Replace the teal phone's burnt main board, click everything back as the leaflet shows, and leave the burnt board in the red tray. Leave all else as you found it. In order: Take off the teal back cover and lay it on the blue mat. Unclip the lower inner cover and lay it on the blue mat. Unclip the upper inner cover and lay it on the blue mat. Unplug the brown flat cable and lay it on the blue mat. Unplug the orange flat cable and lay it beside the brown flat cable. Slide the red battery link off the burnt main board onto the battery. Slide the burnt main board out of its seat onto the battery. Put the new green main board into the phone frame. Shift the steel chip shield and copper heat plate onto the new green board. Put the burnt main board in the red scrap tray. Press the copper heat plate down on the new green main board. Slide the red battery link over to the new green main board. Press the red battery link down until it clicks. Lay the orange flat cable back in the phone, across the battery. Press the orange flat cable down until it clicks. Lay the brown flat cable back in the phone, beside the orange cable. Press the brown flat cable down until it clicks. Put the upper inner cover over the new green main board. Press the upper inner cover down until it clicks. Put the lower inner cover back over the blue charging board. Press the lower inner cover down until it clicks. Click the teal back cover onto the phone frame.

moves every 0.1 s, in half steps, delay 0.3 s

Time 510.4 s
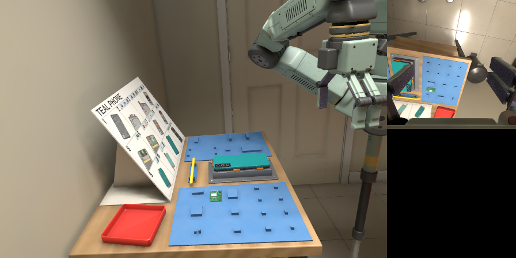C520 R568547377500600500512500401120e554519460

hold
B500502499
B501507496
B502514493
B504521489
B505527486
B505533483
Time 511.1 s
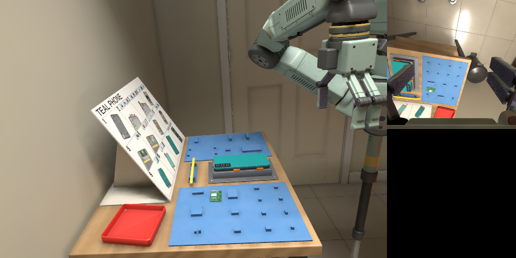C520 R568547377500600500511500401120e554519460

B506538481
B506540480
B507542478
B507541478
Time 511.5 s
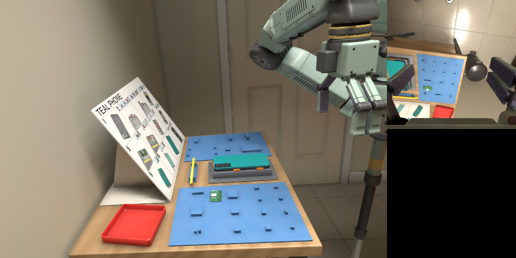C520 R564547369500600500507500400120e554519454

B507541479
B507539480
B506535482
B505530484
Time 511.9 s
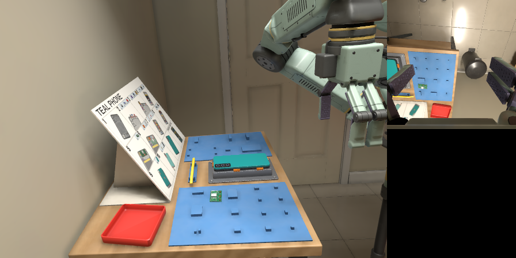C520 R559547359500600500500500400120e554519444

B504525487
B503519490
B502511494
hold
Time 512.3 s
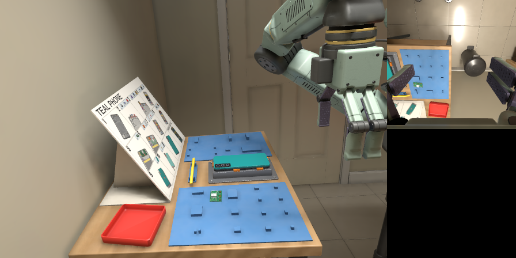C520 R554547351500600500495500400120e554519436

hold
hold
hold
hold
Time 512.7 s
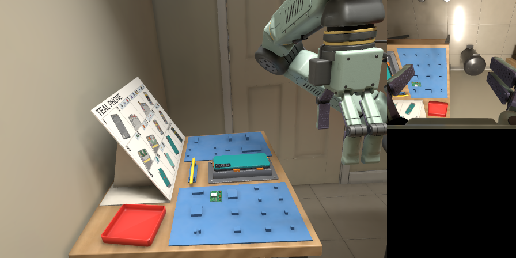C520 R553547349500600500494500400120e553519433

E497500
E484501
E466502
E455503
E463502
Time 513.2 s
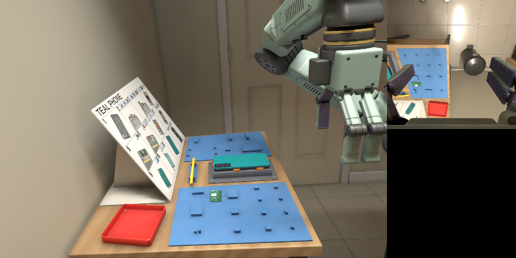C520 R553547349500600500494500400120e553519433

hold
hold
hold
hold
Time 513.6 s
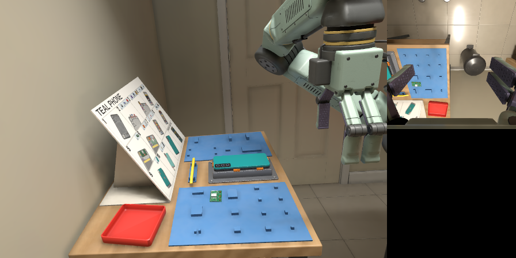C520 R553547349500600500494500400120e553519433

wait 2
R494508521
R486516542
R478526564
R475530575
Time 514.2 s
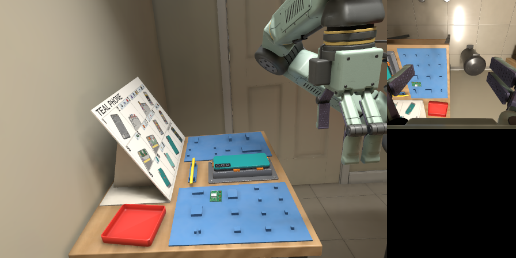C520 R553547349500600500494500400120e553519433

R471534587e527550573
R469536594e553534582
R468538598e575518583
R468538598e581514577
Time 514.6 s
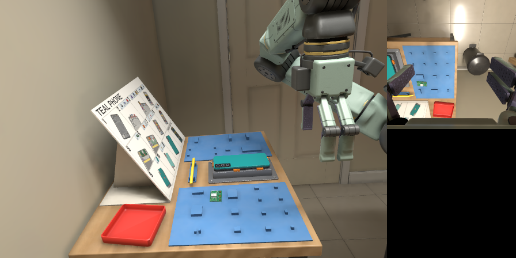C520 R549551361500600500494500400120e555527444

R468536598e584510568
R468538596e586506559
R468538596e581508550
R468538596e575506539
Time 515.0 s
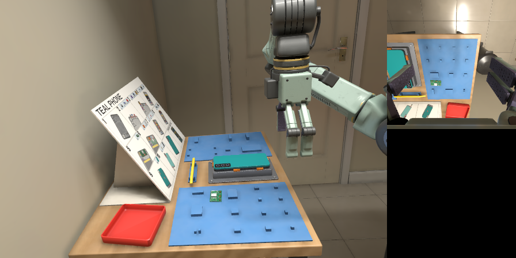C520 R542559381500600500494500400120e568533461

R468536596e567510533
R471534593e555518529
R474532584e550508520
R475528573e544500513
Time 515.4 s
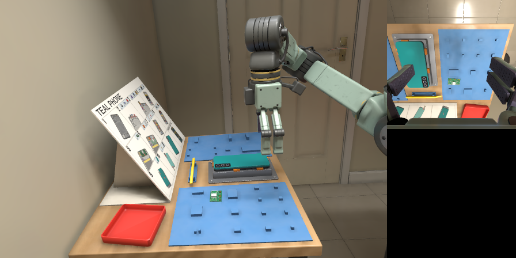C520 R535567401500600500494500400120e585535471

R479522559e530504509
R485518545
R491510526
hold
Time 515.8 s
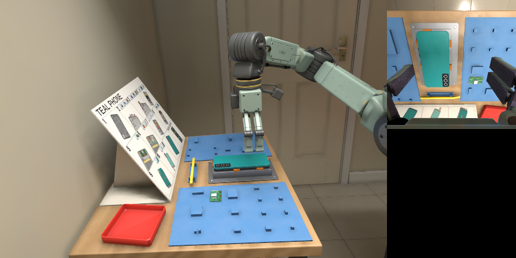C520 R530574419501600500494500400120e596537476

hold
hold
R493520504500500500470
R487540511
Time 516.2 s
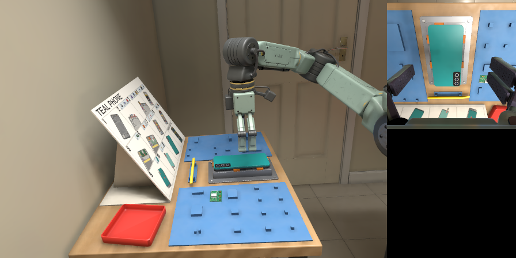C520 R528576425500600500494500400120e598539477

R484556516
R486556515500498500500
R492546509
R497532503
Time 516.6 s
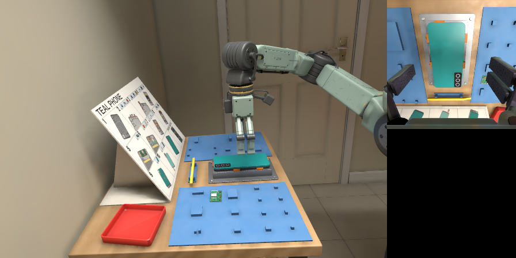C520 R526580426500600500494500400116e597541478

R498516501
hold
hold
R500500500500500500476
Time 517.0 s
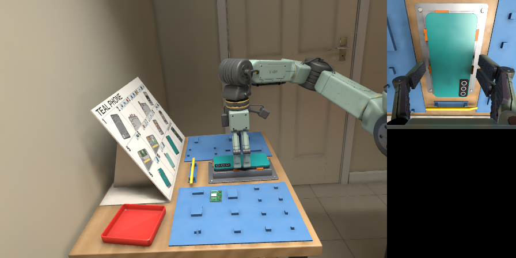C520 R524590428501600500495500400090e597546479

hold
hold
hold
hold
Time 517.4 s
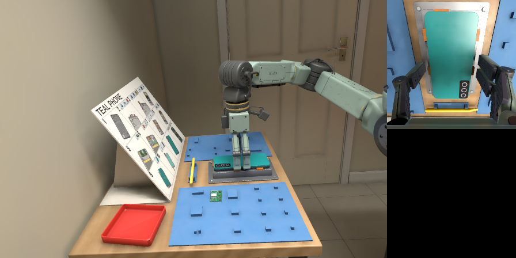C520 R524591428500600500495500400087e597546479

hold
hold
hold
hold
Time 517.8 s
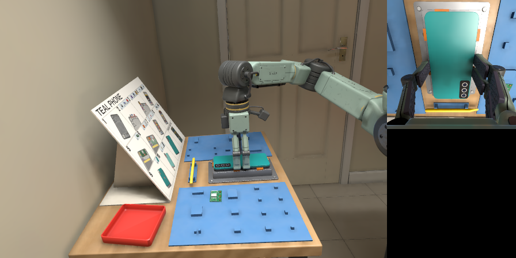C520 R524591428500600500495500400075e597546479

hold
R499496498
R499494498
R500490500
R501484502
R507478510
R514474525
R526480550e551492509
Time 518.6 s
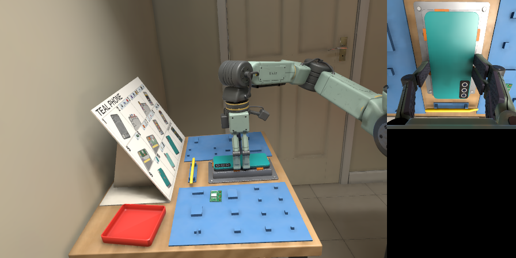C520 R524590428500600500495500400074e597546479

R540492573e582478508
R549500589e595486508
R554500596e593506508
R549506596e582522508
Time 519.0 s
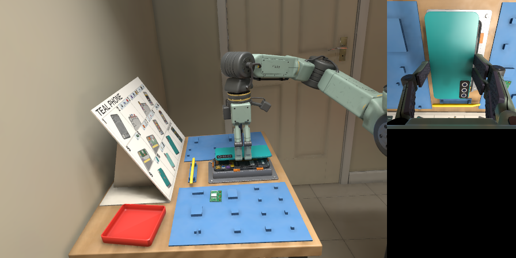C520 R527585434500600500495500400074e602544480

R546516584
R530536554502500499500
R512552525
R502550506
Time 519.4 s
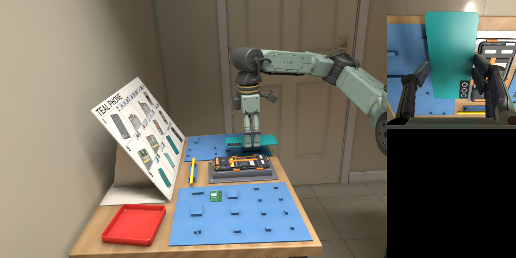C520 R538585453500600499495499400074e621545481

R500536500
R499516498
hold
hold
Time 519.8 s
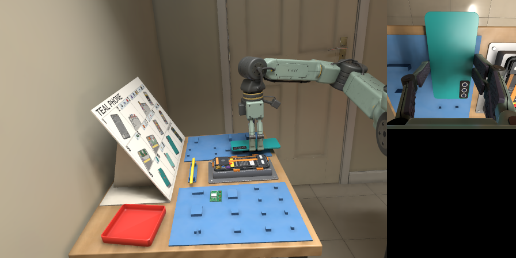C520 R542594460500600500495500400074e627551482

R500500500
R500500500500500500519
hold
hold
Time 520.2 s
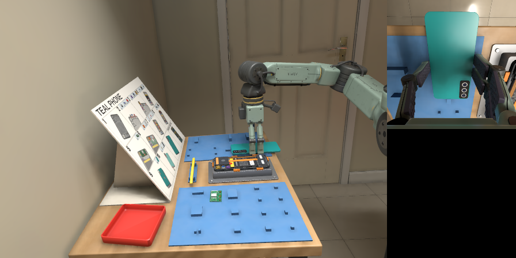C520 R541597460500600500495500400074e627552483

hold
hold
hold
hold
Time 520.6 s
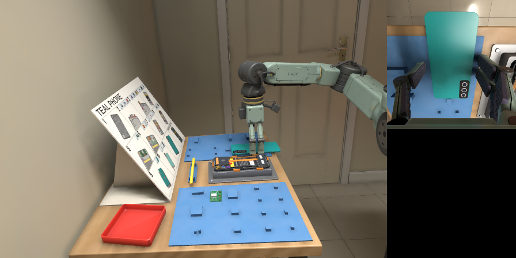C520 R541597460500600500495500400093e627552483

hold
R500480500
R499460498500500500476
R499446484
R499446463
R498464434
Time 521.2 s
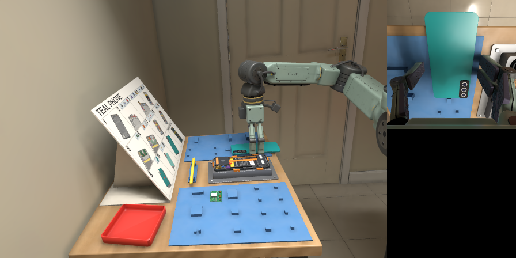C520 R541595460500600500495500400094e627551482

R496486409e469470495
R495500405
R494500409
R497500423
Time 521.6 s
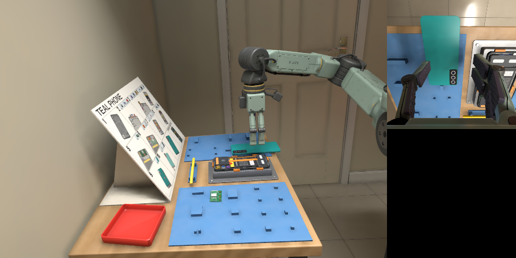C520 R541585452500600500495500400070e624545481

R497502438
R498506454
R497510471
R498508488
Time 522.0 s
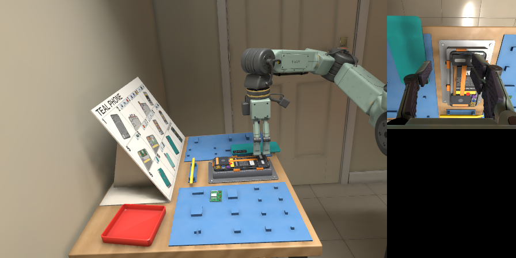C520 R540585434500600501495501400070e616540480

hold
hold
hold
R500510500
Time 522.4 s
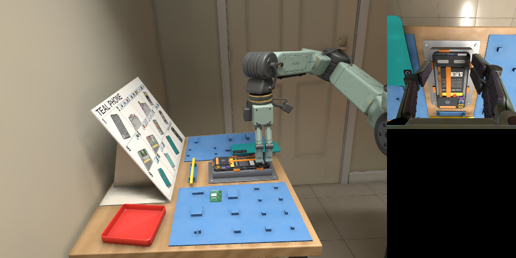C520 R540586427500600500495500400070e612540480

R502520499
R502524499
R500518500e504502501
R500510500
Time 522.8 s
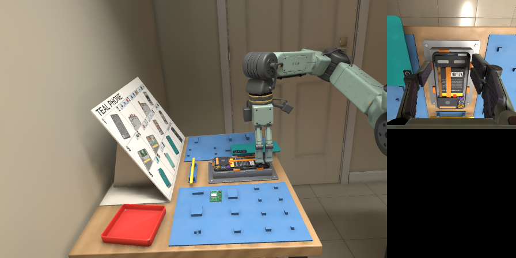C520 R540587427500600500495500400070e612540480

hold
hold
R500502500500500500490
R500502500500500500490
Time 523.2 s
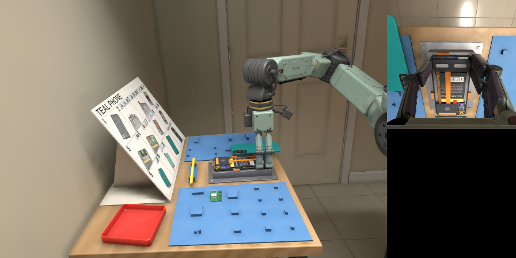C520 R540591427500600500495500400070e613541480

R500502500500500500490
hold
R499504498500500500493
hold
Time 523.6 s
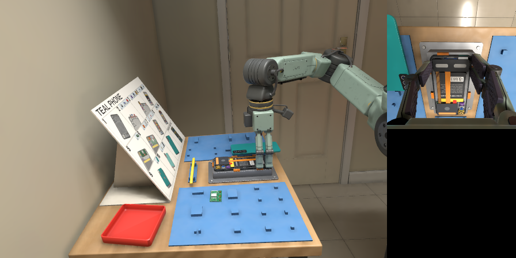C520 R540591427500600500495500400066e613541480

hold
R499504498500500500490
hold
hold
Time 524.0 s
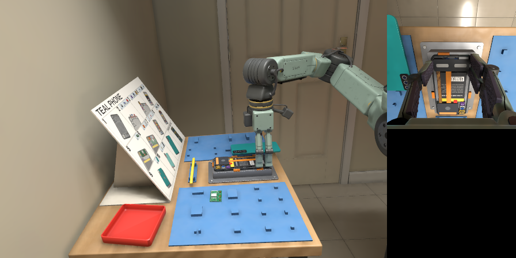C520 R540591428500600500495500400063e613541480

R499502498
R499500498
R499496498
R499492498
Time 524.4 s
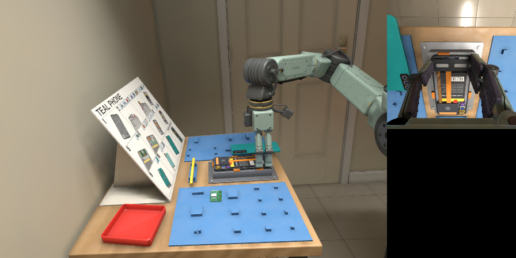C520 R540591428500600500495500400063e613541480

R499492498
R500490500
hold
hold
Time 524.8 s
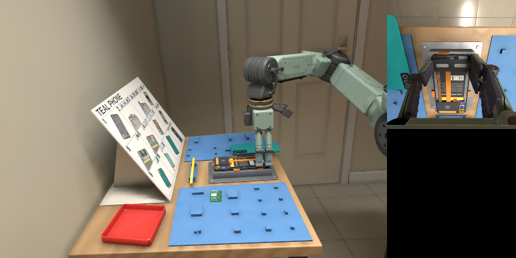C520 R540590427500600500495500400063e612540480

hold
R493492490
R483484478
R467486462
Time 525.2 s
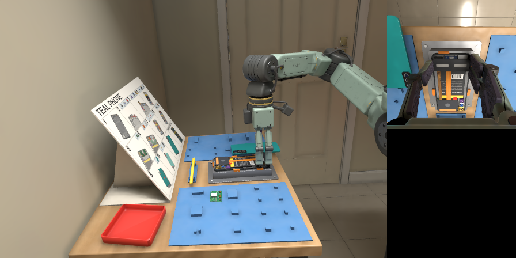C520 R540588427500600500495500400063e613540480

R455494449
R444500436
R437500428
R435500426
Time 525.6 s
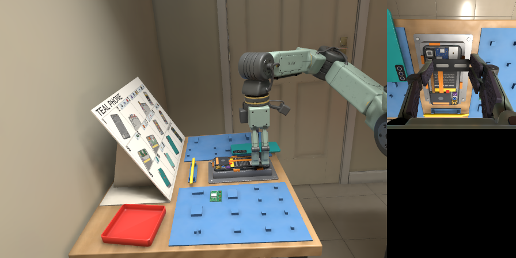C520 R535586422500600500495500400063e607538478

R437502428e409500464
R443508432e410522468
R453520444
R470534465
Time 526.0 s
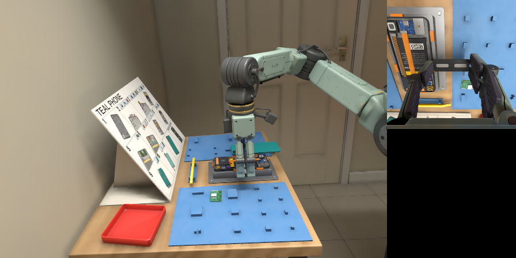C520 R523586407501600501495501400063e588534472

R487542485
R497538499
R500528500498500501500
R500516500
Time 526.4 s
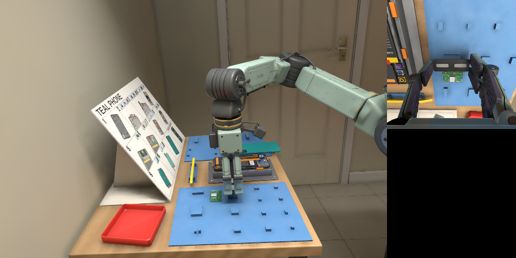C520 R514591397500600501495501400063e573537466

hold
hold
hold
R501500502500500500510
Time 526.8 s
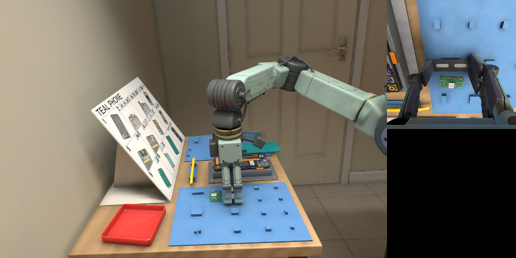C520 R514596397500600500495500400063e572540467

R500500500500500500509
R500500500
hold
hold
hold
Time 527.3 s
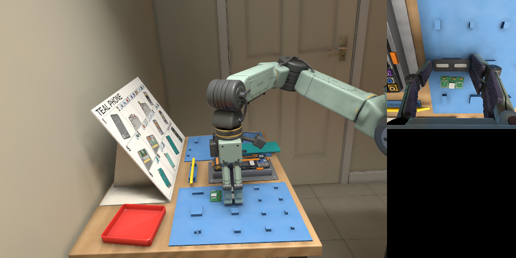C520 R514596397500600500495500400071e572540467

R500480500
R501458502500502500474
R499448509500512500500
R497454518502522499500
R497468524501530497500
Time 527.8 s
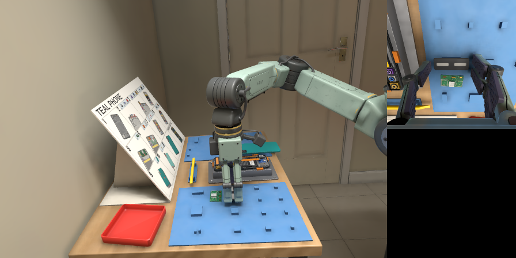C520 R514594397500600500495500400072e572540467

R498484526499536498500
R498496528500538500500
R496500528502538499500
R496500528502538499500
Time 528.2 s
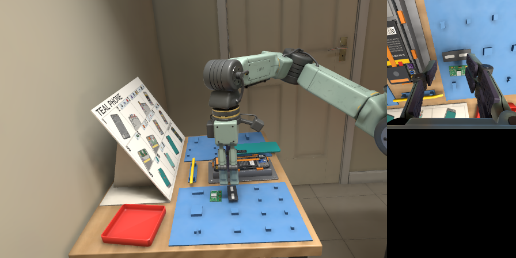C520 R514585401501600500478500402048e575535466

R496500527502538499500e511502507
R498500528499538498500e506518511
R498502528499538498500e507514510
R496502528502538499500e513500507
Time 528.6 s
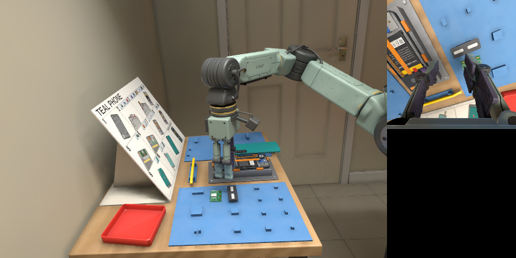C520 R513585407501600501452501412046e579533467

R496500528502538499500
R496500528502536499500
R496500528502538499500
R498500528502538499500
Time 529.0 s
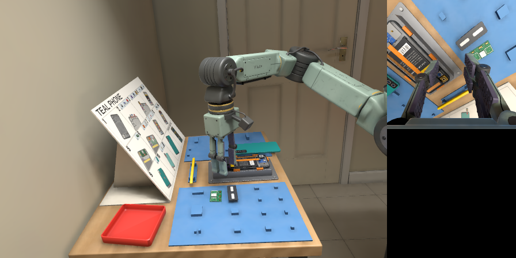C520 R512585413502600501430502429046e581534469

R498500528499538498500
R498500528499538498500
R496500528500538500500e508506506
R496500527502536499500e503518510
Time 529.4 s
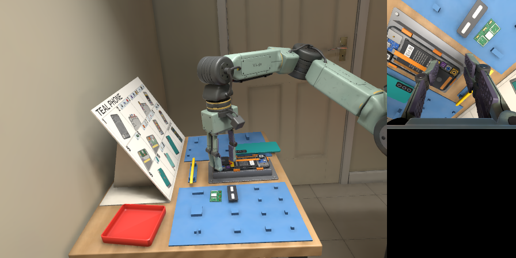C520 R512585419503600501413503450046e584532470

R496500528502536499500e505514509
R498500528502538499500
R498500528502538499500
R497502524500534500500
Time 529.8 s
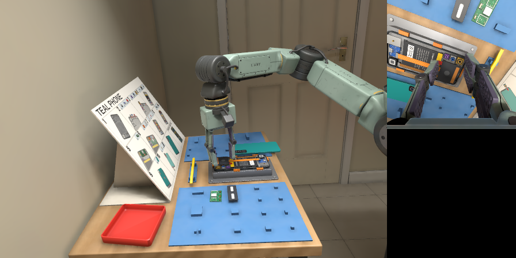C520 R511585424504600500403504475046e586534471

R496506520500526500500
R500504513500516500500
hold
R500500500
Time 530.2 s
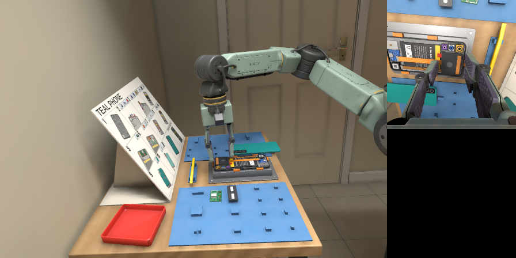C520 R511585430504600500400504501046e588533472

hold
hold
hold
R500510500
R501520502
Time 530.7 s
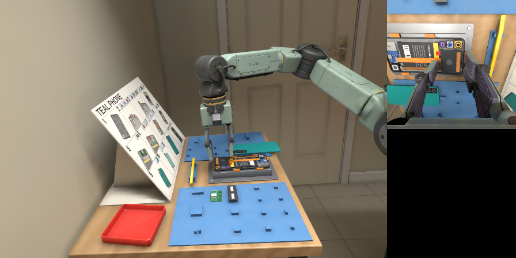C520 R511586431504600499400504505046e589533472

R501524502
R501518502
R500510500
hold
R500504500
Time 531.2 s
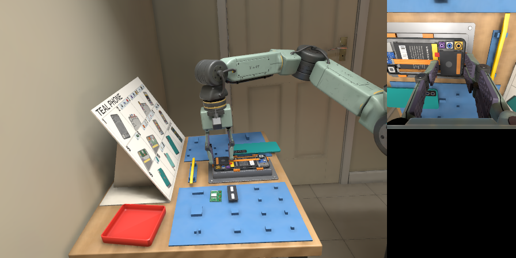C520 R511589431504600500400504505046e589535473

hold
hold
R500504500500500500492
hold
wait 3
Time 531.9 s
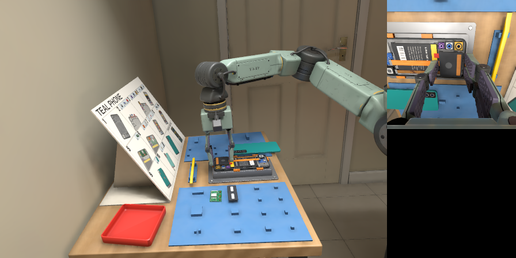C520 R511590431504600500400504505046e588535473

hold
R500502500500500500497
R500500500
R500496500
R498492501
R498488501
R500490500
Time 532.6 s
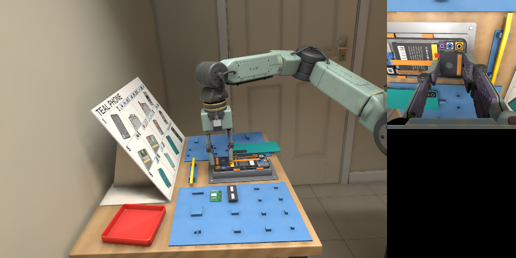C520 R511590431504600500400504505040e588535473

hold
R500498500
hold
hold
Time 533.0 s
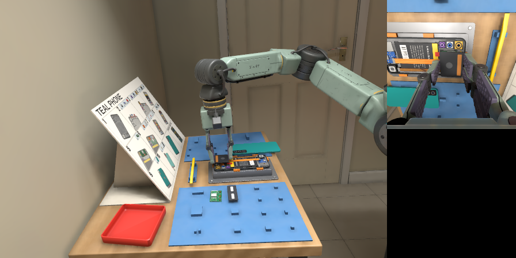C520 R511588431504600500400504505040e589534473

R493494483
R485488465
R474490439
R466496420
R460500406e423508462
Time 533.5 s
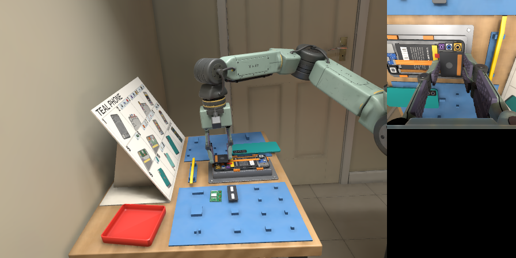C520 R510587429504600500400504505040e588534472

R457500396e413522456
R457500396
R456500394
R457502398
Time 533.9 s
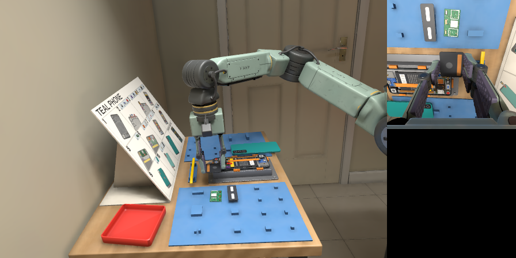C520 R503586412504600500400504505040e575533466

R462508407
R474526439
R485542465
R494546487
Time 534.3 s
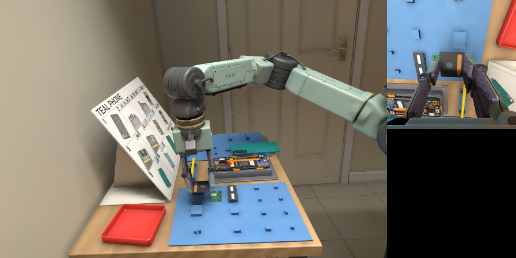C520 R494586391505600500400505505040e559534453

R499534496
R501518502
hold
hold
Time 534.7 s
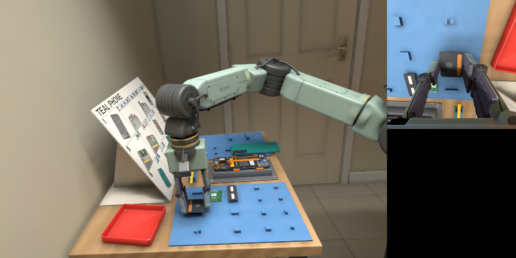C520 R491594384504600500400504505040e552537448

R500500500
R500500500500500500509
hold
hold
hold
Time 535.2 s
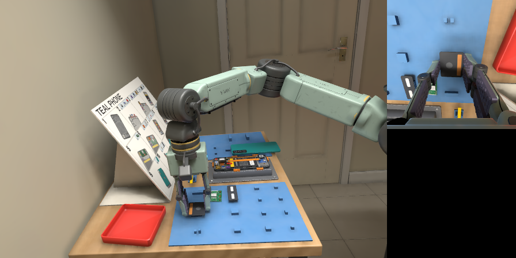C520 R491595384504600500400504505040e552538448

hold
hold
R500480500
R503460501500502500481
R509452510498512501500
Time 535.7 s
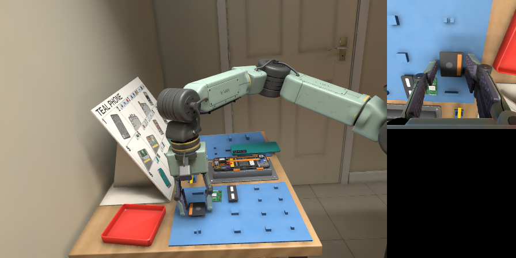C520 R491595384504600500400504505049e552538448

R519462521499522503500
R527478531497528503500
R532492536497534503500e541502544
R535498539497538505500e541520550
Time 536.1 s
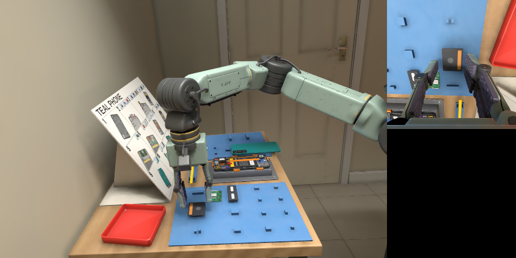C520 R492589385504600499400504508045e554535448

R535500537497538505500
R533500538495536506500
R533500538495536504500
R534500540497536503500
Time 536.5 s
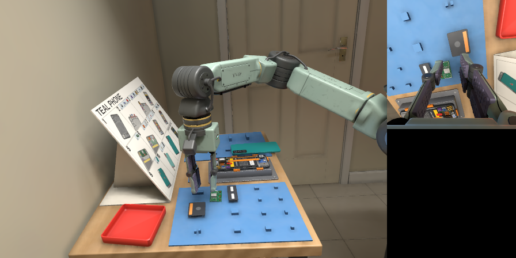C520 R498586392500600497405501531030e562535457

R535500537497538503500
R535500537497536503500e551514534
R535500537495536506500e548530537
R534500540495536506500e551526534
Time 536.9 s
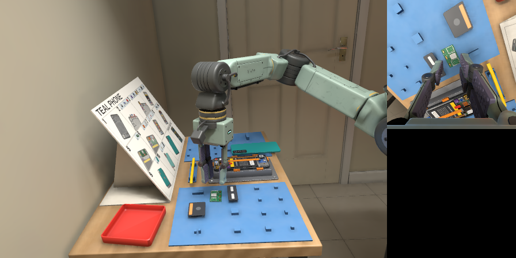C520 R505586400495600495417499555030e573535465

R533500538497536503500
R533502538497538503500
R533500538497538505500
R535500539497536505500
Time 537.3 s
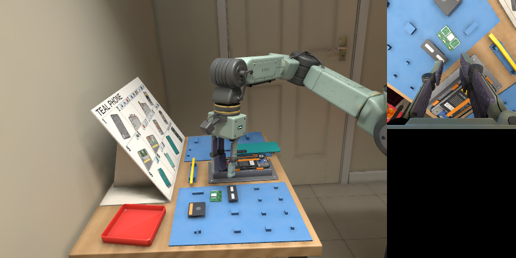C520 R512586408489599494434498575030e584538473

R535500539497536503500
R533500538495536504500
R533500538495536506500
R535500539497538505500
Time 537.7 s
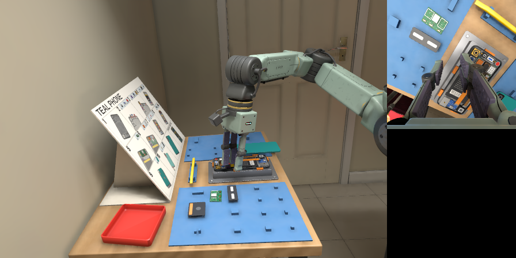C520 R519586416484599495457497590030e597538477

R535500537497538503500
R533500538497536503500
R532500536497534503500
R526504529497528503500
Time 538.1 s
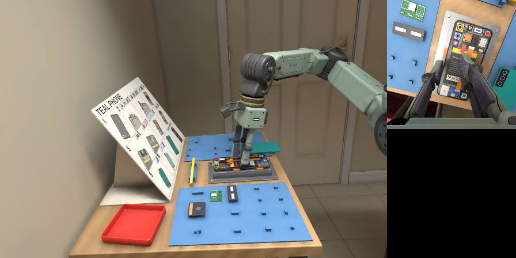C520 R526586424479598497482499598030e611537479

R517508520499520503500
R507508510
R503504503500502500500
hold
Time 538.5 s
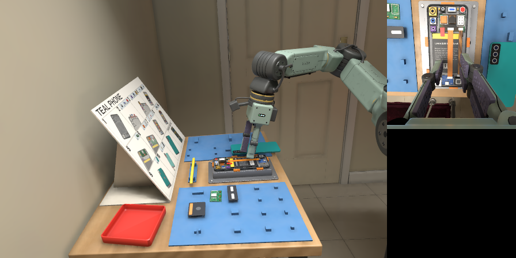C520 R533586431476597500506501600030e623537479

hold
R498504501
R498510501
R499510496
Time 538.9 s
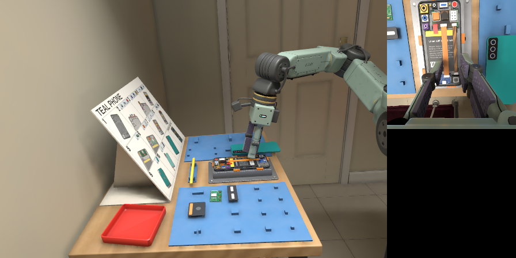C520 R534587432476597501510502599030e625538479

R499504492
R499500490
R500502487
R500502485
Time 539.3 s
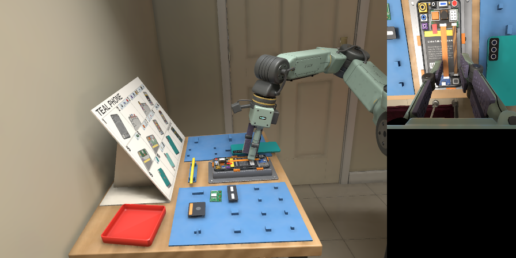C520 R534589432476597501510502599031e625538479

R500502485
R499498492
R499494498
R500494500
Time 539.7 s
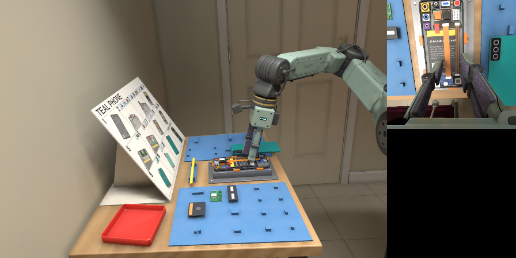C520 R534589430476597501510501599030e624537479

hold
hold
hold
R500500506
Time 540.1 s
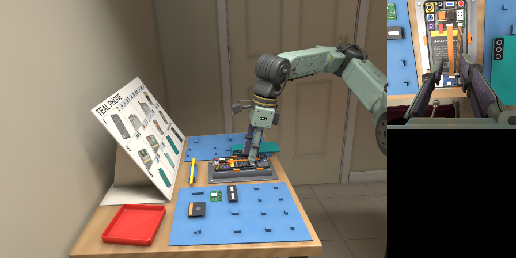C520 R534588429476597501510502599030e623537479

R502498512
R502496512
R498496507500500500482
R485498507500502494500
R473500508498504488500
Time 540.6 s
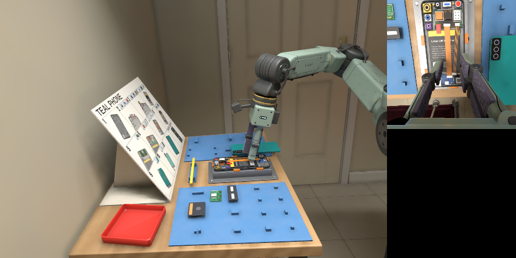C520 R534588431476597501510502599030e624537479

R457502511496506482500
R449502512496506480500
R448502514498506480500e415508496
R454502513498506480500e418526499
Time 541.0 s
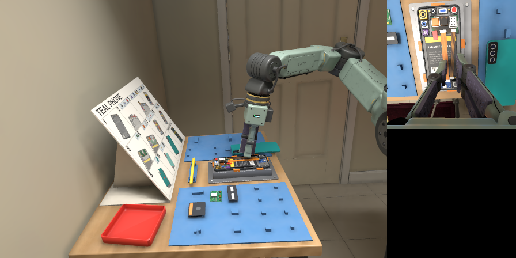C520 R530587432481598500512502599012e620536479

R461502510497504484500e436522497
R473500507499502490500
R487500504501502496500
hold
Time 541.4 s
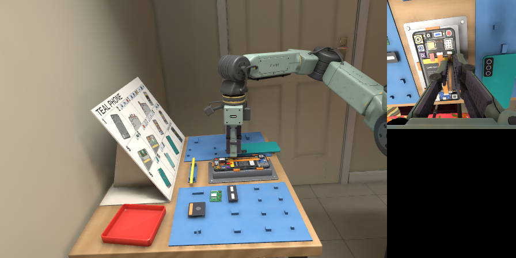C520 R520588435496600498517503599012e604537478

hold
hold
R499502504496488501500
R499504509494476502500
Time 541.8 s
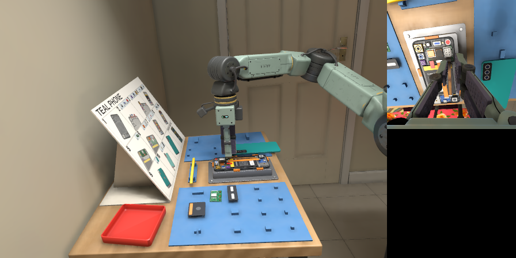C520 R517588436500600498518502598012e598538477

R499510509496480501500
R499512504498490501500
R498510501
hold
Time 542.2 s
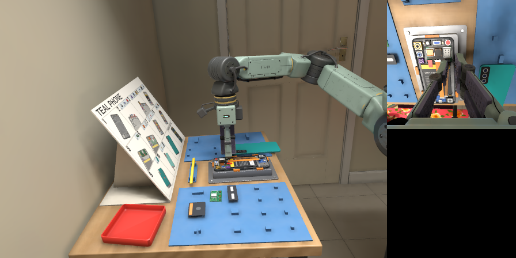C520 R517589437499600495508505600012e599540478

R500502500502504499500
R501502502500510500500
R501502504500512500500
R501502504500512500500
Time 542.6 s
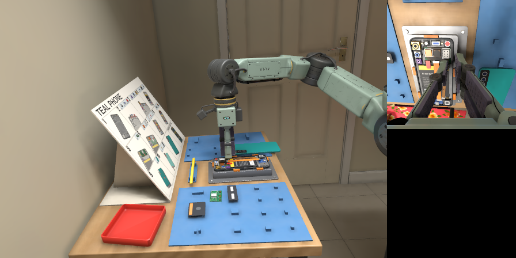C520 R517590437499600494505506600012e599542478

hold
hold
R501498502
R500494500
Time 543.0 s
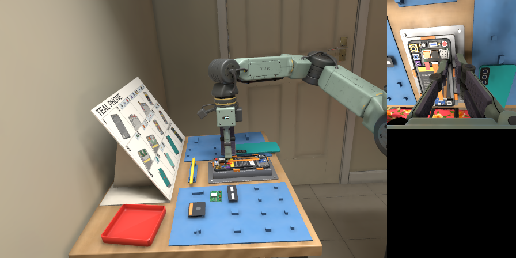C520 R517590438499600495513505599012e599541478

R499490490502504499500
R499488484506506498500
R500492485
R500498494502502499500
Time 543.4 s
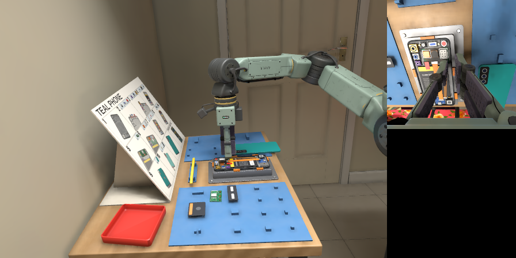C520 R517589438499600495514505599012e599540478

R500500500
hold
hold
hold
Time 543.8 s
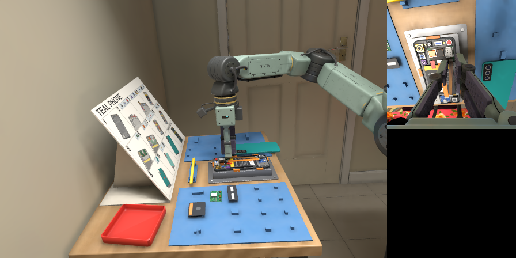C520 R517588436500600497517503599012e598538477

R500506500
R499512498500498500500
R499516498
R500512500
R500506500
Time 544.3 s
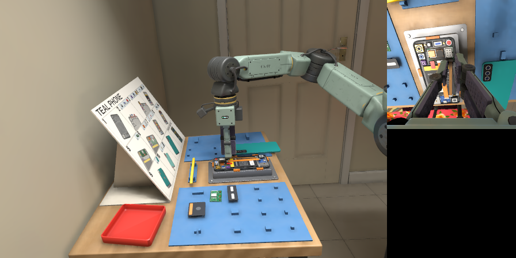C520 R517589436500600497517503599012e598538477

hold
R500506500500500500497
hold
hold
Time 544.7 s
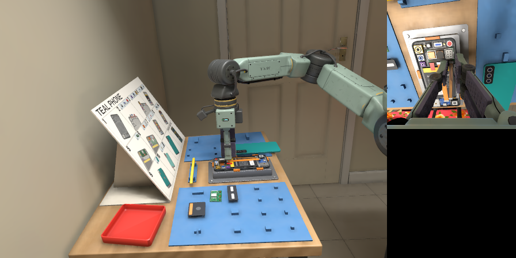C520 R517590435499600497516503599012e598539477

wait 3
R501504502
R501502502
hold
R501500502
R501498502
R501496502
R501492502
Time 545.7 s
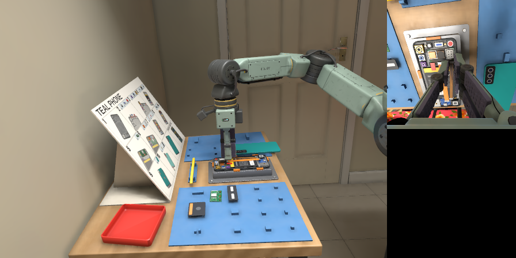C520 R517590435499600497516503599009e598539477

R500492500
R500494500
hold
hold
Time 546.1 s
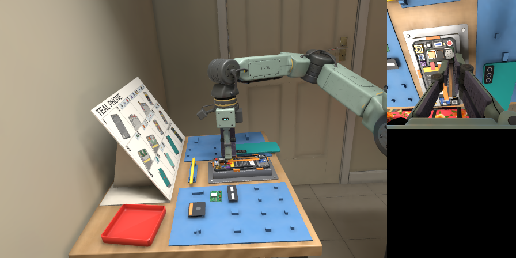C520 R517589435499600497516503599008e598539477

hold
R504502499
R506502498
R508502498
R508500498
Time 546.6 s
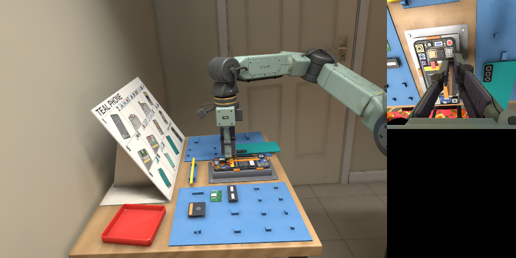C520 R517588435499600497516503599009e598538477

R510502497
R510502497
R508502498
R506502498
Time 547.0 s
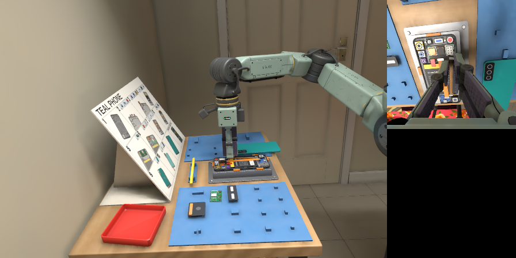C520 R518589435499600497516503599008e599538477

hold
R500502500
hold
hold
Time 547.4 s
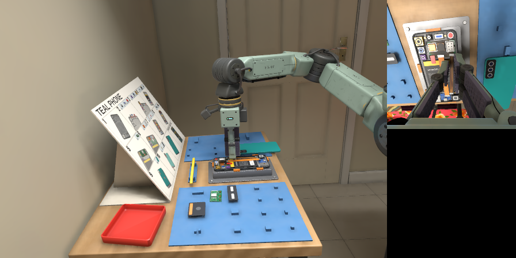C520 R520589434499600497516503599008e600538478

R500500500500500500505
hold
hold
hold
hold
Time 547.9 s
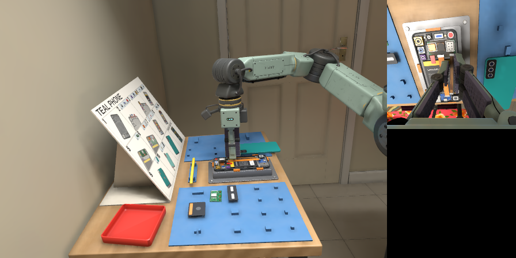C520 R520590434499600497516503599010e600539478

hold
R496494501502500499500
R490490501
R486492502504502499500
R484496503504502499500
hold
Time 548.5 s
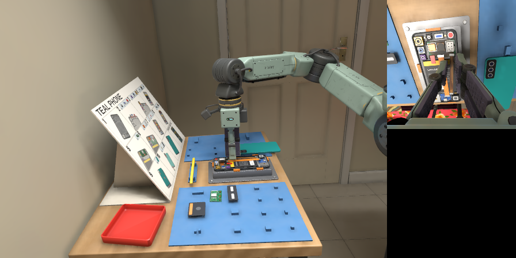C520 R520589435499600498516503599013e600538478

R496500501
hold
hold
R498506501498498501500
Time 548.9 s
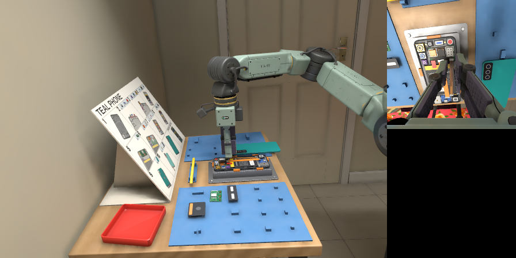C520 R517588435500600500517500599013e597537476

R498512501496498501500
R498514501496498501500
R500512500
hold
hold
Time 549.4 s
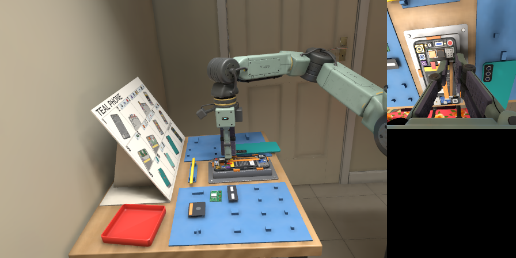C520 R517589435500600498516502599014e597538477

R500506500500500500496
hold
hold
hold
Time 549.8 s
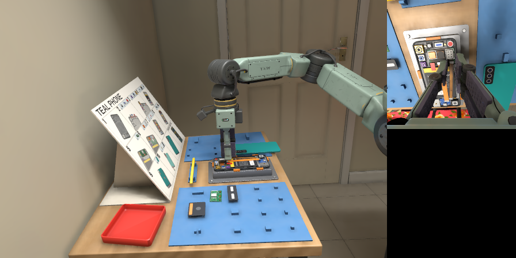C520 R517590435499600497515503599013e597539477

hold
hold
hold
R501504504
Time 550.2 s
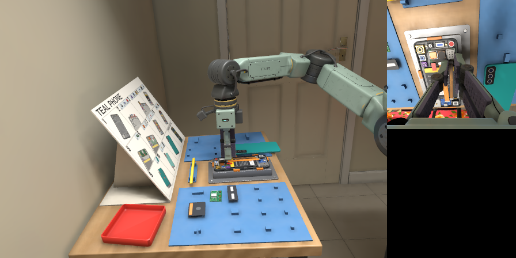C520 R517590435499600497515503599009e597539477

R501502504
hold
R501500504
hold
R501496502
R500494500
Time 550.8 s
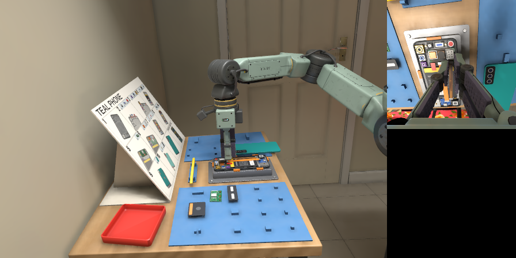C520 R517590435499600497515503599009e598539477

R500492500
R500494500
hold
hold
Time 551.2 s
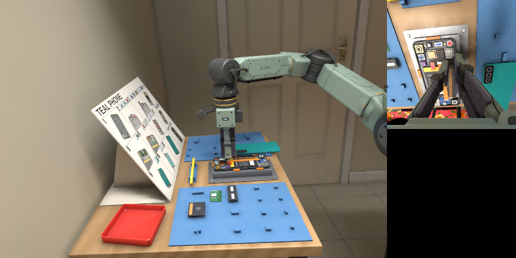C520 R517589435499600497515503599009e598539477

hold
R502500499
R506502498
R510502497
R510502497
R510502497
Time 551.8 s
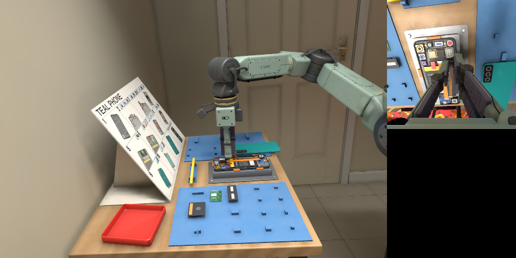C520 R517589435499600498515503599009e598538477

R508502498
R508502498
R506502498
R504502499
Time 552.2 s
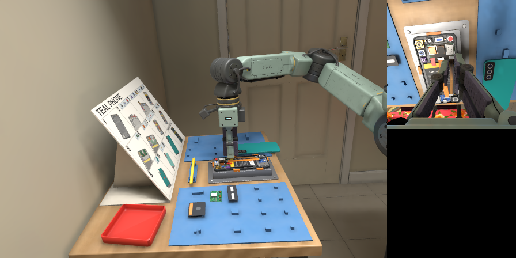C520 R519589435499600498515503599009e599538477

hold
hold
R500500500499500498504
hold
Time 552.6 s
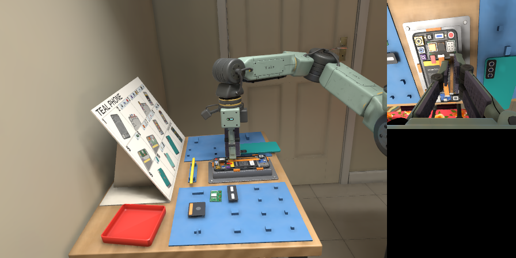C520 R520589434499600498515503599009e600538478

R500500500500500500500
hold
hold
hold
R494496502502500499500
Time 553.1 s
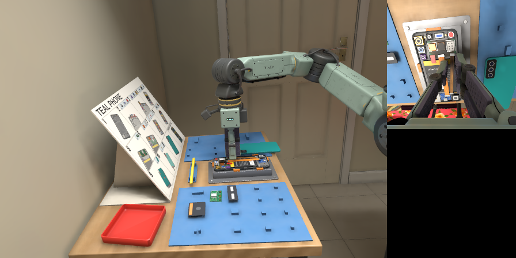C520 R520589434500600497515503599013e600538478

R490490501
R486492502504502499500
R486496502
R490500501
hold
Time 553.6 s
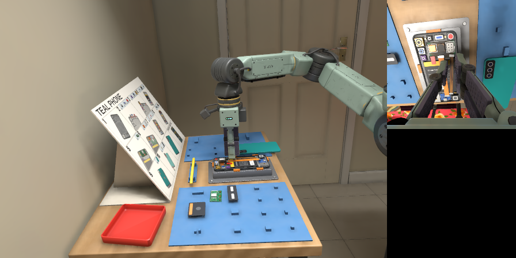C520 R519589435500600498515502599013e599538477

hold
hold
R499506503498498501500
R497512503496498501500
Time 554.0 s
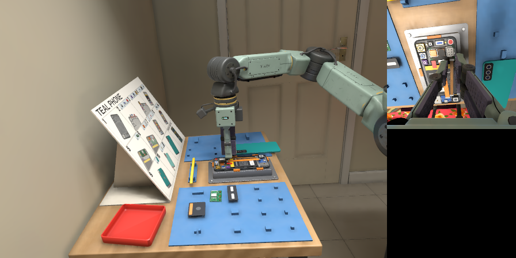C520 R517588435500600499516501599013e597537476

R499514503
R500510500
R500506500
hold
R500506500500500500496
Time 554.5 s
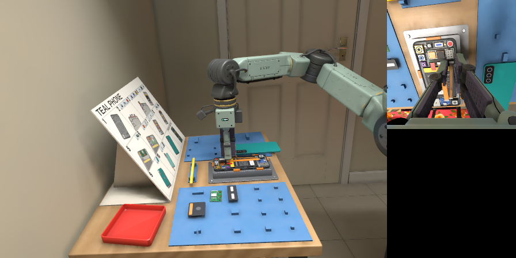C520 R517590435500600498515502599013e597538477

hold
hold
hold
hold
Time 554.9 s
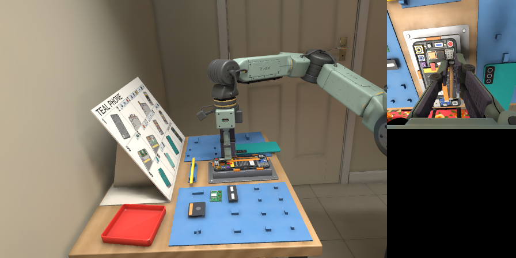C520 R517590435499600497515503599010e597539477

hold
R501504504
R501502504
hold
R501500502
R500498500
R500496500
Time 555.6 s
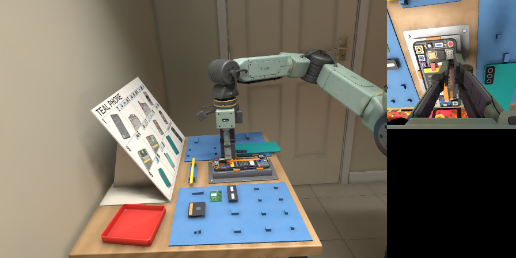C520 R517590435499600497515503599007e598539477

R500492500
R500490500
hold
hold
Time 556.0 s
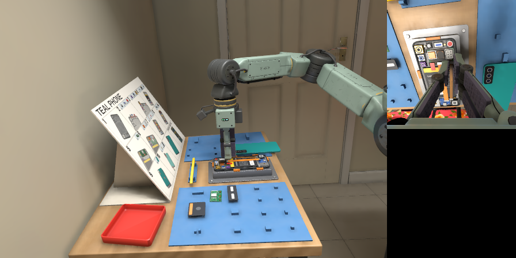C520 R517590435499600498515502599007e597538477

hold
R500500500500500500505
hold
R500498500
hold
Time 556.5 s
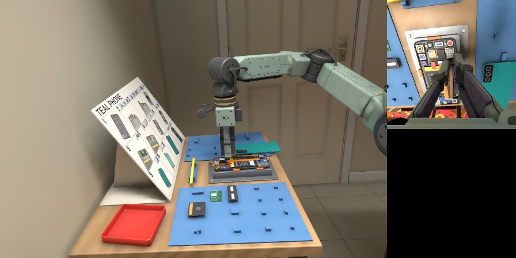C520 R517588435499600498515502599007e597538477

hold
hold
R503506501
R503512503
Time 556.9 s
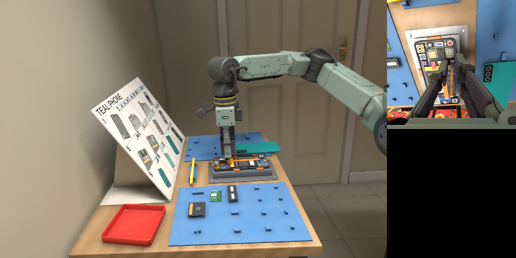C520 R517588435499600498515502599012e597538477

R503514501
R500510500
R500506500
R500506500500500500497
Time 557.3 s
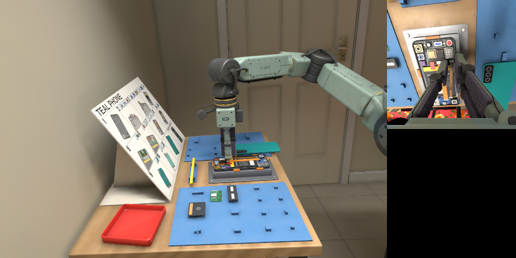C520 R517590436499600498515502599012e598538477

hold
hold
R501504502499500498497
hold
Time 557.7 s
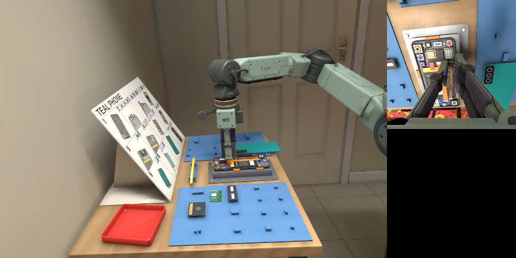C520 R517590435499600497515503599009e598539477

hold
hold
R501504502
hold
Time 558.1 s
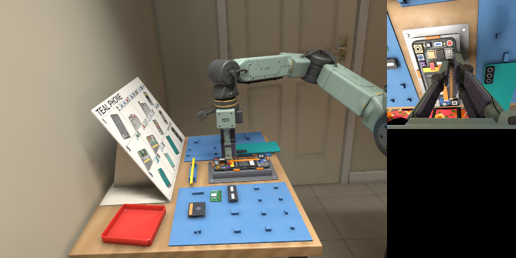C520 R517590435500600497515503599007e598539477

hold
hold
R500502500
hold
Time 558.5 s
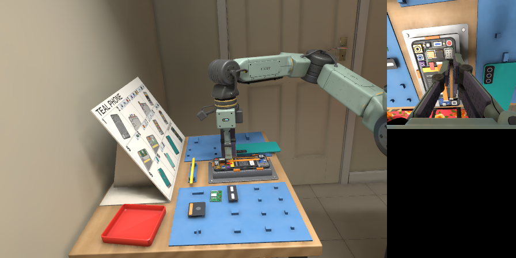C520 R517590436500600497515503599005e598539477

R500500500
R499498498500500500507
R499496498
R499494498
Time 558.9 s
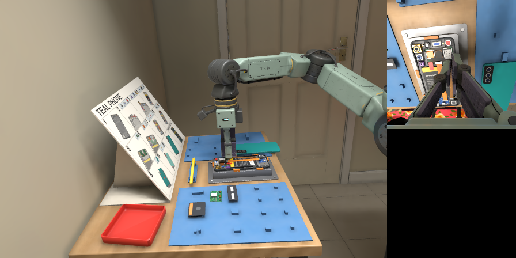C520 R517590436500600497516503599001e598539477

hold
hold
hold
R500496500500500500505
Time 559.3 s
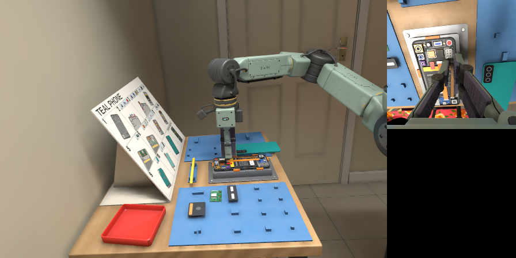C520 R517589436500600497515503599007e598538477

R501494502
hold
hold
hold
R513498496502502506518
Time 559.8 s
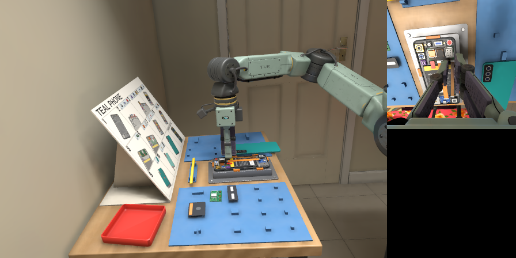C520 R517588436500600497515503599013e598538477

R529496491504504513500
R544494488504504520500
R552496486505504522500
R551498488504504520500
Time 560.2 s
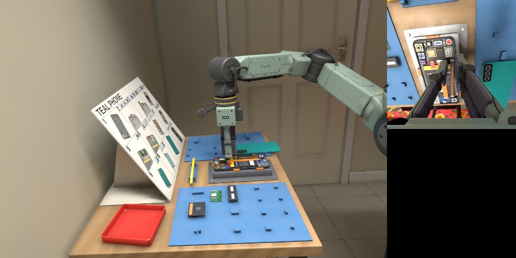C520 R518588435498600498516503599016e599538477

R546500487504504518500
R537500490502504514500
R525500494501502510500
R514500498
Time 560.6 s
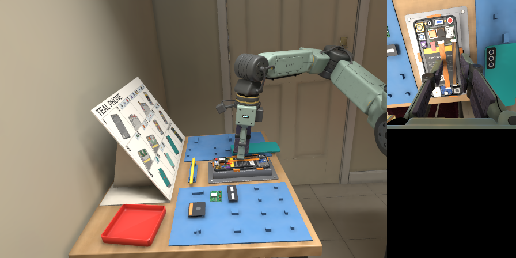C520 R528587433484599502519501598030e614538479

hold
R500500500500500500500
hold
hold
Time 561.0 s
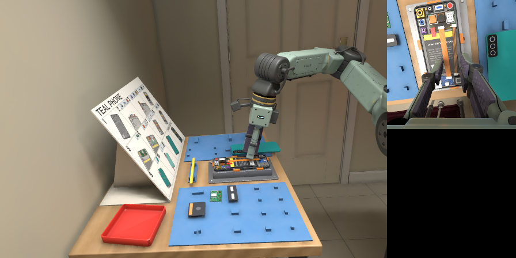C520 R533587431476597503520502598030e623539480

R500504500
R499510498
R499510496
R499504492
R499502490
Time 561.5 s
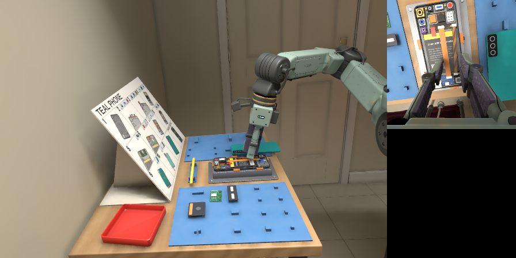C520 R533588431476597503520502598030e623539480

R499502490
R498502488
R498500486
R498496488
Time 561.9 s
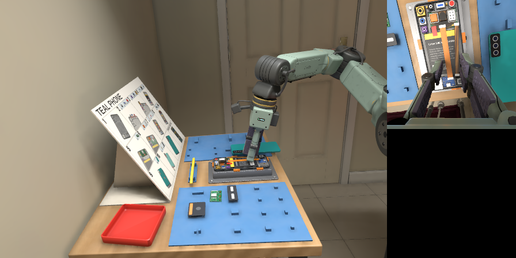C520 R533589431476597504520501598031e622539480

R499492490
hold
hold
hold
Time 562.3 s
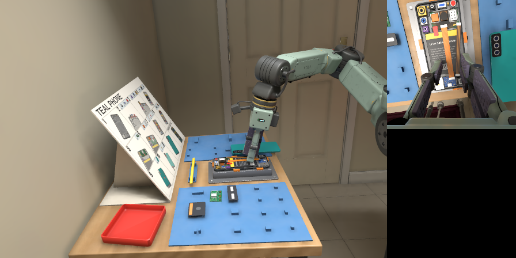C520 R533589430476597505520500598032e621538480

hold
hold
hold
R500500506
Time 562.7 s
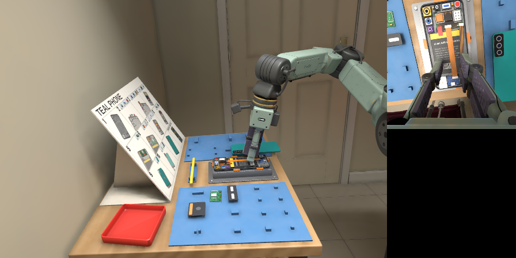C520 R533588428476597504520501598030e620538479

R502500512
R502500514
R502500512
R500502506
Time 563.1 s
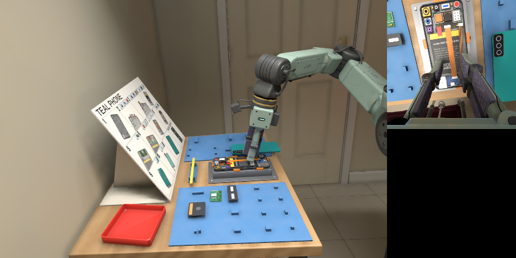C520 R533588429476597503520502598030e621538479

R501506502
R501506496
R499504492
R499502490
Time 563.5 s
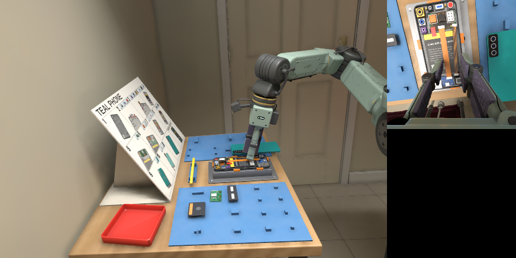C520 R533588431476597503520502598030e623539480

R499502490
R498502488
R498500486
R498496486
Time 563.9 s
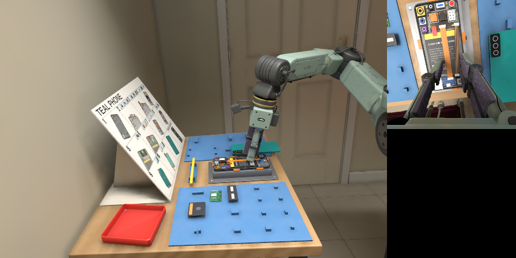C520 R533589431476597504520501598031e622539480

R498492488
hold
hold
hold
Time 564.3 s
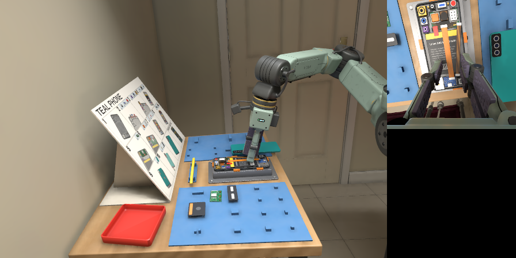C520 R533589430476597505520500598032e621538479

hold
R501500508
R502498514
R502496512
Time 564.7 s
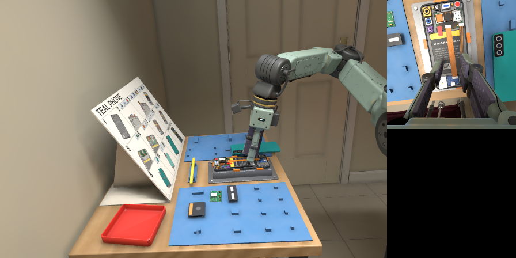C520 R533588428476597504520501598030e620538479

R498496507499500498482
R487498506498500494500
R474500510496498489500
R458502513496498482500
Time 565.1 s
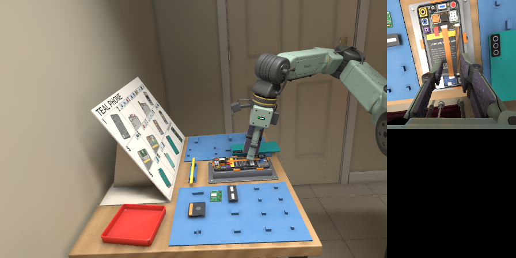C520 R533588430476597503520502598030e622538480

R449504516495498478500
R450502516496498480500
R456502514496498482500
R466502511498498486500
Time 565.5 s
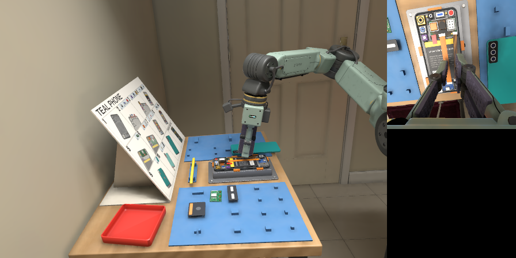C520 R528587432484599501519502598012e615537479

R473500508499498490500
R485500505
R494500502499500498500
hold
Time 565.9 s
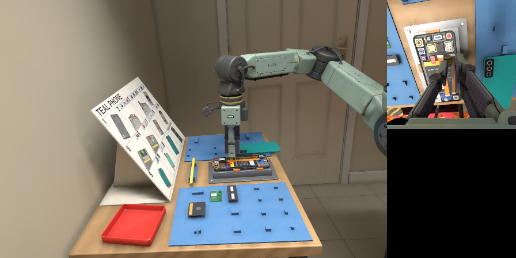C520 R519588435497600498518503598012e601537477

hold
R515500495502500508518
R533498492504502513500
R546498487504502520500
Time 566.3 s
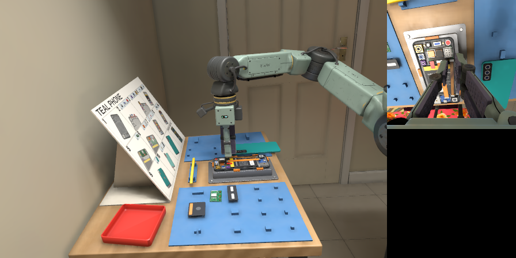C520 R517588436500600497518503598012e598537477

R552498486505502522500
R552498486505502522500
R544498488504502518500
R533498492502502514500
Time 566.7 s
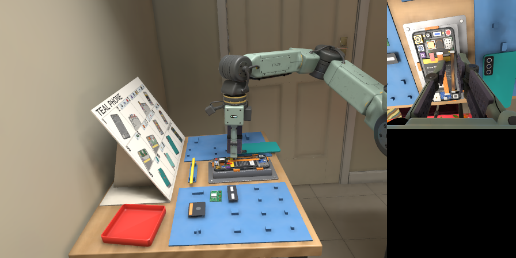C520 R522588434492600500519502598025e606536478

R525500494501502510500
R513500496
hold
hold
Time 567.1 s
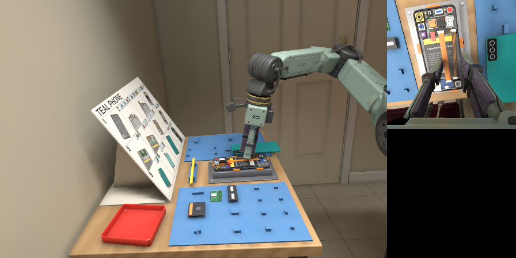C520 R532587432478597503520501598030e621537479

R500500500
hold
R500504500
R500510500
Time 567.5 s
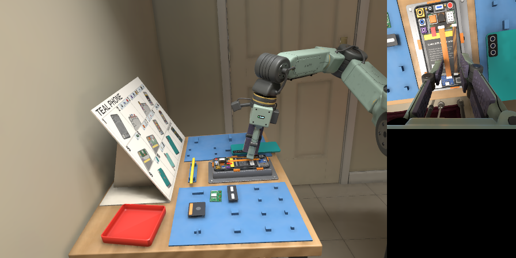C520 R533587431476597503520502598030e623538479

R499510498
R499506496
R500502494
R500502494
R499502492
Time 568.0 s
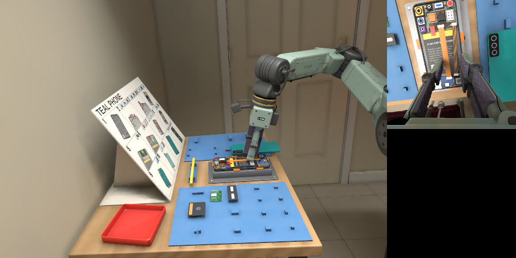C520 R533589431476597503520502598030e623538479

R499502490
R499502490
hold
hold
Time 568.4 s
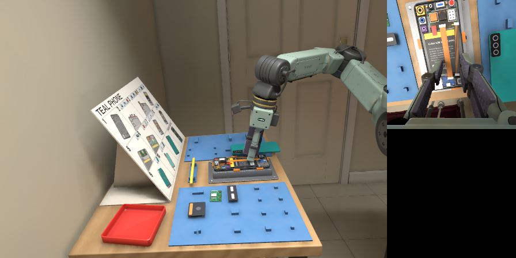C520 R533589431476597504520501598031e622538479

R499502490
R498500486
R498496486
R498492488
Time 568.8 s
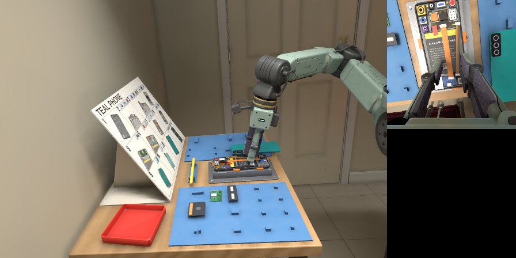C520 R533589430476597504520501598032e622537479

hold
hold
hold
R497496490
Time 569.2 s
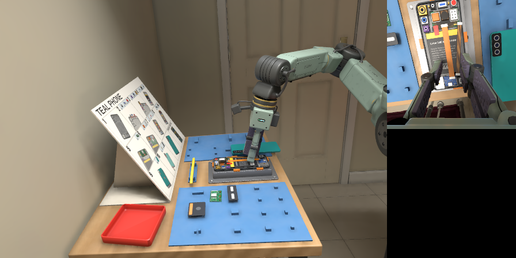C520 R533589430477597505520500598032e621537479

hold
hold
R502498508496504501500
R504498518496508501500
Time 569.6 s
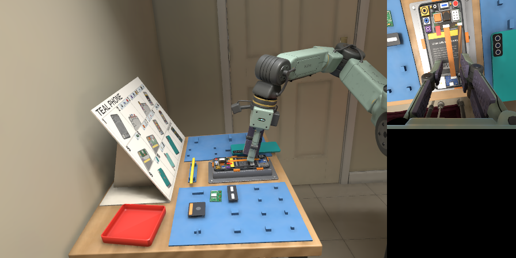C520 R533588429476597504520501598030e621537479

R504500518
R502502514
R501504508
R499506503
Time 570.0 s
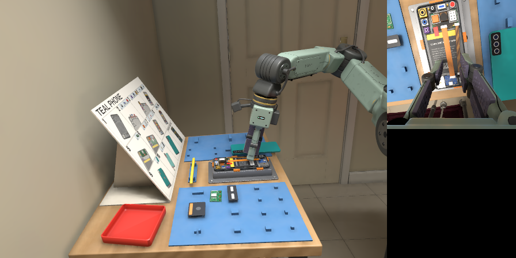C520 R533588430476597503523503597030e623538479

R499506496
R500504494
R499502492
R499502490
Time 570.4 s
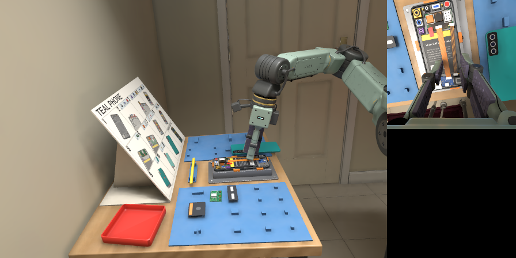C520 R533589432476597503524503597030e624538479

R498502488498500501500
R498500488
R498494488
R499488490
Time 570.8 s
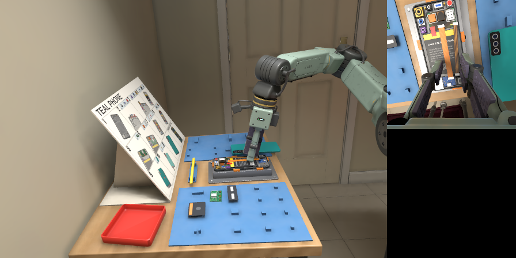C520 R533589431476597503523503597032e623538479

hold
R498492492
hold
R500500500
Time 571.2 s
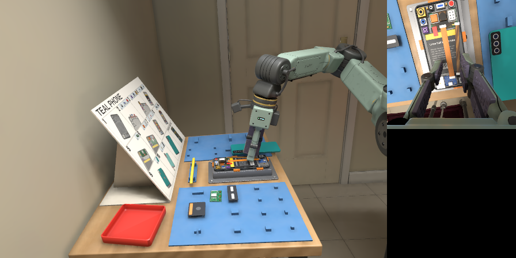C520 R533588429476597503523503597030e622537479

hold
hold
R502500508504498511500
R507500515505496522500
R509502514505496522500
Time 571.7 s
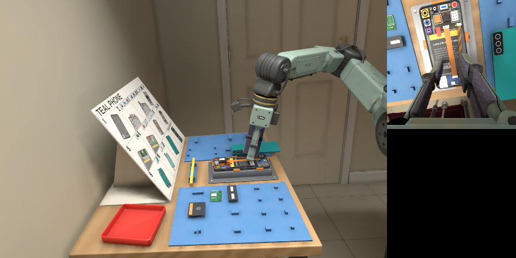C520 R533587429475597502523504597030e622537479

R505506509502498514500
R501508502502498506500
R499508498
R498504494e492504502
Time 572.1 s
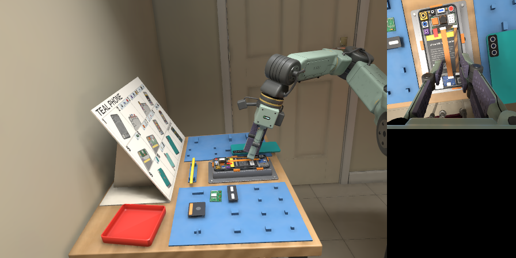C520 R534587431465594504521504598030e630541480

R498504492e488504502
R498504488
R498504486
R498504486
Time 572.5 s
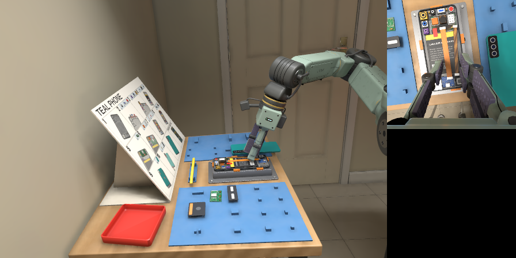C520 R534588431462593505520503598031e631542480

hold
hold
hold
R498502488
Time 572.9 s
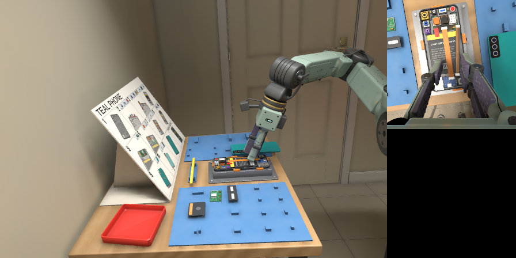C520 R534588430463593506520502598032e629542480

hold
R498498486
R498494488
hold
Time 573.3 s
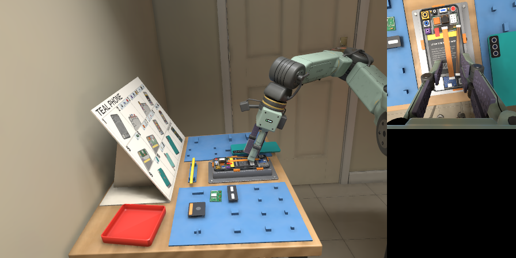C520 R534588430463593506520502598032e629541480

R499496498
hold
hold
R494494502499498496484
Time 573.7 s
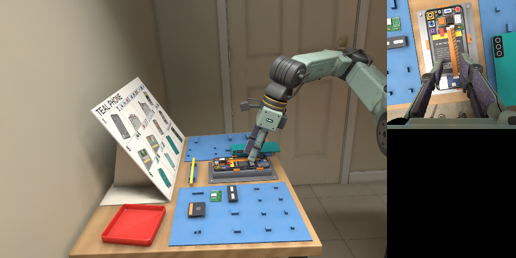C520 R534588428463593505520503598030e628541480

R486490502499496492500
R474494504499492484500
R463500508501488477500
R457504509500486473500
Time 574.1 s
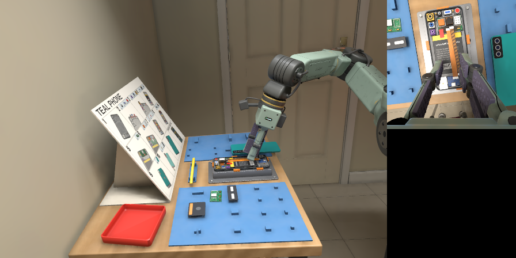C520 R533587428464593504519504598027e628541480

R455504510499486471500
R457504509500486473500
R459504509500486475500
R466504506502488479500
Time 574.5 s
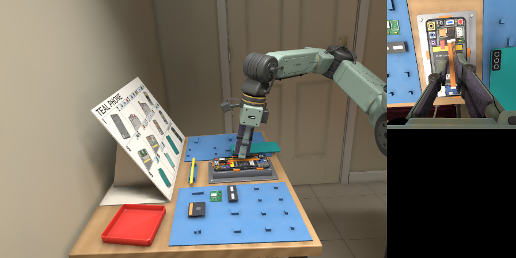C520 R526587430480598501511501599014e615538479

R475502506501492483500
R486500502
R494500502499498498500
R500500500
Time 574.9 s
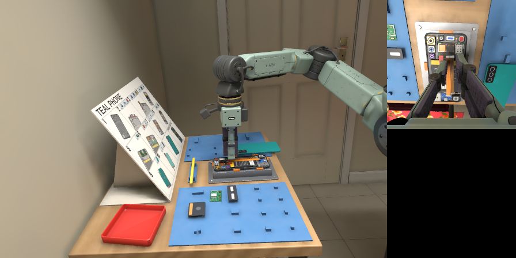C520 R518587431498600500502500600014e599536476

hold
hold
R500506500501500504500
R500512500502500506500
R503514501
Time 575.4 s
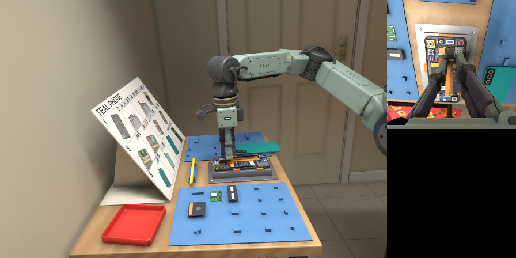C520 R517587432500600499501501600014e595536475

R502510499
R500506500
hold
R500502500500500500494
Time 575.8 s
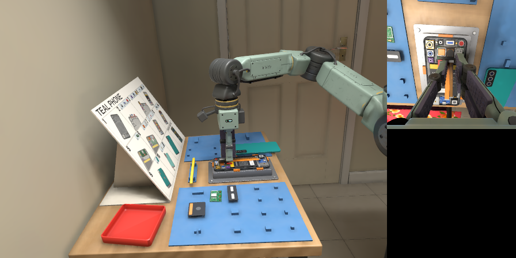C520 R517589432498600500501500600014e597537476

hold
hold
hold
hold
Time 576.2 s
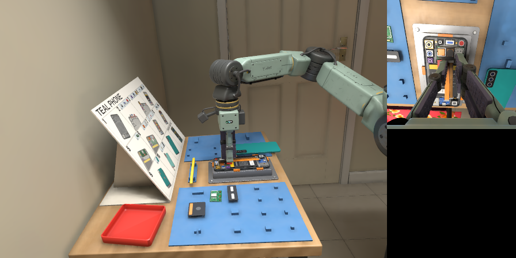C520 R517590432498600500501500600014e597537476

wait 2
R498500501
R498496501
R500494500
R500492500
R500492500
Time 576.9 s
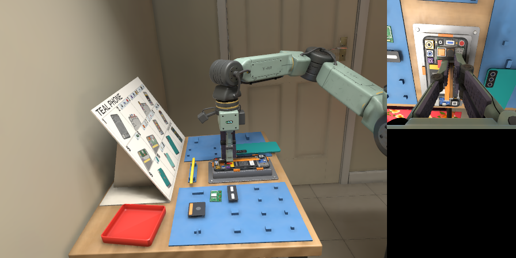C520 R517590432498600500501500600009e597537476

hold
hold
hold
R500496500
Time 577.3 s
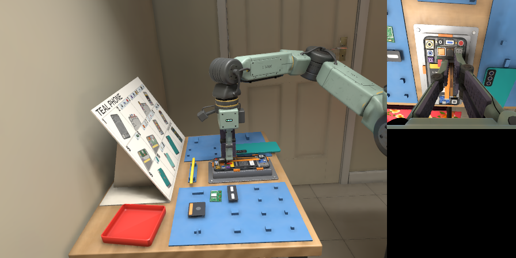C520 R517588432498600500501500600009e597536476

R501490502
R502486514
R503488530
R504492553
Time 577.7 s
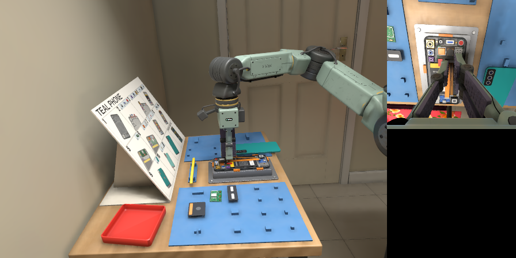C520 R517588432498600500501500600009e597536476

R507498573500502500500
R508500592
R510500604499502498500
R509500587499502498500
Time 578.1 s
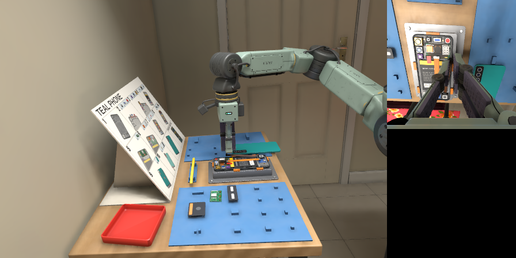C520 R517586440498600500501500600007e600536477

R504502547
hold
hold
R500500500500500500500
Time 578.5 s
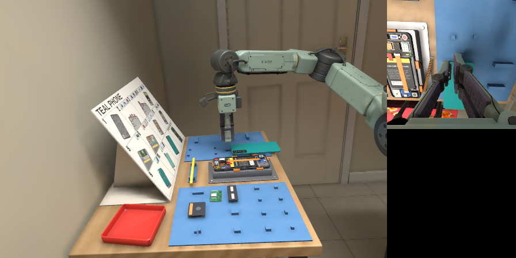C520 R519586458499600499503501600007e607539479

hold
hold
R501500496500502500508
R503504482500510500500
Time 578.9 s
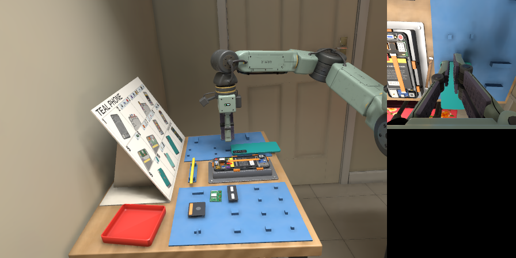C520 R519586459499600499503501600007e607539479

R506508467501520497500
R508512453501530497500
R509516449501532497500
R507522462500524500500
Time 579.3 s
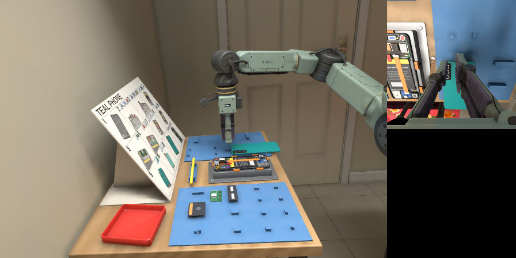C520 R520586457499600499507501600015e607539479

R504524480500512500500
R503516495
R499506498
hold
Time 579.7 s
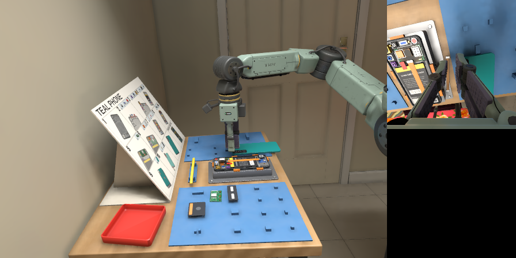C520 R521590448500600500526500597015e606537478

hold
R514500498492500502497
R529502493485498507500
R539504490482498508500
R539504490482496508500
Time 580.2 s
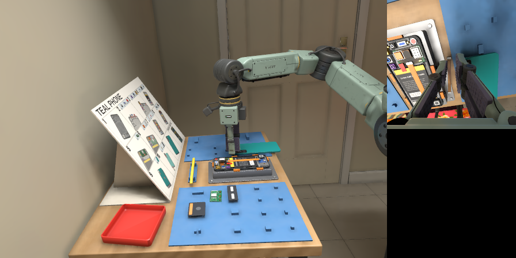C520 R521591447500600500526500596015e606537478

R527510492485498505500
R515514493
R503514497
hold
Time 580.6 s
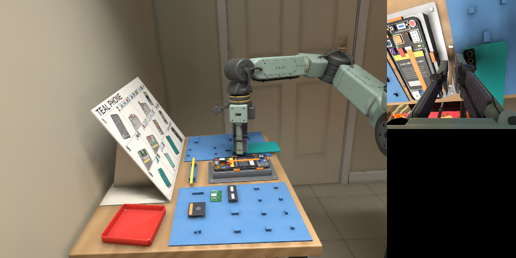C520 R528592446495599489525512596012e616543481

R500500500
hold
R500500500
R498506501
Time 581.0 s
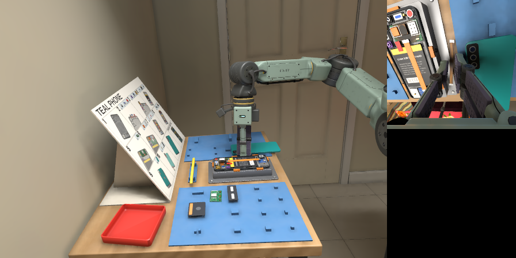C520 R530594445494599486525515596012e619545482

R496514501500502500500
R498516501
R499514498
hold
hold
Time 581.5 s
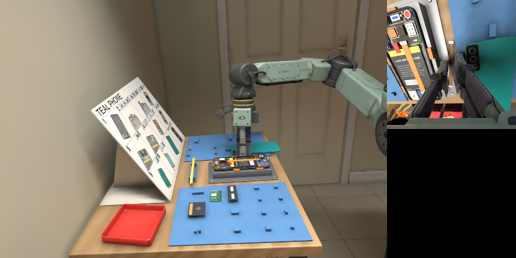C520 R529596445494599486525515596012e619546482

R500506500
hold
hold
R499506498498500501497
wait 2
R499504498500500500500
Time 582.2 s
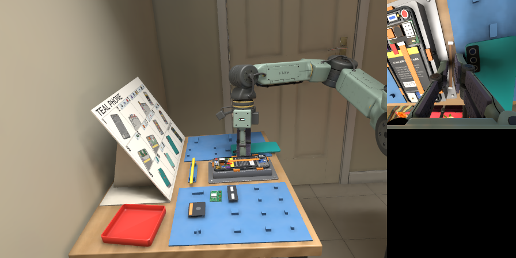C520 R530597445494599486525515596011e619546482

hold
hold
R499502498
R499500498
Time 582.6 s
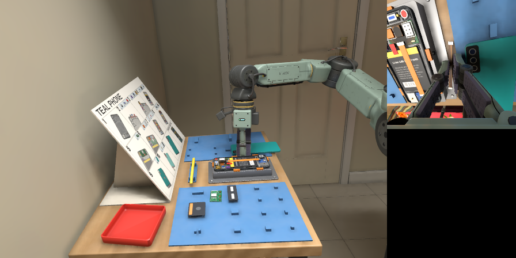C520 R530597445494599486525516595007e619546482

hold
R500498500
R500496500
R500494500
R500494500
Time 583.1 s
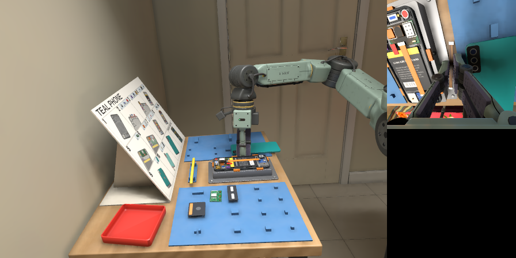C520 R529597445494599486525516595006e619546482

R501492502
R501490502
R501488502
hold
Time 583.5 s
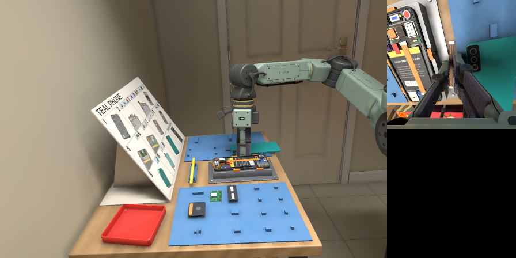C520 R529596445494599486525516595006e619546482

R501496502
hold
hold
R514500498506490500500
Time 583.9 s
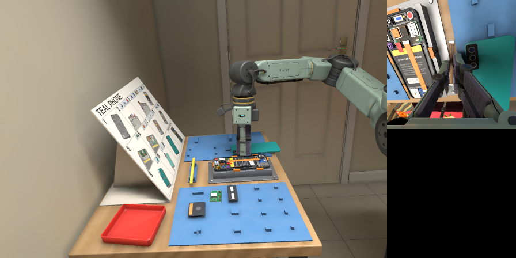C520 R530594445494599485525516595006e619545482

R529500497514482498500
R541500497518474498500
R543500497518472498500
R542504495518472498500
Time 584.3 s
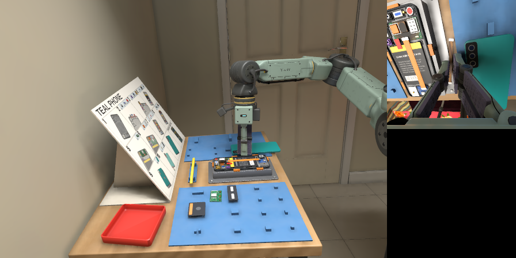C520 R531594445494599488521513597006e620545481

R538506494516476497500
R525512494510486497500
R511516494504496499500
R503512497
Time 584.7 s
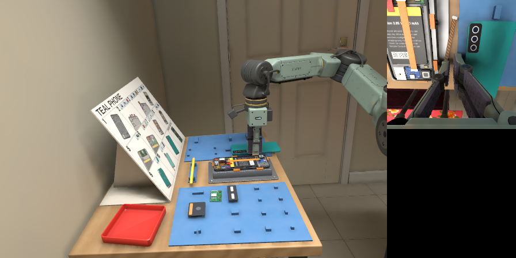C520 R540594444496600501502499600006e624542480

hold
R501502502500502500500
R501502502500504500500
R501502502499508498500
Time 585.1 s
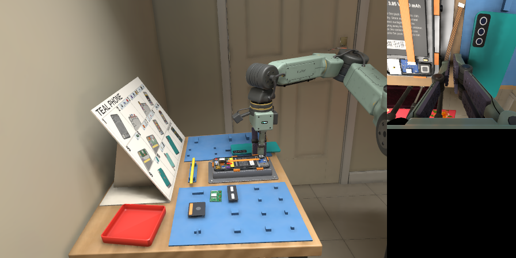C520 R542596443497600504498496600006e626542480

R501502502499510498500
R501502502500510500500
R501502502500512500500
R501502502500512500500
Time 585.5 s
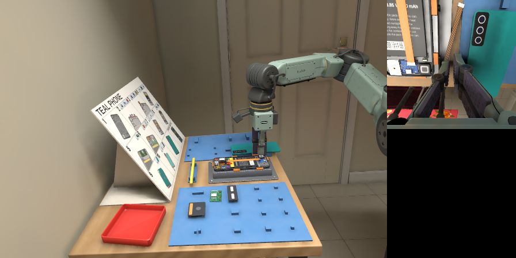C520 R543596444498600503502497600006e626541480

R501502502500512500500
hold
hold
hold
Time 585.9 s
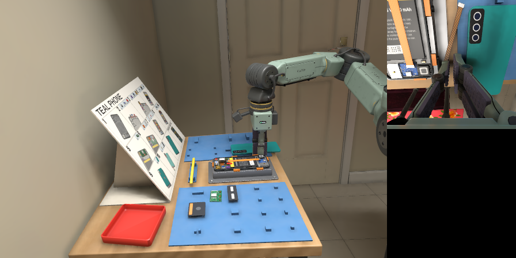C520 R543596444498600503510497599006e626541480

R494502502
R490502503
R486502502
R485502500
R485502500
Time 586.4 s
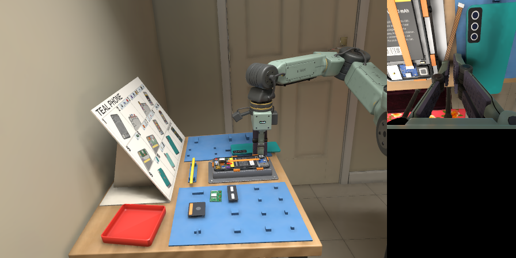C520 R543596444498600503512497599006e626540480

R485502500
R485504500
R485504500
R484502503
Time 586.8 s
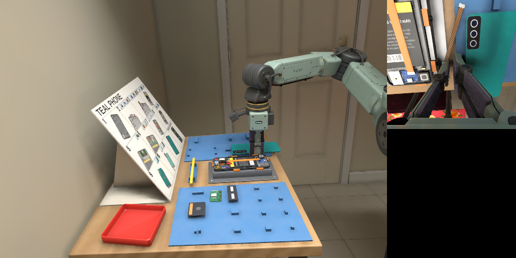C520 R540596444498600503512497599006e624540480

R484502503
R485504500
R487502500
hold
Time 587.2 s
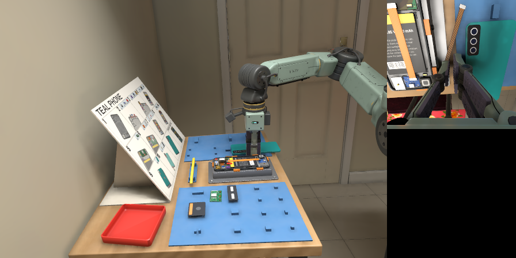C520 R537596445498600503512497599006e621540480

R496500501
R498496501
R498490501500502500509
R492486502500504500500
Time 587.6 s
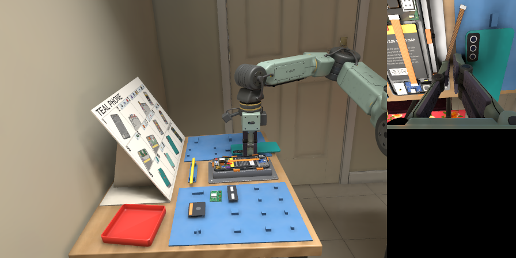C520 R535596445498600503512497599006e619540480

R482484504500506500500
R467490508499512498500
R452496513497518499500
R440498517497522499500
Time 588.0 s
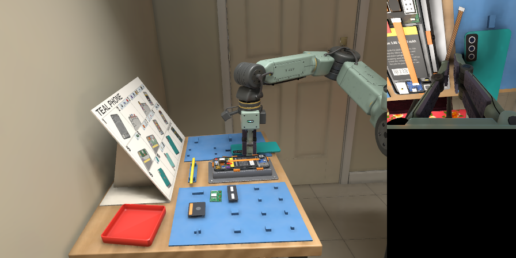C520 R534595445498600503513497599010e618539480

R436498518497524499500
R444498516497522499500
R452500513498518501500
R467502508498514501500
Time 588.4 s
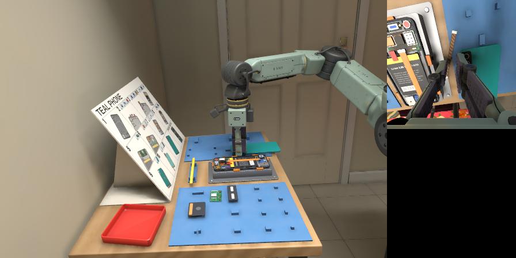C520 R525593447499600502525498597015e610537479

R479506507
R490506503501504502500
hold
hold
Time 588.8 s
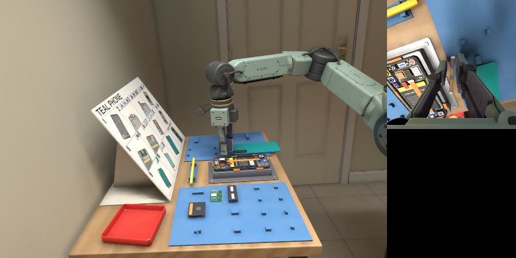C520 R515593450501600500537500593015e601537477

hold
R505504503500504500497
R509508503500508500500
R509512501500508500500
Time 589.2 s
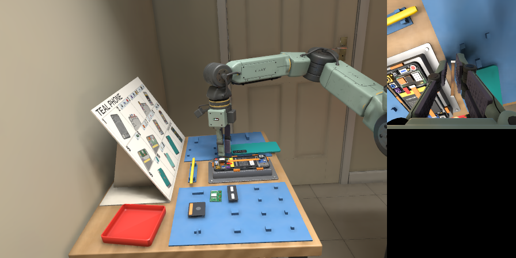C520 R514594450500600500539500592015e600538477

R502512499
R500512500
R500512500
hold
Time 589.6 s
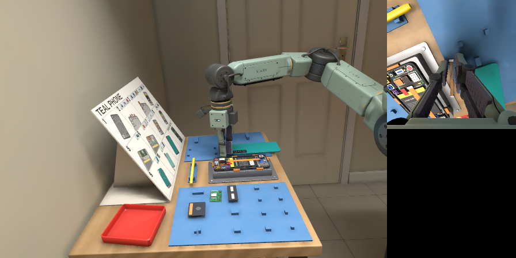C520 R515595451500600500543500590012e602538478

hold
hold
hold
R500502500500500500496
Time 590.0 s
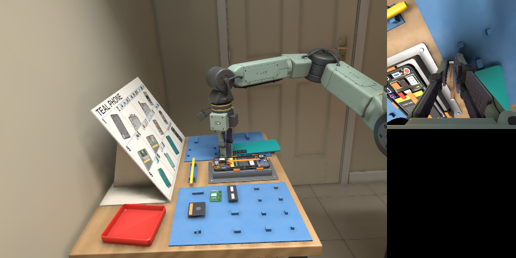C520 R515597451500600500543500590012e601538478

hold
hold
hold
hold
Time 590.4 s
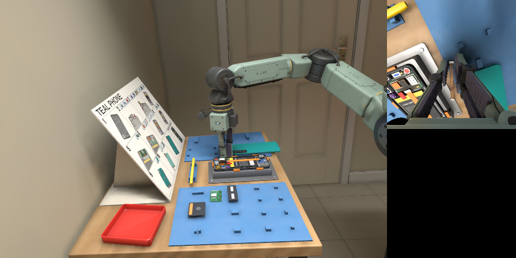C520 R515597451500600500543500590012e601538478

R500504500500500500497
hold
hold
R500502500
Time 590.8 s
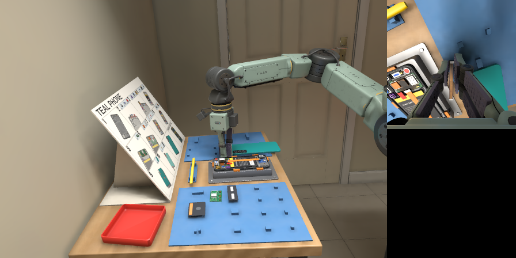C520 R515597451500600500543500590008e601538478

R500500500
R500498500
R500496500
R500494500
R500492500
R500490500
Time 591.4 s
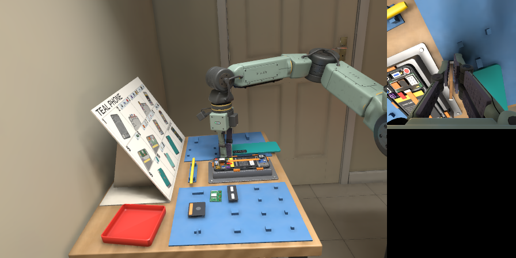C520 R515597451500600500543500590008e602538478

R500488500
R500490500
hold
hold
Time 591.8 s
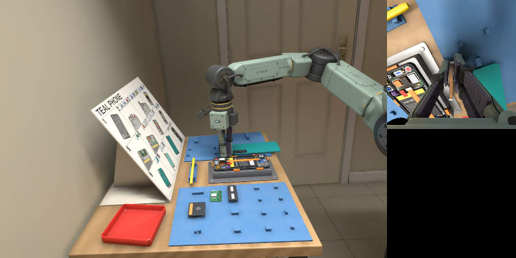C520 R515595451500600500543500590008e602538478

hold
R499490504
R500478515500496500500
R505480536500490500500
R511490555500484500500
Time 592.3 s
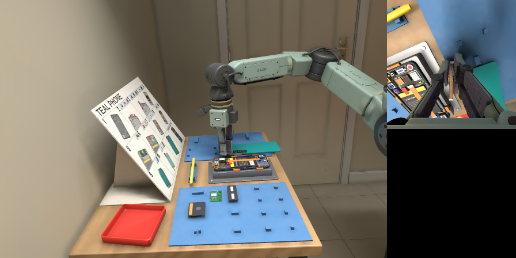C520 R515594451500600500543500590008e602537477

R514496571500480500500
R515498575500478500500
R515500579500478500500
R515502581500478500500
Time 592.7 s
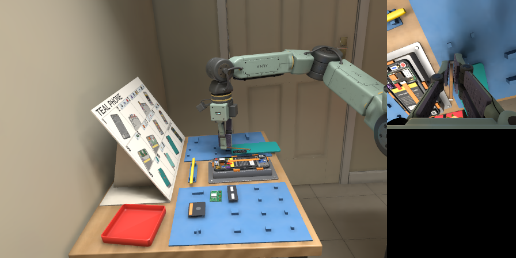C520 R516591458500600500537500593008e604537478

R515502581500478500500
R514502577502478499500
R512502572502480499500
R511506560502482499500
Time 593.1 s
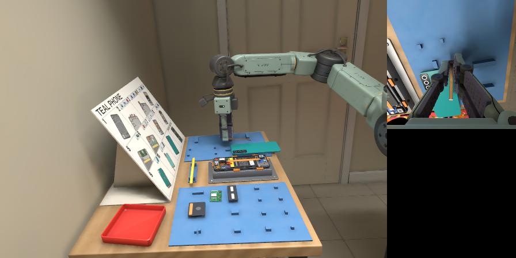C520 R519591474500600500522500598008e609540480

R508512537500488500500
R504518518
R502514506
hold
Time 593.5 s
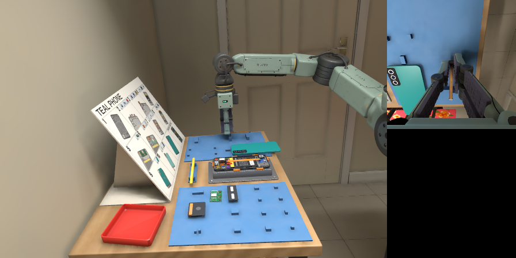C520 R522591488500600500508500600008e611543481

R500500500
hold
R500500500500500500506
hold
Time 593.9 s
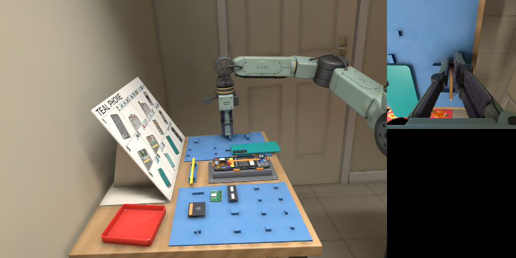C520 R522594491500600500505500600008e612545481

hold
hold
hold
hold
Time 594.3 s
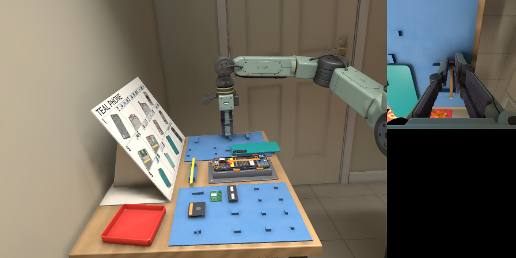C520 R522594491500600500505500600014e612544481

R500478500500500500516
R498460494
R497460465499498498500
R496472434501498496500
R494486408500498494500
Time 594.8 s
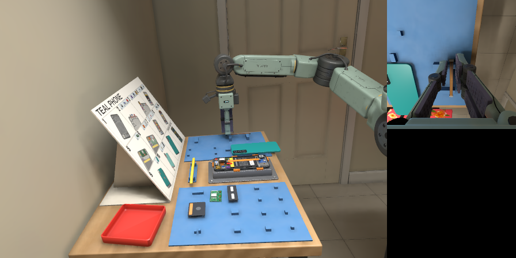C520 R522591491500600500505500600017e612544481

R495496397500498494500e482492495
R494500389498496494500
R493500387498496492500
R492500389498498492500
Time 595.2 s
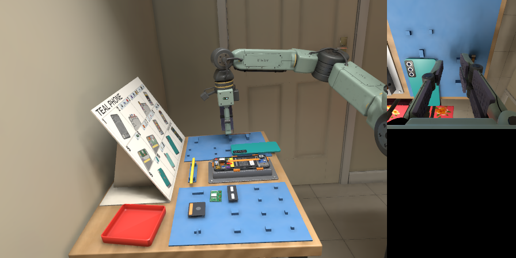C520 R521586476503600500504500600030e610539479

R492500389498498492500
R494500395496498495500
R495500399496498495500
R495500418498498494500
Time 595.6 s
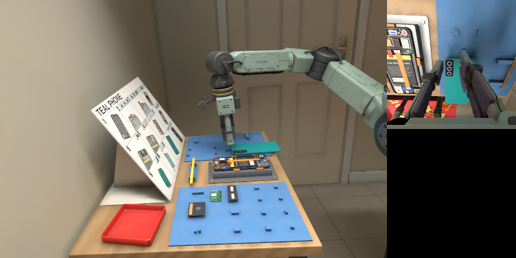C520 R520586453508600500502500600030e603537478

R495500432
R498508454
R500514475497500499500
R498512488
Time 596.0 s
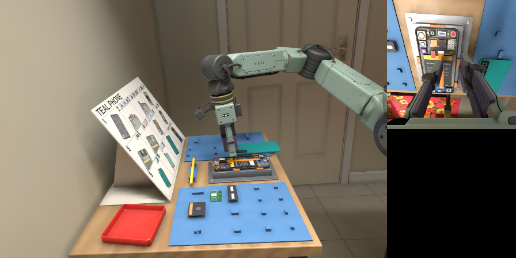C520 R519586434512599499500501600030e594534474

hold
hold
hold
R501504502
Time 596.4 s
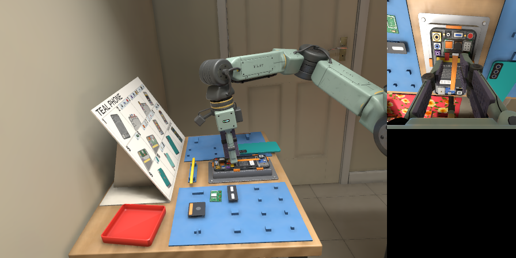C520 R519588428512599498500502600030e590534473

R501508502
R502510499
R501508497
R500504494
R499502492
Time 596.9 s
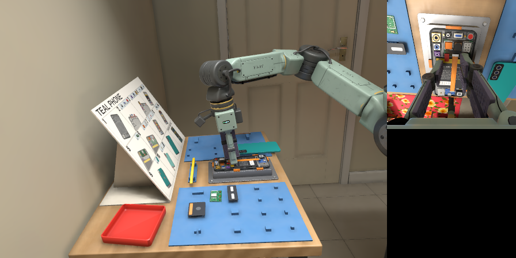C520 R519589429512599498500502600030e590535473

R499502490
R499502490
R498502488
R499502492
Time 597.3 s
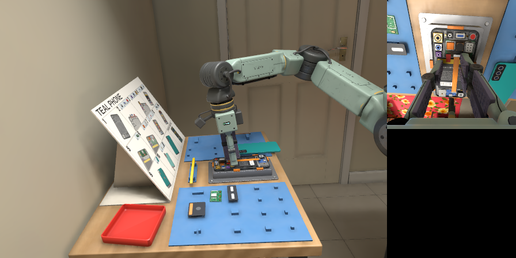C520 R519589428512599498501501600030e590535473

R500498494
R499494498
hold
R500496500
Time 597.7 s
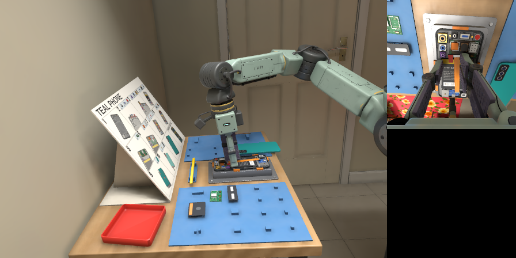C520 R519589426512599498500501600030e589534473

hold
hold
R500500506
R500500513
R500498513
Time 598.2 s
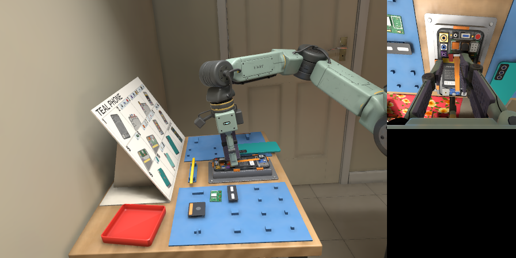C520 R519589426512599498500502600030e589534473

R502496508501502502494
R507496508502512508500
R512498511506524513500
R515500514507530515500e540504513
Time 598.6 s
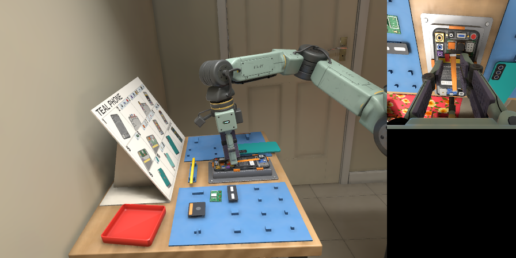C520 R519588428512599498500502600030e590534473

R514500512507528515500e533520517
R507500508503518510500e519520513
R503500501501508504500e506510506
hold
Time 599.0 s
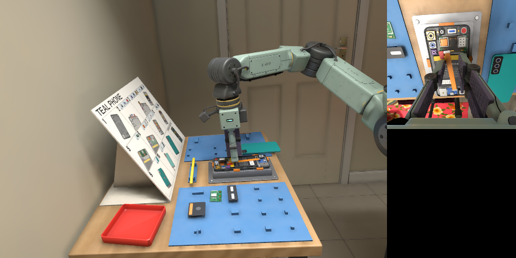C520 R521588430505600500514499599024e596533475

hold
R514500504501492502506
R532500509501484504500
R548498512502476508500
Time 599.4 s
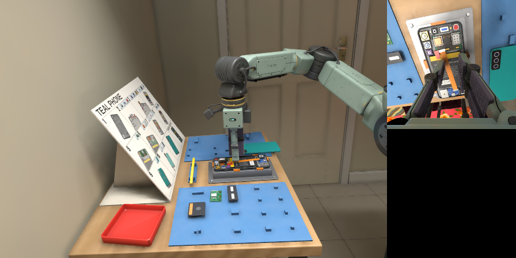C520 R522588431500600502523498597024e599536476

R554498512503470510500
R554500512502470508500
R547502510502474506500
R529508505501484504500
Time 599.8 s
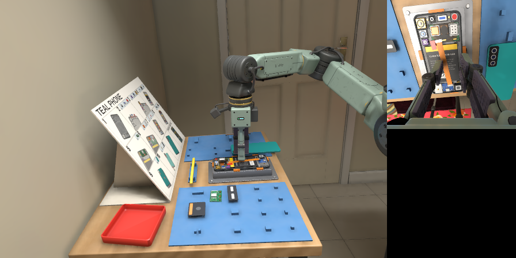C520 R527588432497600503513498599030e605538478

R513512502
R504510501
hold
hold
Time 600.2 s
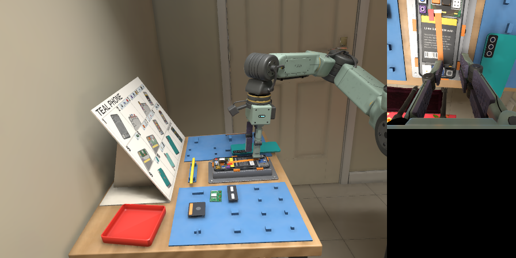C520 R537588434491600503495496600030e617542481

hold
R502504499
R504504501
R506504500
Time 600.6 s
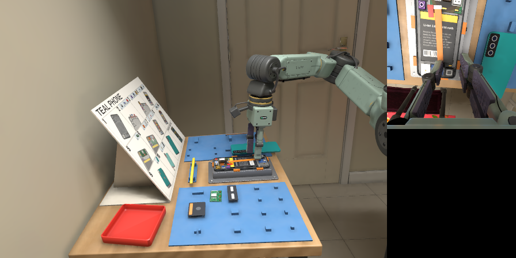C520 R537589434491600503495497600030e618543481

R506504500
R506504500
R506504500500502500500
R504504501500508500500
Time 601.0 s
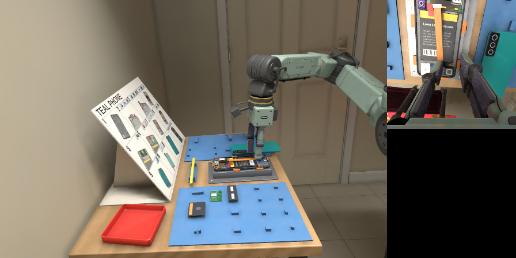C520 R538589434491600503495497600030e619543481

R504504499501514497500
R506504498501518497500
R505504496501520497500
R505504496500520500500
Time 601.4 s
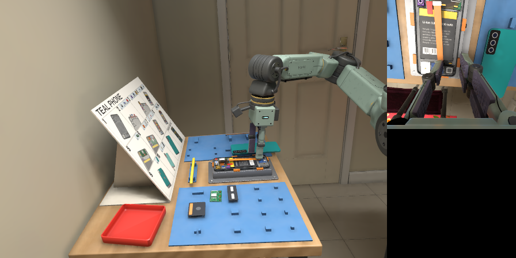C520 R539589434490599503497497600030e620543481

R505504496500520500500
R504502499500520500500
R504502499501518497500
R501502497499514498500
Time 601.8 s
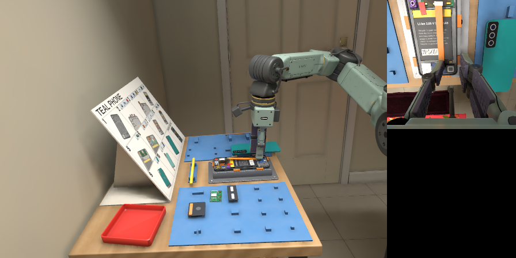C520 R540590434491600504511497599029e620540480

R501504497
R500502500500502500500
R500502500
hold
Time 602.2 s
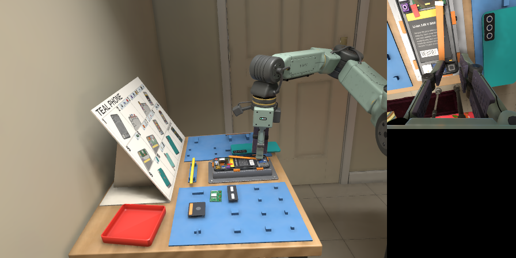C520 R540590433492600505523497597029e620538479

hold
hold
hold
hold
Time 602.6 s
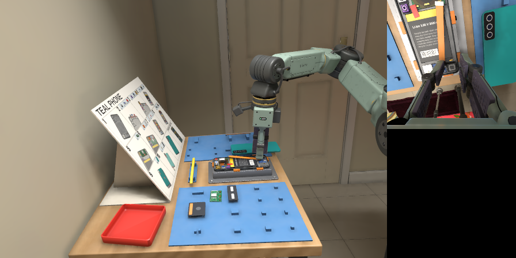C520 R540590433492600505524497597029e620538479

hold
hold
hold
hold
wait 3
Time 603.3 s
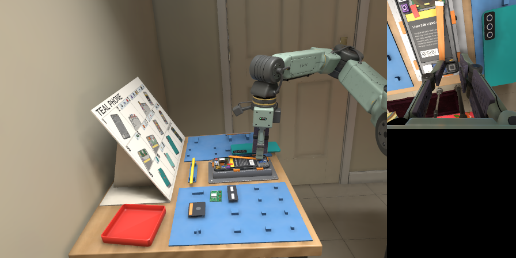C520 R540590433492600505524497597029e620538479

hold
hold
hold
hold
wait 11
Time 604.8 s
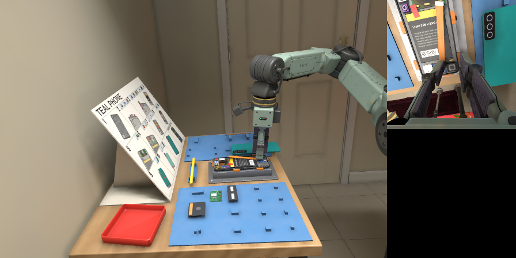C520 R540590433492600505524497597029e620538479

hold
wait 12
R502502499
hold
hold
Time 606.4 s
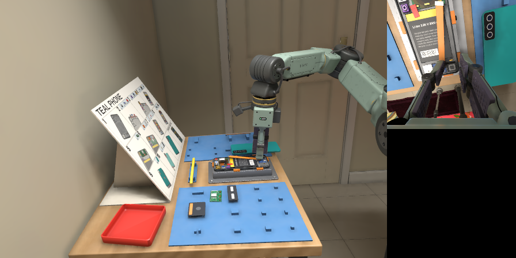C520 R540590433492600505524497597029e620538479

R502502499
hold
R502500499
R500498500
R500498500
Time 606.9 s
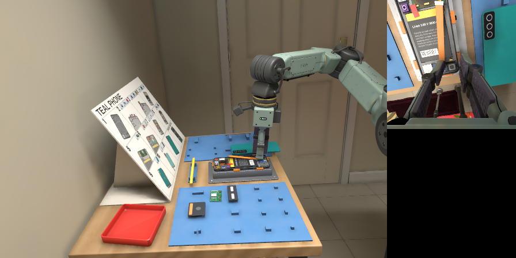C520 R540589433492600505524497597029e621538479

hold
hold
R500498500500500500486
R496492499
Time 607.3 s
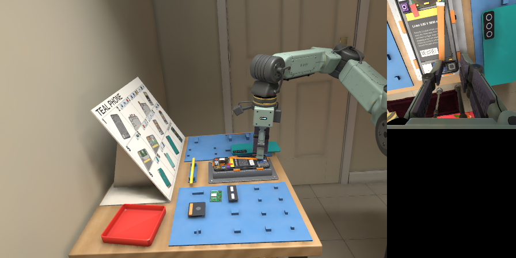C520 R541589433492600505524497597030e621538479

R487486500
R471490501499500496500
R455498504496500495500
R440502504496500493500
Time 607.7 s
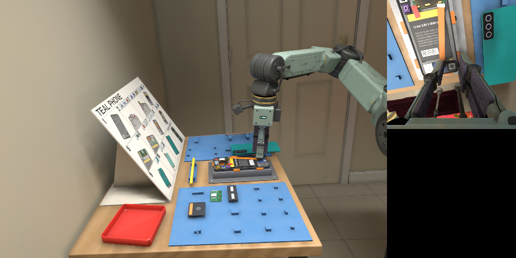C520 R540588433492600505524497597023e620537479

R434502504496500495500
R437500501496498495500
R448502502496498495500
R461502502
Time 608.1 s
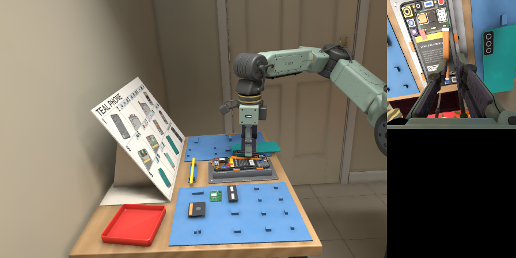C520 R530587434497600503524498597016e611536479

R471502501497500499500
R484500501
hold
hold
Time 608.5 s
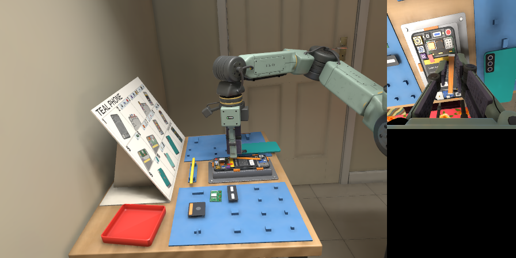C520 R520588434500600500523500597016e600536477

hold
R501506502501502502500
R499512504500506500500
R499514503
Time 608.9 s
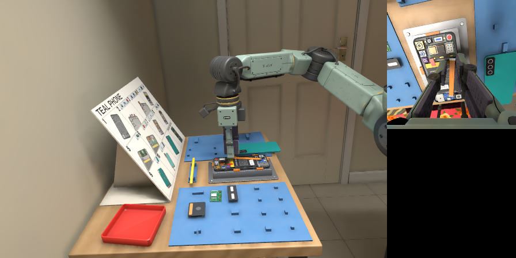C520 R519588434500600500523500597016e598537477

R498512501
hold
hold
R500504500500500500494
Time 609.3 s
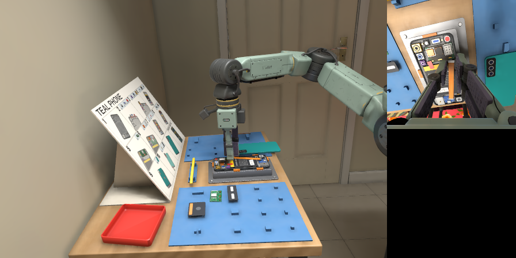C520 R518590435500600500525500597016e598537477

hold
hold
hold
R500502500502500499497
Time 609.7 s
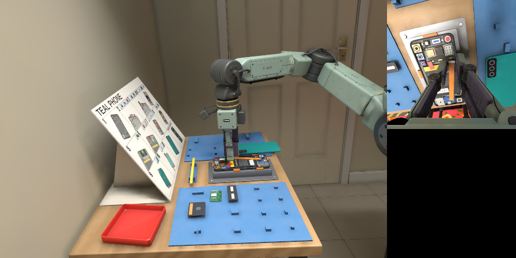C520 R519590435500600499525500597013e598538477

hold
hold
hold
hold
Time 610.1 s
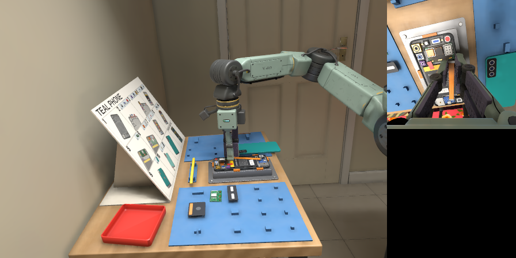C520 R519590435500600500525500597011e598538477

R500500500
hold
R500498500
R500496500
R500494500
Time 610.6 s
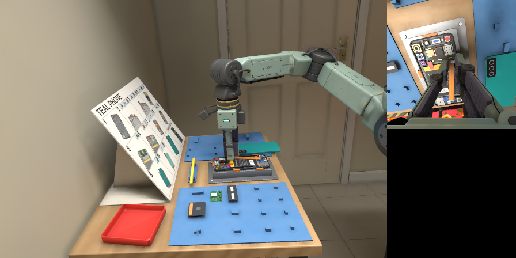C520 R519590435500600500525500597011e598537477

R500492500
R500490500
hold
hold
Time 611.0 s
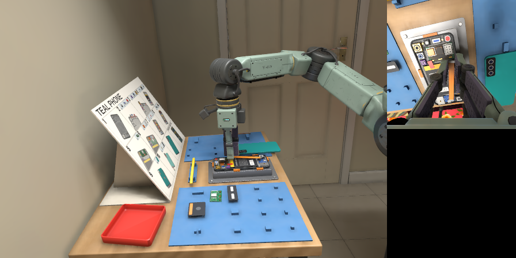C520 R519589435500600500525500597011e598537477

hold
R500498513
R500496527
R502496546498498501500
R504498560500496500500
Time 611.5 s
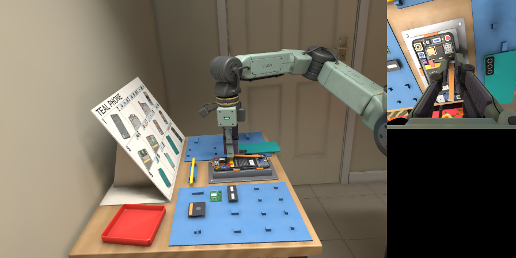C520 R519588435500600500525500597011e598536476

R505502570500492500500
R506504578500490500500
R505506580500490500500
R505506580502490499500
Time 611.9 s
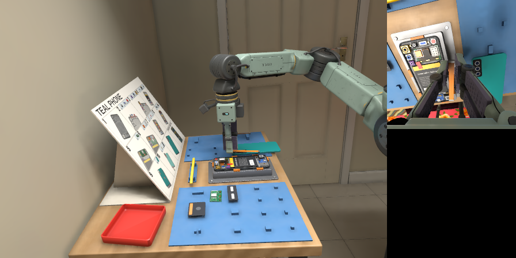C520 R519587443500600500524500597011e602538478

R506506578502488499500
R506506580501488502500
R506506578501490502500
R505508576502490499500
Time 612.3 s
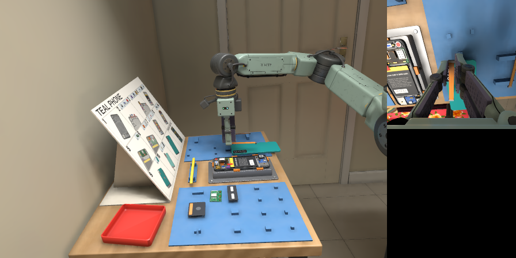C520 R520588459500600500517500599011e607541480

R504510566502490499500
R502514554500492500500
R502518533
R500520513
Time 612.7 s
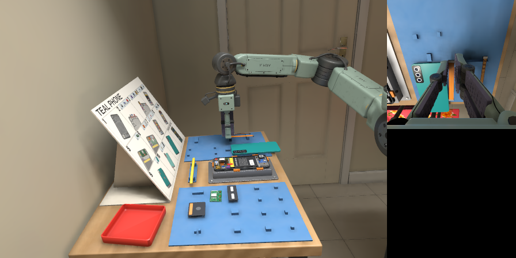C520 R521590476500600500509500600011e610544481

hold
R500504500
hold
hold
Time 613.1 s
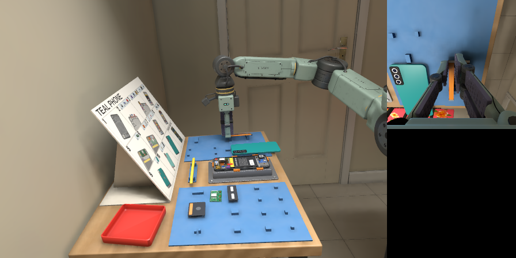C520 R522593483500600499505501600011e611547482

R500500500500500500506
hold
hold
hold
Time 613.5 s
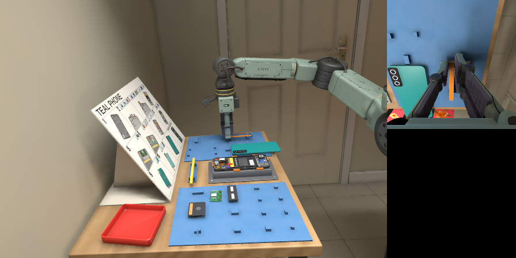C520 R522594483500600500505500600011e611547482

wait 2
R500482500500500500497
R501464496
R500460473503498501500
R497470444502496499500
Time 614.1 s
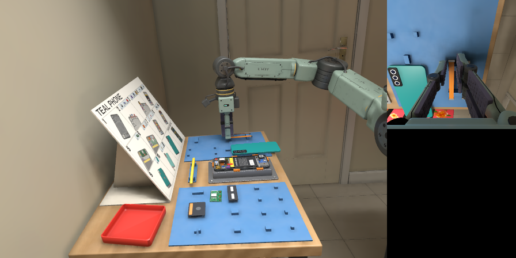C520 R522594483500600500505500600017e611547482

R495484418502494499500e488490495
R494494403502494499500
R495500397502494499500
R495500399502494499500
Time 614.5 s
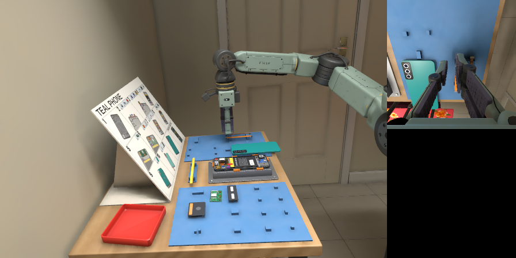C520 R522587478500600501504499600014e610543481

R495500399502494499500
R496500396502494499500
R497500404502496499500
R497500411500496500500
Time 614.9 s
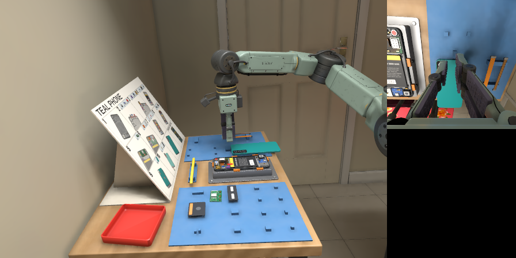C520 R520586458500600503500497600014e606540479

R496500428500496500500
R496502440500496500500
R498506461
R499512477500498500500
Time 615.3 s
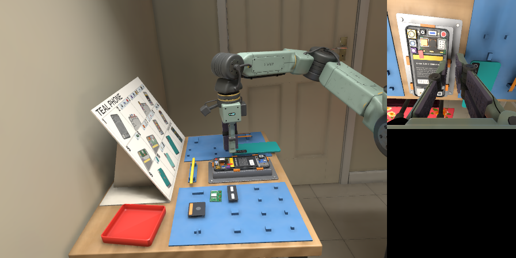C520 R520586437500600505496495600014e599537477

R499510490
hold
hold
hold
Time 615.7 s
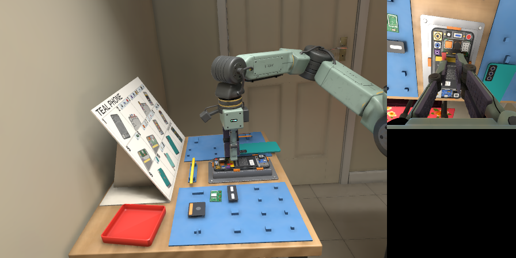C520 R519587428500600506494494600014e594536475

R497506499500502500500
R496510499
R496512499500502500500
R498508501
R500504500
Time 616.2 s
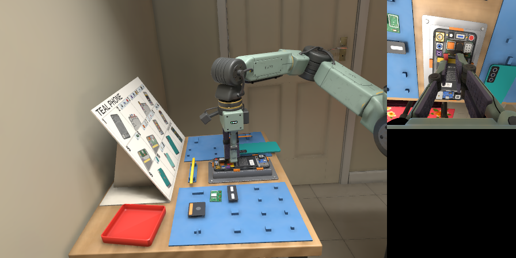C520 R519588428500600505494495600014e594536475

hold
R502504499500504500500
R504504501500506500500
R504502501500508500500
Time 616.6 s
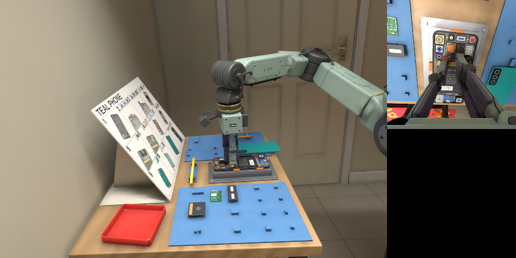C520 R518590428500600505495495600014e593536475

R504502501500508500500
R504504501500506500500
R506504500500506500500
R505502503
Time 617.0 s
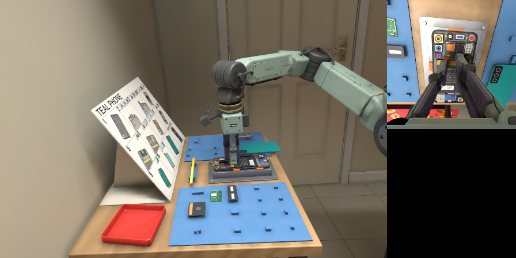C520 R519590428500600505500495600014e594536475

R502502508499502498500
R500504513
R500504513500502500500
R502504512
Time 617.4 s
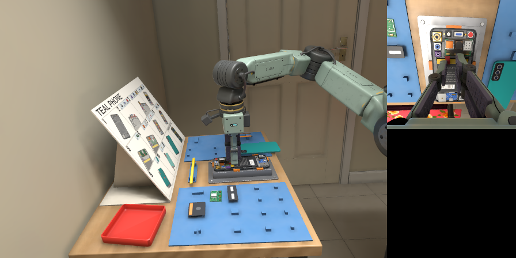C520 R520590428500600505503495600014e595536475

R502502512
R500502513
R499504511502502499500
R499502511
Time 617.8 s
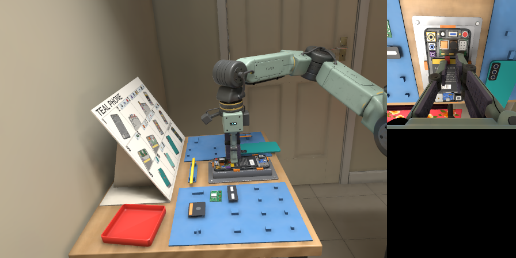C520 R520590430500600505504495600014e596536476

R502504512
R502504512
R501502510
R501502508
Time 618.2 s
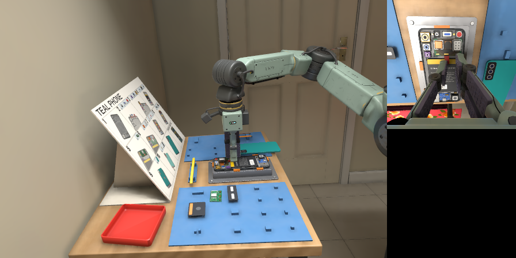C520 R520590432500600505505495600014e597536476

R501500504
R501498502
R499494498
R491492492494500500500
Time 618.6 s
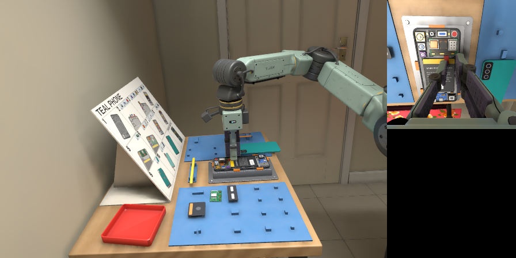C520 R520590434500600505505495600014e598537476

R485492486489500499500
R488496489492500501500
hold
R500500500
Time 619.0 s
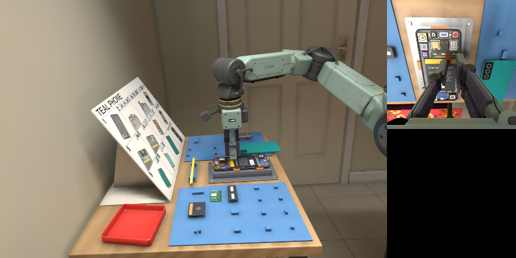C520 R519589433500600502505498600014e598536476

hold
R498502501
R500506500500494500500
R501512502500490500500
R501512502500492500500
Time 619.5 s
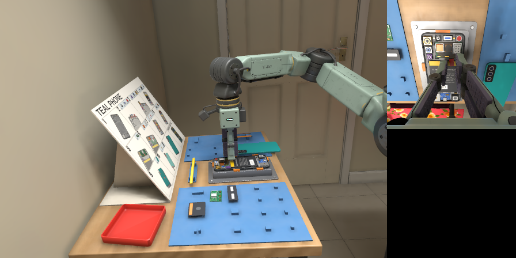C520 R518588432500600500505500600014e597537476

R500508500
R500506500
hold
R498508501
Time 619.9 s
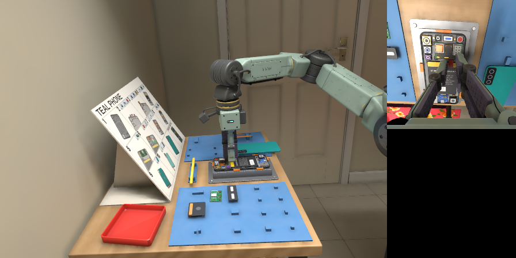C520 R518590433500600500500500600014e597539477

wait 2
R498508501500500500500
R500508500500500500493
R500508500500500500495
hold
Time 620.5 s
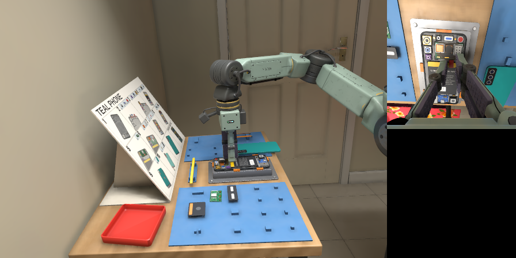C520 R518590432500600500500500600014e596539477

hold
hold
R498506501
hold
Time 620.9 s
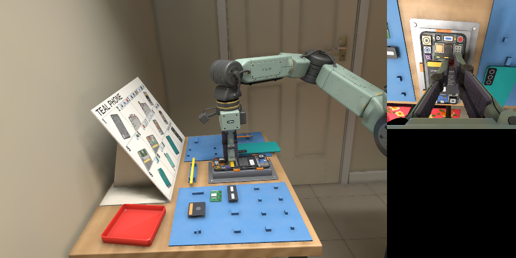C520 R518590432500600500500500600008e597539477

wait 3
R500504500
hold
R500502500
hold
R500500500
R500498500
R498494501
R501492497
R517494488500502500500
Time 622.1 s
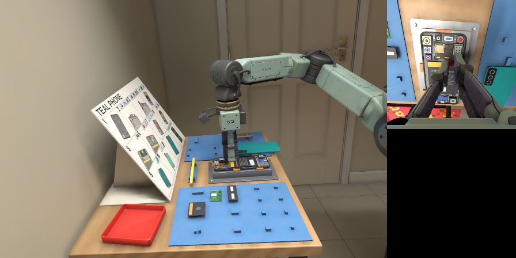C520 R518590432500600500500500600008e597539477

R536498476500504500500
R546498467500506500500
R548500466500506500500
R538502473500506500500e516502505
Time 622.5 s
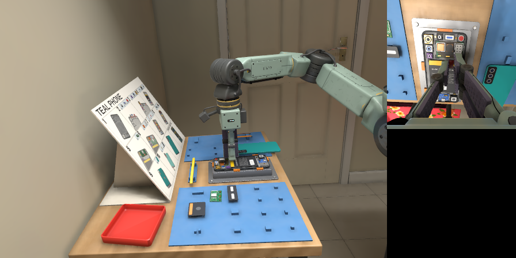C520 R519589432500600500500500600008e597538477

R528506483e512504505
R514504491
R505502496
hold
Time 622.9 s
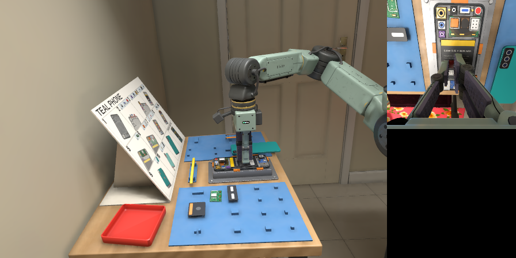C520 R529589425499600500505500600008e602537477

R498500501499500498497
hold
hold
R500500500500500500506
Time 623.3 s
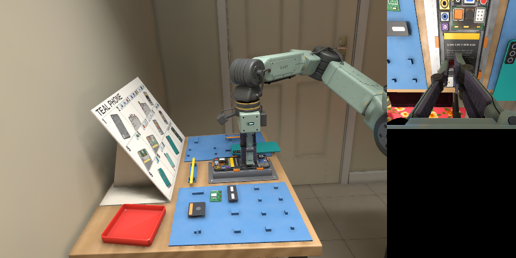C520 R530590424500600500505500600008e603537478

hold
hold
hold
hold
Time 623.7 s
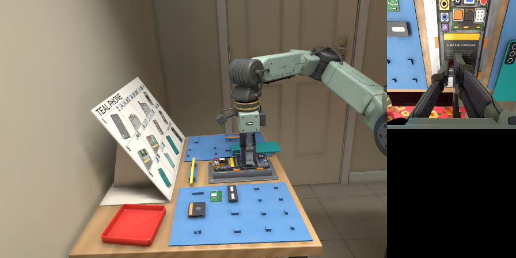C520 R530589424500600500505500600009e602537478

hold
R496492501500512500503
R490486503500524500500
R487488504502532499500
R485496505502536499500
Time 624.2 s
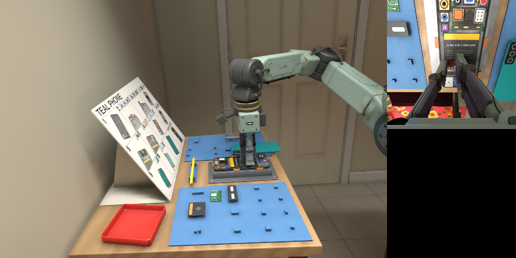C520 R530589424500600500506500600014e602537478

R483500505502538499500e487502498
R483500507500538500500e482520504
R483500507499538498500e482514502
R485500505501538497500
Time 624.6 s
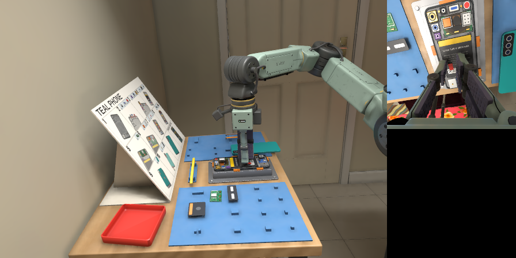C520 R527587425501600501529499596017e601533476

R485500505502538499500
R485500505502538499500
R483500507502538499500
R483500505502536499500e484504497
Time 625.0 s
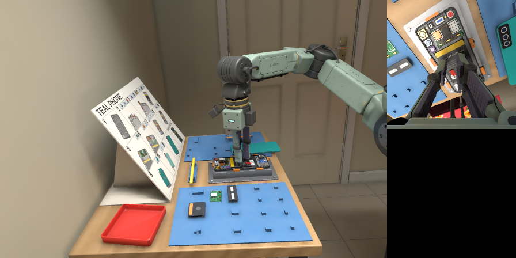C520 R524587426502600501554498584017e598535476

R485500505500536500500e482522504
R485500505499538498500e484514501
R485500505501538497500e488496495
R485500505502538499500
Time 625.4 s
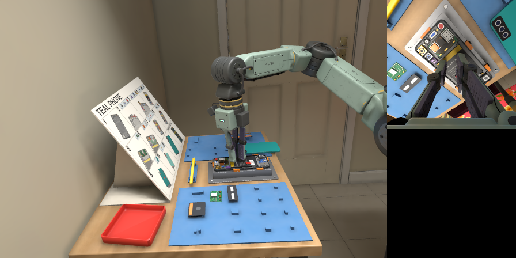C520 R521587427503600501575497566017e596532474

R483500507502536499500
R483500507502538499500
R483500505502538499500e485508499
R485500505502536499500e482522504
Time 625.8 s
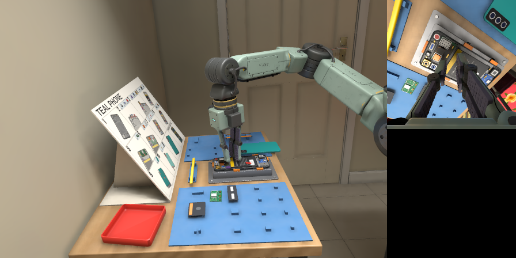C520 R517588428504600501590496543017e593533474

R485500505499538498500e484516501
R485502505501538497500
R485504505502532499500
R489506504502526499500
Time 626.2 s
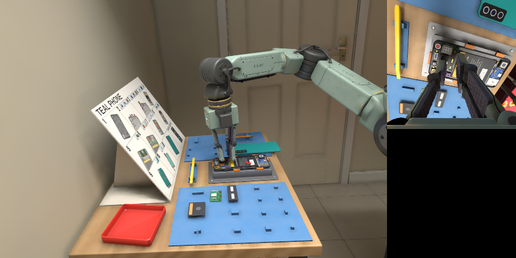C520 R514587430505600500598495518017e590534473

R493506504500516500500
hold
hold
hold
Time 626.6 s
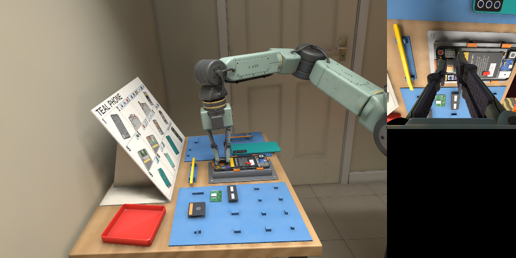C520 R511588431507600500600493496017e588533472

R501508497
R501518497
R500520500
R500520500
hold
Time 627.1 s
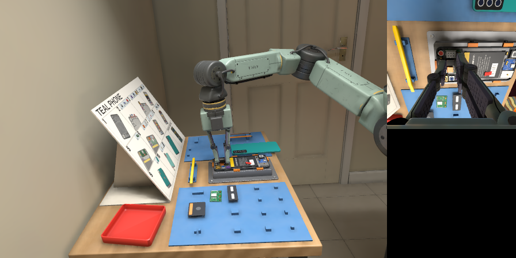C520 R511590430506600500600494495017e588534472

R504518501499500498495
R504518501
hold
R502518499501500496497
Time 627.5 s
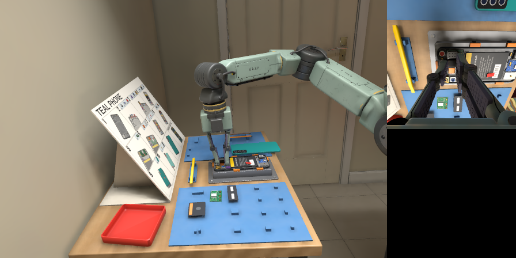C520 R511590430505600500600495495016e588534472

hold
R502518499499500496494
hold
hold
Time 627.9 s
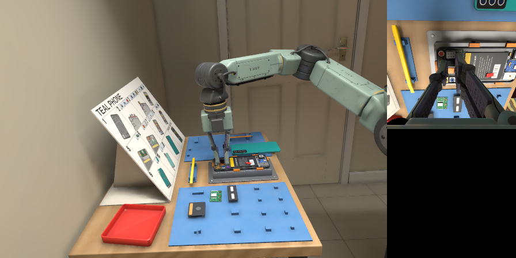C520 R511590430505600500600495495012e588534472

R503520501499500496505
hold
R503518501499500498506
hold
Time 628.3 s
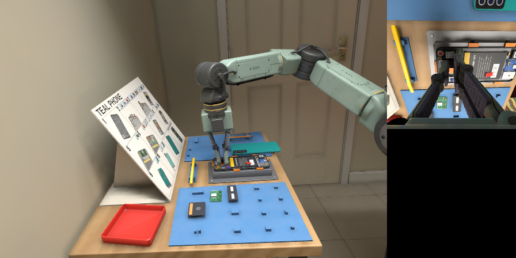C520 R511590430505600500600495495003e588534472

hold
R498502501500500500500
hold
hold
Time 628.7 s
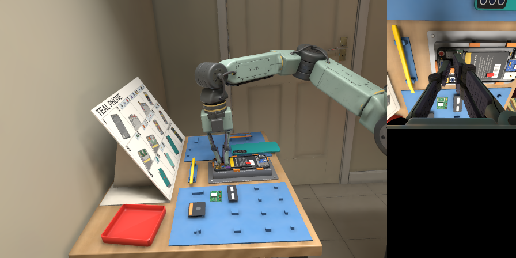C520 R511590430505600500600495495010e588534472

hold
hold
R500504500500500500505
hold
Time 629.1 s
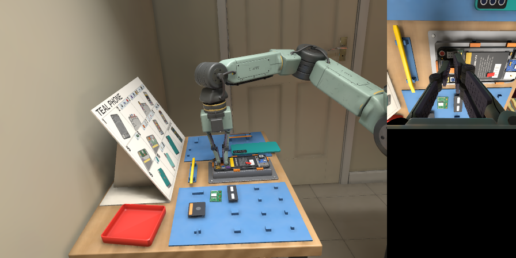C520 R511590430504600500600496495010e588534472

hold
hold
hold
hold
R503498501499500496500
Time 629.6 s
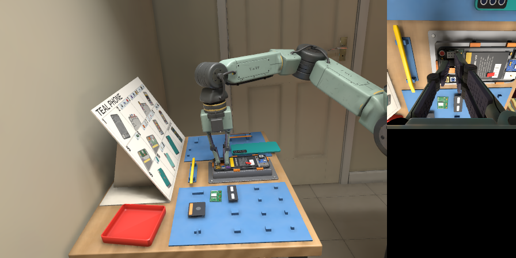C520 R511590430504600500600496495015e588534472

R505492503
R503492501
hold
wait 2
R500508500500498500500
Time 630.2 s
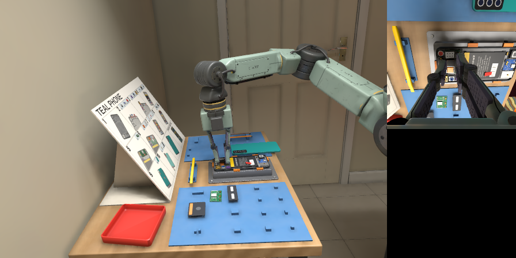C520 R511589431506600500600494495017e588533472

R500516500
R500520500499498498500
R500520500
R500520500
R502520499499498498495
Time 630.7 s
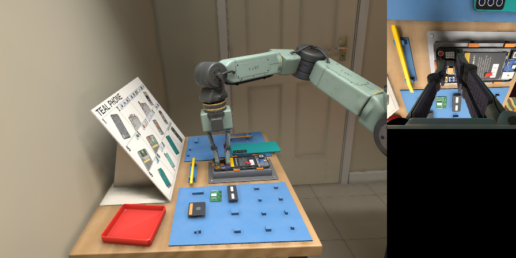C520 R511590431506600500600494496017e588534472

hold
R504518499499500498493
hold
hold
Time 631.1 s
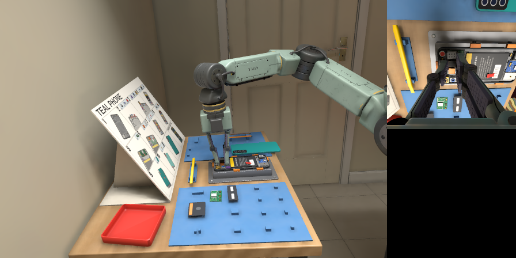C520 R511590431505600500600495496016e588534472

hold
R502514499
R502508499499500496496
R502504499499500496508
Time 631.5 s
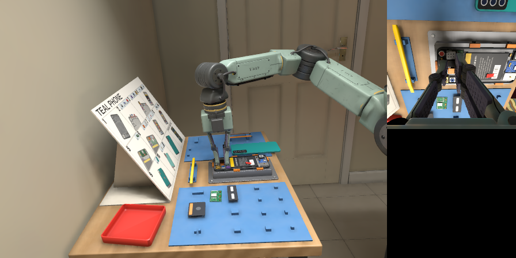C520 R511590430504600500600496496013e588534472

R502500499
R502496499
R502492499
R500492500
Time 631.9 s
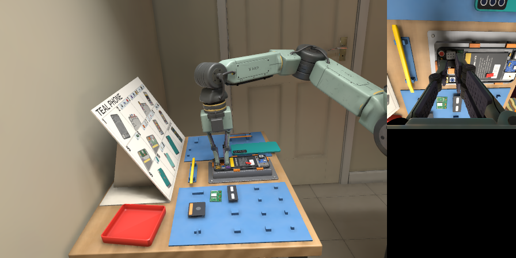C520 R511590430505600500600495496013e588534472

hold
hold
hold
R515500500
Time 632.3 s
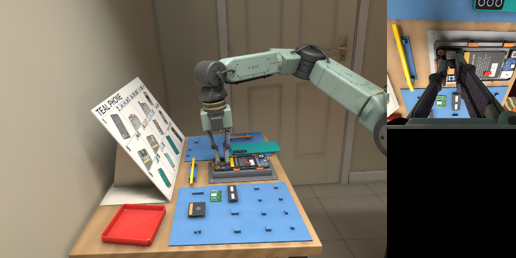C520 R511589430506600499600494496013e588533472

R527500500
R534500500500502500500
R533500498
R529500499
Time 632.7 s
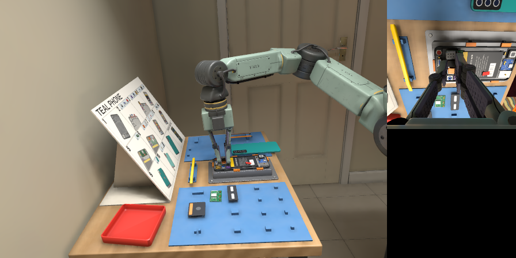C520 R513589430506600500600494496013e589533472

R521500500
R510500499
hold
hold
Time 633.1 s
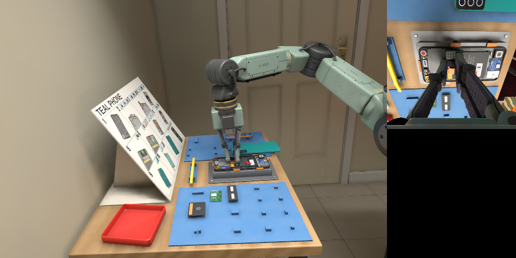C520 R519589430506600499600494495013e595532474

R501502502500502500500
R499504503
hold
hold
R500504500500500500490
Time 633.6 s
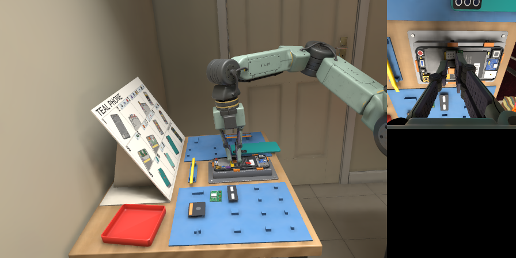C520 R520589430506600499600494495013e596532474

hold
R500504500500500500510
hold
R500502500500500500512
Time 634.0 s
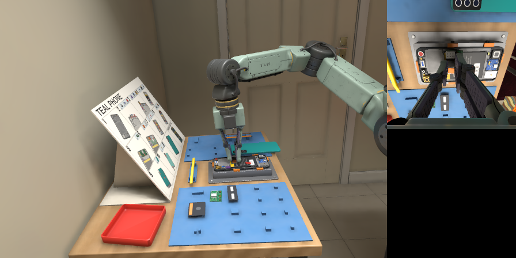C520 R520589430506600499600494494012e596532474

hold
hold
R500500500
R500500500
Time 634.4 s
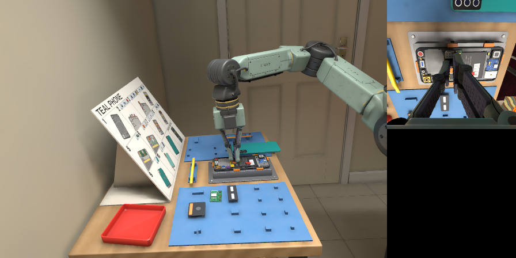C520 R520589430506600499600494494008e596532474

hold
hold
hold
R500502500500500500506
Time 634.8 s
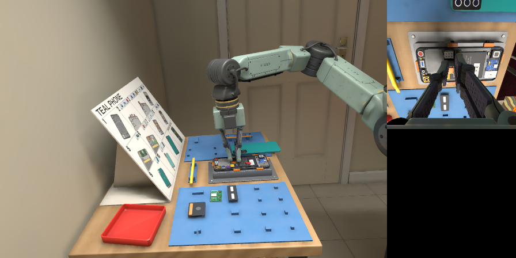C520 R520589430506600499600494494012e596532474

hold
hold
hold
hold
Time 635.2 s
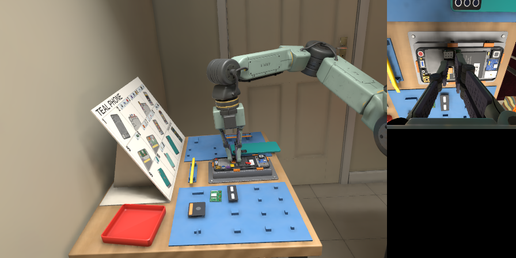C520 R520589430506600499600494494013e596532474

hold
R494492489e488512502
R486484475e471522501
R474486452501502502500e453514490
R464494432
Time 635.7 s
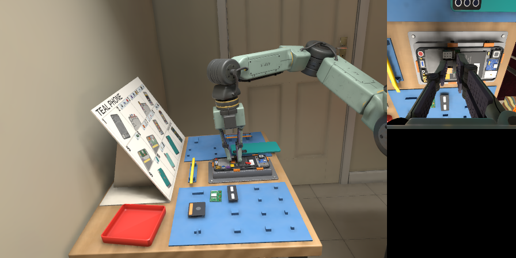C520 R520589430506600499600494494017e596532474

R454500416501502504500
R451500411501504504500
R453500412499504504500
R458502419499502504500
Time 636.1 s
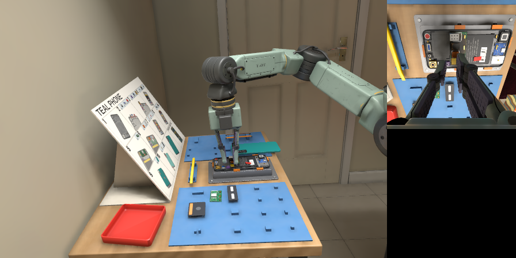C520 R515586421505600500600495494018e587534472

R467512437499502504500
R477524453
R486530477
R495528491
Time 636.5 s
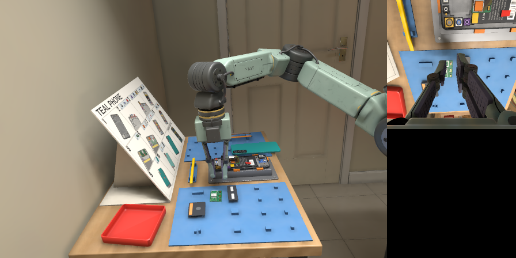C520 R506587404503600500600497491018e572531463

R499516498
hold
hold
R500510500500502500500
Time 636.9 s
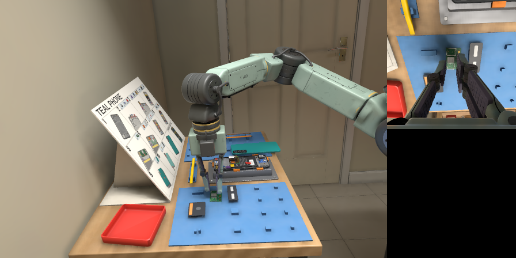C520 R502592397502600500600498491018e567533460

R500520500
R500524500
R500520500e495516506
R500510500
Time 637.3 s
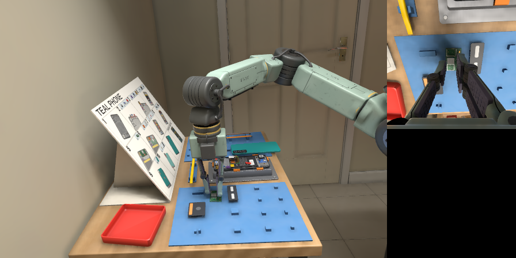C520 R502594397502600500599498490018e567533460

R500504500
hold
R500504500500500500493
hold
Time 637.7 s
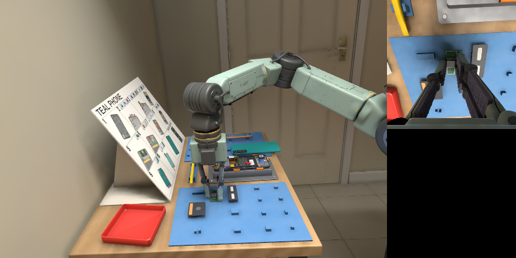C520 R502596397502600500599498490018e566536460

hold
hold
hold
hold
R500504500500500500497
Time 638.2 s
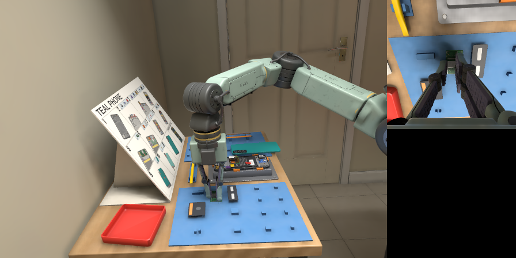C520 R502596397502600500599498490014e566536460

R500504500500500500497
R500504500500500500497
R500504500500500500497
R500504500500500500497
R500504500500500500497
R500504500500500500497
R500504500500500500497
R500504500500500500497
R500504500500500500497
R500502500500500500497
R500498500500500500497
R500484500500500500497
R500464500
R502454514501500502497
R510456537499500503500
R518466564497498503500
R523482587495496506500
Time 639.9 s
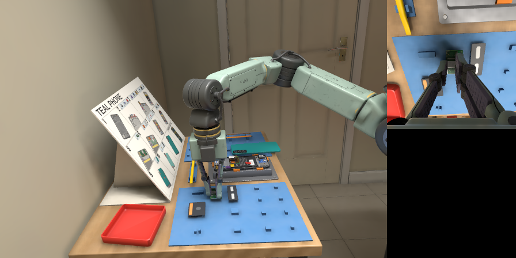C520 R502593397502600500599498490014e566534460

R526496597496496508500
R525502593496496508500
R522502581497496505500e565526538
R517500568497496505500
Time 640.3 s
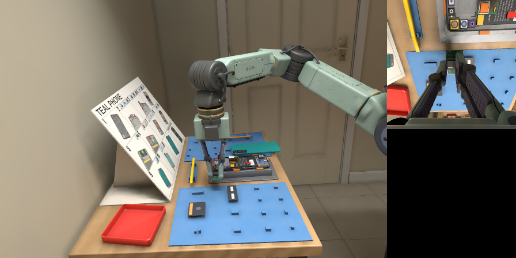C520 R506586409498600498600501491014e577532466

R514506550
R510512531501498502500
R504516513
hold
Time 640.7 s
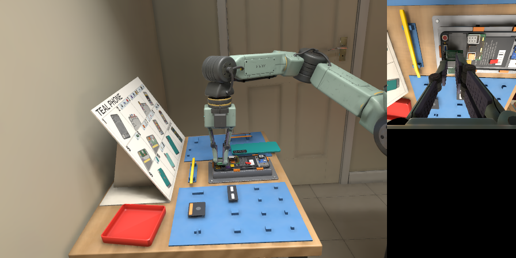C520 R510586426494600495600506494014e591537475

hold
hold
R499502503500502500500
R499506503
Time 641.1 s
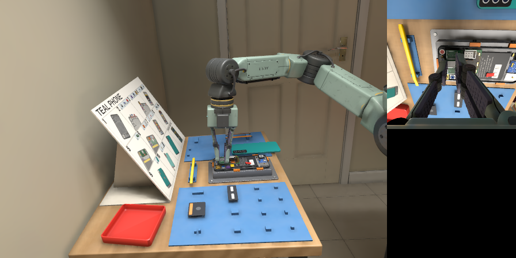C520 R511589431493600495600507495014e595539477

R498508501
R500506500
R503504501
R506502505
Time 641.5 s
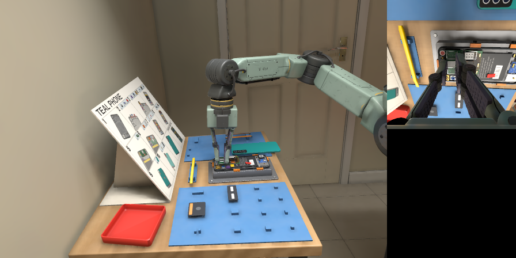C520 R511589431493600495600507494014e595539477

R505502503506500498500
R503504501511502496497
R500504500510502493497
R498504501504500492497
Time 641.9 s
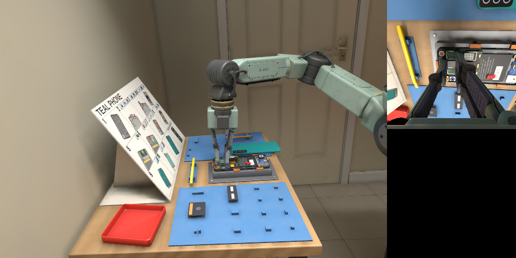C520 R512590431493600495600507494014e595540477

R501502502500500494497
hold
hold
hold
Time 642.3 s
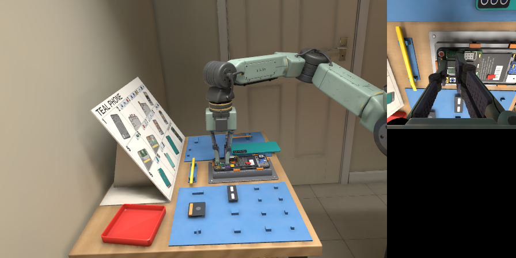C520 R511590431497600500600503494014e592537475

hold
R501502502502500499510
R501502502502500499504
hold
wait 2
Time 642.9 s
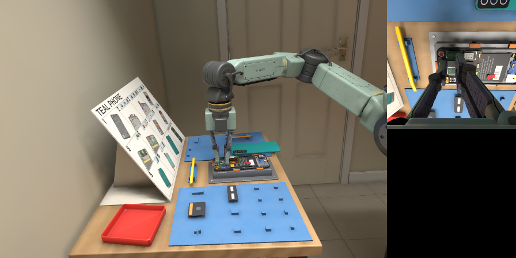C520 R511590431497600500600503494015e592537475

hold
R508490499499500498500
R516480499
R529482497499500496500
R537492497498498494500
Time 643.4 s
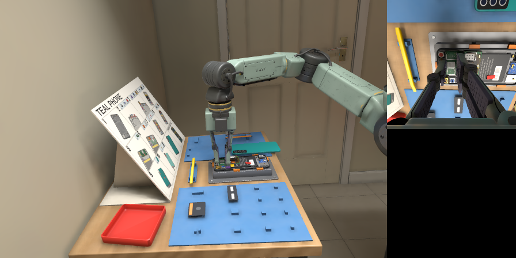C520 R512590431497600501600503494018e592537475

R535500497
R525500498501500496500
R514500498
R506500498
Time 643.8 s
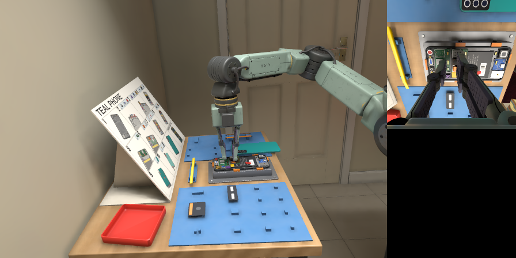C520 R518587430500600500600500495018e595535475

hold
hold
R496504501
R494510500
R496512499
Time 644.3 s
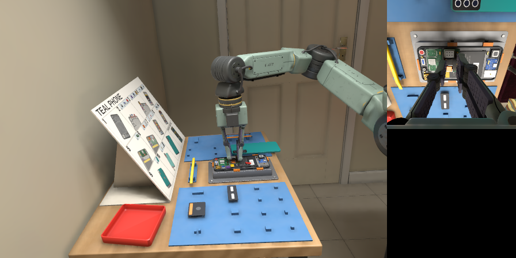C520 R520587430502600500600498494018e597535476

R498510501
hold
hold
R500502500500500500494
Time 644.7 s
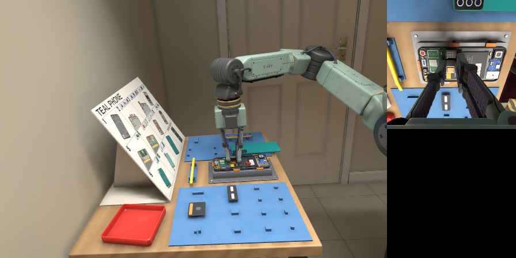C520 R520589430502600500600498494018e596536476

hold
hold
hold
hold
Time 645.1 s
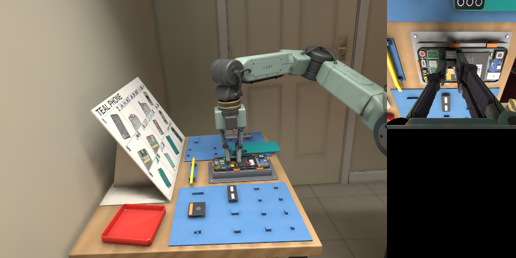C520 R520589430502600500600498494016e596536476

hold
R500500500
R500498500
R496498501
R492498501
R489498499
R487500500
R488502502
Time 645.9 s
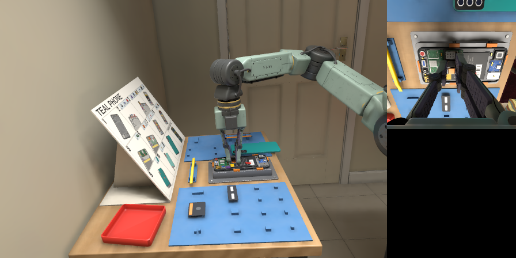C520 R519589430502600500600498494014e596536476

R489502499
R491502499
R494500500
hold
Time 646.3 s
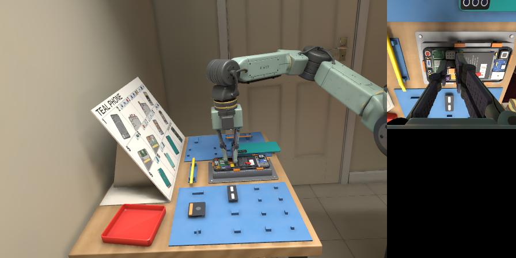C520 R517589430502600500600498494014e594536475

hold
hold
R498500501500500500504
hold
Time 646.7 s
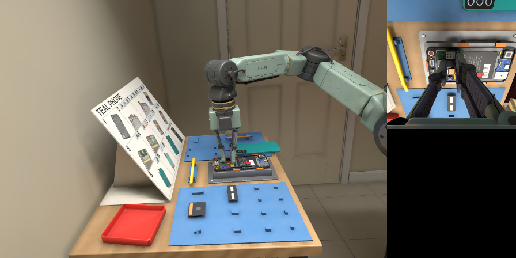C520 R516589430502600500600498494014e593536475

R498500501
hold
hold
hold
hold
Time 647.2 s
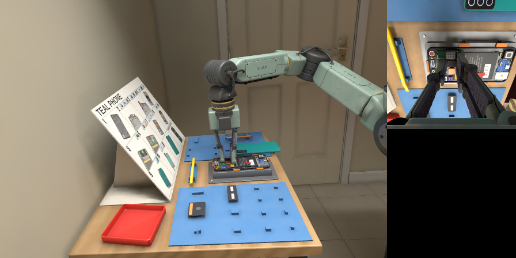C520 R515589430502600500600498494018e593536475

hold
hold
hold
hold
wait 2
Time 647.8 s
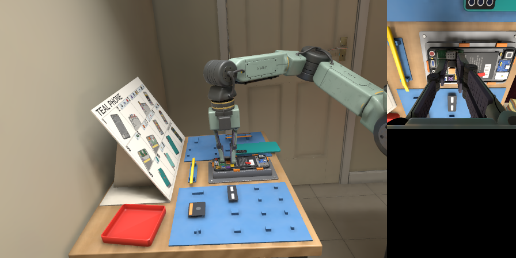C520 R515589430502600500600498494018e593536475

hold
hold
hold
hold
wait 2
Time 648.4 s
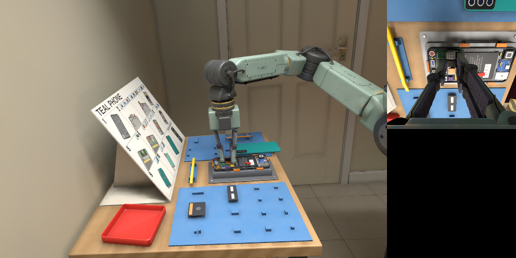C520 R515589430502600500600498494018e593536475

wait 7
R495490504
R492482509501500502500
R487480512
R484486516499492503540
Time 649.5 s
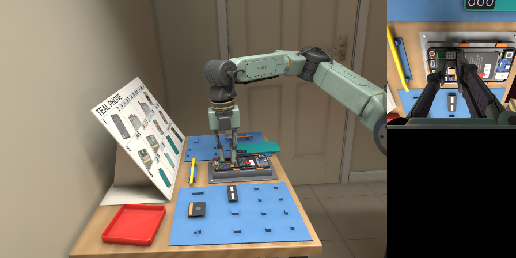C520 R515589430502600500600498494018e593536475

R487492512499454503540
R495498506501412502540e490536509
R500500500501390502539
R499502498500386500500
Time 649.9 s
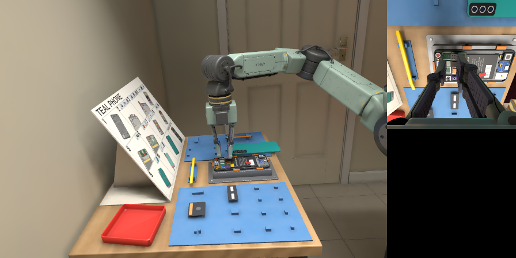C520 R513586433501600500600499496018e592535474

R500500500500386500500e496508501
R500500500500384500500
R500500500500386500500e499506503
R500502500500384500500e502494499
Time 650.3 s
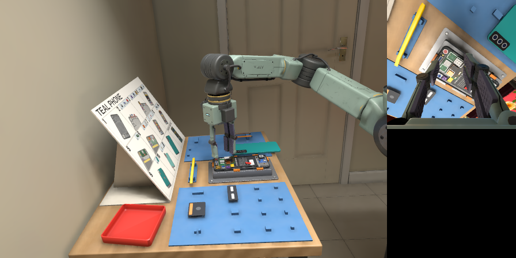C520 R512586433500600500579500562048e590542476

R500500500501384502500
R502500499501386502500e500502500
R500500500500386500500e500500500
R500500500500386500500e500500500
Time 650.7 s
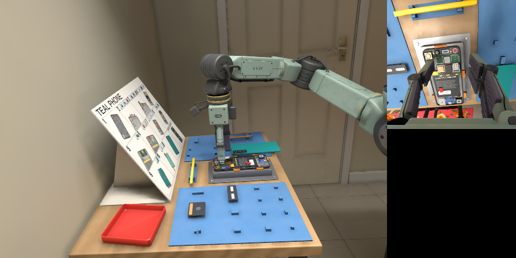C520 R512586433500600500507500600062e590543476

R500500500500386500500e502496499
R500502500500390500500
R497504505498418494500e489504497
R494508506497450490500e483496493
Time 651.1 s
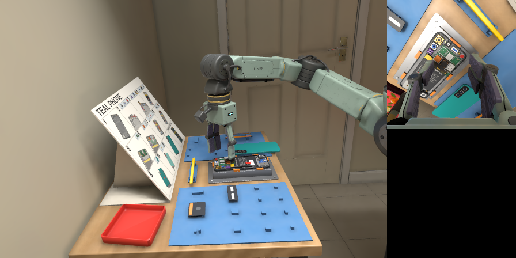C520 R512586433500600500432500573062e590543476

R492510509498470488500e483478486
R494512506498474488500e479486488
R494514506499480490500
R495516506499486492500
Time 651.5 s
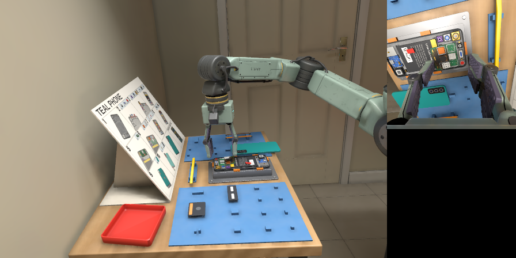C520 R512586434504600499402504522062e588543476

R499510503501492496500
hold
R500500500500500500500
hold
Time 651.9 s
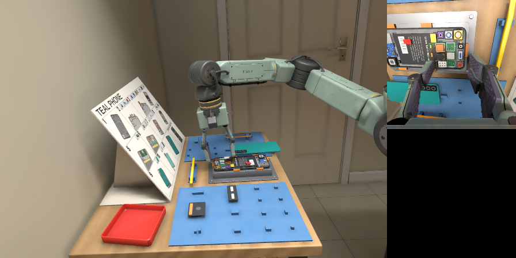C520 R510589435512599499401512506062e584542474

hold
R496504501
R492506502
R492506502
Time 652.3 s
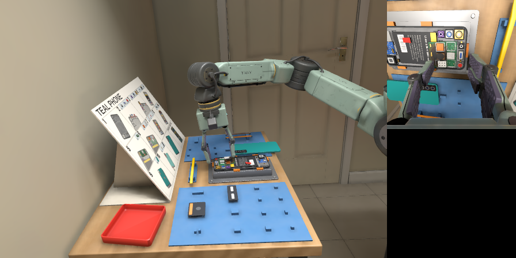C520 R511590436512599499401512505062e584543474

hold
R497502499
R496502499
hold
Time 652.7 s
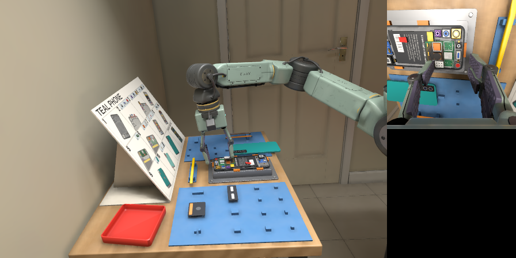C520 R509591436512599499401512505062e583543474

R496502501
R496502501
R494502500
hold
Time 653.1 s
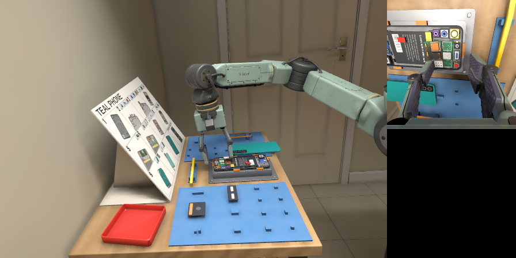C520 R509591436513599499401513505062e583543473

R494502500
hold
R494502500
R494502500
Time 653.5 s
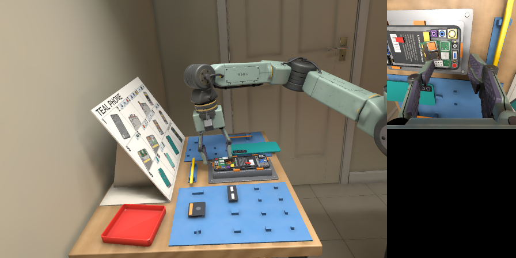C520 R508591436513599499401513505062e582543473

R494502500
R494502500
hold
R494500502
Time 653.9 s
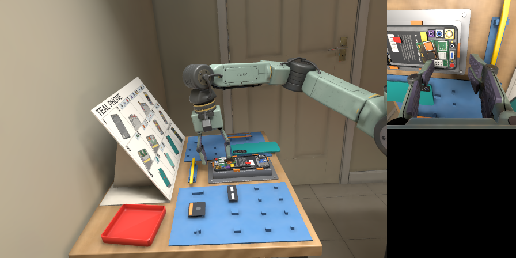C520 R507591436513599499401513506062e581543473

R494500502
hold
hold
hold
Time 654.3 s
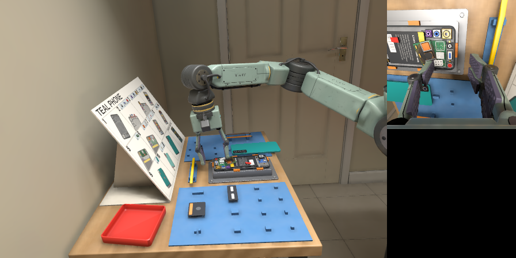C520 R506591436513599499401513505062e580543472

hold
R502496499
R502492499
R502490499
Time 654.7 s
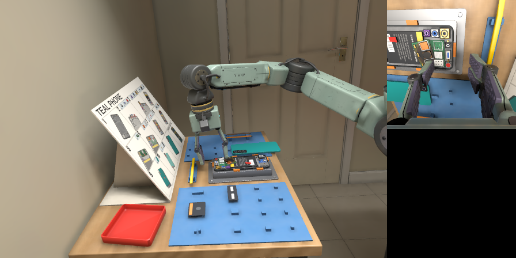C520 R505591436512599499401512505062e580543472

R502492499
R505496490
R509498481
R511500469
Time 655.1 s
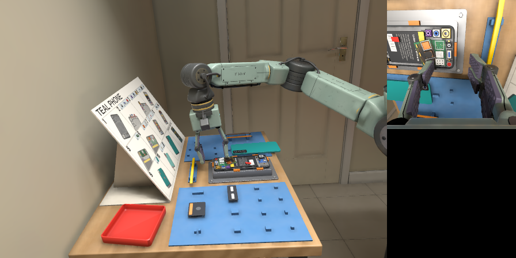C520 R506590436512599499401512505062e580543472

R514500466
R513502469
R510504480
R505504490
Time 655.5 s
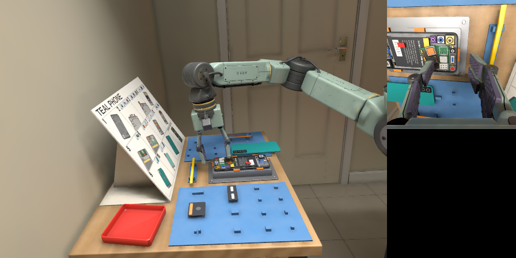C520 R507589433512599499401512505062e580542472

hold
hold
R501502497
R503506497
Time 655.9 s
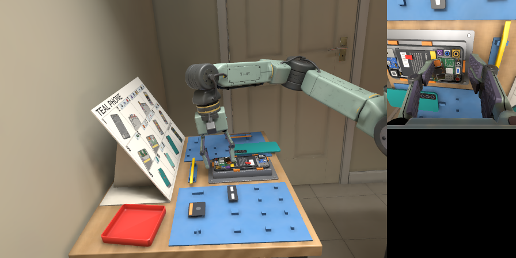C520 R509590428512599500401512505062e580542472

R503506497
R500506500
hold
R496502501
hold
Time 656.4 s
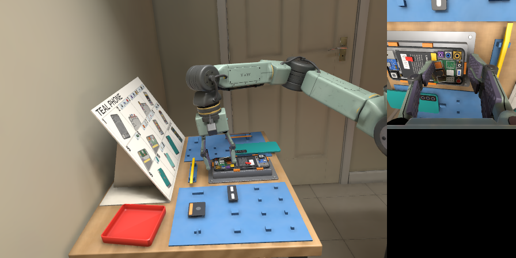C520 R510591427512599499401512505062e580542472

R494502500
hold
R494502502
R494502502
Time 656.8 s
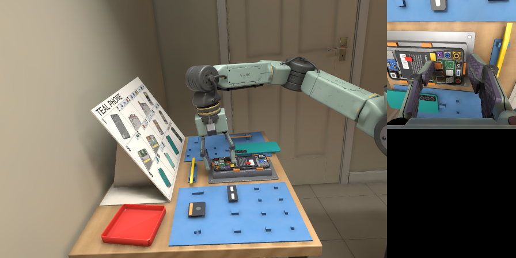C520 R509591427513599499401513505062e580542472

R494502502
R494504500
R494504500
R494504500
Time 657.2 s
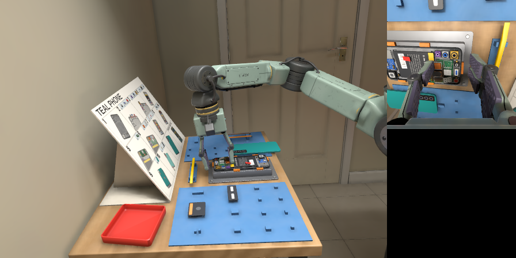C520 R508591428513599499401513506062e579542471

R494504500
R492504501
R492504501
R494502500
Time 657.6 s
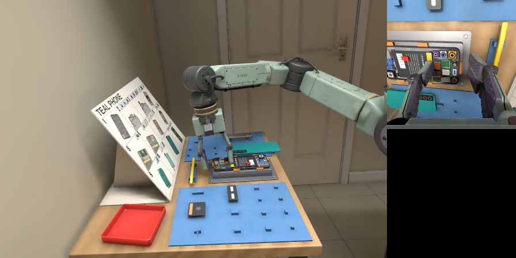C520 R508591428513599499401513506062e578542471

R494502502
R494502502
R494502502
R494502500
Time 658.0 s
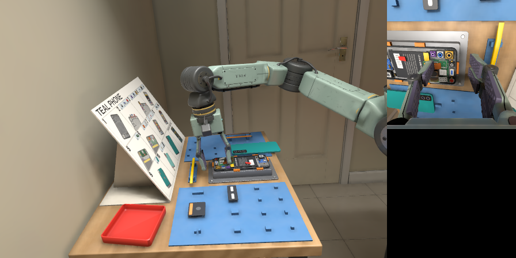C520 R506591428513599499401513505062e577543471

R494502500
R494502500
R494502500
hold
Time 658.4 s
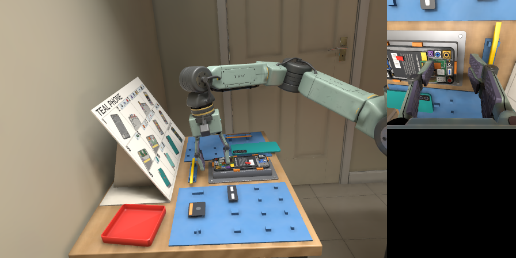C520 R505591428513599499401513505062e577543470

hold
R500500500
hold
R503498501
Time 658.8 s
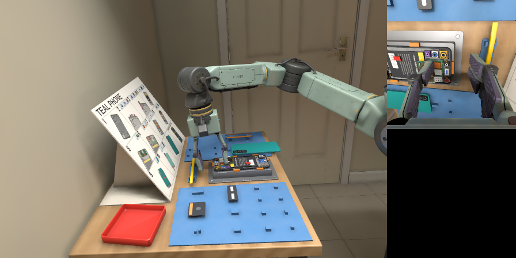C520 R504591428513599499401513505062e576543470

R511488503500500506500
R521476506500500513500
R530470509501500516500
R532476509501508516460
R523488505501544510460
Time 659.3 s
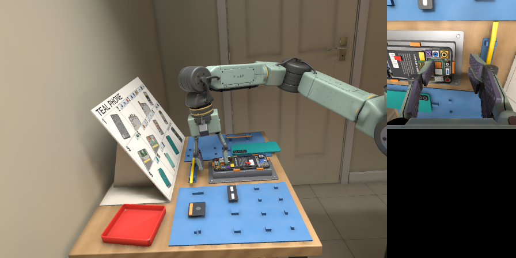C520 R505590428511599499401511505062e577542470

R509496501501582504460
R500500500500602500461
R498500501500608500500
R500500500498608501500e505488496
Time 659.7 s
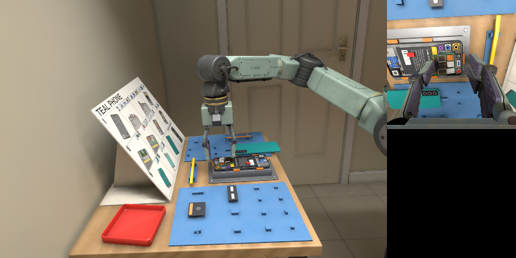C520 R511586430500600500402500518057e588540474

R500500500498608501500e501494497
R500500500500608500500e500500500
R500500500500608500500e497498499
R499500498500608500500e499496498
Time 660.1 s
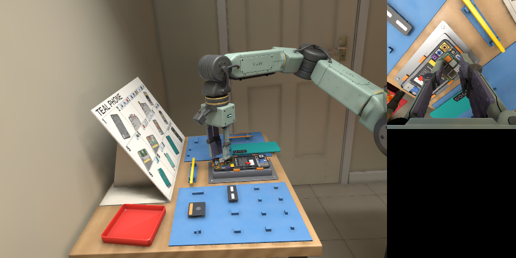C520 R511586430500600500441500581024e590534473

R500500500500610500500e498502501
R500500500500610500500e498502501
R500502500500608500500e497510503
R500500500500610500500
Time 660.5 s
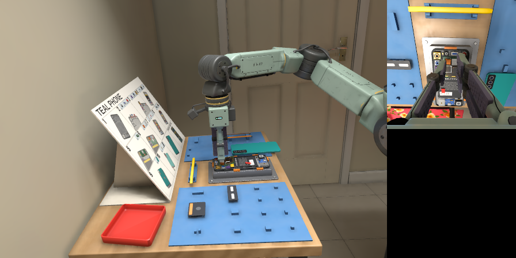C520 R511586430500600500513500599018e590533473

R502500499500602500500e501506502
R507500502499576498500
R514504504499548498500e508508506
R518504505501532497500
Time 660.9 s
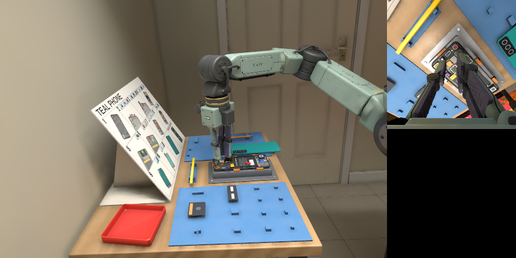C520 R511586430500600500580500561018e590534473

R520504502499526498500
R516508503499520498500
R511510503500514500500
hold
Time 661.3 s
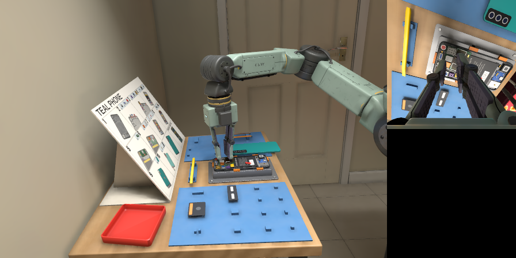C520 R513586430501600500597499523018e591534474

hold
hold
R501504502499514498500
R499508503499528498500
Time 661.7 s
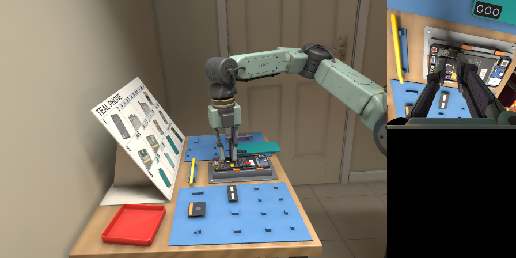C520 R516588431501600500599499512018e594534474

R499512504500528500500e501504502
R499512503500520500500e498516507
R501508502500510500500e497514505
Re499506503
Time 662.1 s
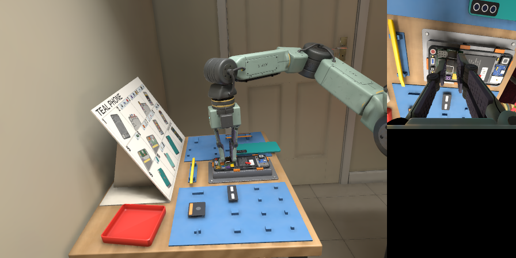C520 R516588431502600500600498503018e594533474

hold
hold
R500506500500500500493
hold
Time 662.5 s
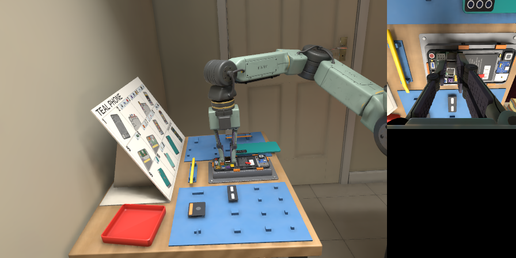C520 R516589431502600500600498493018e594535475

hold
hold
hold
hold
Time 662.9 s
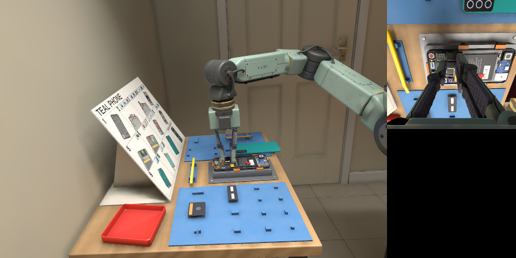C520 R516589431502600500600498493015e593535475

R502502499500500500496
R504500499
R508500499
R510498499
R512494498
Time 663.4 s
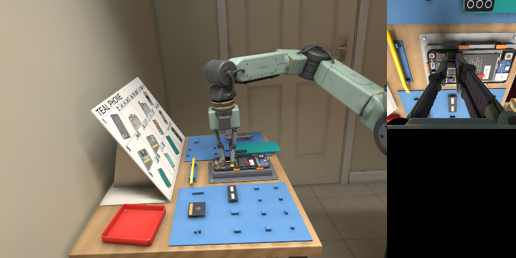C520 R516589431502600500600498493014e593535475

R513490496
R512488492
R512488490
R506492494
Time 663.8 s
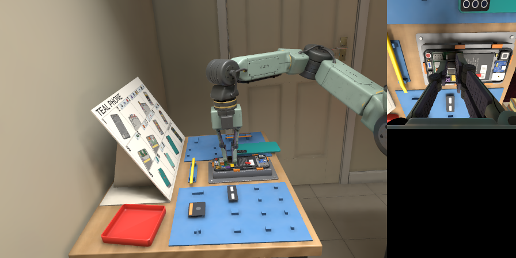C520 R517589431502600500600498493014e595534475

hold
hold
R500500500
R499498498500498500500
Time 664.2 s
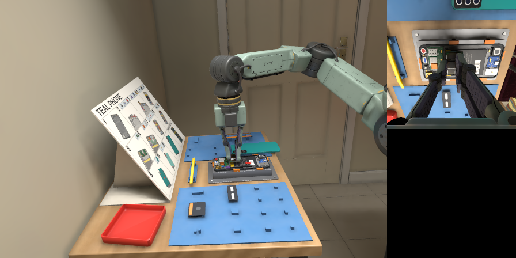C520 R520587429502600500600498493014e597533475

R490494488500490500500
R478490476500480500500
R465492463501472502500
R458498454501466502500
R453500450500462500500
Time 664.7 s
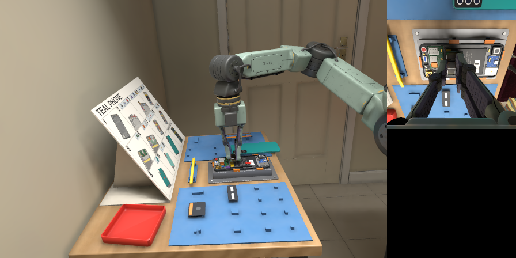C520 R519586429502600500600498496014e595533474

R453502450498462501500
R455500449499462503500
R455500449499462503500
R455500451501464502500
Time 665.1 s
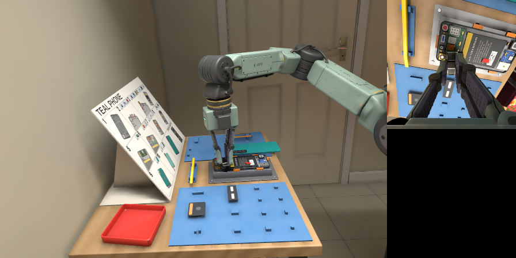C520 R511585420502600501598498519014e584533470

R453500452501464502500
R453500452499462503500
R451500452498462501500
R450500455500462500500
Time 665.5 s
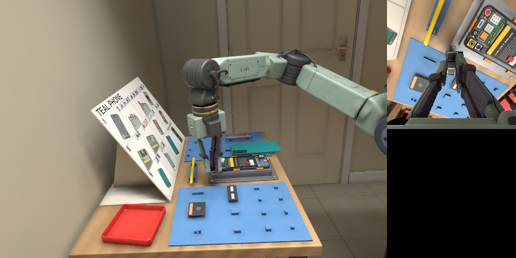C520 R501585410502600500590498544014e571535464

R450500455501462502500
R451500457499464503500
R447500458499462503500
R445502459501462502500
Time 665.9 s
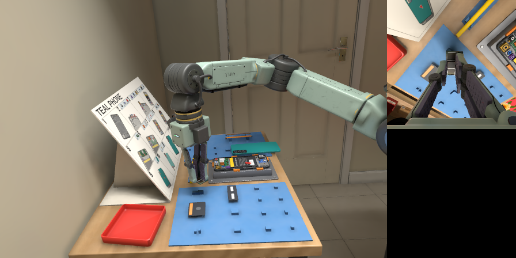C520 R491585400502600500574498567014e560537456

R445502459501462502500
R446500461499464503500
R446498461499464503500
R446500463499464503500
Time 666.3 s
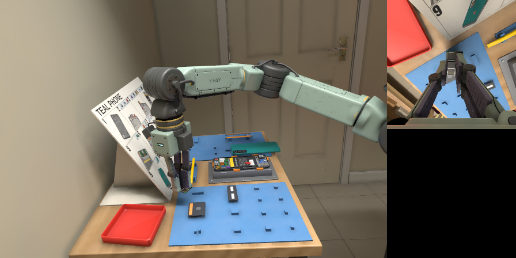C520 R480585391501600500553499585014e550539446

R446500461501462502500
R446502463501464502500
R454504466501468502500
R467512477499478503500
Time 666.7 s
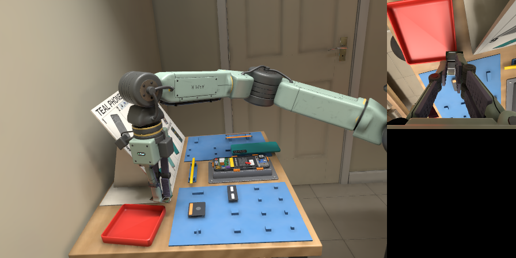C520 R469585383501600500529500596014e541541434

R484520488499488503500
R493516498
hold
hold
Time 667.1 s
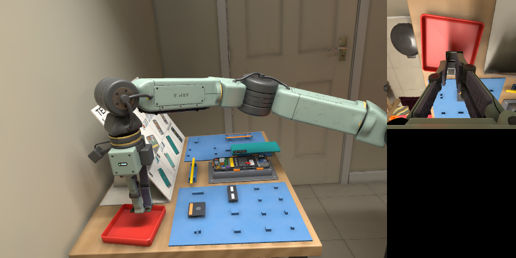C520 R460586376501600500507500600014e536543421

hold
R500518500
R500538500
R501542502
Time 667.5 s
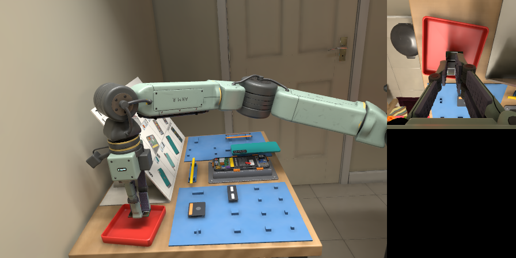C520 R459588375500600500505500600014e535544421

R501532502
R500516500
hold
hold
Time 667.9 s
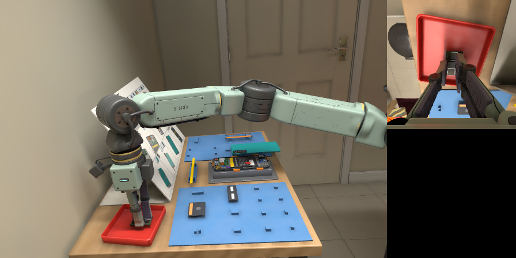C520 R459595376500600500505500600014e535547423

R500502500500500500510
R500502500500500500505
hold
R500502500
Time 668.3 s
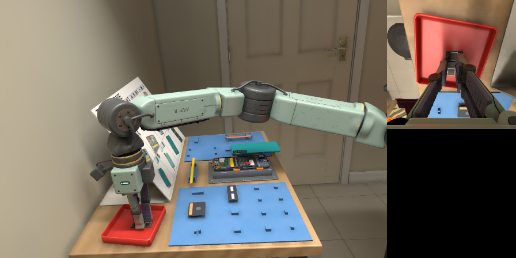C520 R459596376500600500505500600014e535548423

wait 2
R500482500
R503462503500500500527
R516446512
R533446525
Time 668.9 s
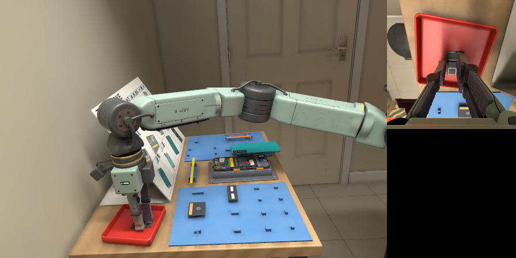C520 R459596375500600500505500600019e535548423

R557466541
R576488556e546496592
R585500563
R586500565
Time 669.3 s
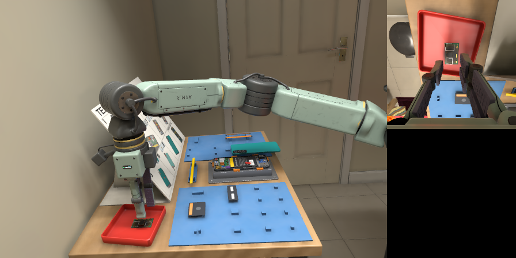C520 R462587378500600500505500600034e537543426

R584498566
R583500570
R577500576499502498500
R570502581
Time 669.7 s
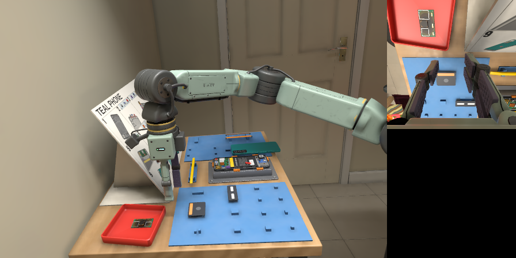C520 R479585390499600500505500600046e549542446

R565500586
R559500586
R555500587e578496547
R548502577e576482535
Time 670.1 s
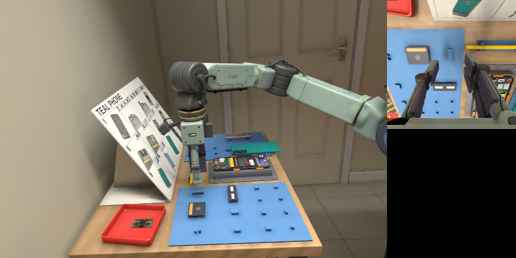C520 R495585406499600500506500600046e564542462

R540502567
R533504552
R521512533
R510520518
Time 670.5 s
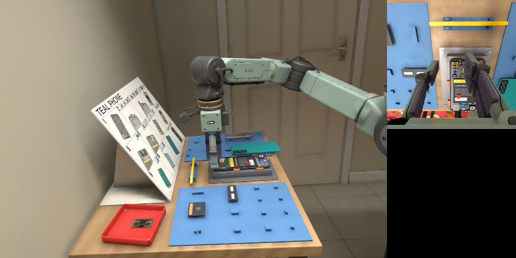C520 R506585423499600500506500600046e581541472

R502516506
hold
hold
hold
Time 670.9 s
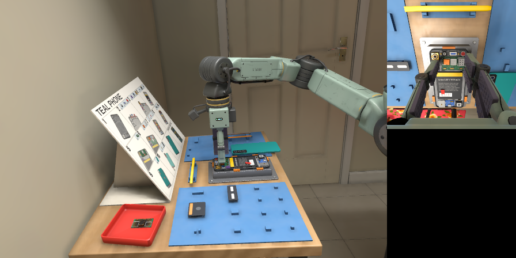C520 R511587431499600500506500600046e588543476

R502500512500506500500
R505502523500510500500
R505508523500508500500
R504512513500504500500
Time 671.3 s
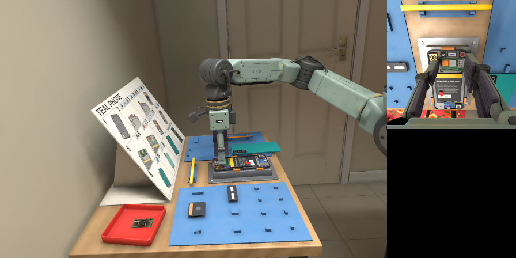C520 R511588431500600500506500600046e588543476

R501508504
hold
R497502499500498500500
R497502499500496500500
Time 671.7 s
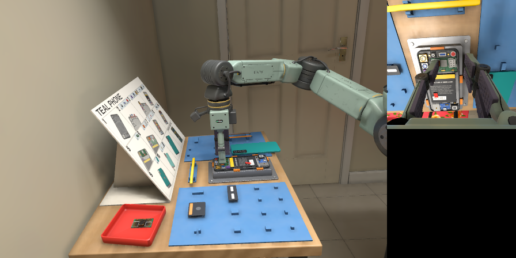C520 R512590435500600500511500599046e591544477

R497502499500494500500
R497502499500494500500
R497502497502494499500
R497502497502494499500
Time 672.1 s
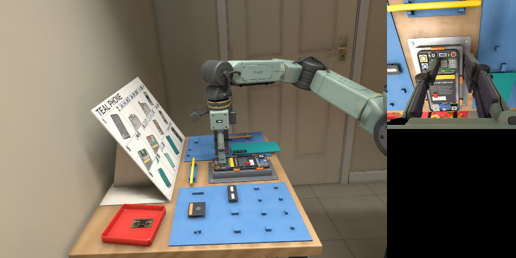C520 R512590435500600500510500600046e591544477

hold
hold
R498496501
R500492500
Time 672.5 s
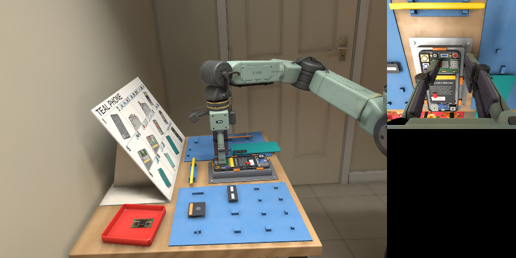C520 R511590434500600500505500600045e590544476

R500490494
R500492487
R498496482
R498500482
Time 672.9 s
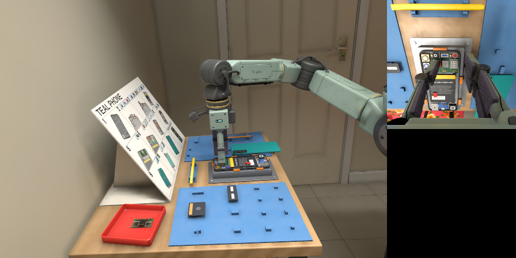C520 R511589434500600500505500600046e590544476

hold
R501500496
hold
hold
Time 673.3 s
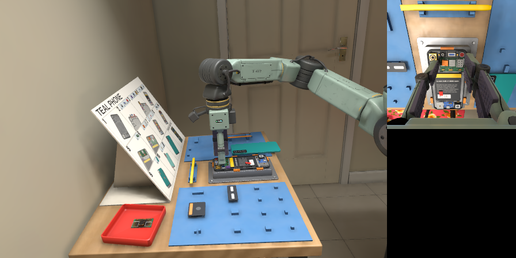C520 R511588431500600500505500600046e588543476

R502502514500506500500
R504504526500510500500
R505508523498508501500
R504510511498504501500
R502510506500502500500
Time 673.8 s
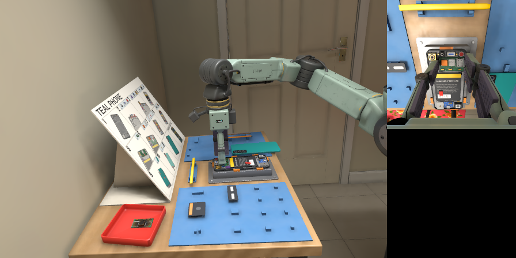C520 R512588432500600500508500600046e589543476

hold
R498502501
R497502499500496500500
R497502499500494500500
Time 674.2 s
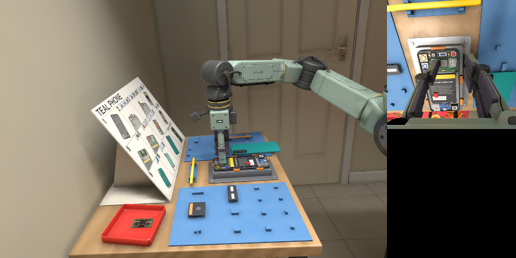C520 R512590435500600500511500599046e591544477

R497502499502494499500
R497502497502494499500
R497502497500494500500
hold
hold
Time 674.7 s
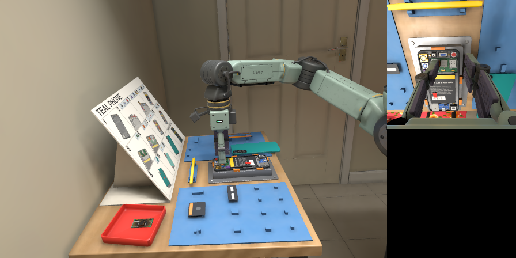C520 R512590435500600500508500600046e591544477

R500496500
R499492498
R498490494
R498492488
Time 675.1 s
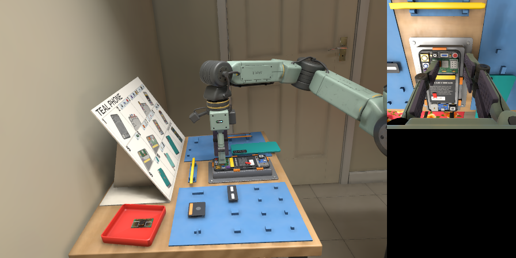C520 R512590434500600499505501600045e590544477

R499496484
R500500481
R500500487
hold
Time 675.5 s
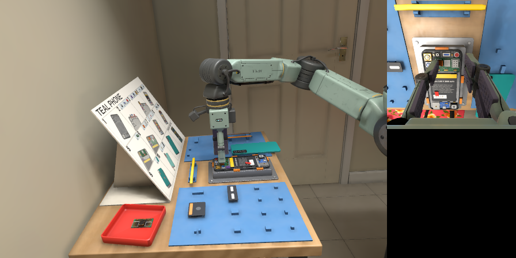C520 R511588433500600500505500600046e590543476

hold
hold
R502502514500506500500
R504504526500510500500
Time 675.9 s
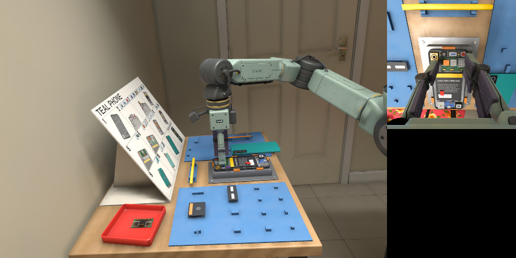C520 R511588430500600500505500600046e588543476

R503508524500510500500
R502512514
R500510506500502500500
hold
R498502501500498500500
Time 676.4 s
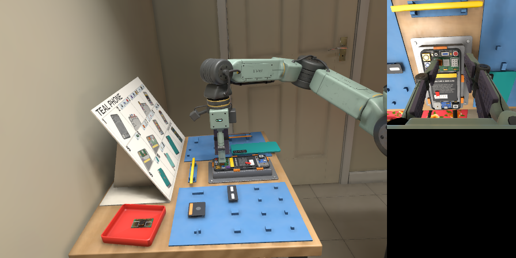C520 R512589434500600500511500599046e591543476

R497502499502496499500
R497502499502494499500
R497502499500494500500
R497504497500494500500
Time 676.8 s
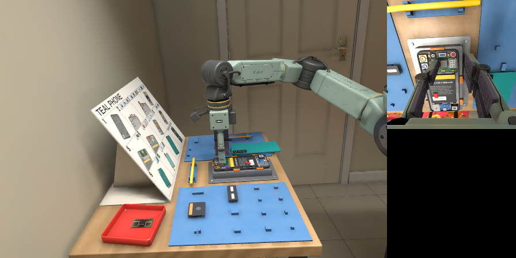C520 R512590435500600499511501599046e591544477

hold
R497502499500496500500
R498502501500498500500
R500496500
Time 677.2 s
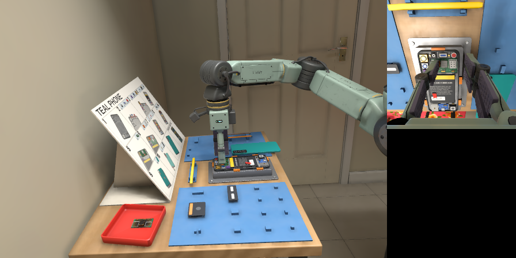C520 R512590435500600499507501600046e590544477

R499492498
R499490492
R500492485
R498496482
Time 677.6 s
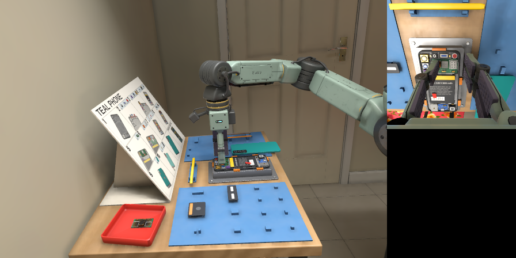C520 R511590434500600499505501600046e590544476

R499500484
R499500490
hold
R499500498
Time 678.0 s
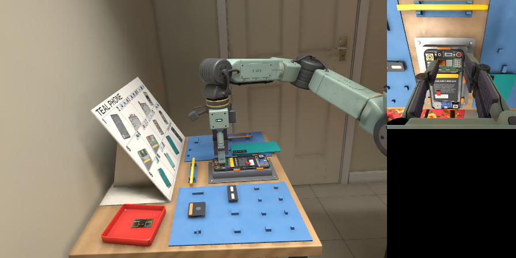C520 R511588432500600500505500600046e589543476

hold
R501500502
R502500514500506500500
R505502523500510500500
R505508522500510500500
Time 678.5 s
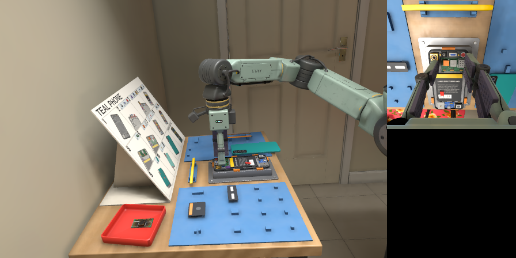C520 R511588430500600500505500600046e588542475

R502512514
R502510506
hold
R500502500500498500500
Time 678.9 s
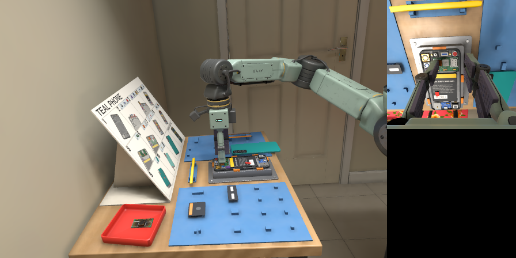C520 R512589434500600500511500599046e591543476

R497502499500496500500
R497502499502494499500
R497502497502494499500
R497504497500494500500
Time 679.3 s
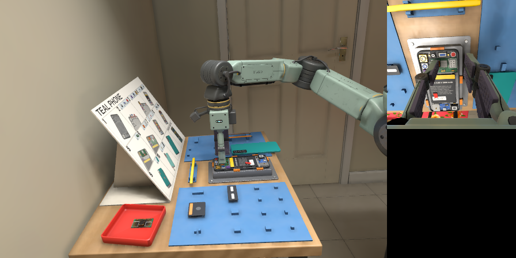C520 R512590435500600499510501599046e591543477

R497504499500496500500
R497502499500498500500
hold
R500496500
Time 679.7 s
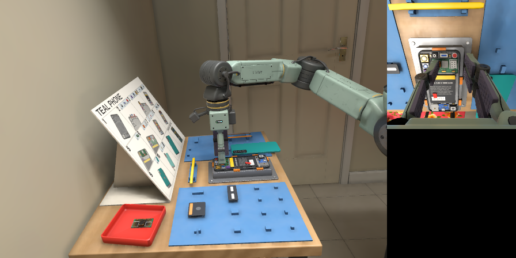C520 R511590434500600500506500600045e590543476

R500492500
R500490494
R500492485
R498496482
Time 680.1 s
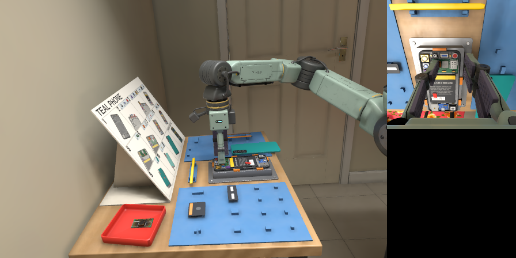C520 R511590434500600500506500600046e590543476

R498500482
hold
hold
hold
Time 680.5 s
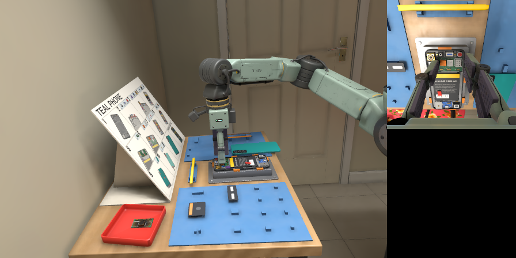C520 R511588431500600500506500600046e589542476

R501502510488500502510
R502506520477502501500
R503510530469502501500
R503512530469502501500
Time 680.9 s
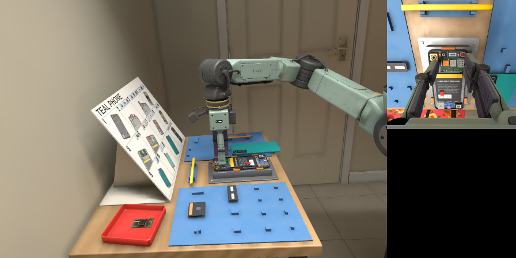C520 R511588431500600499506501600046e588542475

R501512523476502503500
R500510515484502503500
R500510506
R501508502
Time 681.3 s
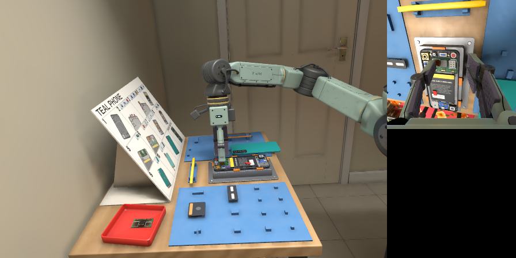C520 R512590436499598479507521597056e594551480

hold
hold
hold
R499500498499500498500
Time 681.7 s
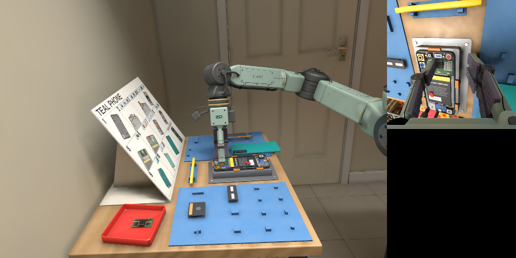C520 R512592438497597474508526596056e597555481

hold
R499502498
R499502496
hold
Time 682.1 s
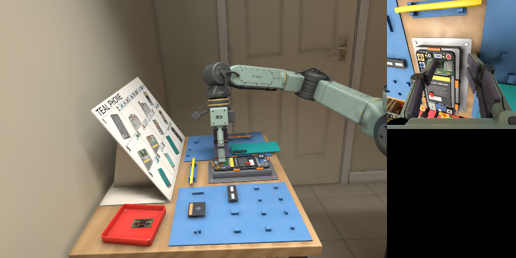C520 R512592437498597474508526596056e597555481

R499500496
hold
hold
hold
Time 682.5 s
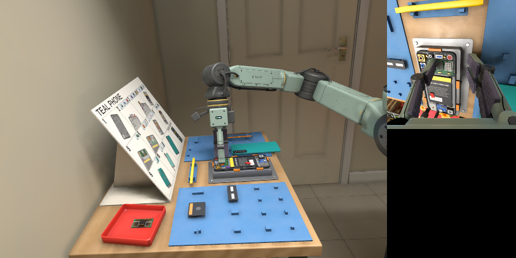C520 R512592437498597474508526596056e596555481

R500498500
R501494497500500500478
R505486494504500501500
R508482487511500501500
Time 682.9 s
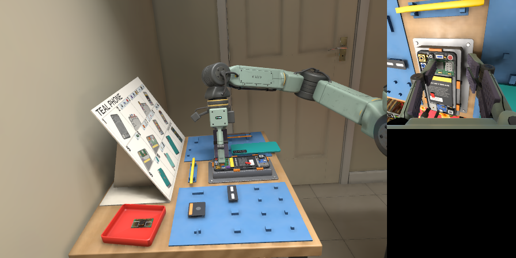C520 R511592437498597474508526596055e596555481

R516482476523498499500
R523486466530496497500
R523488466530496497500
R518492471525498498500
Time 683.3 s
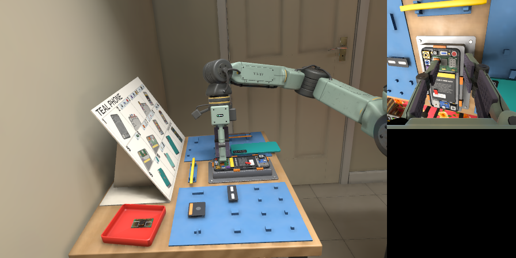C520 R513589435498598479508521597040e596552480

R510494484515500500500
R503498495
hold
hold
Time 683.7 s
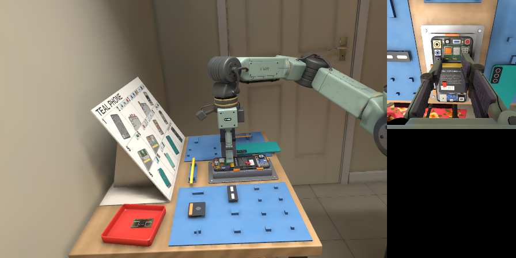C520 R517587428500600499505501600034e593542477

R519502494500498500480e508510506
R538502488e522508510
R550502484500500500500
R551502484
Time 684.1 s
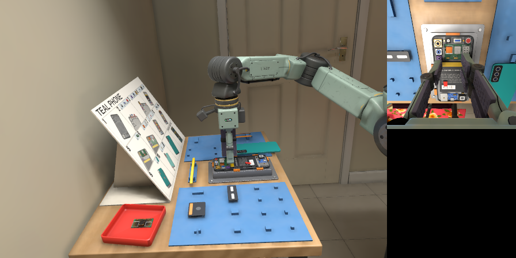C520 R517587428500600500506500600034e592541476

R542504487
R531504490
hold
R506500498
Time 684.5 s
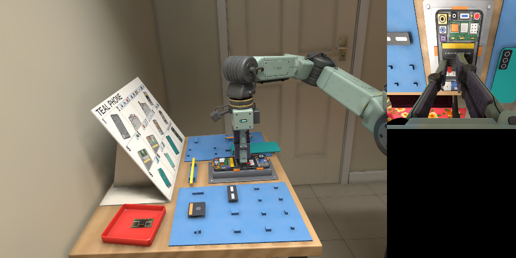C520 R527588425499600500505500600013e598542478

hold
hold
R499508503499498498500
R499516503500496500500
R498514501500496500500
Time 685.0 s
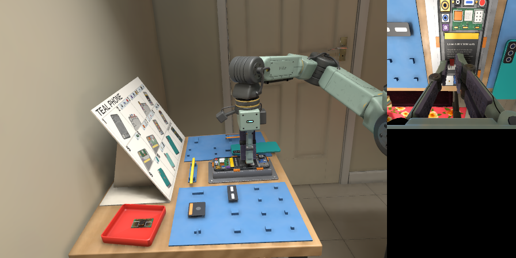C520 R530588424500600500505500600014e601542479

hold
hold
hold
R500502500500500500495
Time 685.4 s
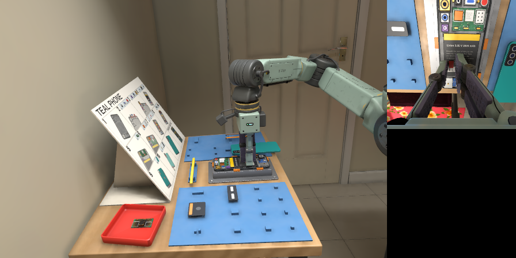C520 R530590424500600500503500600014e601543479

hold
hold
hold
hold
hold
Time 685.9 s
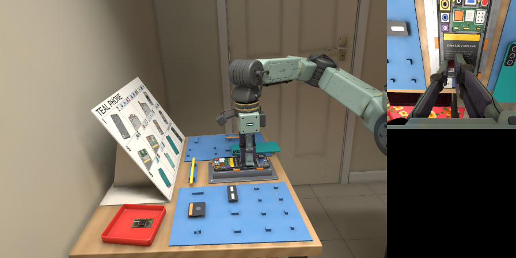C520 R530590424500600500503500600009e600543479

R500500500
R500496500
R500494500
R500492500
R500494500
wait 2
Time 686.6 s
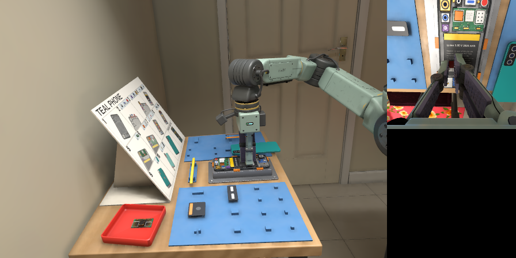C520 R530589424500600500503500600009e601543479

hold
R480500504
R461500508
R448500508500498500500
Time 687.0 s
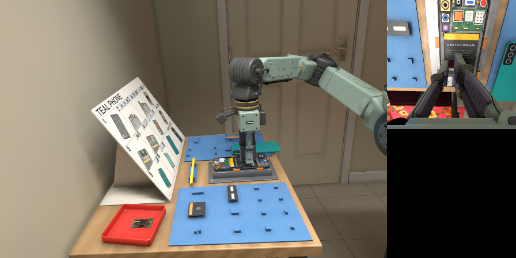C520 R530589424500600500503500600009e601542479

R449502510
R454500508
R468500506
R484500503
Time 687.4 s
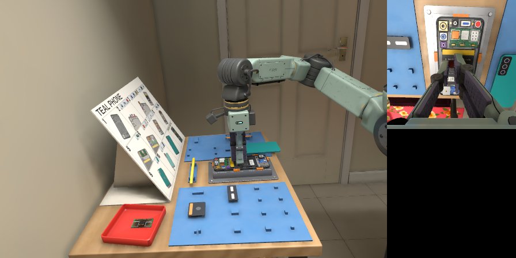C520 R522589426500600500502500600009e596542478

hold
hold
hold
R500502500500498500500
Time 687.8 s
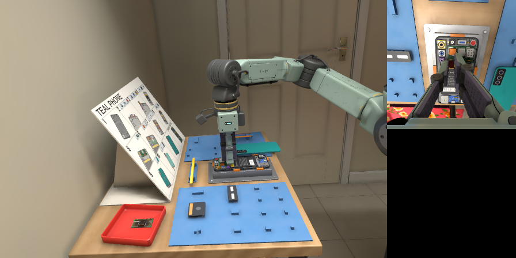C520 R516589427500600500502500600009e591542476

R500506500
hold
hold
hold
R503500501500500500504
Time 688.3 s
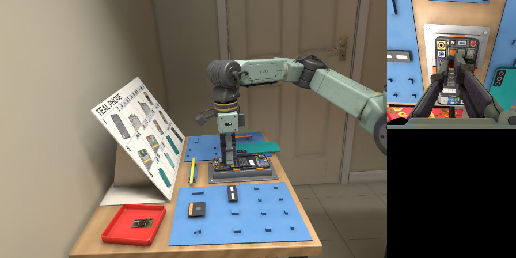C520 R516590427500600500501500600009e591542476

hold
R500500500
hold
hold
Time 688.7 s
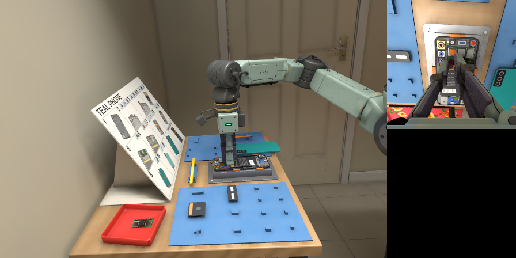C520 R517590427500600500501500600013e591543476

hold
R500496500
R501492502
R500494506502502499500
R499498511504506501500
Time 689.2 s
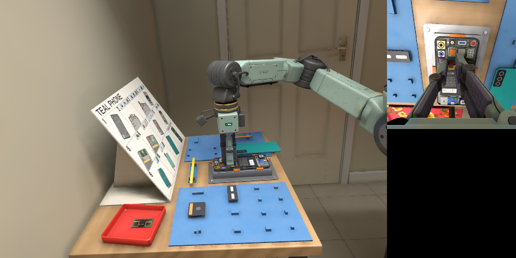C520 R517590427500600500501500600013e591543476

R500500513504506501500
R499500511504504501500
hold
R499502503
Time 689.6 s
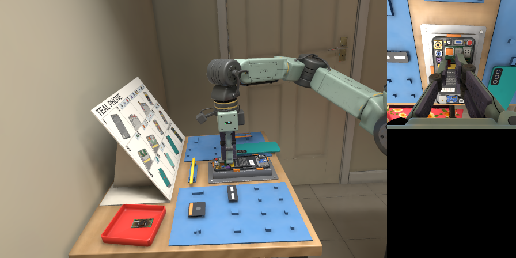C520 R517589428500600502504498600013e591542476

R500504500
R500506500
R500508500
R500510500
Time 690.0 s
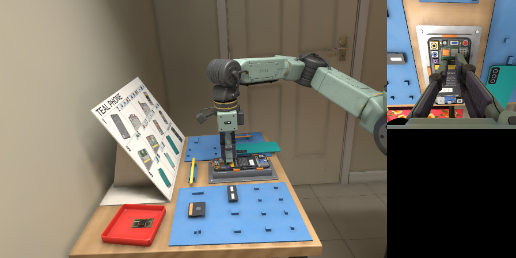C520 R516589429500600503505497600013e592541476

R500514500
R500516500
R501518502
hold
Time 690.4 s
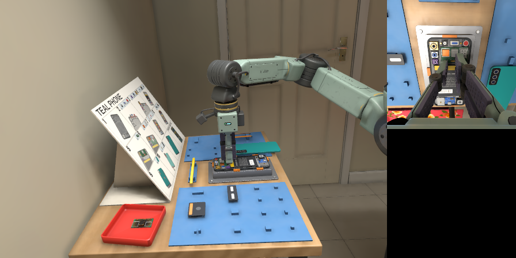C520 R516589429500600503505497600013e592541476

R501514502501502497500
hold
hold
hold
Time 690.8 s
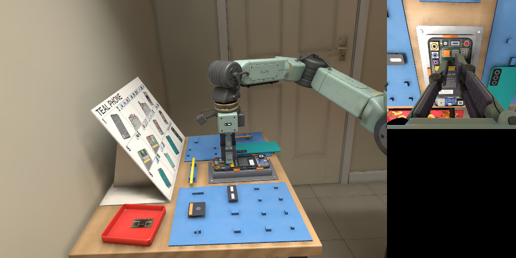C520 R516590429499600503505497600013e592542477

hold
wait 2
R501506502
R501496504502500499503
R504484511
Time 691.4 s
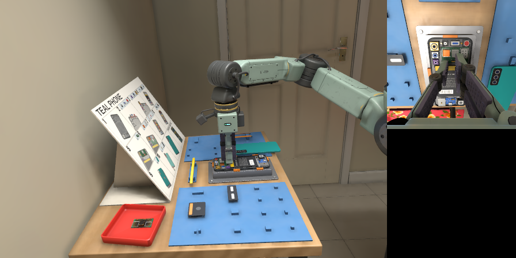C520 R516590429500600503506497600013e591542476

R507474523
R512480544500500500500
R519492567
R525500584497500499500
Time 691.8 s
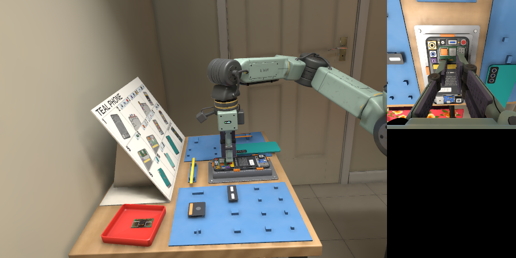C520 R517588431500600503506497600016e592541476

R527500592
R528502594498500501500e563494507
R528502596e562488503
R528500596500500500500e554498504
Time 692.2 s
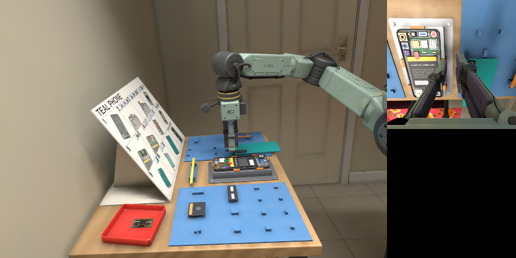C520 R521586445500600502506498600016e601542479

R526500597
R526500588497500499500
R523502581
R519510565
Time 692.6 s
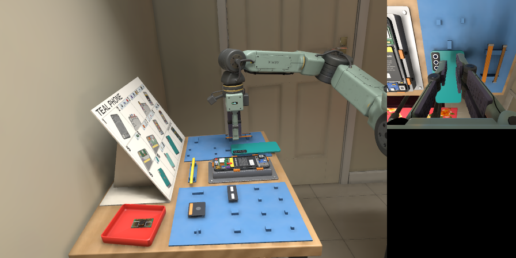C520 R527586465500600501505499600016e613542480

R513520548
R508524525
R503524510
R501516502
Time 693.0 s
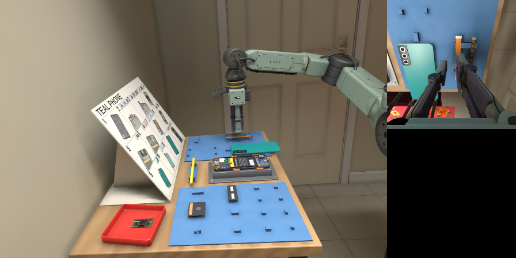C520 R531587481500600499506500600016e619544481

hold
hold
hold
R497508499
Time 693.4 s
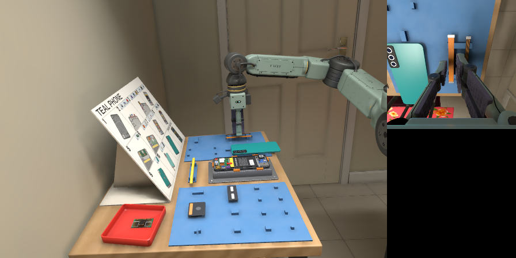C520 R532591483500600500505500600016e621547482

R497514499
R500516500
R500512500
R500508500
R500504500
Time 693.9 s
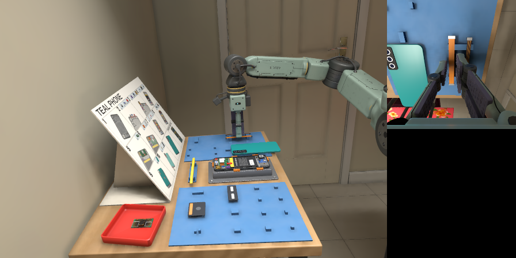C520 R532593483500600500505500600016e621547482

hold
hold
R500500500500498500493
hold
hold
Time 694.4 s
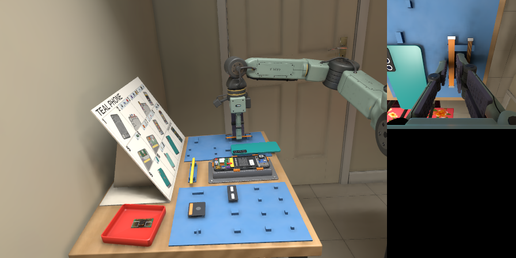C520 R532595483500600500505500600016e621548482

hold
hold
hold
R500496500
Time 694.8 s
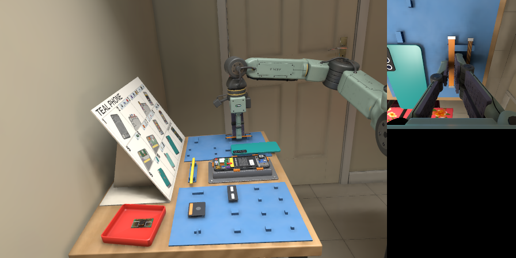C520 R532595483500600500505500600010e621548482

R500492500
R500480500
R501470496
R498466475
R495470451
R492482427
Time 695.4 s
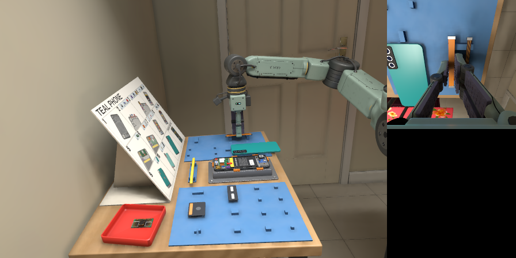C520 R532592483500600500505500600010e621547482

R491494411
R491500400
R491500400498502501500
R491500398
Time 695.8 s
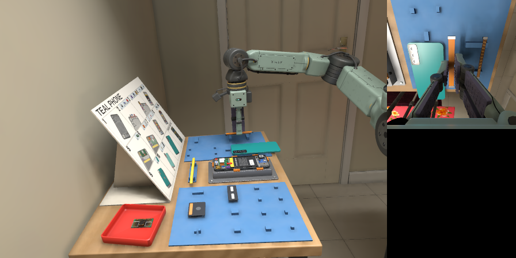C520 R531587471500600500505500600010e619544481

R491500400
R491500406
R492500416
R493500431
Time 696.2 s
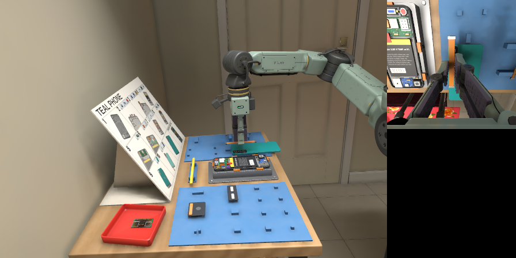C520 R529587451500600500505500600010e614541480

R495500443
R497506459
R498512475
hold
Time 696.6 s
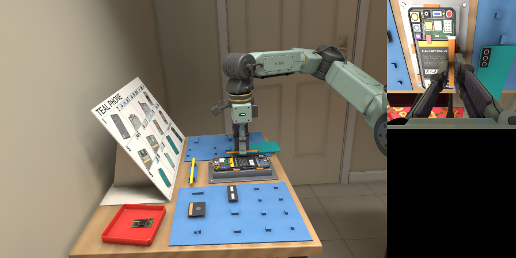C520 R527587434500600500505500600010e607537478

R499504498
hold
hold
R498506501
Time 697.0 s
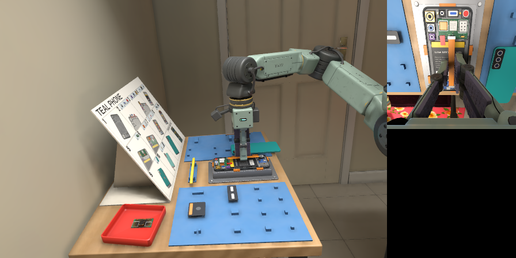C520 R527588430500600500505500600010e603537478

R498510501
R498510501
hold
hold
hold
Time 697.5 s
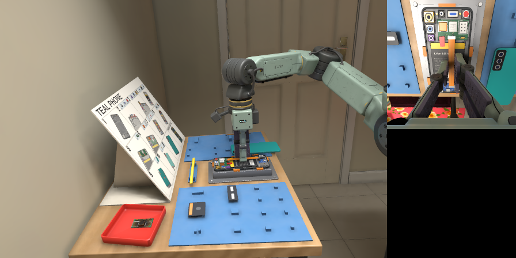C520 R527590430500600500505500600010e603537478

R498500501500500500505
hold
hold
R500500500
hold
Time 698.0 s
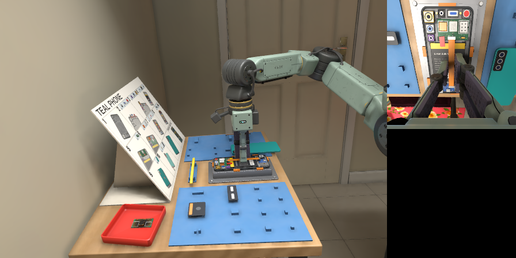C520 R527590430500600500505500600012e603537478

hold
R500496500
R500490500
R502492506503500501500
R502496514504500501500
R503500516506500498500
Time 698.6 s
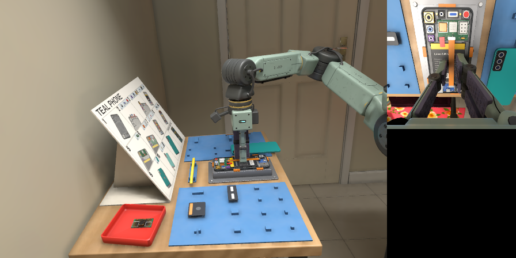C520 R527589430500600500505500600015e603537478

R502500512504500499500
R500502506
hold
R500504500
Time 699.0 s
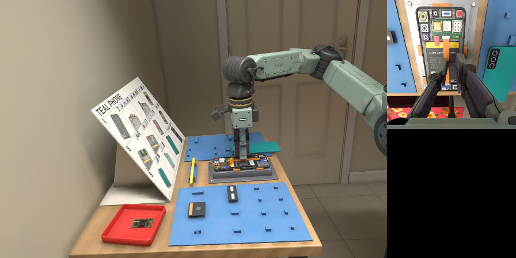C520 R527589432501600503505497600015e604536478

R500506500
R500508500
R500508500
R500512500
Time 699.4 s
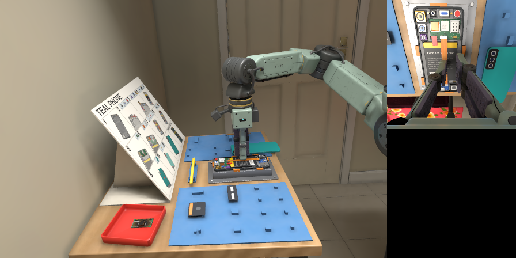C520 R527589433500600503505497600015e604536478

R500514500502500499500
hold
R501514502
hold
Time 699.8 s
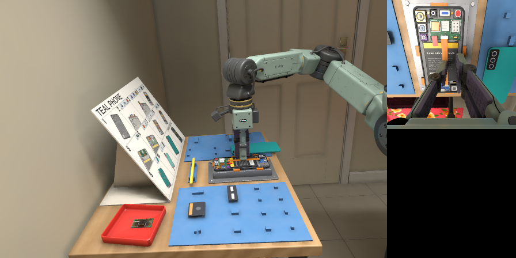C520 R527590432500600503505497600014e604537478

hold
R499504503
R499496504
R502484512
R502476525500500500497
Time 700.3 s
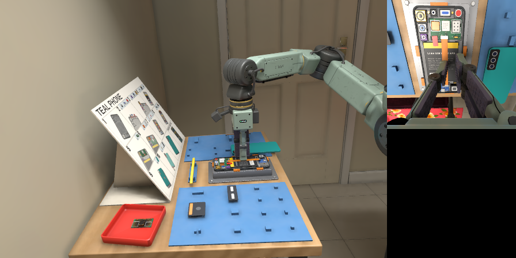C520 R527590432500600503505497600015e604537478

R505480549
R506492572
R508500590498500501500
R508500598
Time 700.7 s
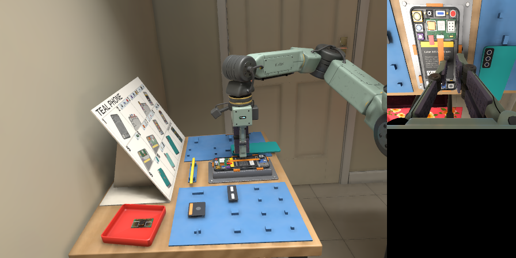C520 R527587435500600503505497600013e605536478

R510502604
R509500602500502500500e530526509
R509500602498502501500e523522507
R509500600
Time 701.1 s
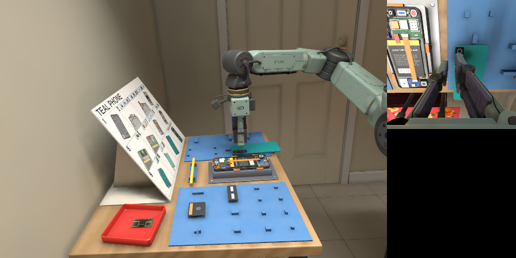C520 R529586452500600502505498600012e614539480

R509500594500500500500
R509502587
R508510571
R504520551500500500500
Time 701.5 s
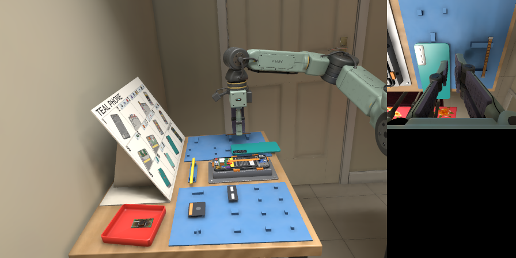C520 R531586473500600500506500600012e619543481

R501526529
R499526511
R501516502
hold
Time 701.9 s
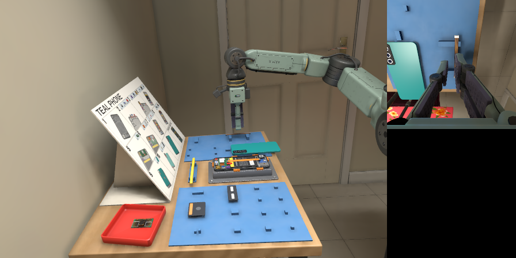C520 R532588489500600500506500600012e620546482

hold
hold
R500506500
R500514500
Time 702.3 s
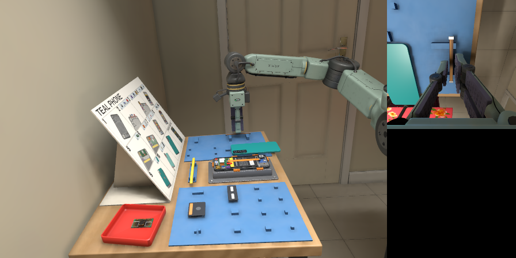C520 R532591490500600500506500600012e621548482

R500516500
R499514498
hold
R500504500
hold
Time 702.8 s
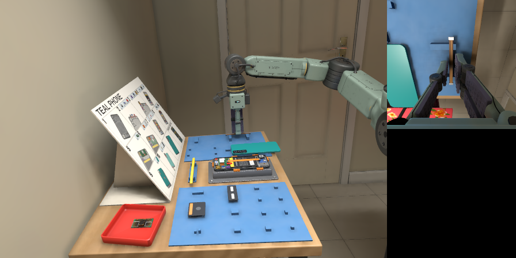C520 R532594490500600500506500600012e621548482

hold
R500500500500498500496
hold
R500500500500500500500
hold
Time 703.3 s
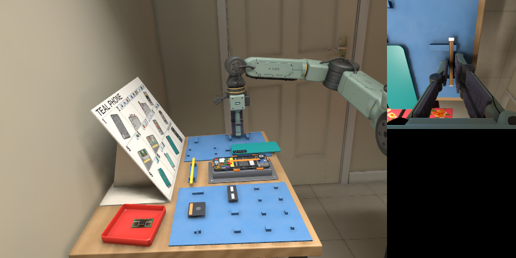C520 R532595490500600500506500600012e621549482

hold
hold
R500498500
R500492500
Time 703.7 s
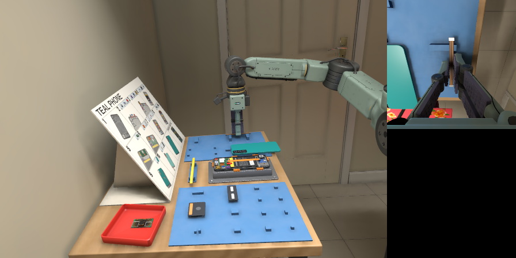C520 R532595490500600500506500600007e621549482

R499478498
R500468494
R498466473
R494470449
R492482423
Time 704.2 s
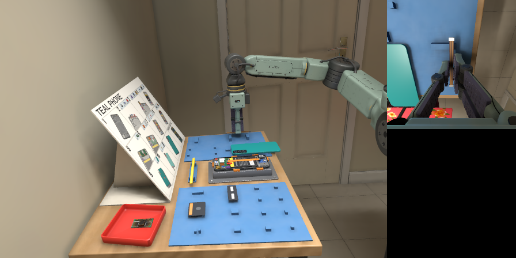C520 R532592490500600500506500600007e621548482

R489494407
R489500401
R490500394
R490500394
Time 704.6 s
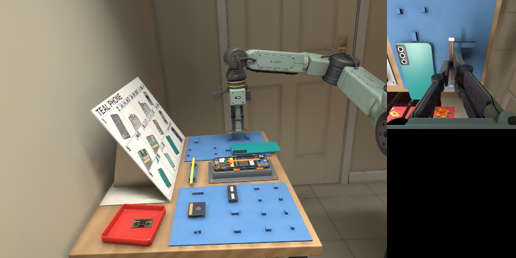C520 R531587478500600500505500600007e620544481

R490500394
R490500402
R491500411
R492500427
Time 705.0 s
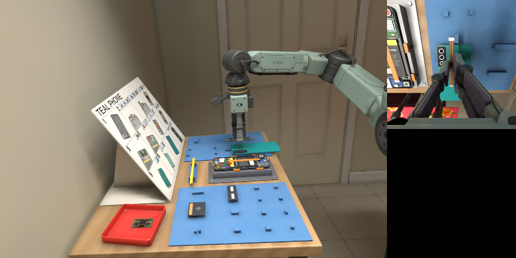C520 R529587457500600501506500600007e616541481

R493500439
R496506459
R497512476
R499510490
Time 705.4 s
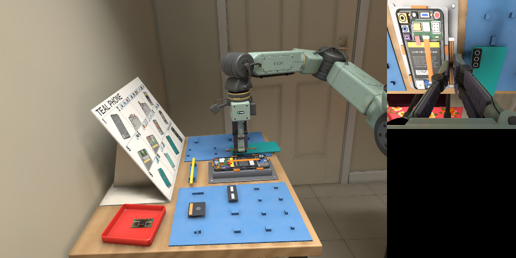C520 R527587439500600500506500600007e608538479

hold
R500500500
hold
hold
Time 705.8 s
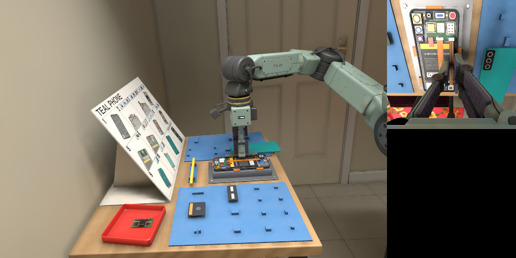C520 R527589435500600500506500600007e605538478

R500506500500498500500
R500510500
R500508500
hold
hold
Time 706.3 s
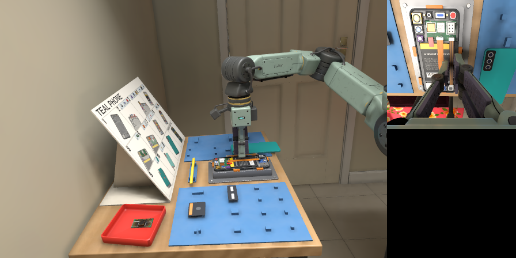C520 R527589435500600500505500600007e605538478

R500500500500500500505
hold
hold
hold
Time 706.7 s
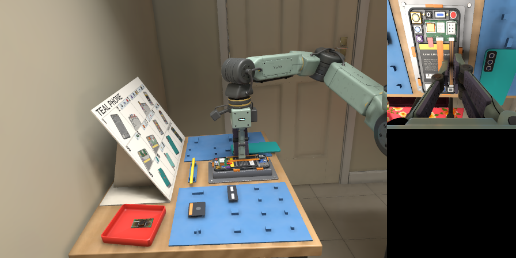C520 R527590435500600500505500600007e605538479

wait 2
R500496500
R499492503
R500494506502500499500
R502498512504500501500
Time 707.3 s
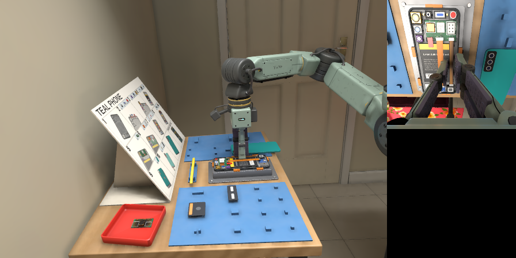C520 R527590435500600500505500600012e605538479

R502500512506502500500
R501500510
R500500506
R501502504
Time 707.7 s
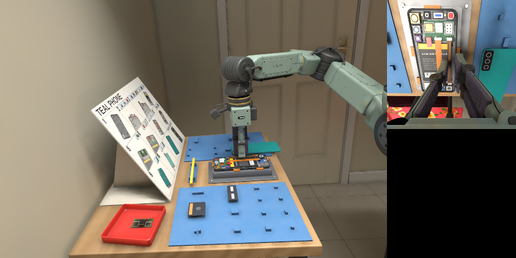C520 R527589436500600501505499600012e606538478

R500504500
R500506500
R500508500
R500508500
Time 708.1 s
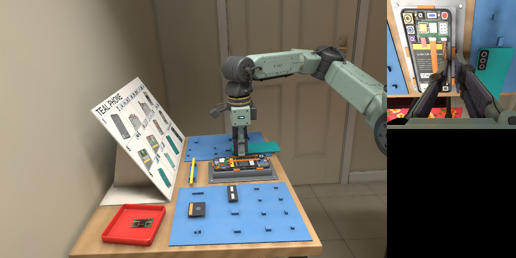C520 R527589437500600503506497600012e606537478

R500512500
R500514500
R500514500
R501514502
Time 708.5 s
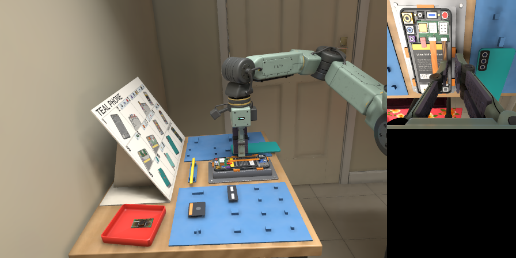C520 R527590437500600503505497600012e606537478

hold
hold
R501504502
R500496500502498499539
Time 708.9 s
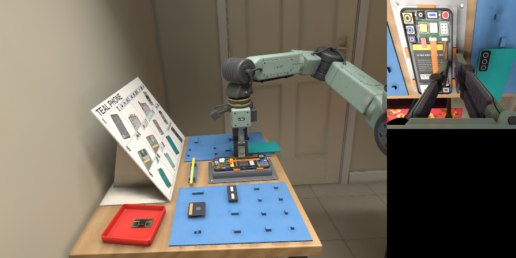C520 R527590437500600503505497600012e606538479

R493484492502492499500e486498496
R488474481500484500500
R480480469499474498500
R473492460499466498500
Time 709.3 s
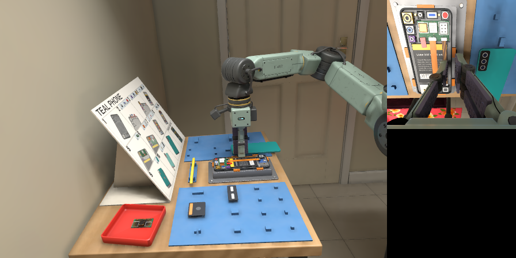C520 R527589437500600503504497600013e606538478

R468500453499462498500
R469502455499462498500
R469502455497460499500
R469500455497462499500
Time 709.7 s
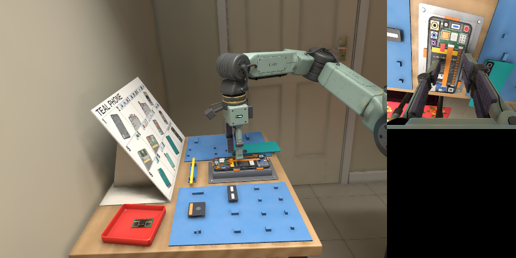C520 R522586430500600503485497599045e599537477

R471500455497462499500
R469500455498462501500
R469500455498462501500
R469500455497462499500
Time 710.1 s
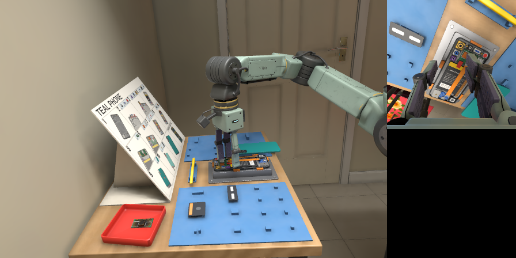C520 R516586421501600502458499591051e588539474

R471500455499462498500
R469500455498462501500
R469500455498462501500
R469502455497462499500
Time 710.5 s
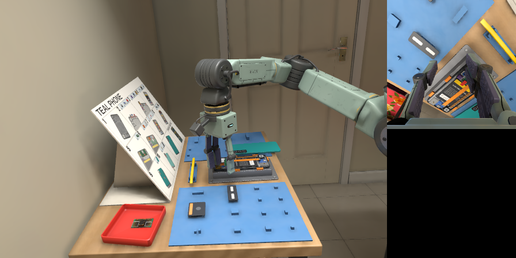C520 R509586411502600501435501576051e577540470

R471500455497462499500
R471500455497462499500
R469500455500462500500
R469502455500462500500
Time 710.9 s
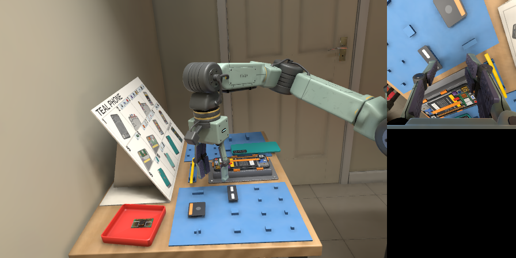C520 R503586402503600500416502555051e567542464

R469500455498462501500
R471502455497462499500
R473512460497466499500e471498467
R476526465498470501500e478490471
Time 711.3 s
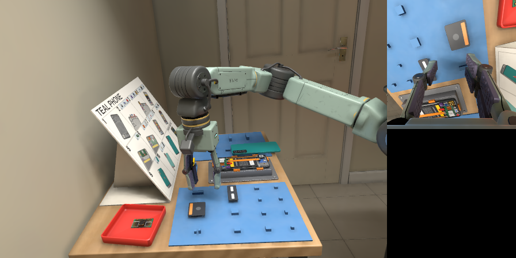C520 R497586393504600500405504530051e558543456

R485530480498482501500e489494485
R495528491500492500500e494506495
R499518498
hold
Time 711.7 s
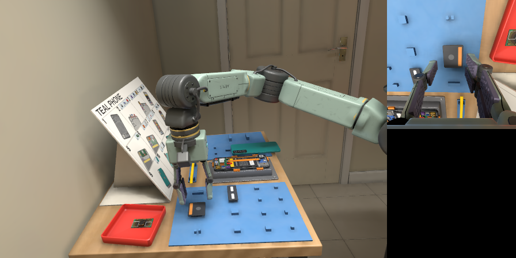C520 R491590385505600500400505507051e551543449

hold
hold
R498506501
R498512501
R500516500
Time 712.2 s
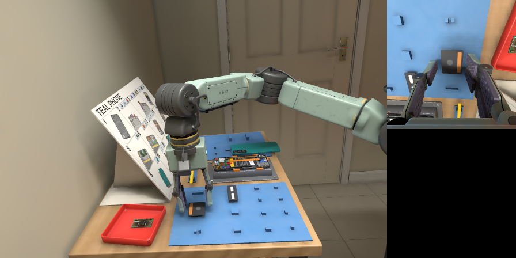C520 R491593384505600500400505505051e550544449

R500514500
hold
hold
R501500502500500500487
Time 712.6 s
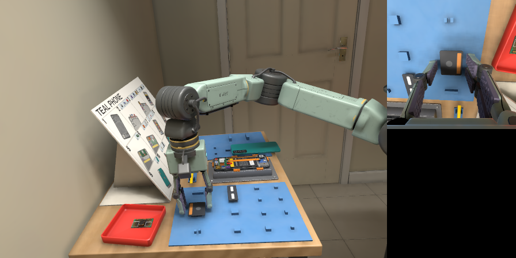C520 R491595384505600500400505505051e550545449

hold
R500500500
hold
hold
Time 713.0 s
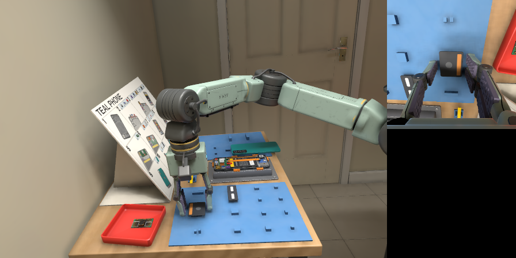C520 R491596384505600500400505505049e550546449

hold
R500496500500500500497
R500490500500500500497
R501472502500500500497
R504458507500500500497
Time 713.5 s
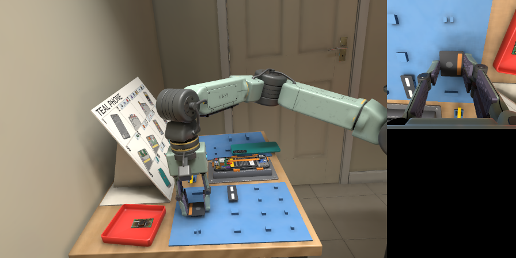C520 R491596384505600500400505505040e550546449

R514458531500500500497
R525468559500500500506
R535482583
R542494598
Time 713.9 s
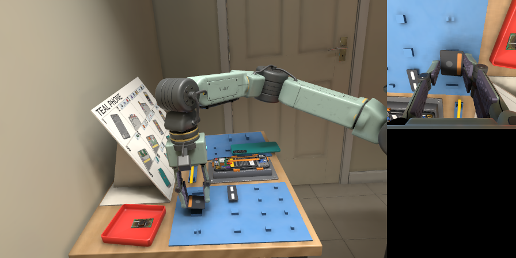C520 R491589385505600500400505505041e551543449

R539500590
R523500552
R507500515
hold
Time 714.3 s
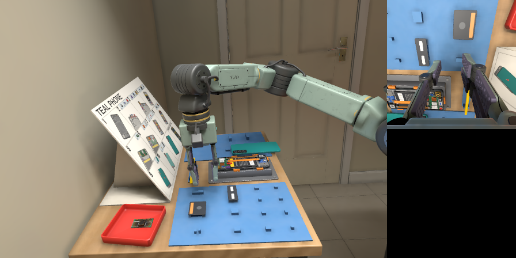C520 R499586403504600500400504505037e562542460

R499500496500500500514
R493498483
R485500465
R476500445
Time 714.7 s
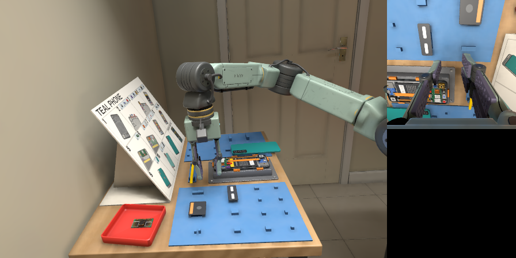C520 R501586407505600500400505505037e567542464

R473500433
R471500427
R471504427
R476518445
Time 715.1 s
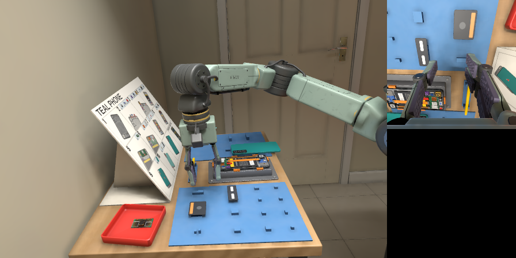C520 R497586399504600500400504505051e562542460

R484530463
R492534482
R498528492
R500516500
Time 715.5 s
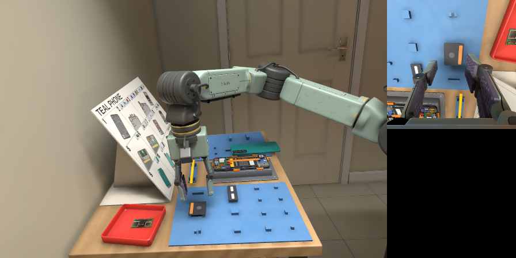C520 R492588386505600500400505505051e552541450

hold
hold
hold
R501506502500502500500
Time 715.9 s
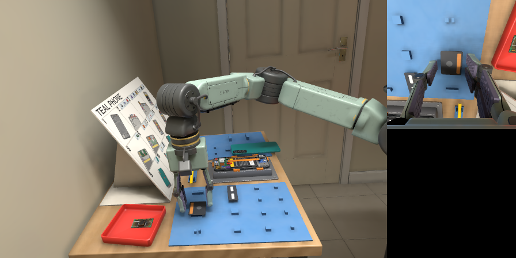C520 R491593384504600500400504505051e551544449

R501512504
R501516504500502500500
R501512502
R500506500
R500502500
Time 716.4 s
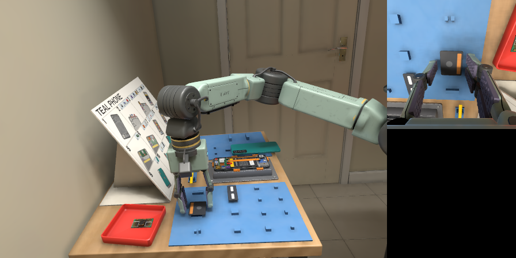C520 R491594385504600500400504506051e551545450

R500500500500500500487
hold
hold
hold
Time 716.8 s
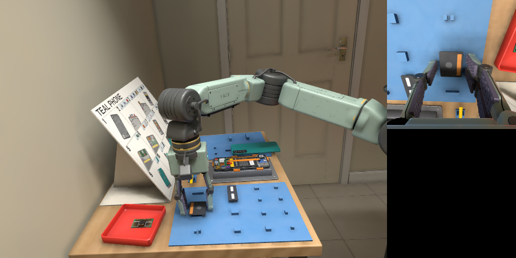C520 R491596385504600500400504506051e551545450

hold
hold
R500500500500500500496
hold
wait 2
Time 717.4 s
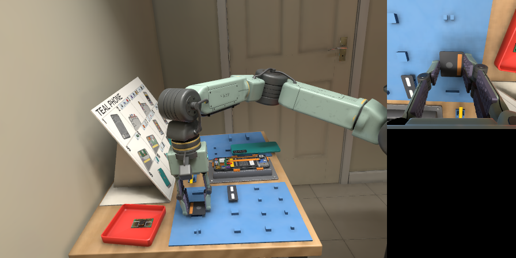C520 R491596385504600500400504506040e551545450

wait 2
R500498500
R500494500
R500492500
R500488500
R500488500
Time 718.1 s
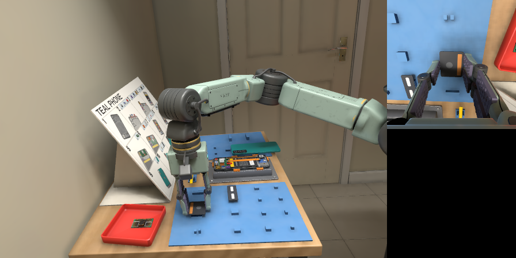C520 R491595385504600500400504506040e551545450

R500490500
hold
hold
hold
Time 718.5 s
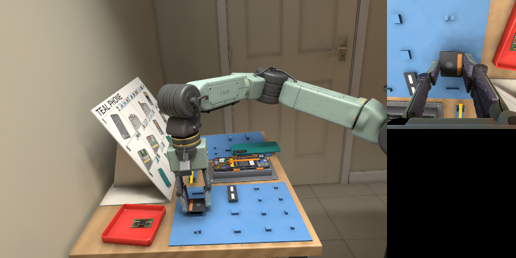C520 R491593385504600500400504506040e551544450

R500488500
R502474506
R510466524
R519472546
R527484565
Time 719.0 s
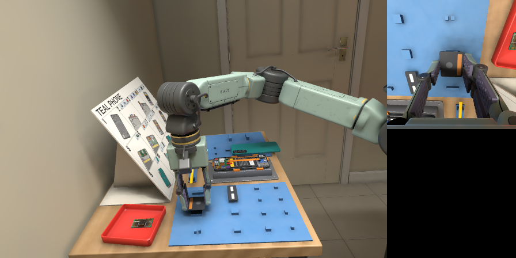C520 R491591385504600500400504506040e551544450

R532496574
R534500580
R534500581
R534500580
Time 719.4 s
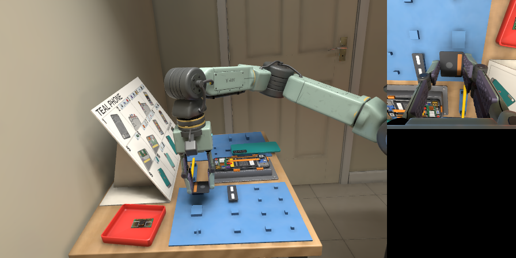C520 R495587395504600499400504507040e557541455

R534500580501498497500
R534500580e560500538
R532500574e566478529
R529500566e560478523
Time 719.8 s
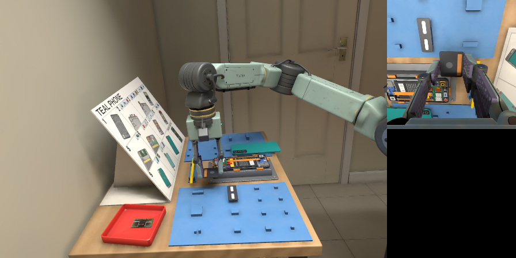C520 R503587412504600499400504506040e569543465

R524500555e546492519
R515506539500500500500
R510508524
R506506511
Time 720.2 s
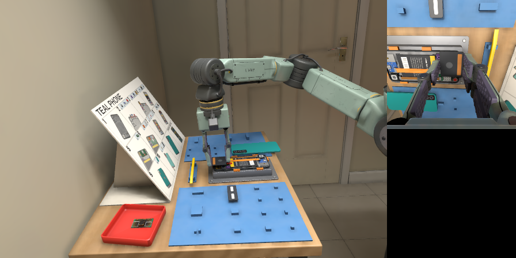C520 R509587427505600500400505506040e582540472

hold
hold
hold
R500508500
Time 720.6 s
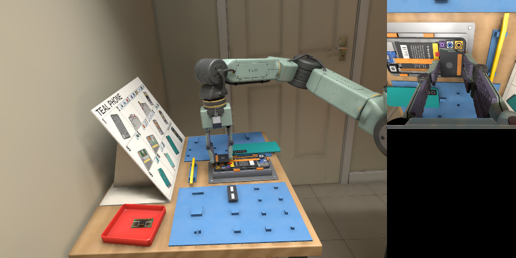C520 R511588431504600500400504505040e586542474

R500514500
hold
R500504500
hold
hold
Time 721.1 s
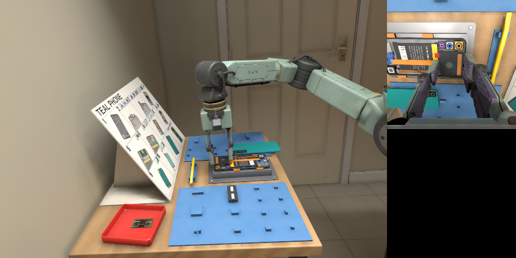C520 R511590431505600500400505506040e586542475

R500500500500500500510
R500500500500500500506
hold
hold
hold
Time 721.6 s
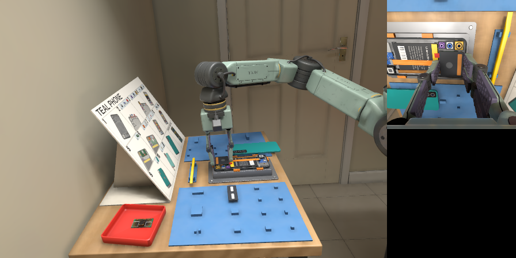C520 R511590431505600500400505505041e586542475

hold
R500494500
R500488500501500502478
R500490500500500506500
R500496500501500508500
R500500500500500506500
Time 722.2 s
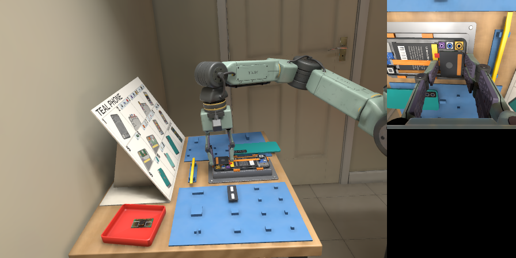C520 R511589431505600500400505506046e586542475

R500502500
R500504500
R500506500
R500508500
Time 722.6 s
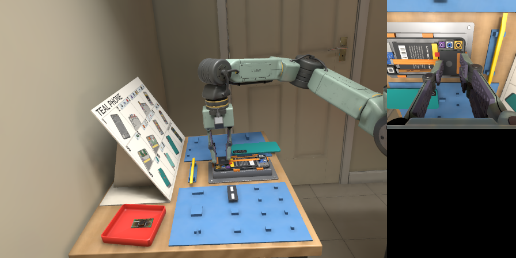C520 R511588431500600500400500505025e588542475

R500512500
R500516500
R500520500
R500522500
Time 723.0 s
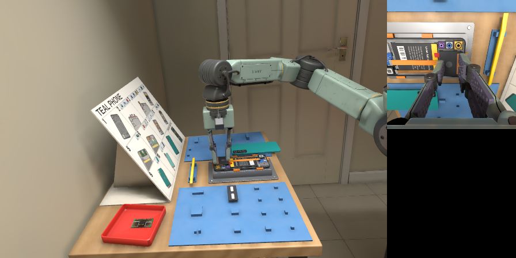C520 R511589431500600500400500505024e589542476

hold
hold
R500508500
R499498498499498498540
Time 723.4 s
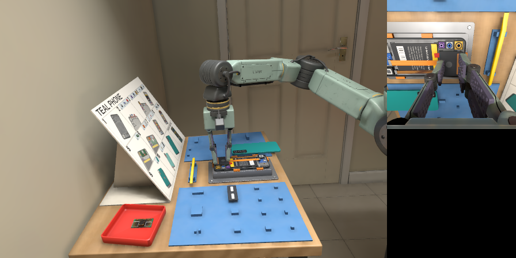C520 R511589431499600500400499506024e589543476

R499486492500490500540
R501480485500480500540
R502484479500470500540
R502494474500464500534
R502500472500464500500
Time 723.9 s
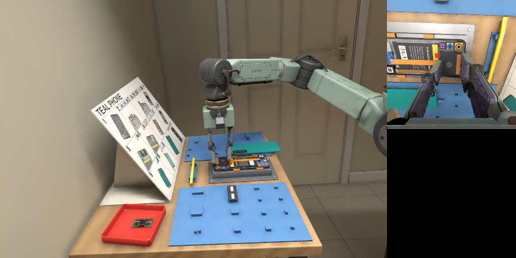C520 R511587430500600500400500501036e588542475

R504500472500464500500
R502500472500462500500
R502500472500462500500
R502502472500462500500
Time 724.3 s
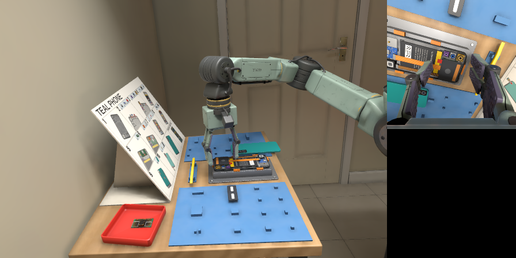C520 R511586425500600500403500476071e586543474

R504500472500462500500
R504500472500462500500e489488491
R504500472500462500500e494474489
R502500472500462500500e493480490
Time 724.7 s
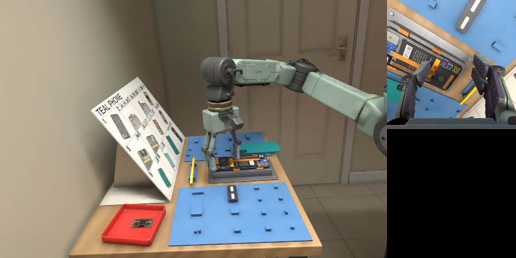C520 R512586419500600500413500450074e582544473

R502500472499464498500
R502500472500464500500
R504500472500462500500
R504500472500462500500
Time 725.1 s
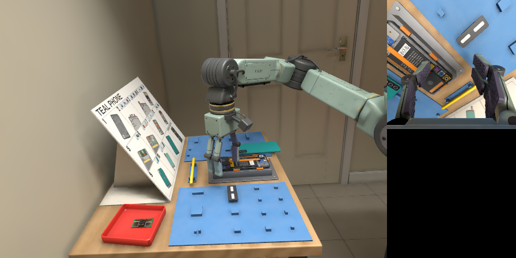C520 R512586413500600500430500428074e580541472

R504500472500462500500
R502500472500462500500
R502502472500464500500
R504504472500462500500
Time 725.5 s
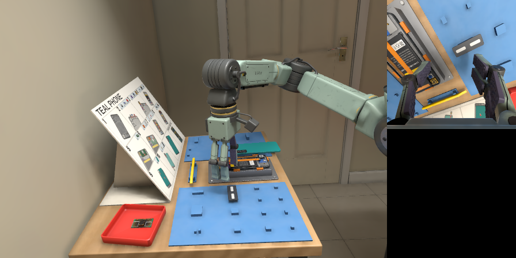C520 R513586407500600500452500412074e576543470

R504506472500462500500e489492491
R502516474500466500500e495482491
R502528479500472500500e494492494
R502532487497482499500
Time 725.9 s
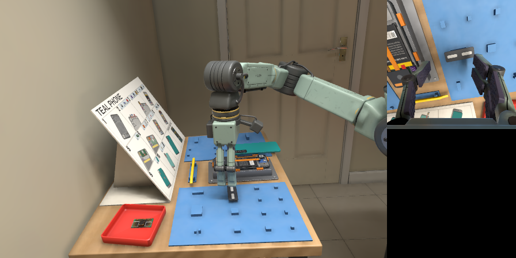C520 R514587401500600500478500403074e572545468

R500528494
R500518500
hold
hold
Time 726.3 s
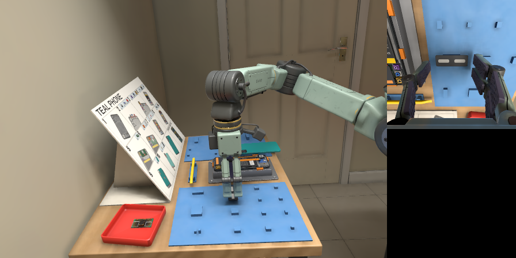C520 R514592397500600500495500400074e571543467

hold
R502506499
R501514497
R499516498
R500512500
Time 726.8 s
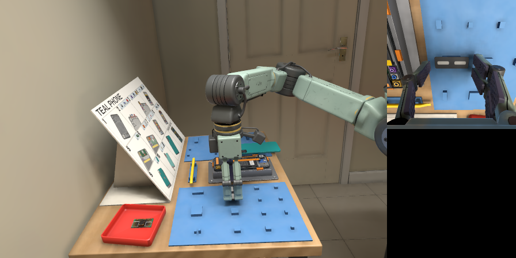C520 R514593398500600500495500400074e571545467

R500506500
hold
hold
R500500500500500500482
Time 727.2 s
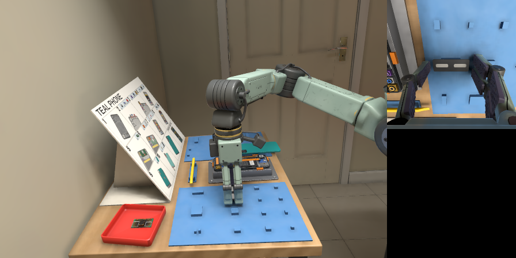C520 R514596397500600500494500400074e570546467

hold
hold
hold
hold
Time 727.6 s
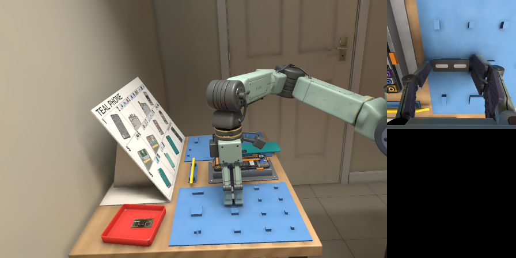C520 R514596397500600499494500400071e570546468

hold
hold
R500500500500500500490
hold
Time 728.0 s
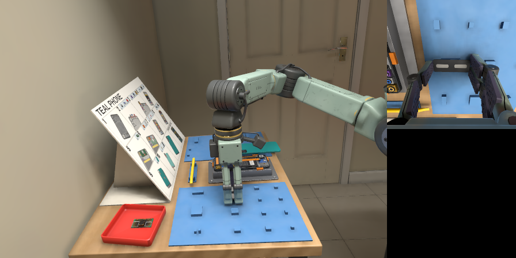C520 R514596397500600499494499400063e570546468

hold
hold
hold
hold
R501498502
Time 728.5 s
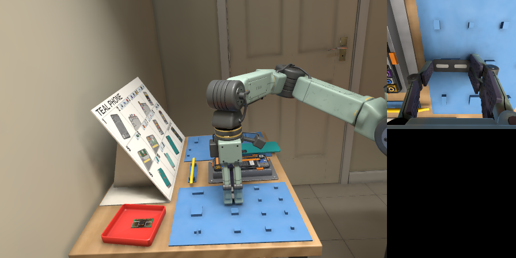C520 R514596397500600499494499400063e570546468

R501494502
R500488500
R499478498
R503468501
R513462515
R524462530
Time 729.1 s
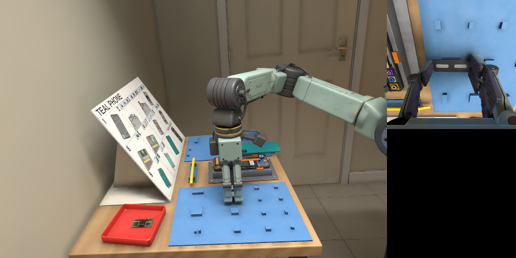C520 R514595397500600499494500400063e571546468

R540474546
R552490559502500499500
R558500565
R557500568e591494534
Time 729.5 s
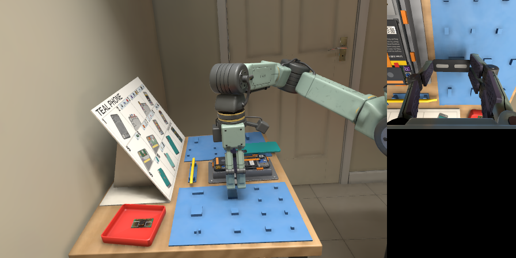C520 R518587401500600499495499400063e574543469

R554500565e598476525
R556500564e598488524
R549500556e580508521
R540502546
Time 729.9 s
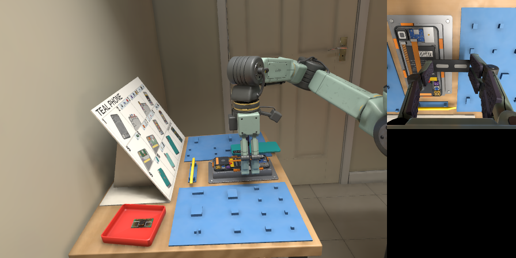C520 R529587415500600500495500400063e590544476

R527508531
R516514518500500500500
hold
hold
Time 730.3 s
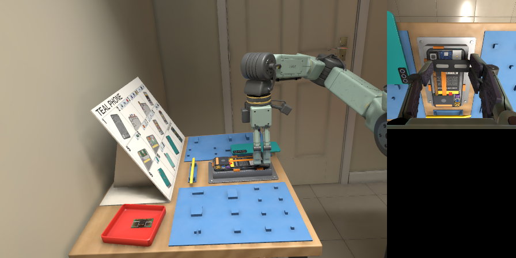C520 R539587426500600500495500400063e607544480

R500500500
hold
R500502500
R500508500500498500500
R500512500500496500500
R501510502
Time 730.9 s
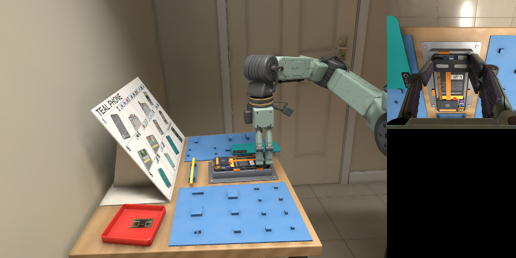C520 R540589427500600500495500400063e611546481

R500504500500498500500
hold
R500500500
R500500500500500500510
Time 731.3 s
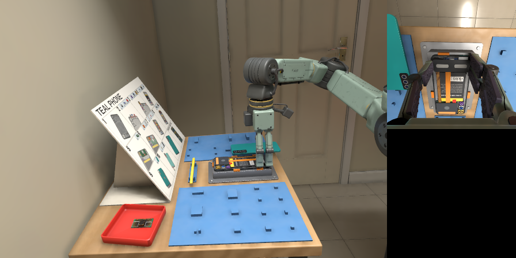C520 R540590427500600500496500400063e611547482

R500500500500500500506
hold
hold
hold
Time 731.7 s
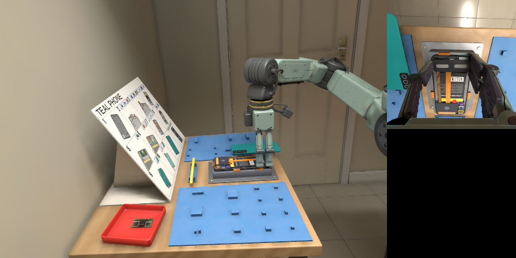C520 R540590428500600500497500400064e611547482

hold
R500492500
R500484500500500500460
R500486500500502500460
R499496498500504500460
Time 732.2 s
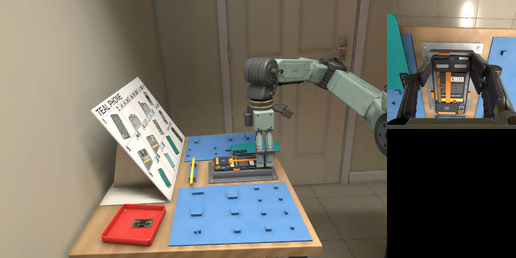C520 R540590428500600500497500400069e611547482

R500502500500504500460
R500502500500502500466
hold
hold
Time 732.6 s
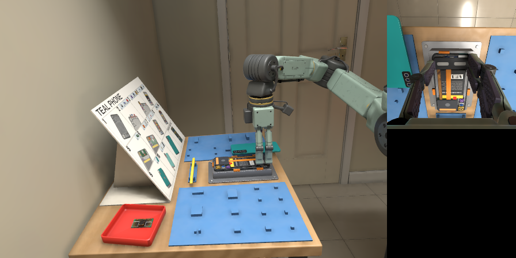C520 R540588427500600500495500400054e610546481

hold
hold
R500502500
R500506500
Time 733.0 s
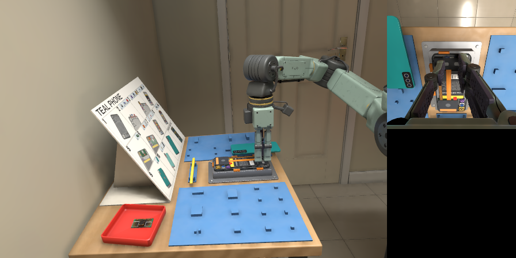C520 R540588427500600500494500400024e610546481

R500510500
R500510500
R500516500
R500520500
R500520500
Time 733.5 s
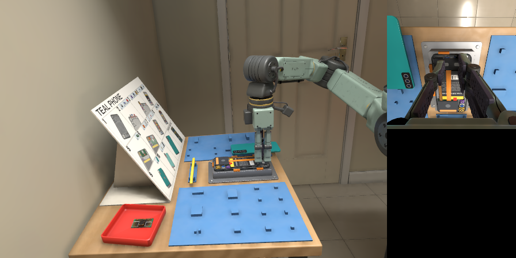C520 R540589427500600500494500400024e610546481

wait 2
R500508500
R499498503499500498540
R500486513499500498540
R502480525500500500540e525472494
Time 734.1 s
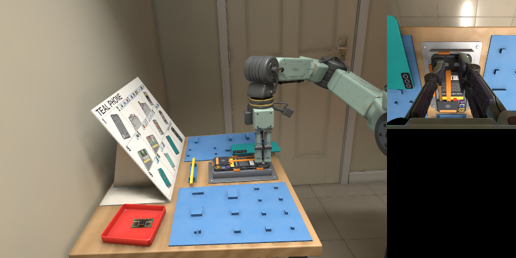C520 R540589427499600500494500400024e611546482

R503484549500500500540e546466494
R503494570500500500540e550488499
R504498587500500500540e547510504
R504500593501500502538
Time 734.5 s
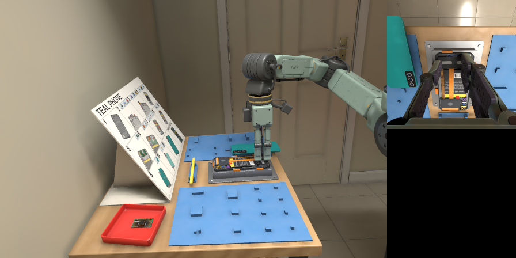C520 R540587430500600500494500400039e612544481

R504502593
R505506582
R504520558
R501532537502500499500
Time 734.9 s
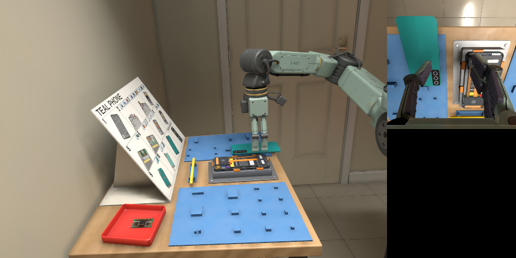C520 R541586446500600499494499400075e622545481

R500536515
R499528504
R500516500
hold
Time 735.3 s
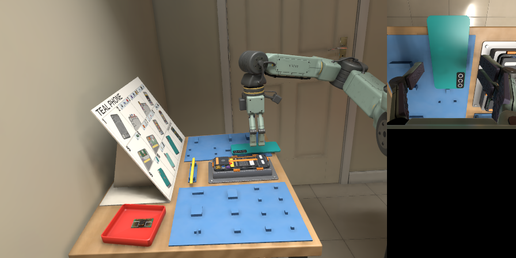C520 R542590460500600499494499400095e627550482

hold
hold
R499506498
R499512498
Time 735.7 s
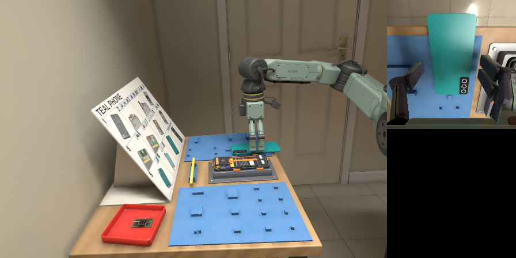C520 R542594460500600500494500400095e628552482

R499516498
R500512500
hold
hold
R500502500500500500472
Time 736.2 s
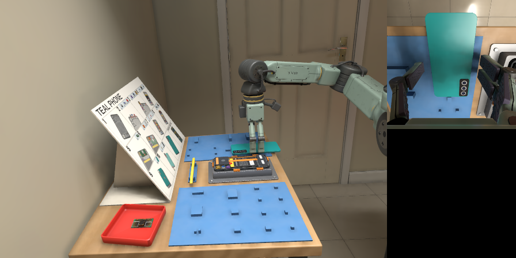C520 R542596460500600500494500400095e627552483

hold
hold
hold
hold
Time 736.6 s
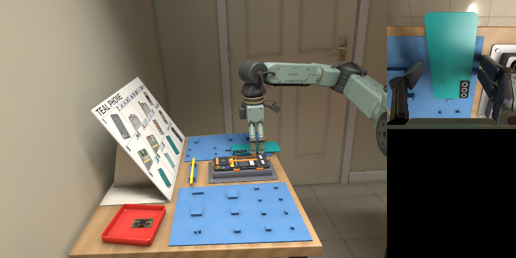C520 R542597460500600500494500400093e628553483

hold
hold
hold
hold
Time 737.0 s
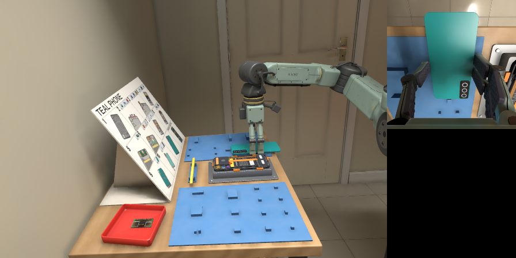C520 R542597460500600500494500400075e628553483

hold
R500498500500498500490
R500496500
R500492500500500500500
R500488500
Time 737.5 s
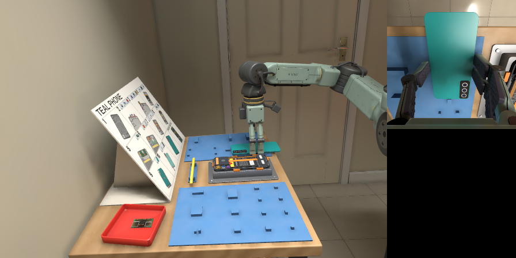C520 R542597460500600500495500400074e628553483

R500480500
R499468498
R494456489
R488450476
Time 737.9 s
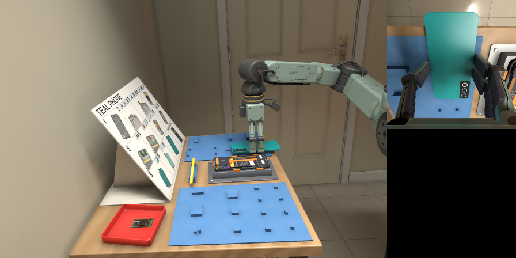C520 R542595460500600500495500400074e628552483

R475464455
R465486438e448474495
R459498425e439474494
R459500423e436476491
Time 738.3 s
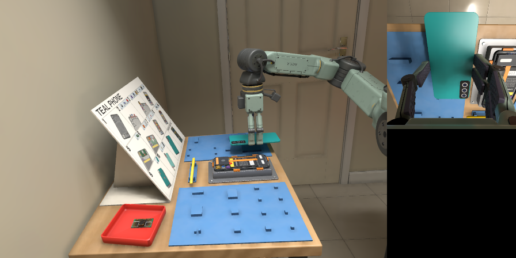C520 R540586457500600500495500400074e625548482

R459500425
R461502429
R465502436
R471506448
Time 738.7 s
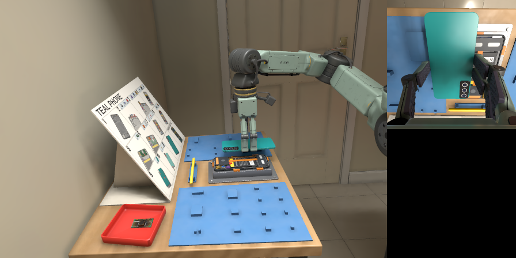C520 R532585441500600501495501400074e613542481

R481514468
R491520486
R499516496
hold
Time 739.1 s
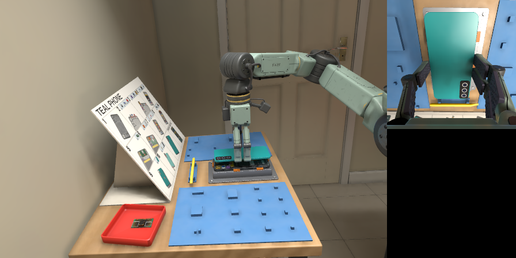C520 R525586429500600500495500400074e601540478

R500500500
hold
R500500500
R500506500500502500500
R502512499
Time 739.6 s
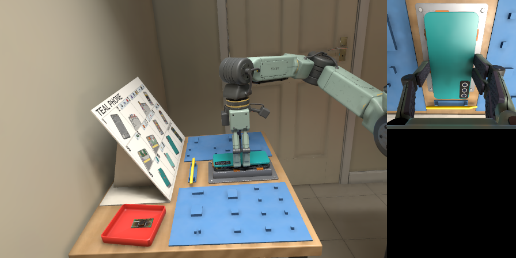C520 R524589428500600500495500400074e599541478

hold
hold
R500500500
hold
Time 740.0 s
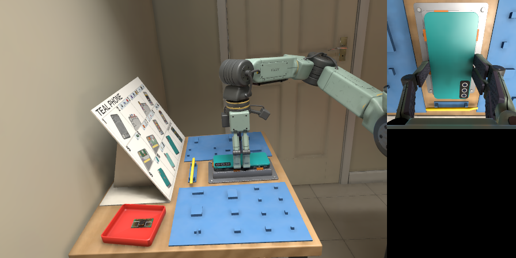C520 R525590428500600500494500400074e599541478

R500502500
R500506500
R500512500
R500516500
R500522500
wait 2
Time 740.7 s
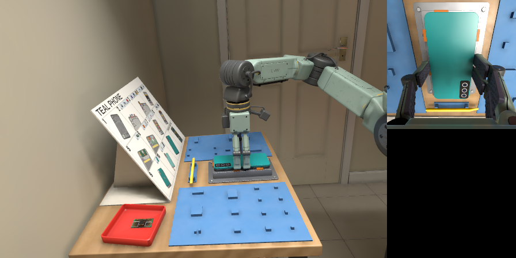C520 R525590428500600500494500400074e599542478

R500510500
R502502499
R502500499
hold
hold
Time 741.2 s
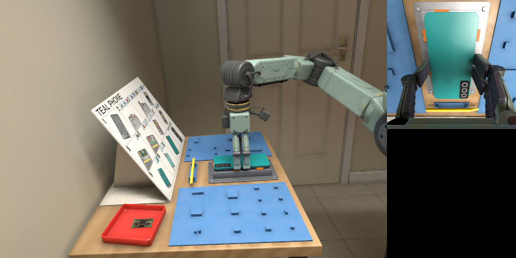C520 R524591428499600501494501400074e599542478

R500500500499500498518
hold
hold
hold
hold
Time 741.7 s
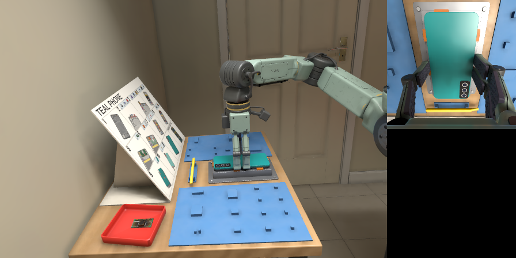C520 R524591428500600501494501400074e599542478

hold
hold
hold
R502482499
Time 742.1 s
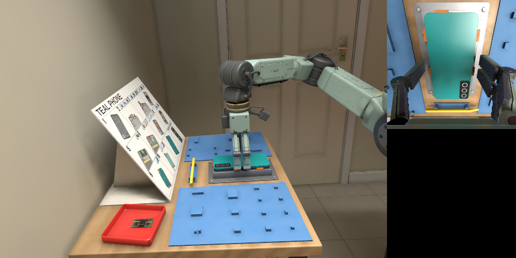C520 R525591428500600500494500400093e599542478

R504462499
R510442499
R515430500e514464491
R521428500e518464490
R523432499e516468491
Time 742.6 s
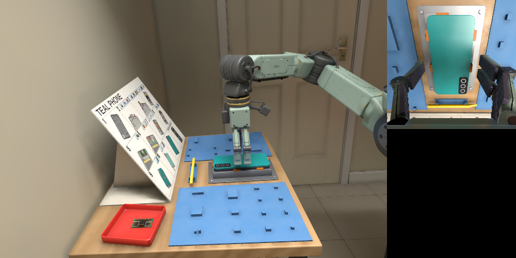C520 R525585428500600500494500400093e599540478

R518444498e513478494
R514456498500498500500e509482495
R508476499e505490496
hold
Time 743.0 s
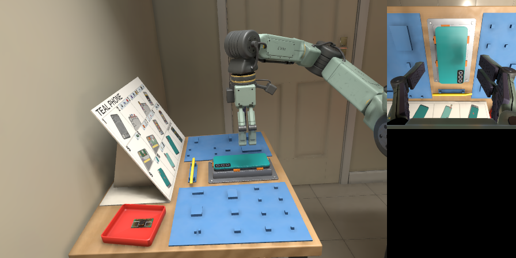C520 R529571428500600500494500400092e602533476

R500500500
hold
R500500500
hold
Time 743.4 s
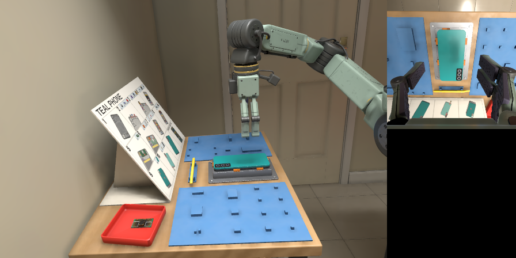C520 R531567428500600500495500400092e604531475

hold
hold
hold
hold
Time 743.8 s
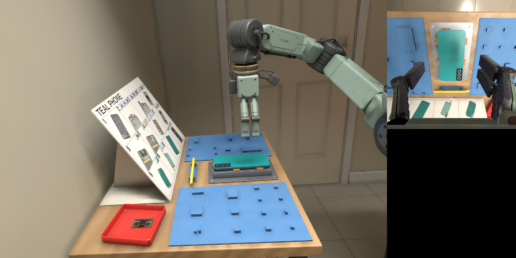C520 R531566428500600500495500400092e603531475

hold
hold
hold
hold
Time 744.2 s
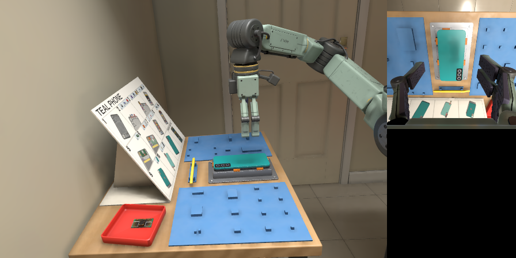C520 R531566428500600500495500400092e603531475

done
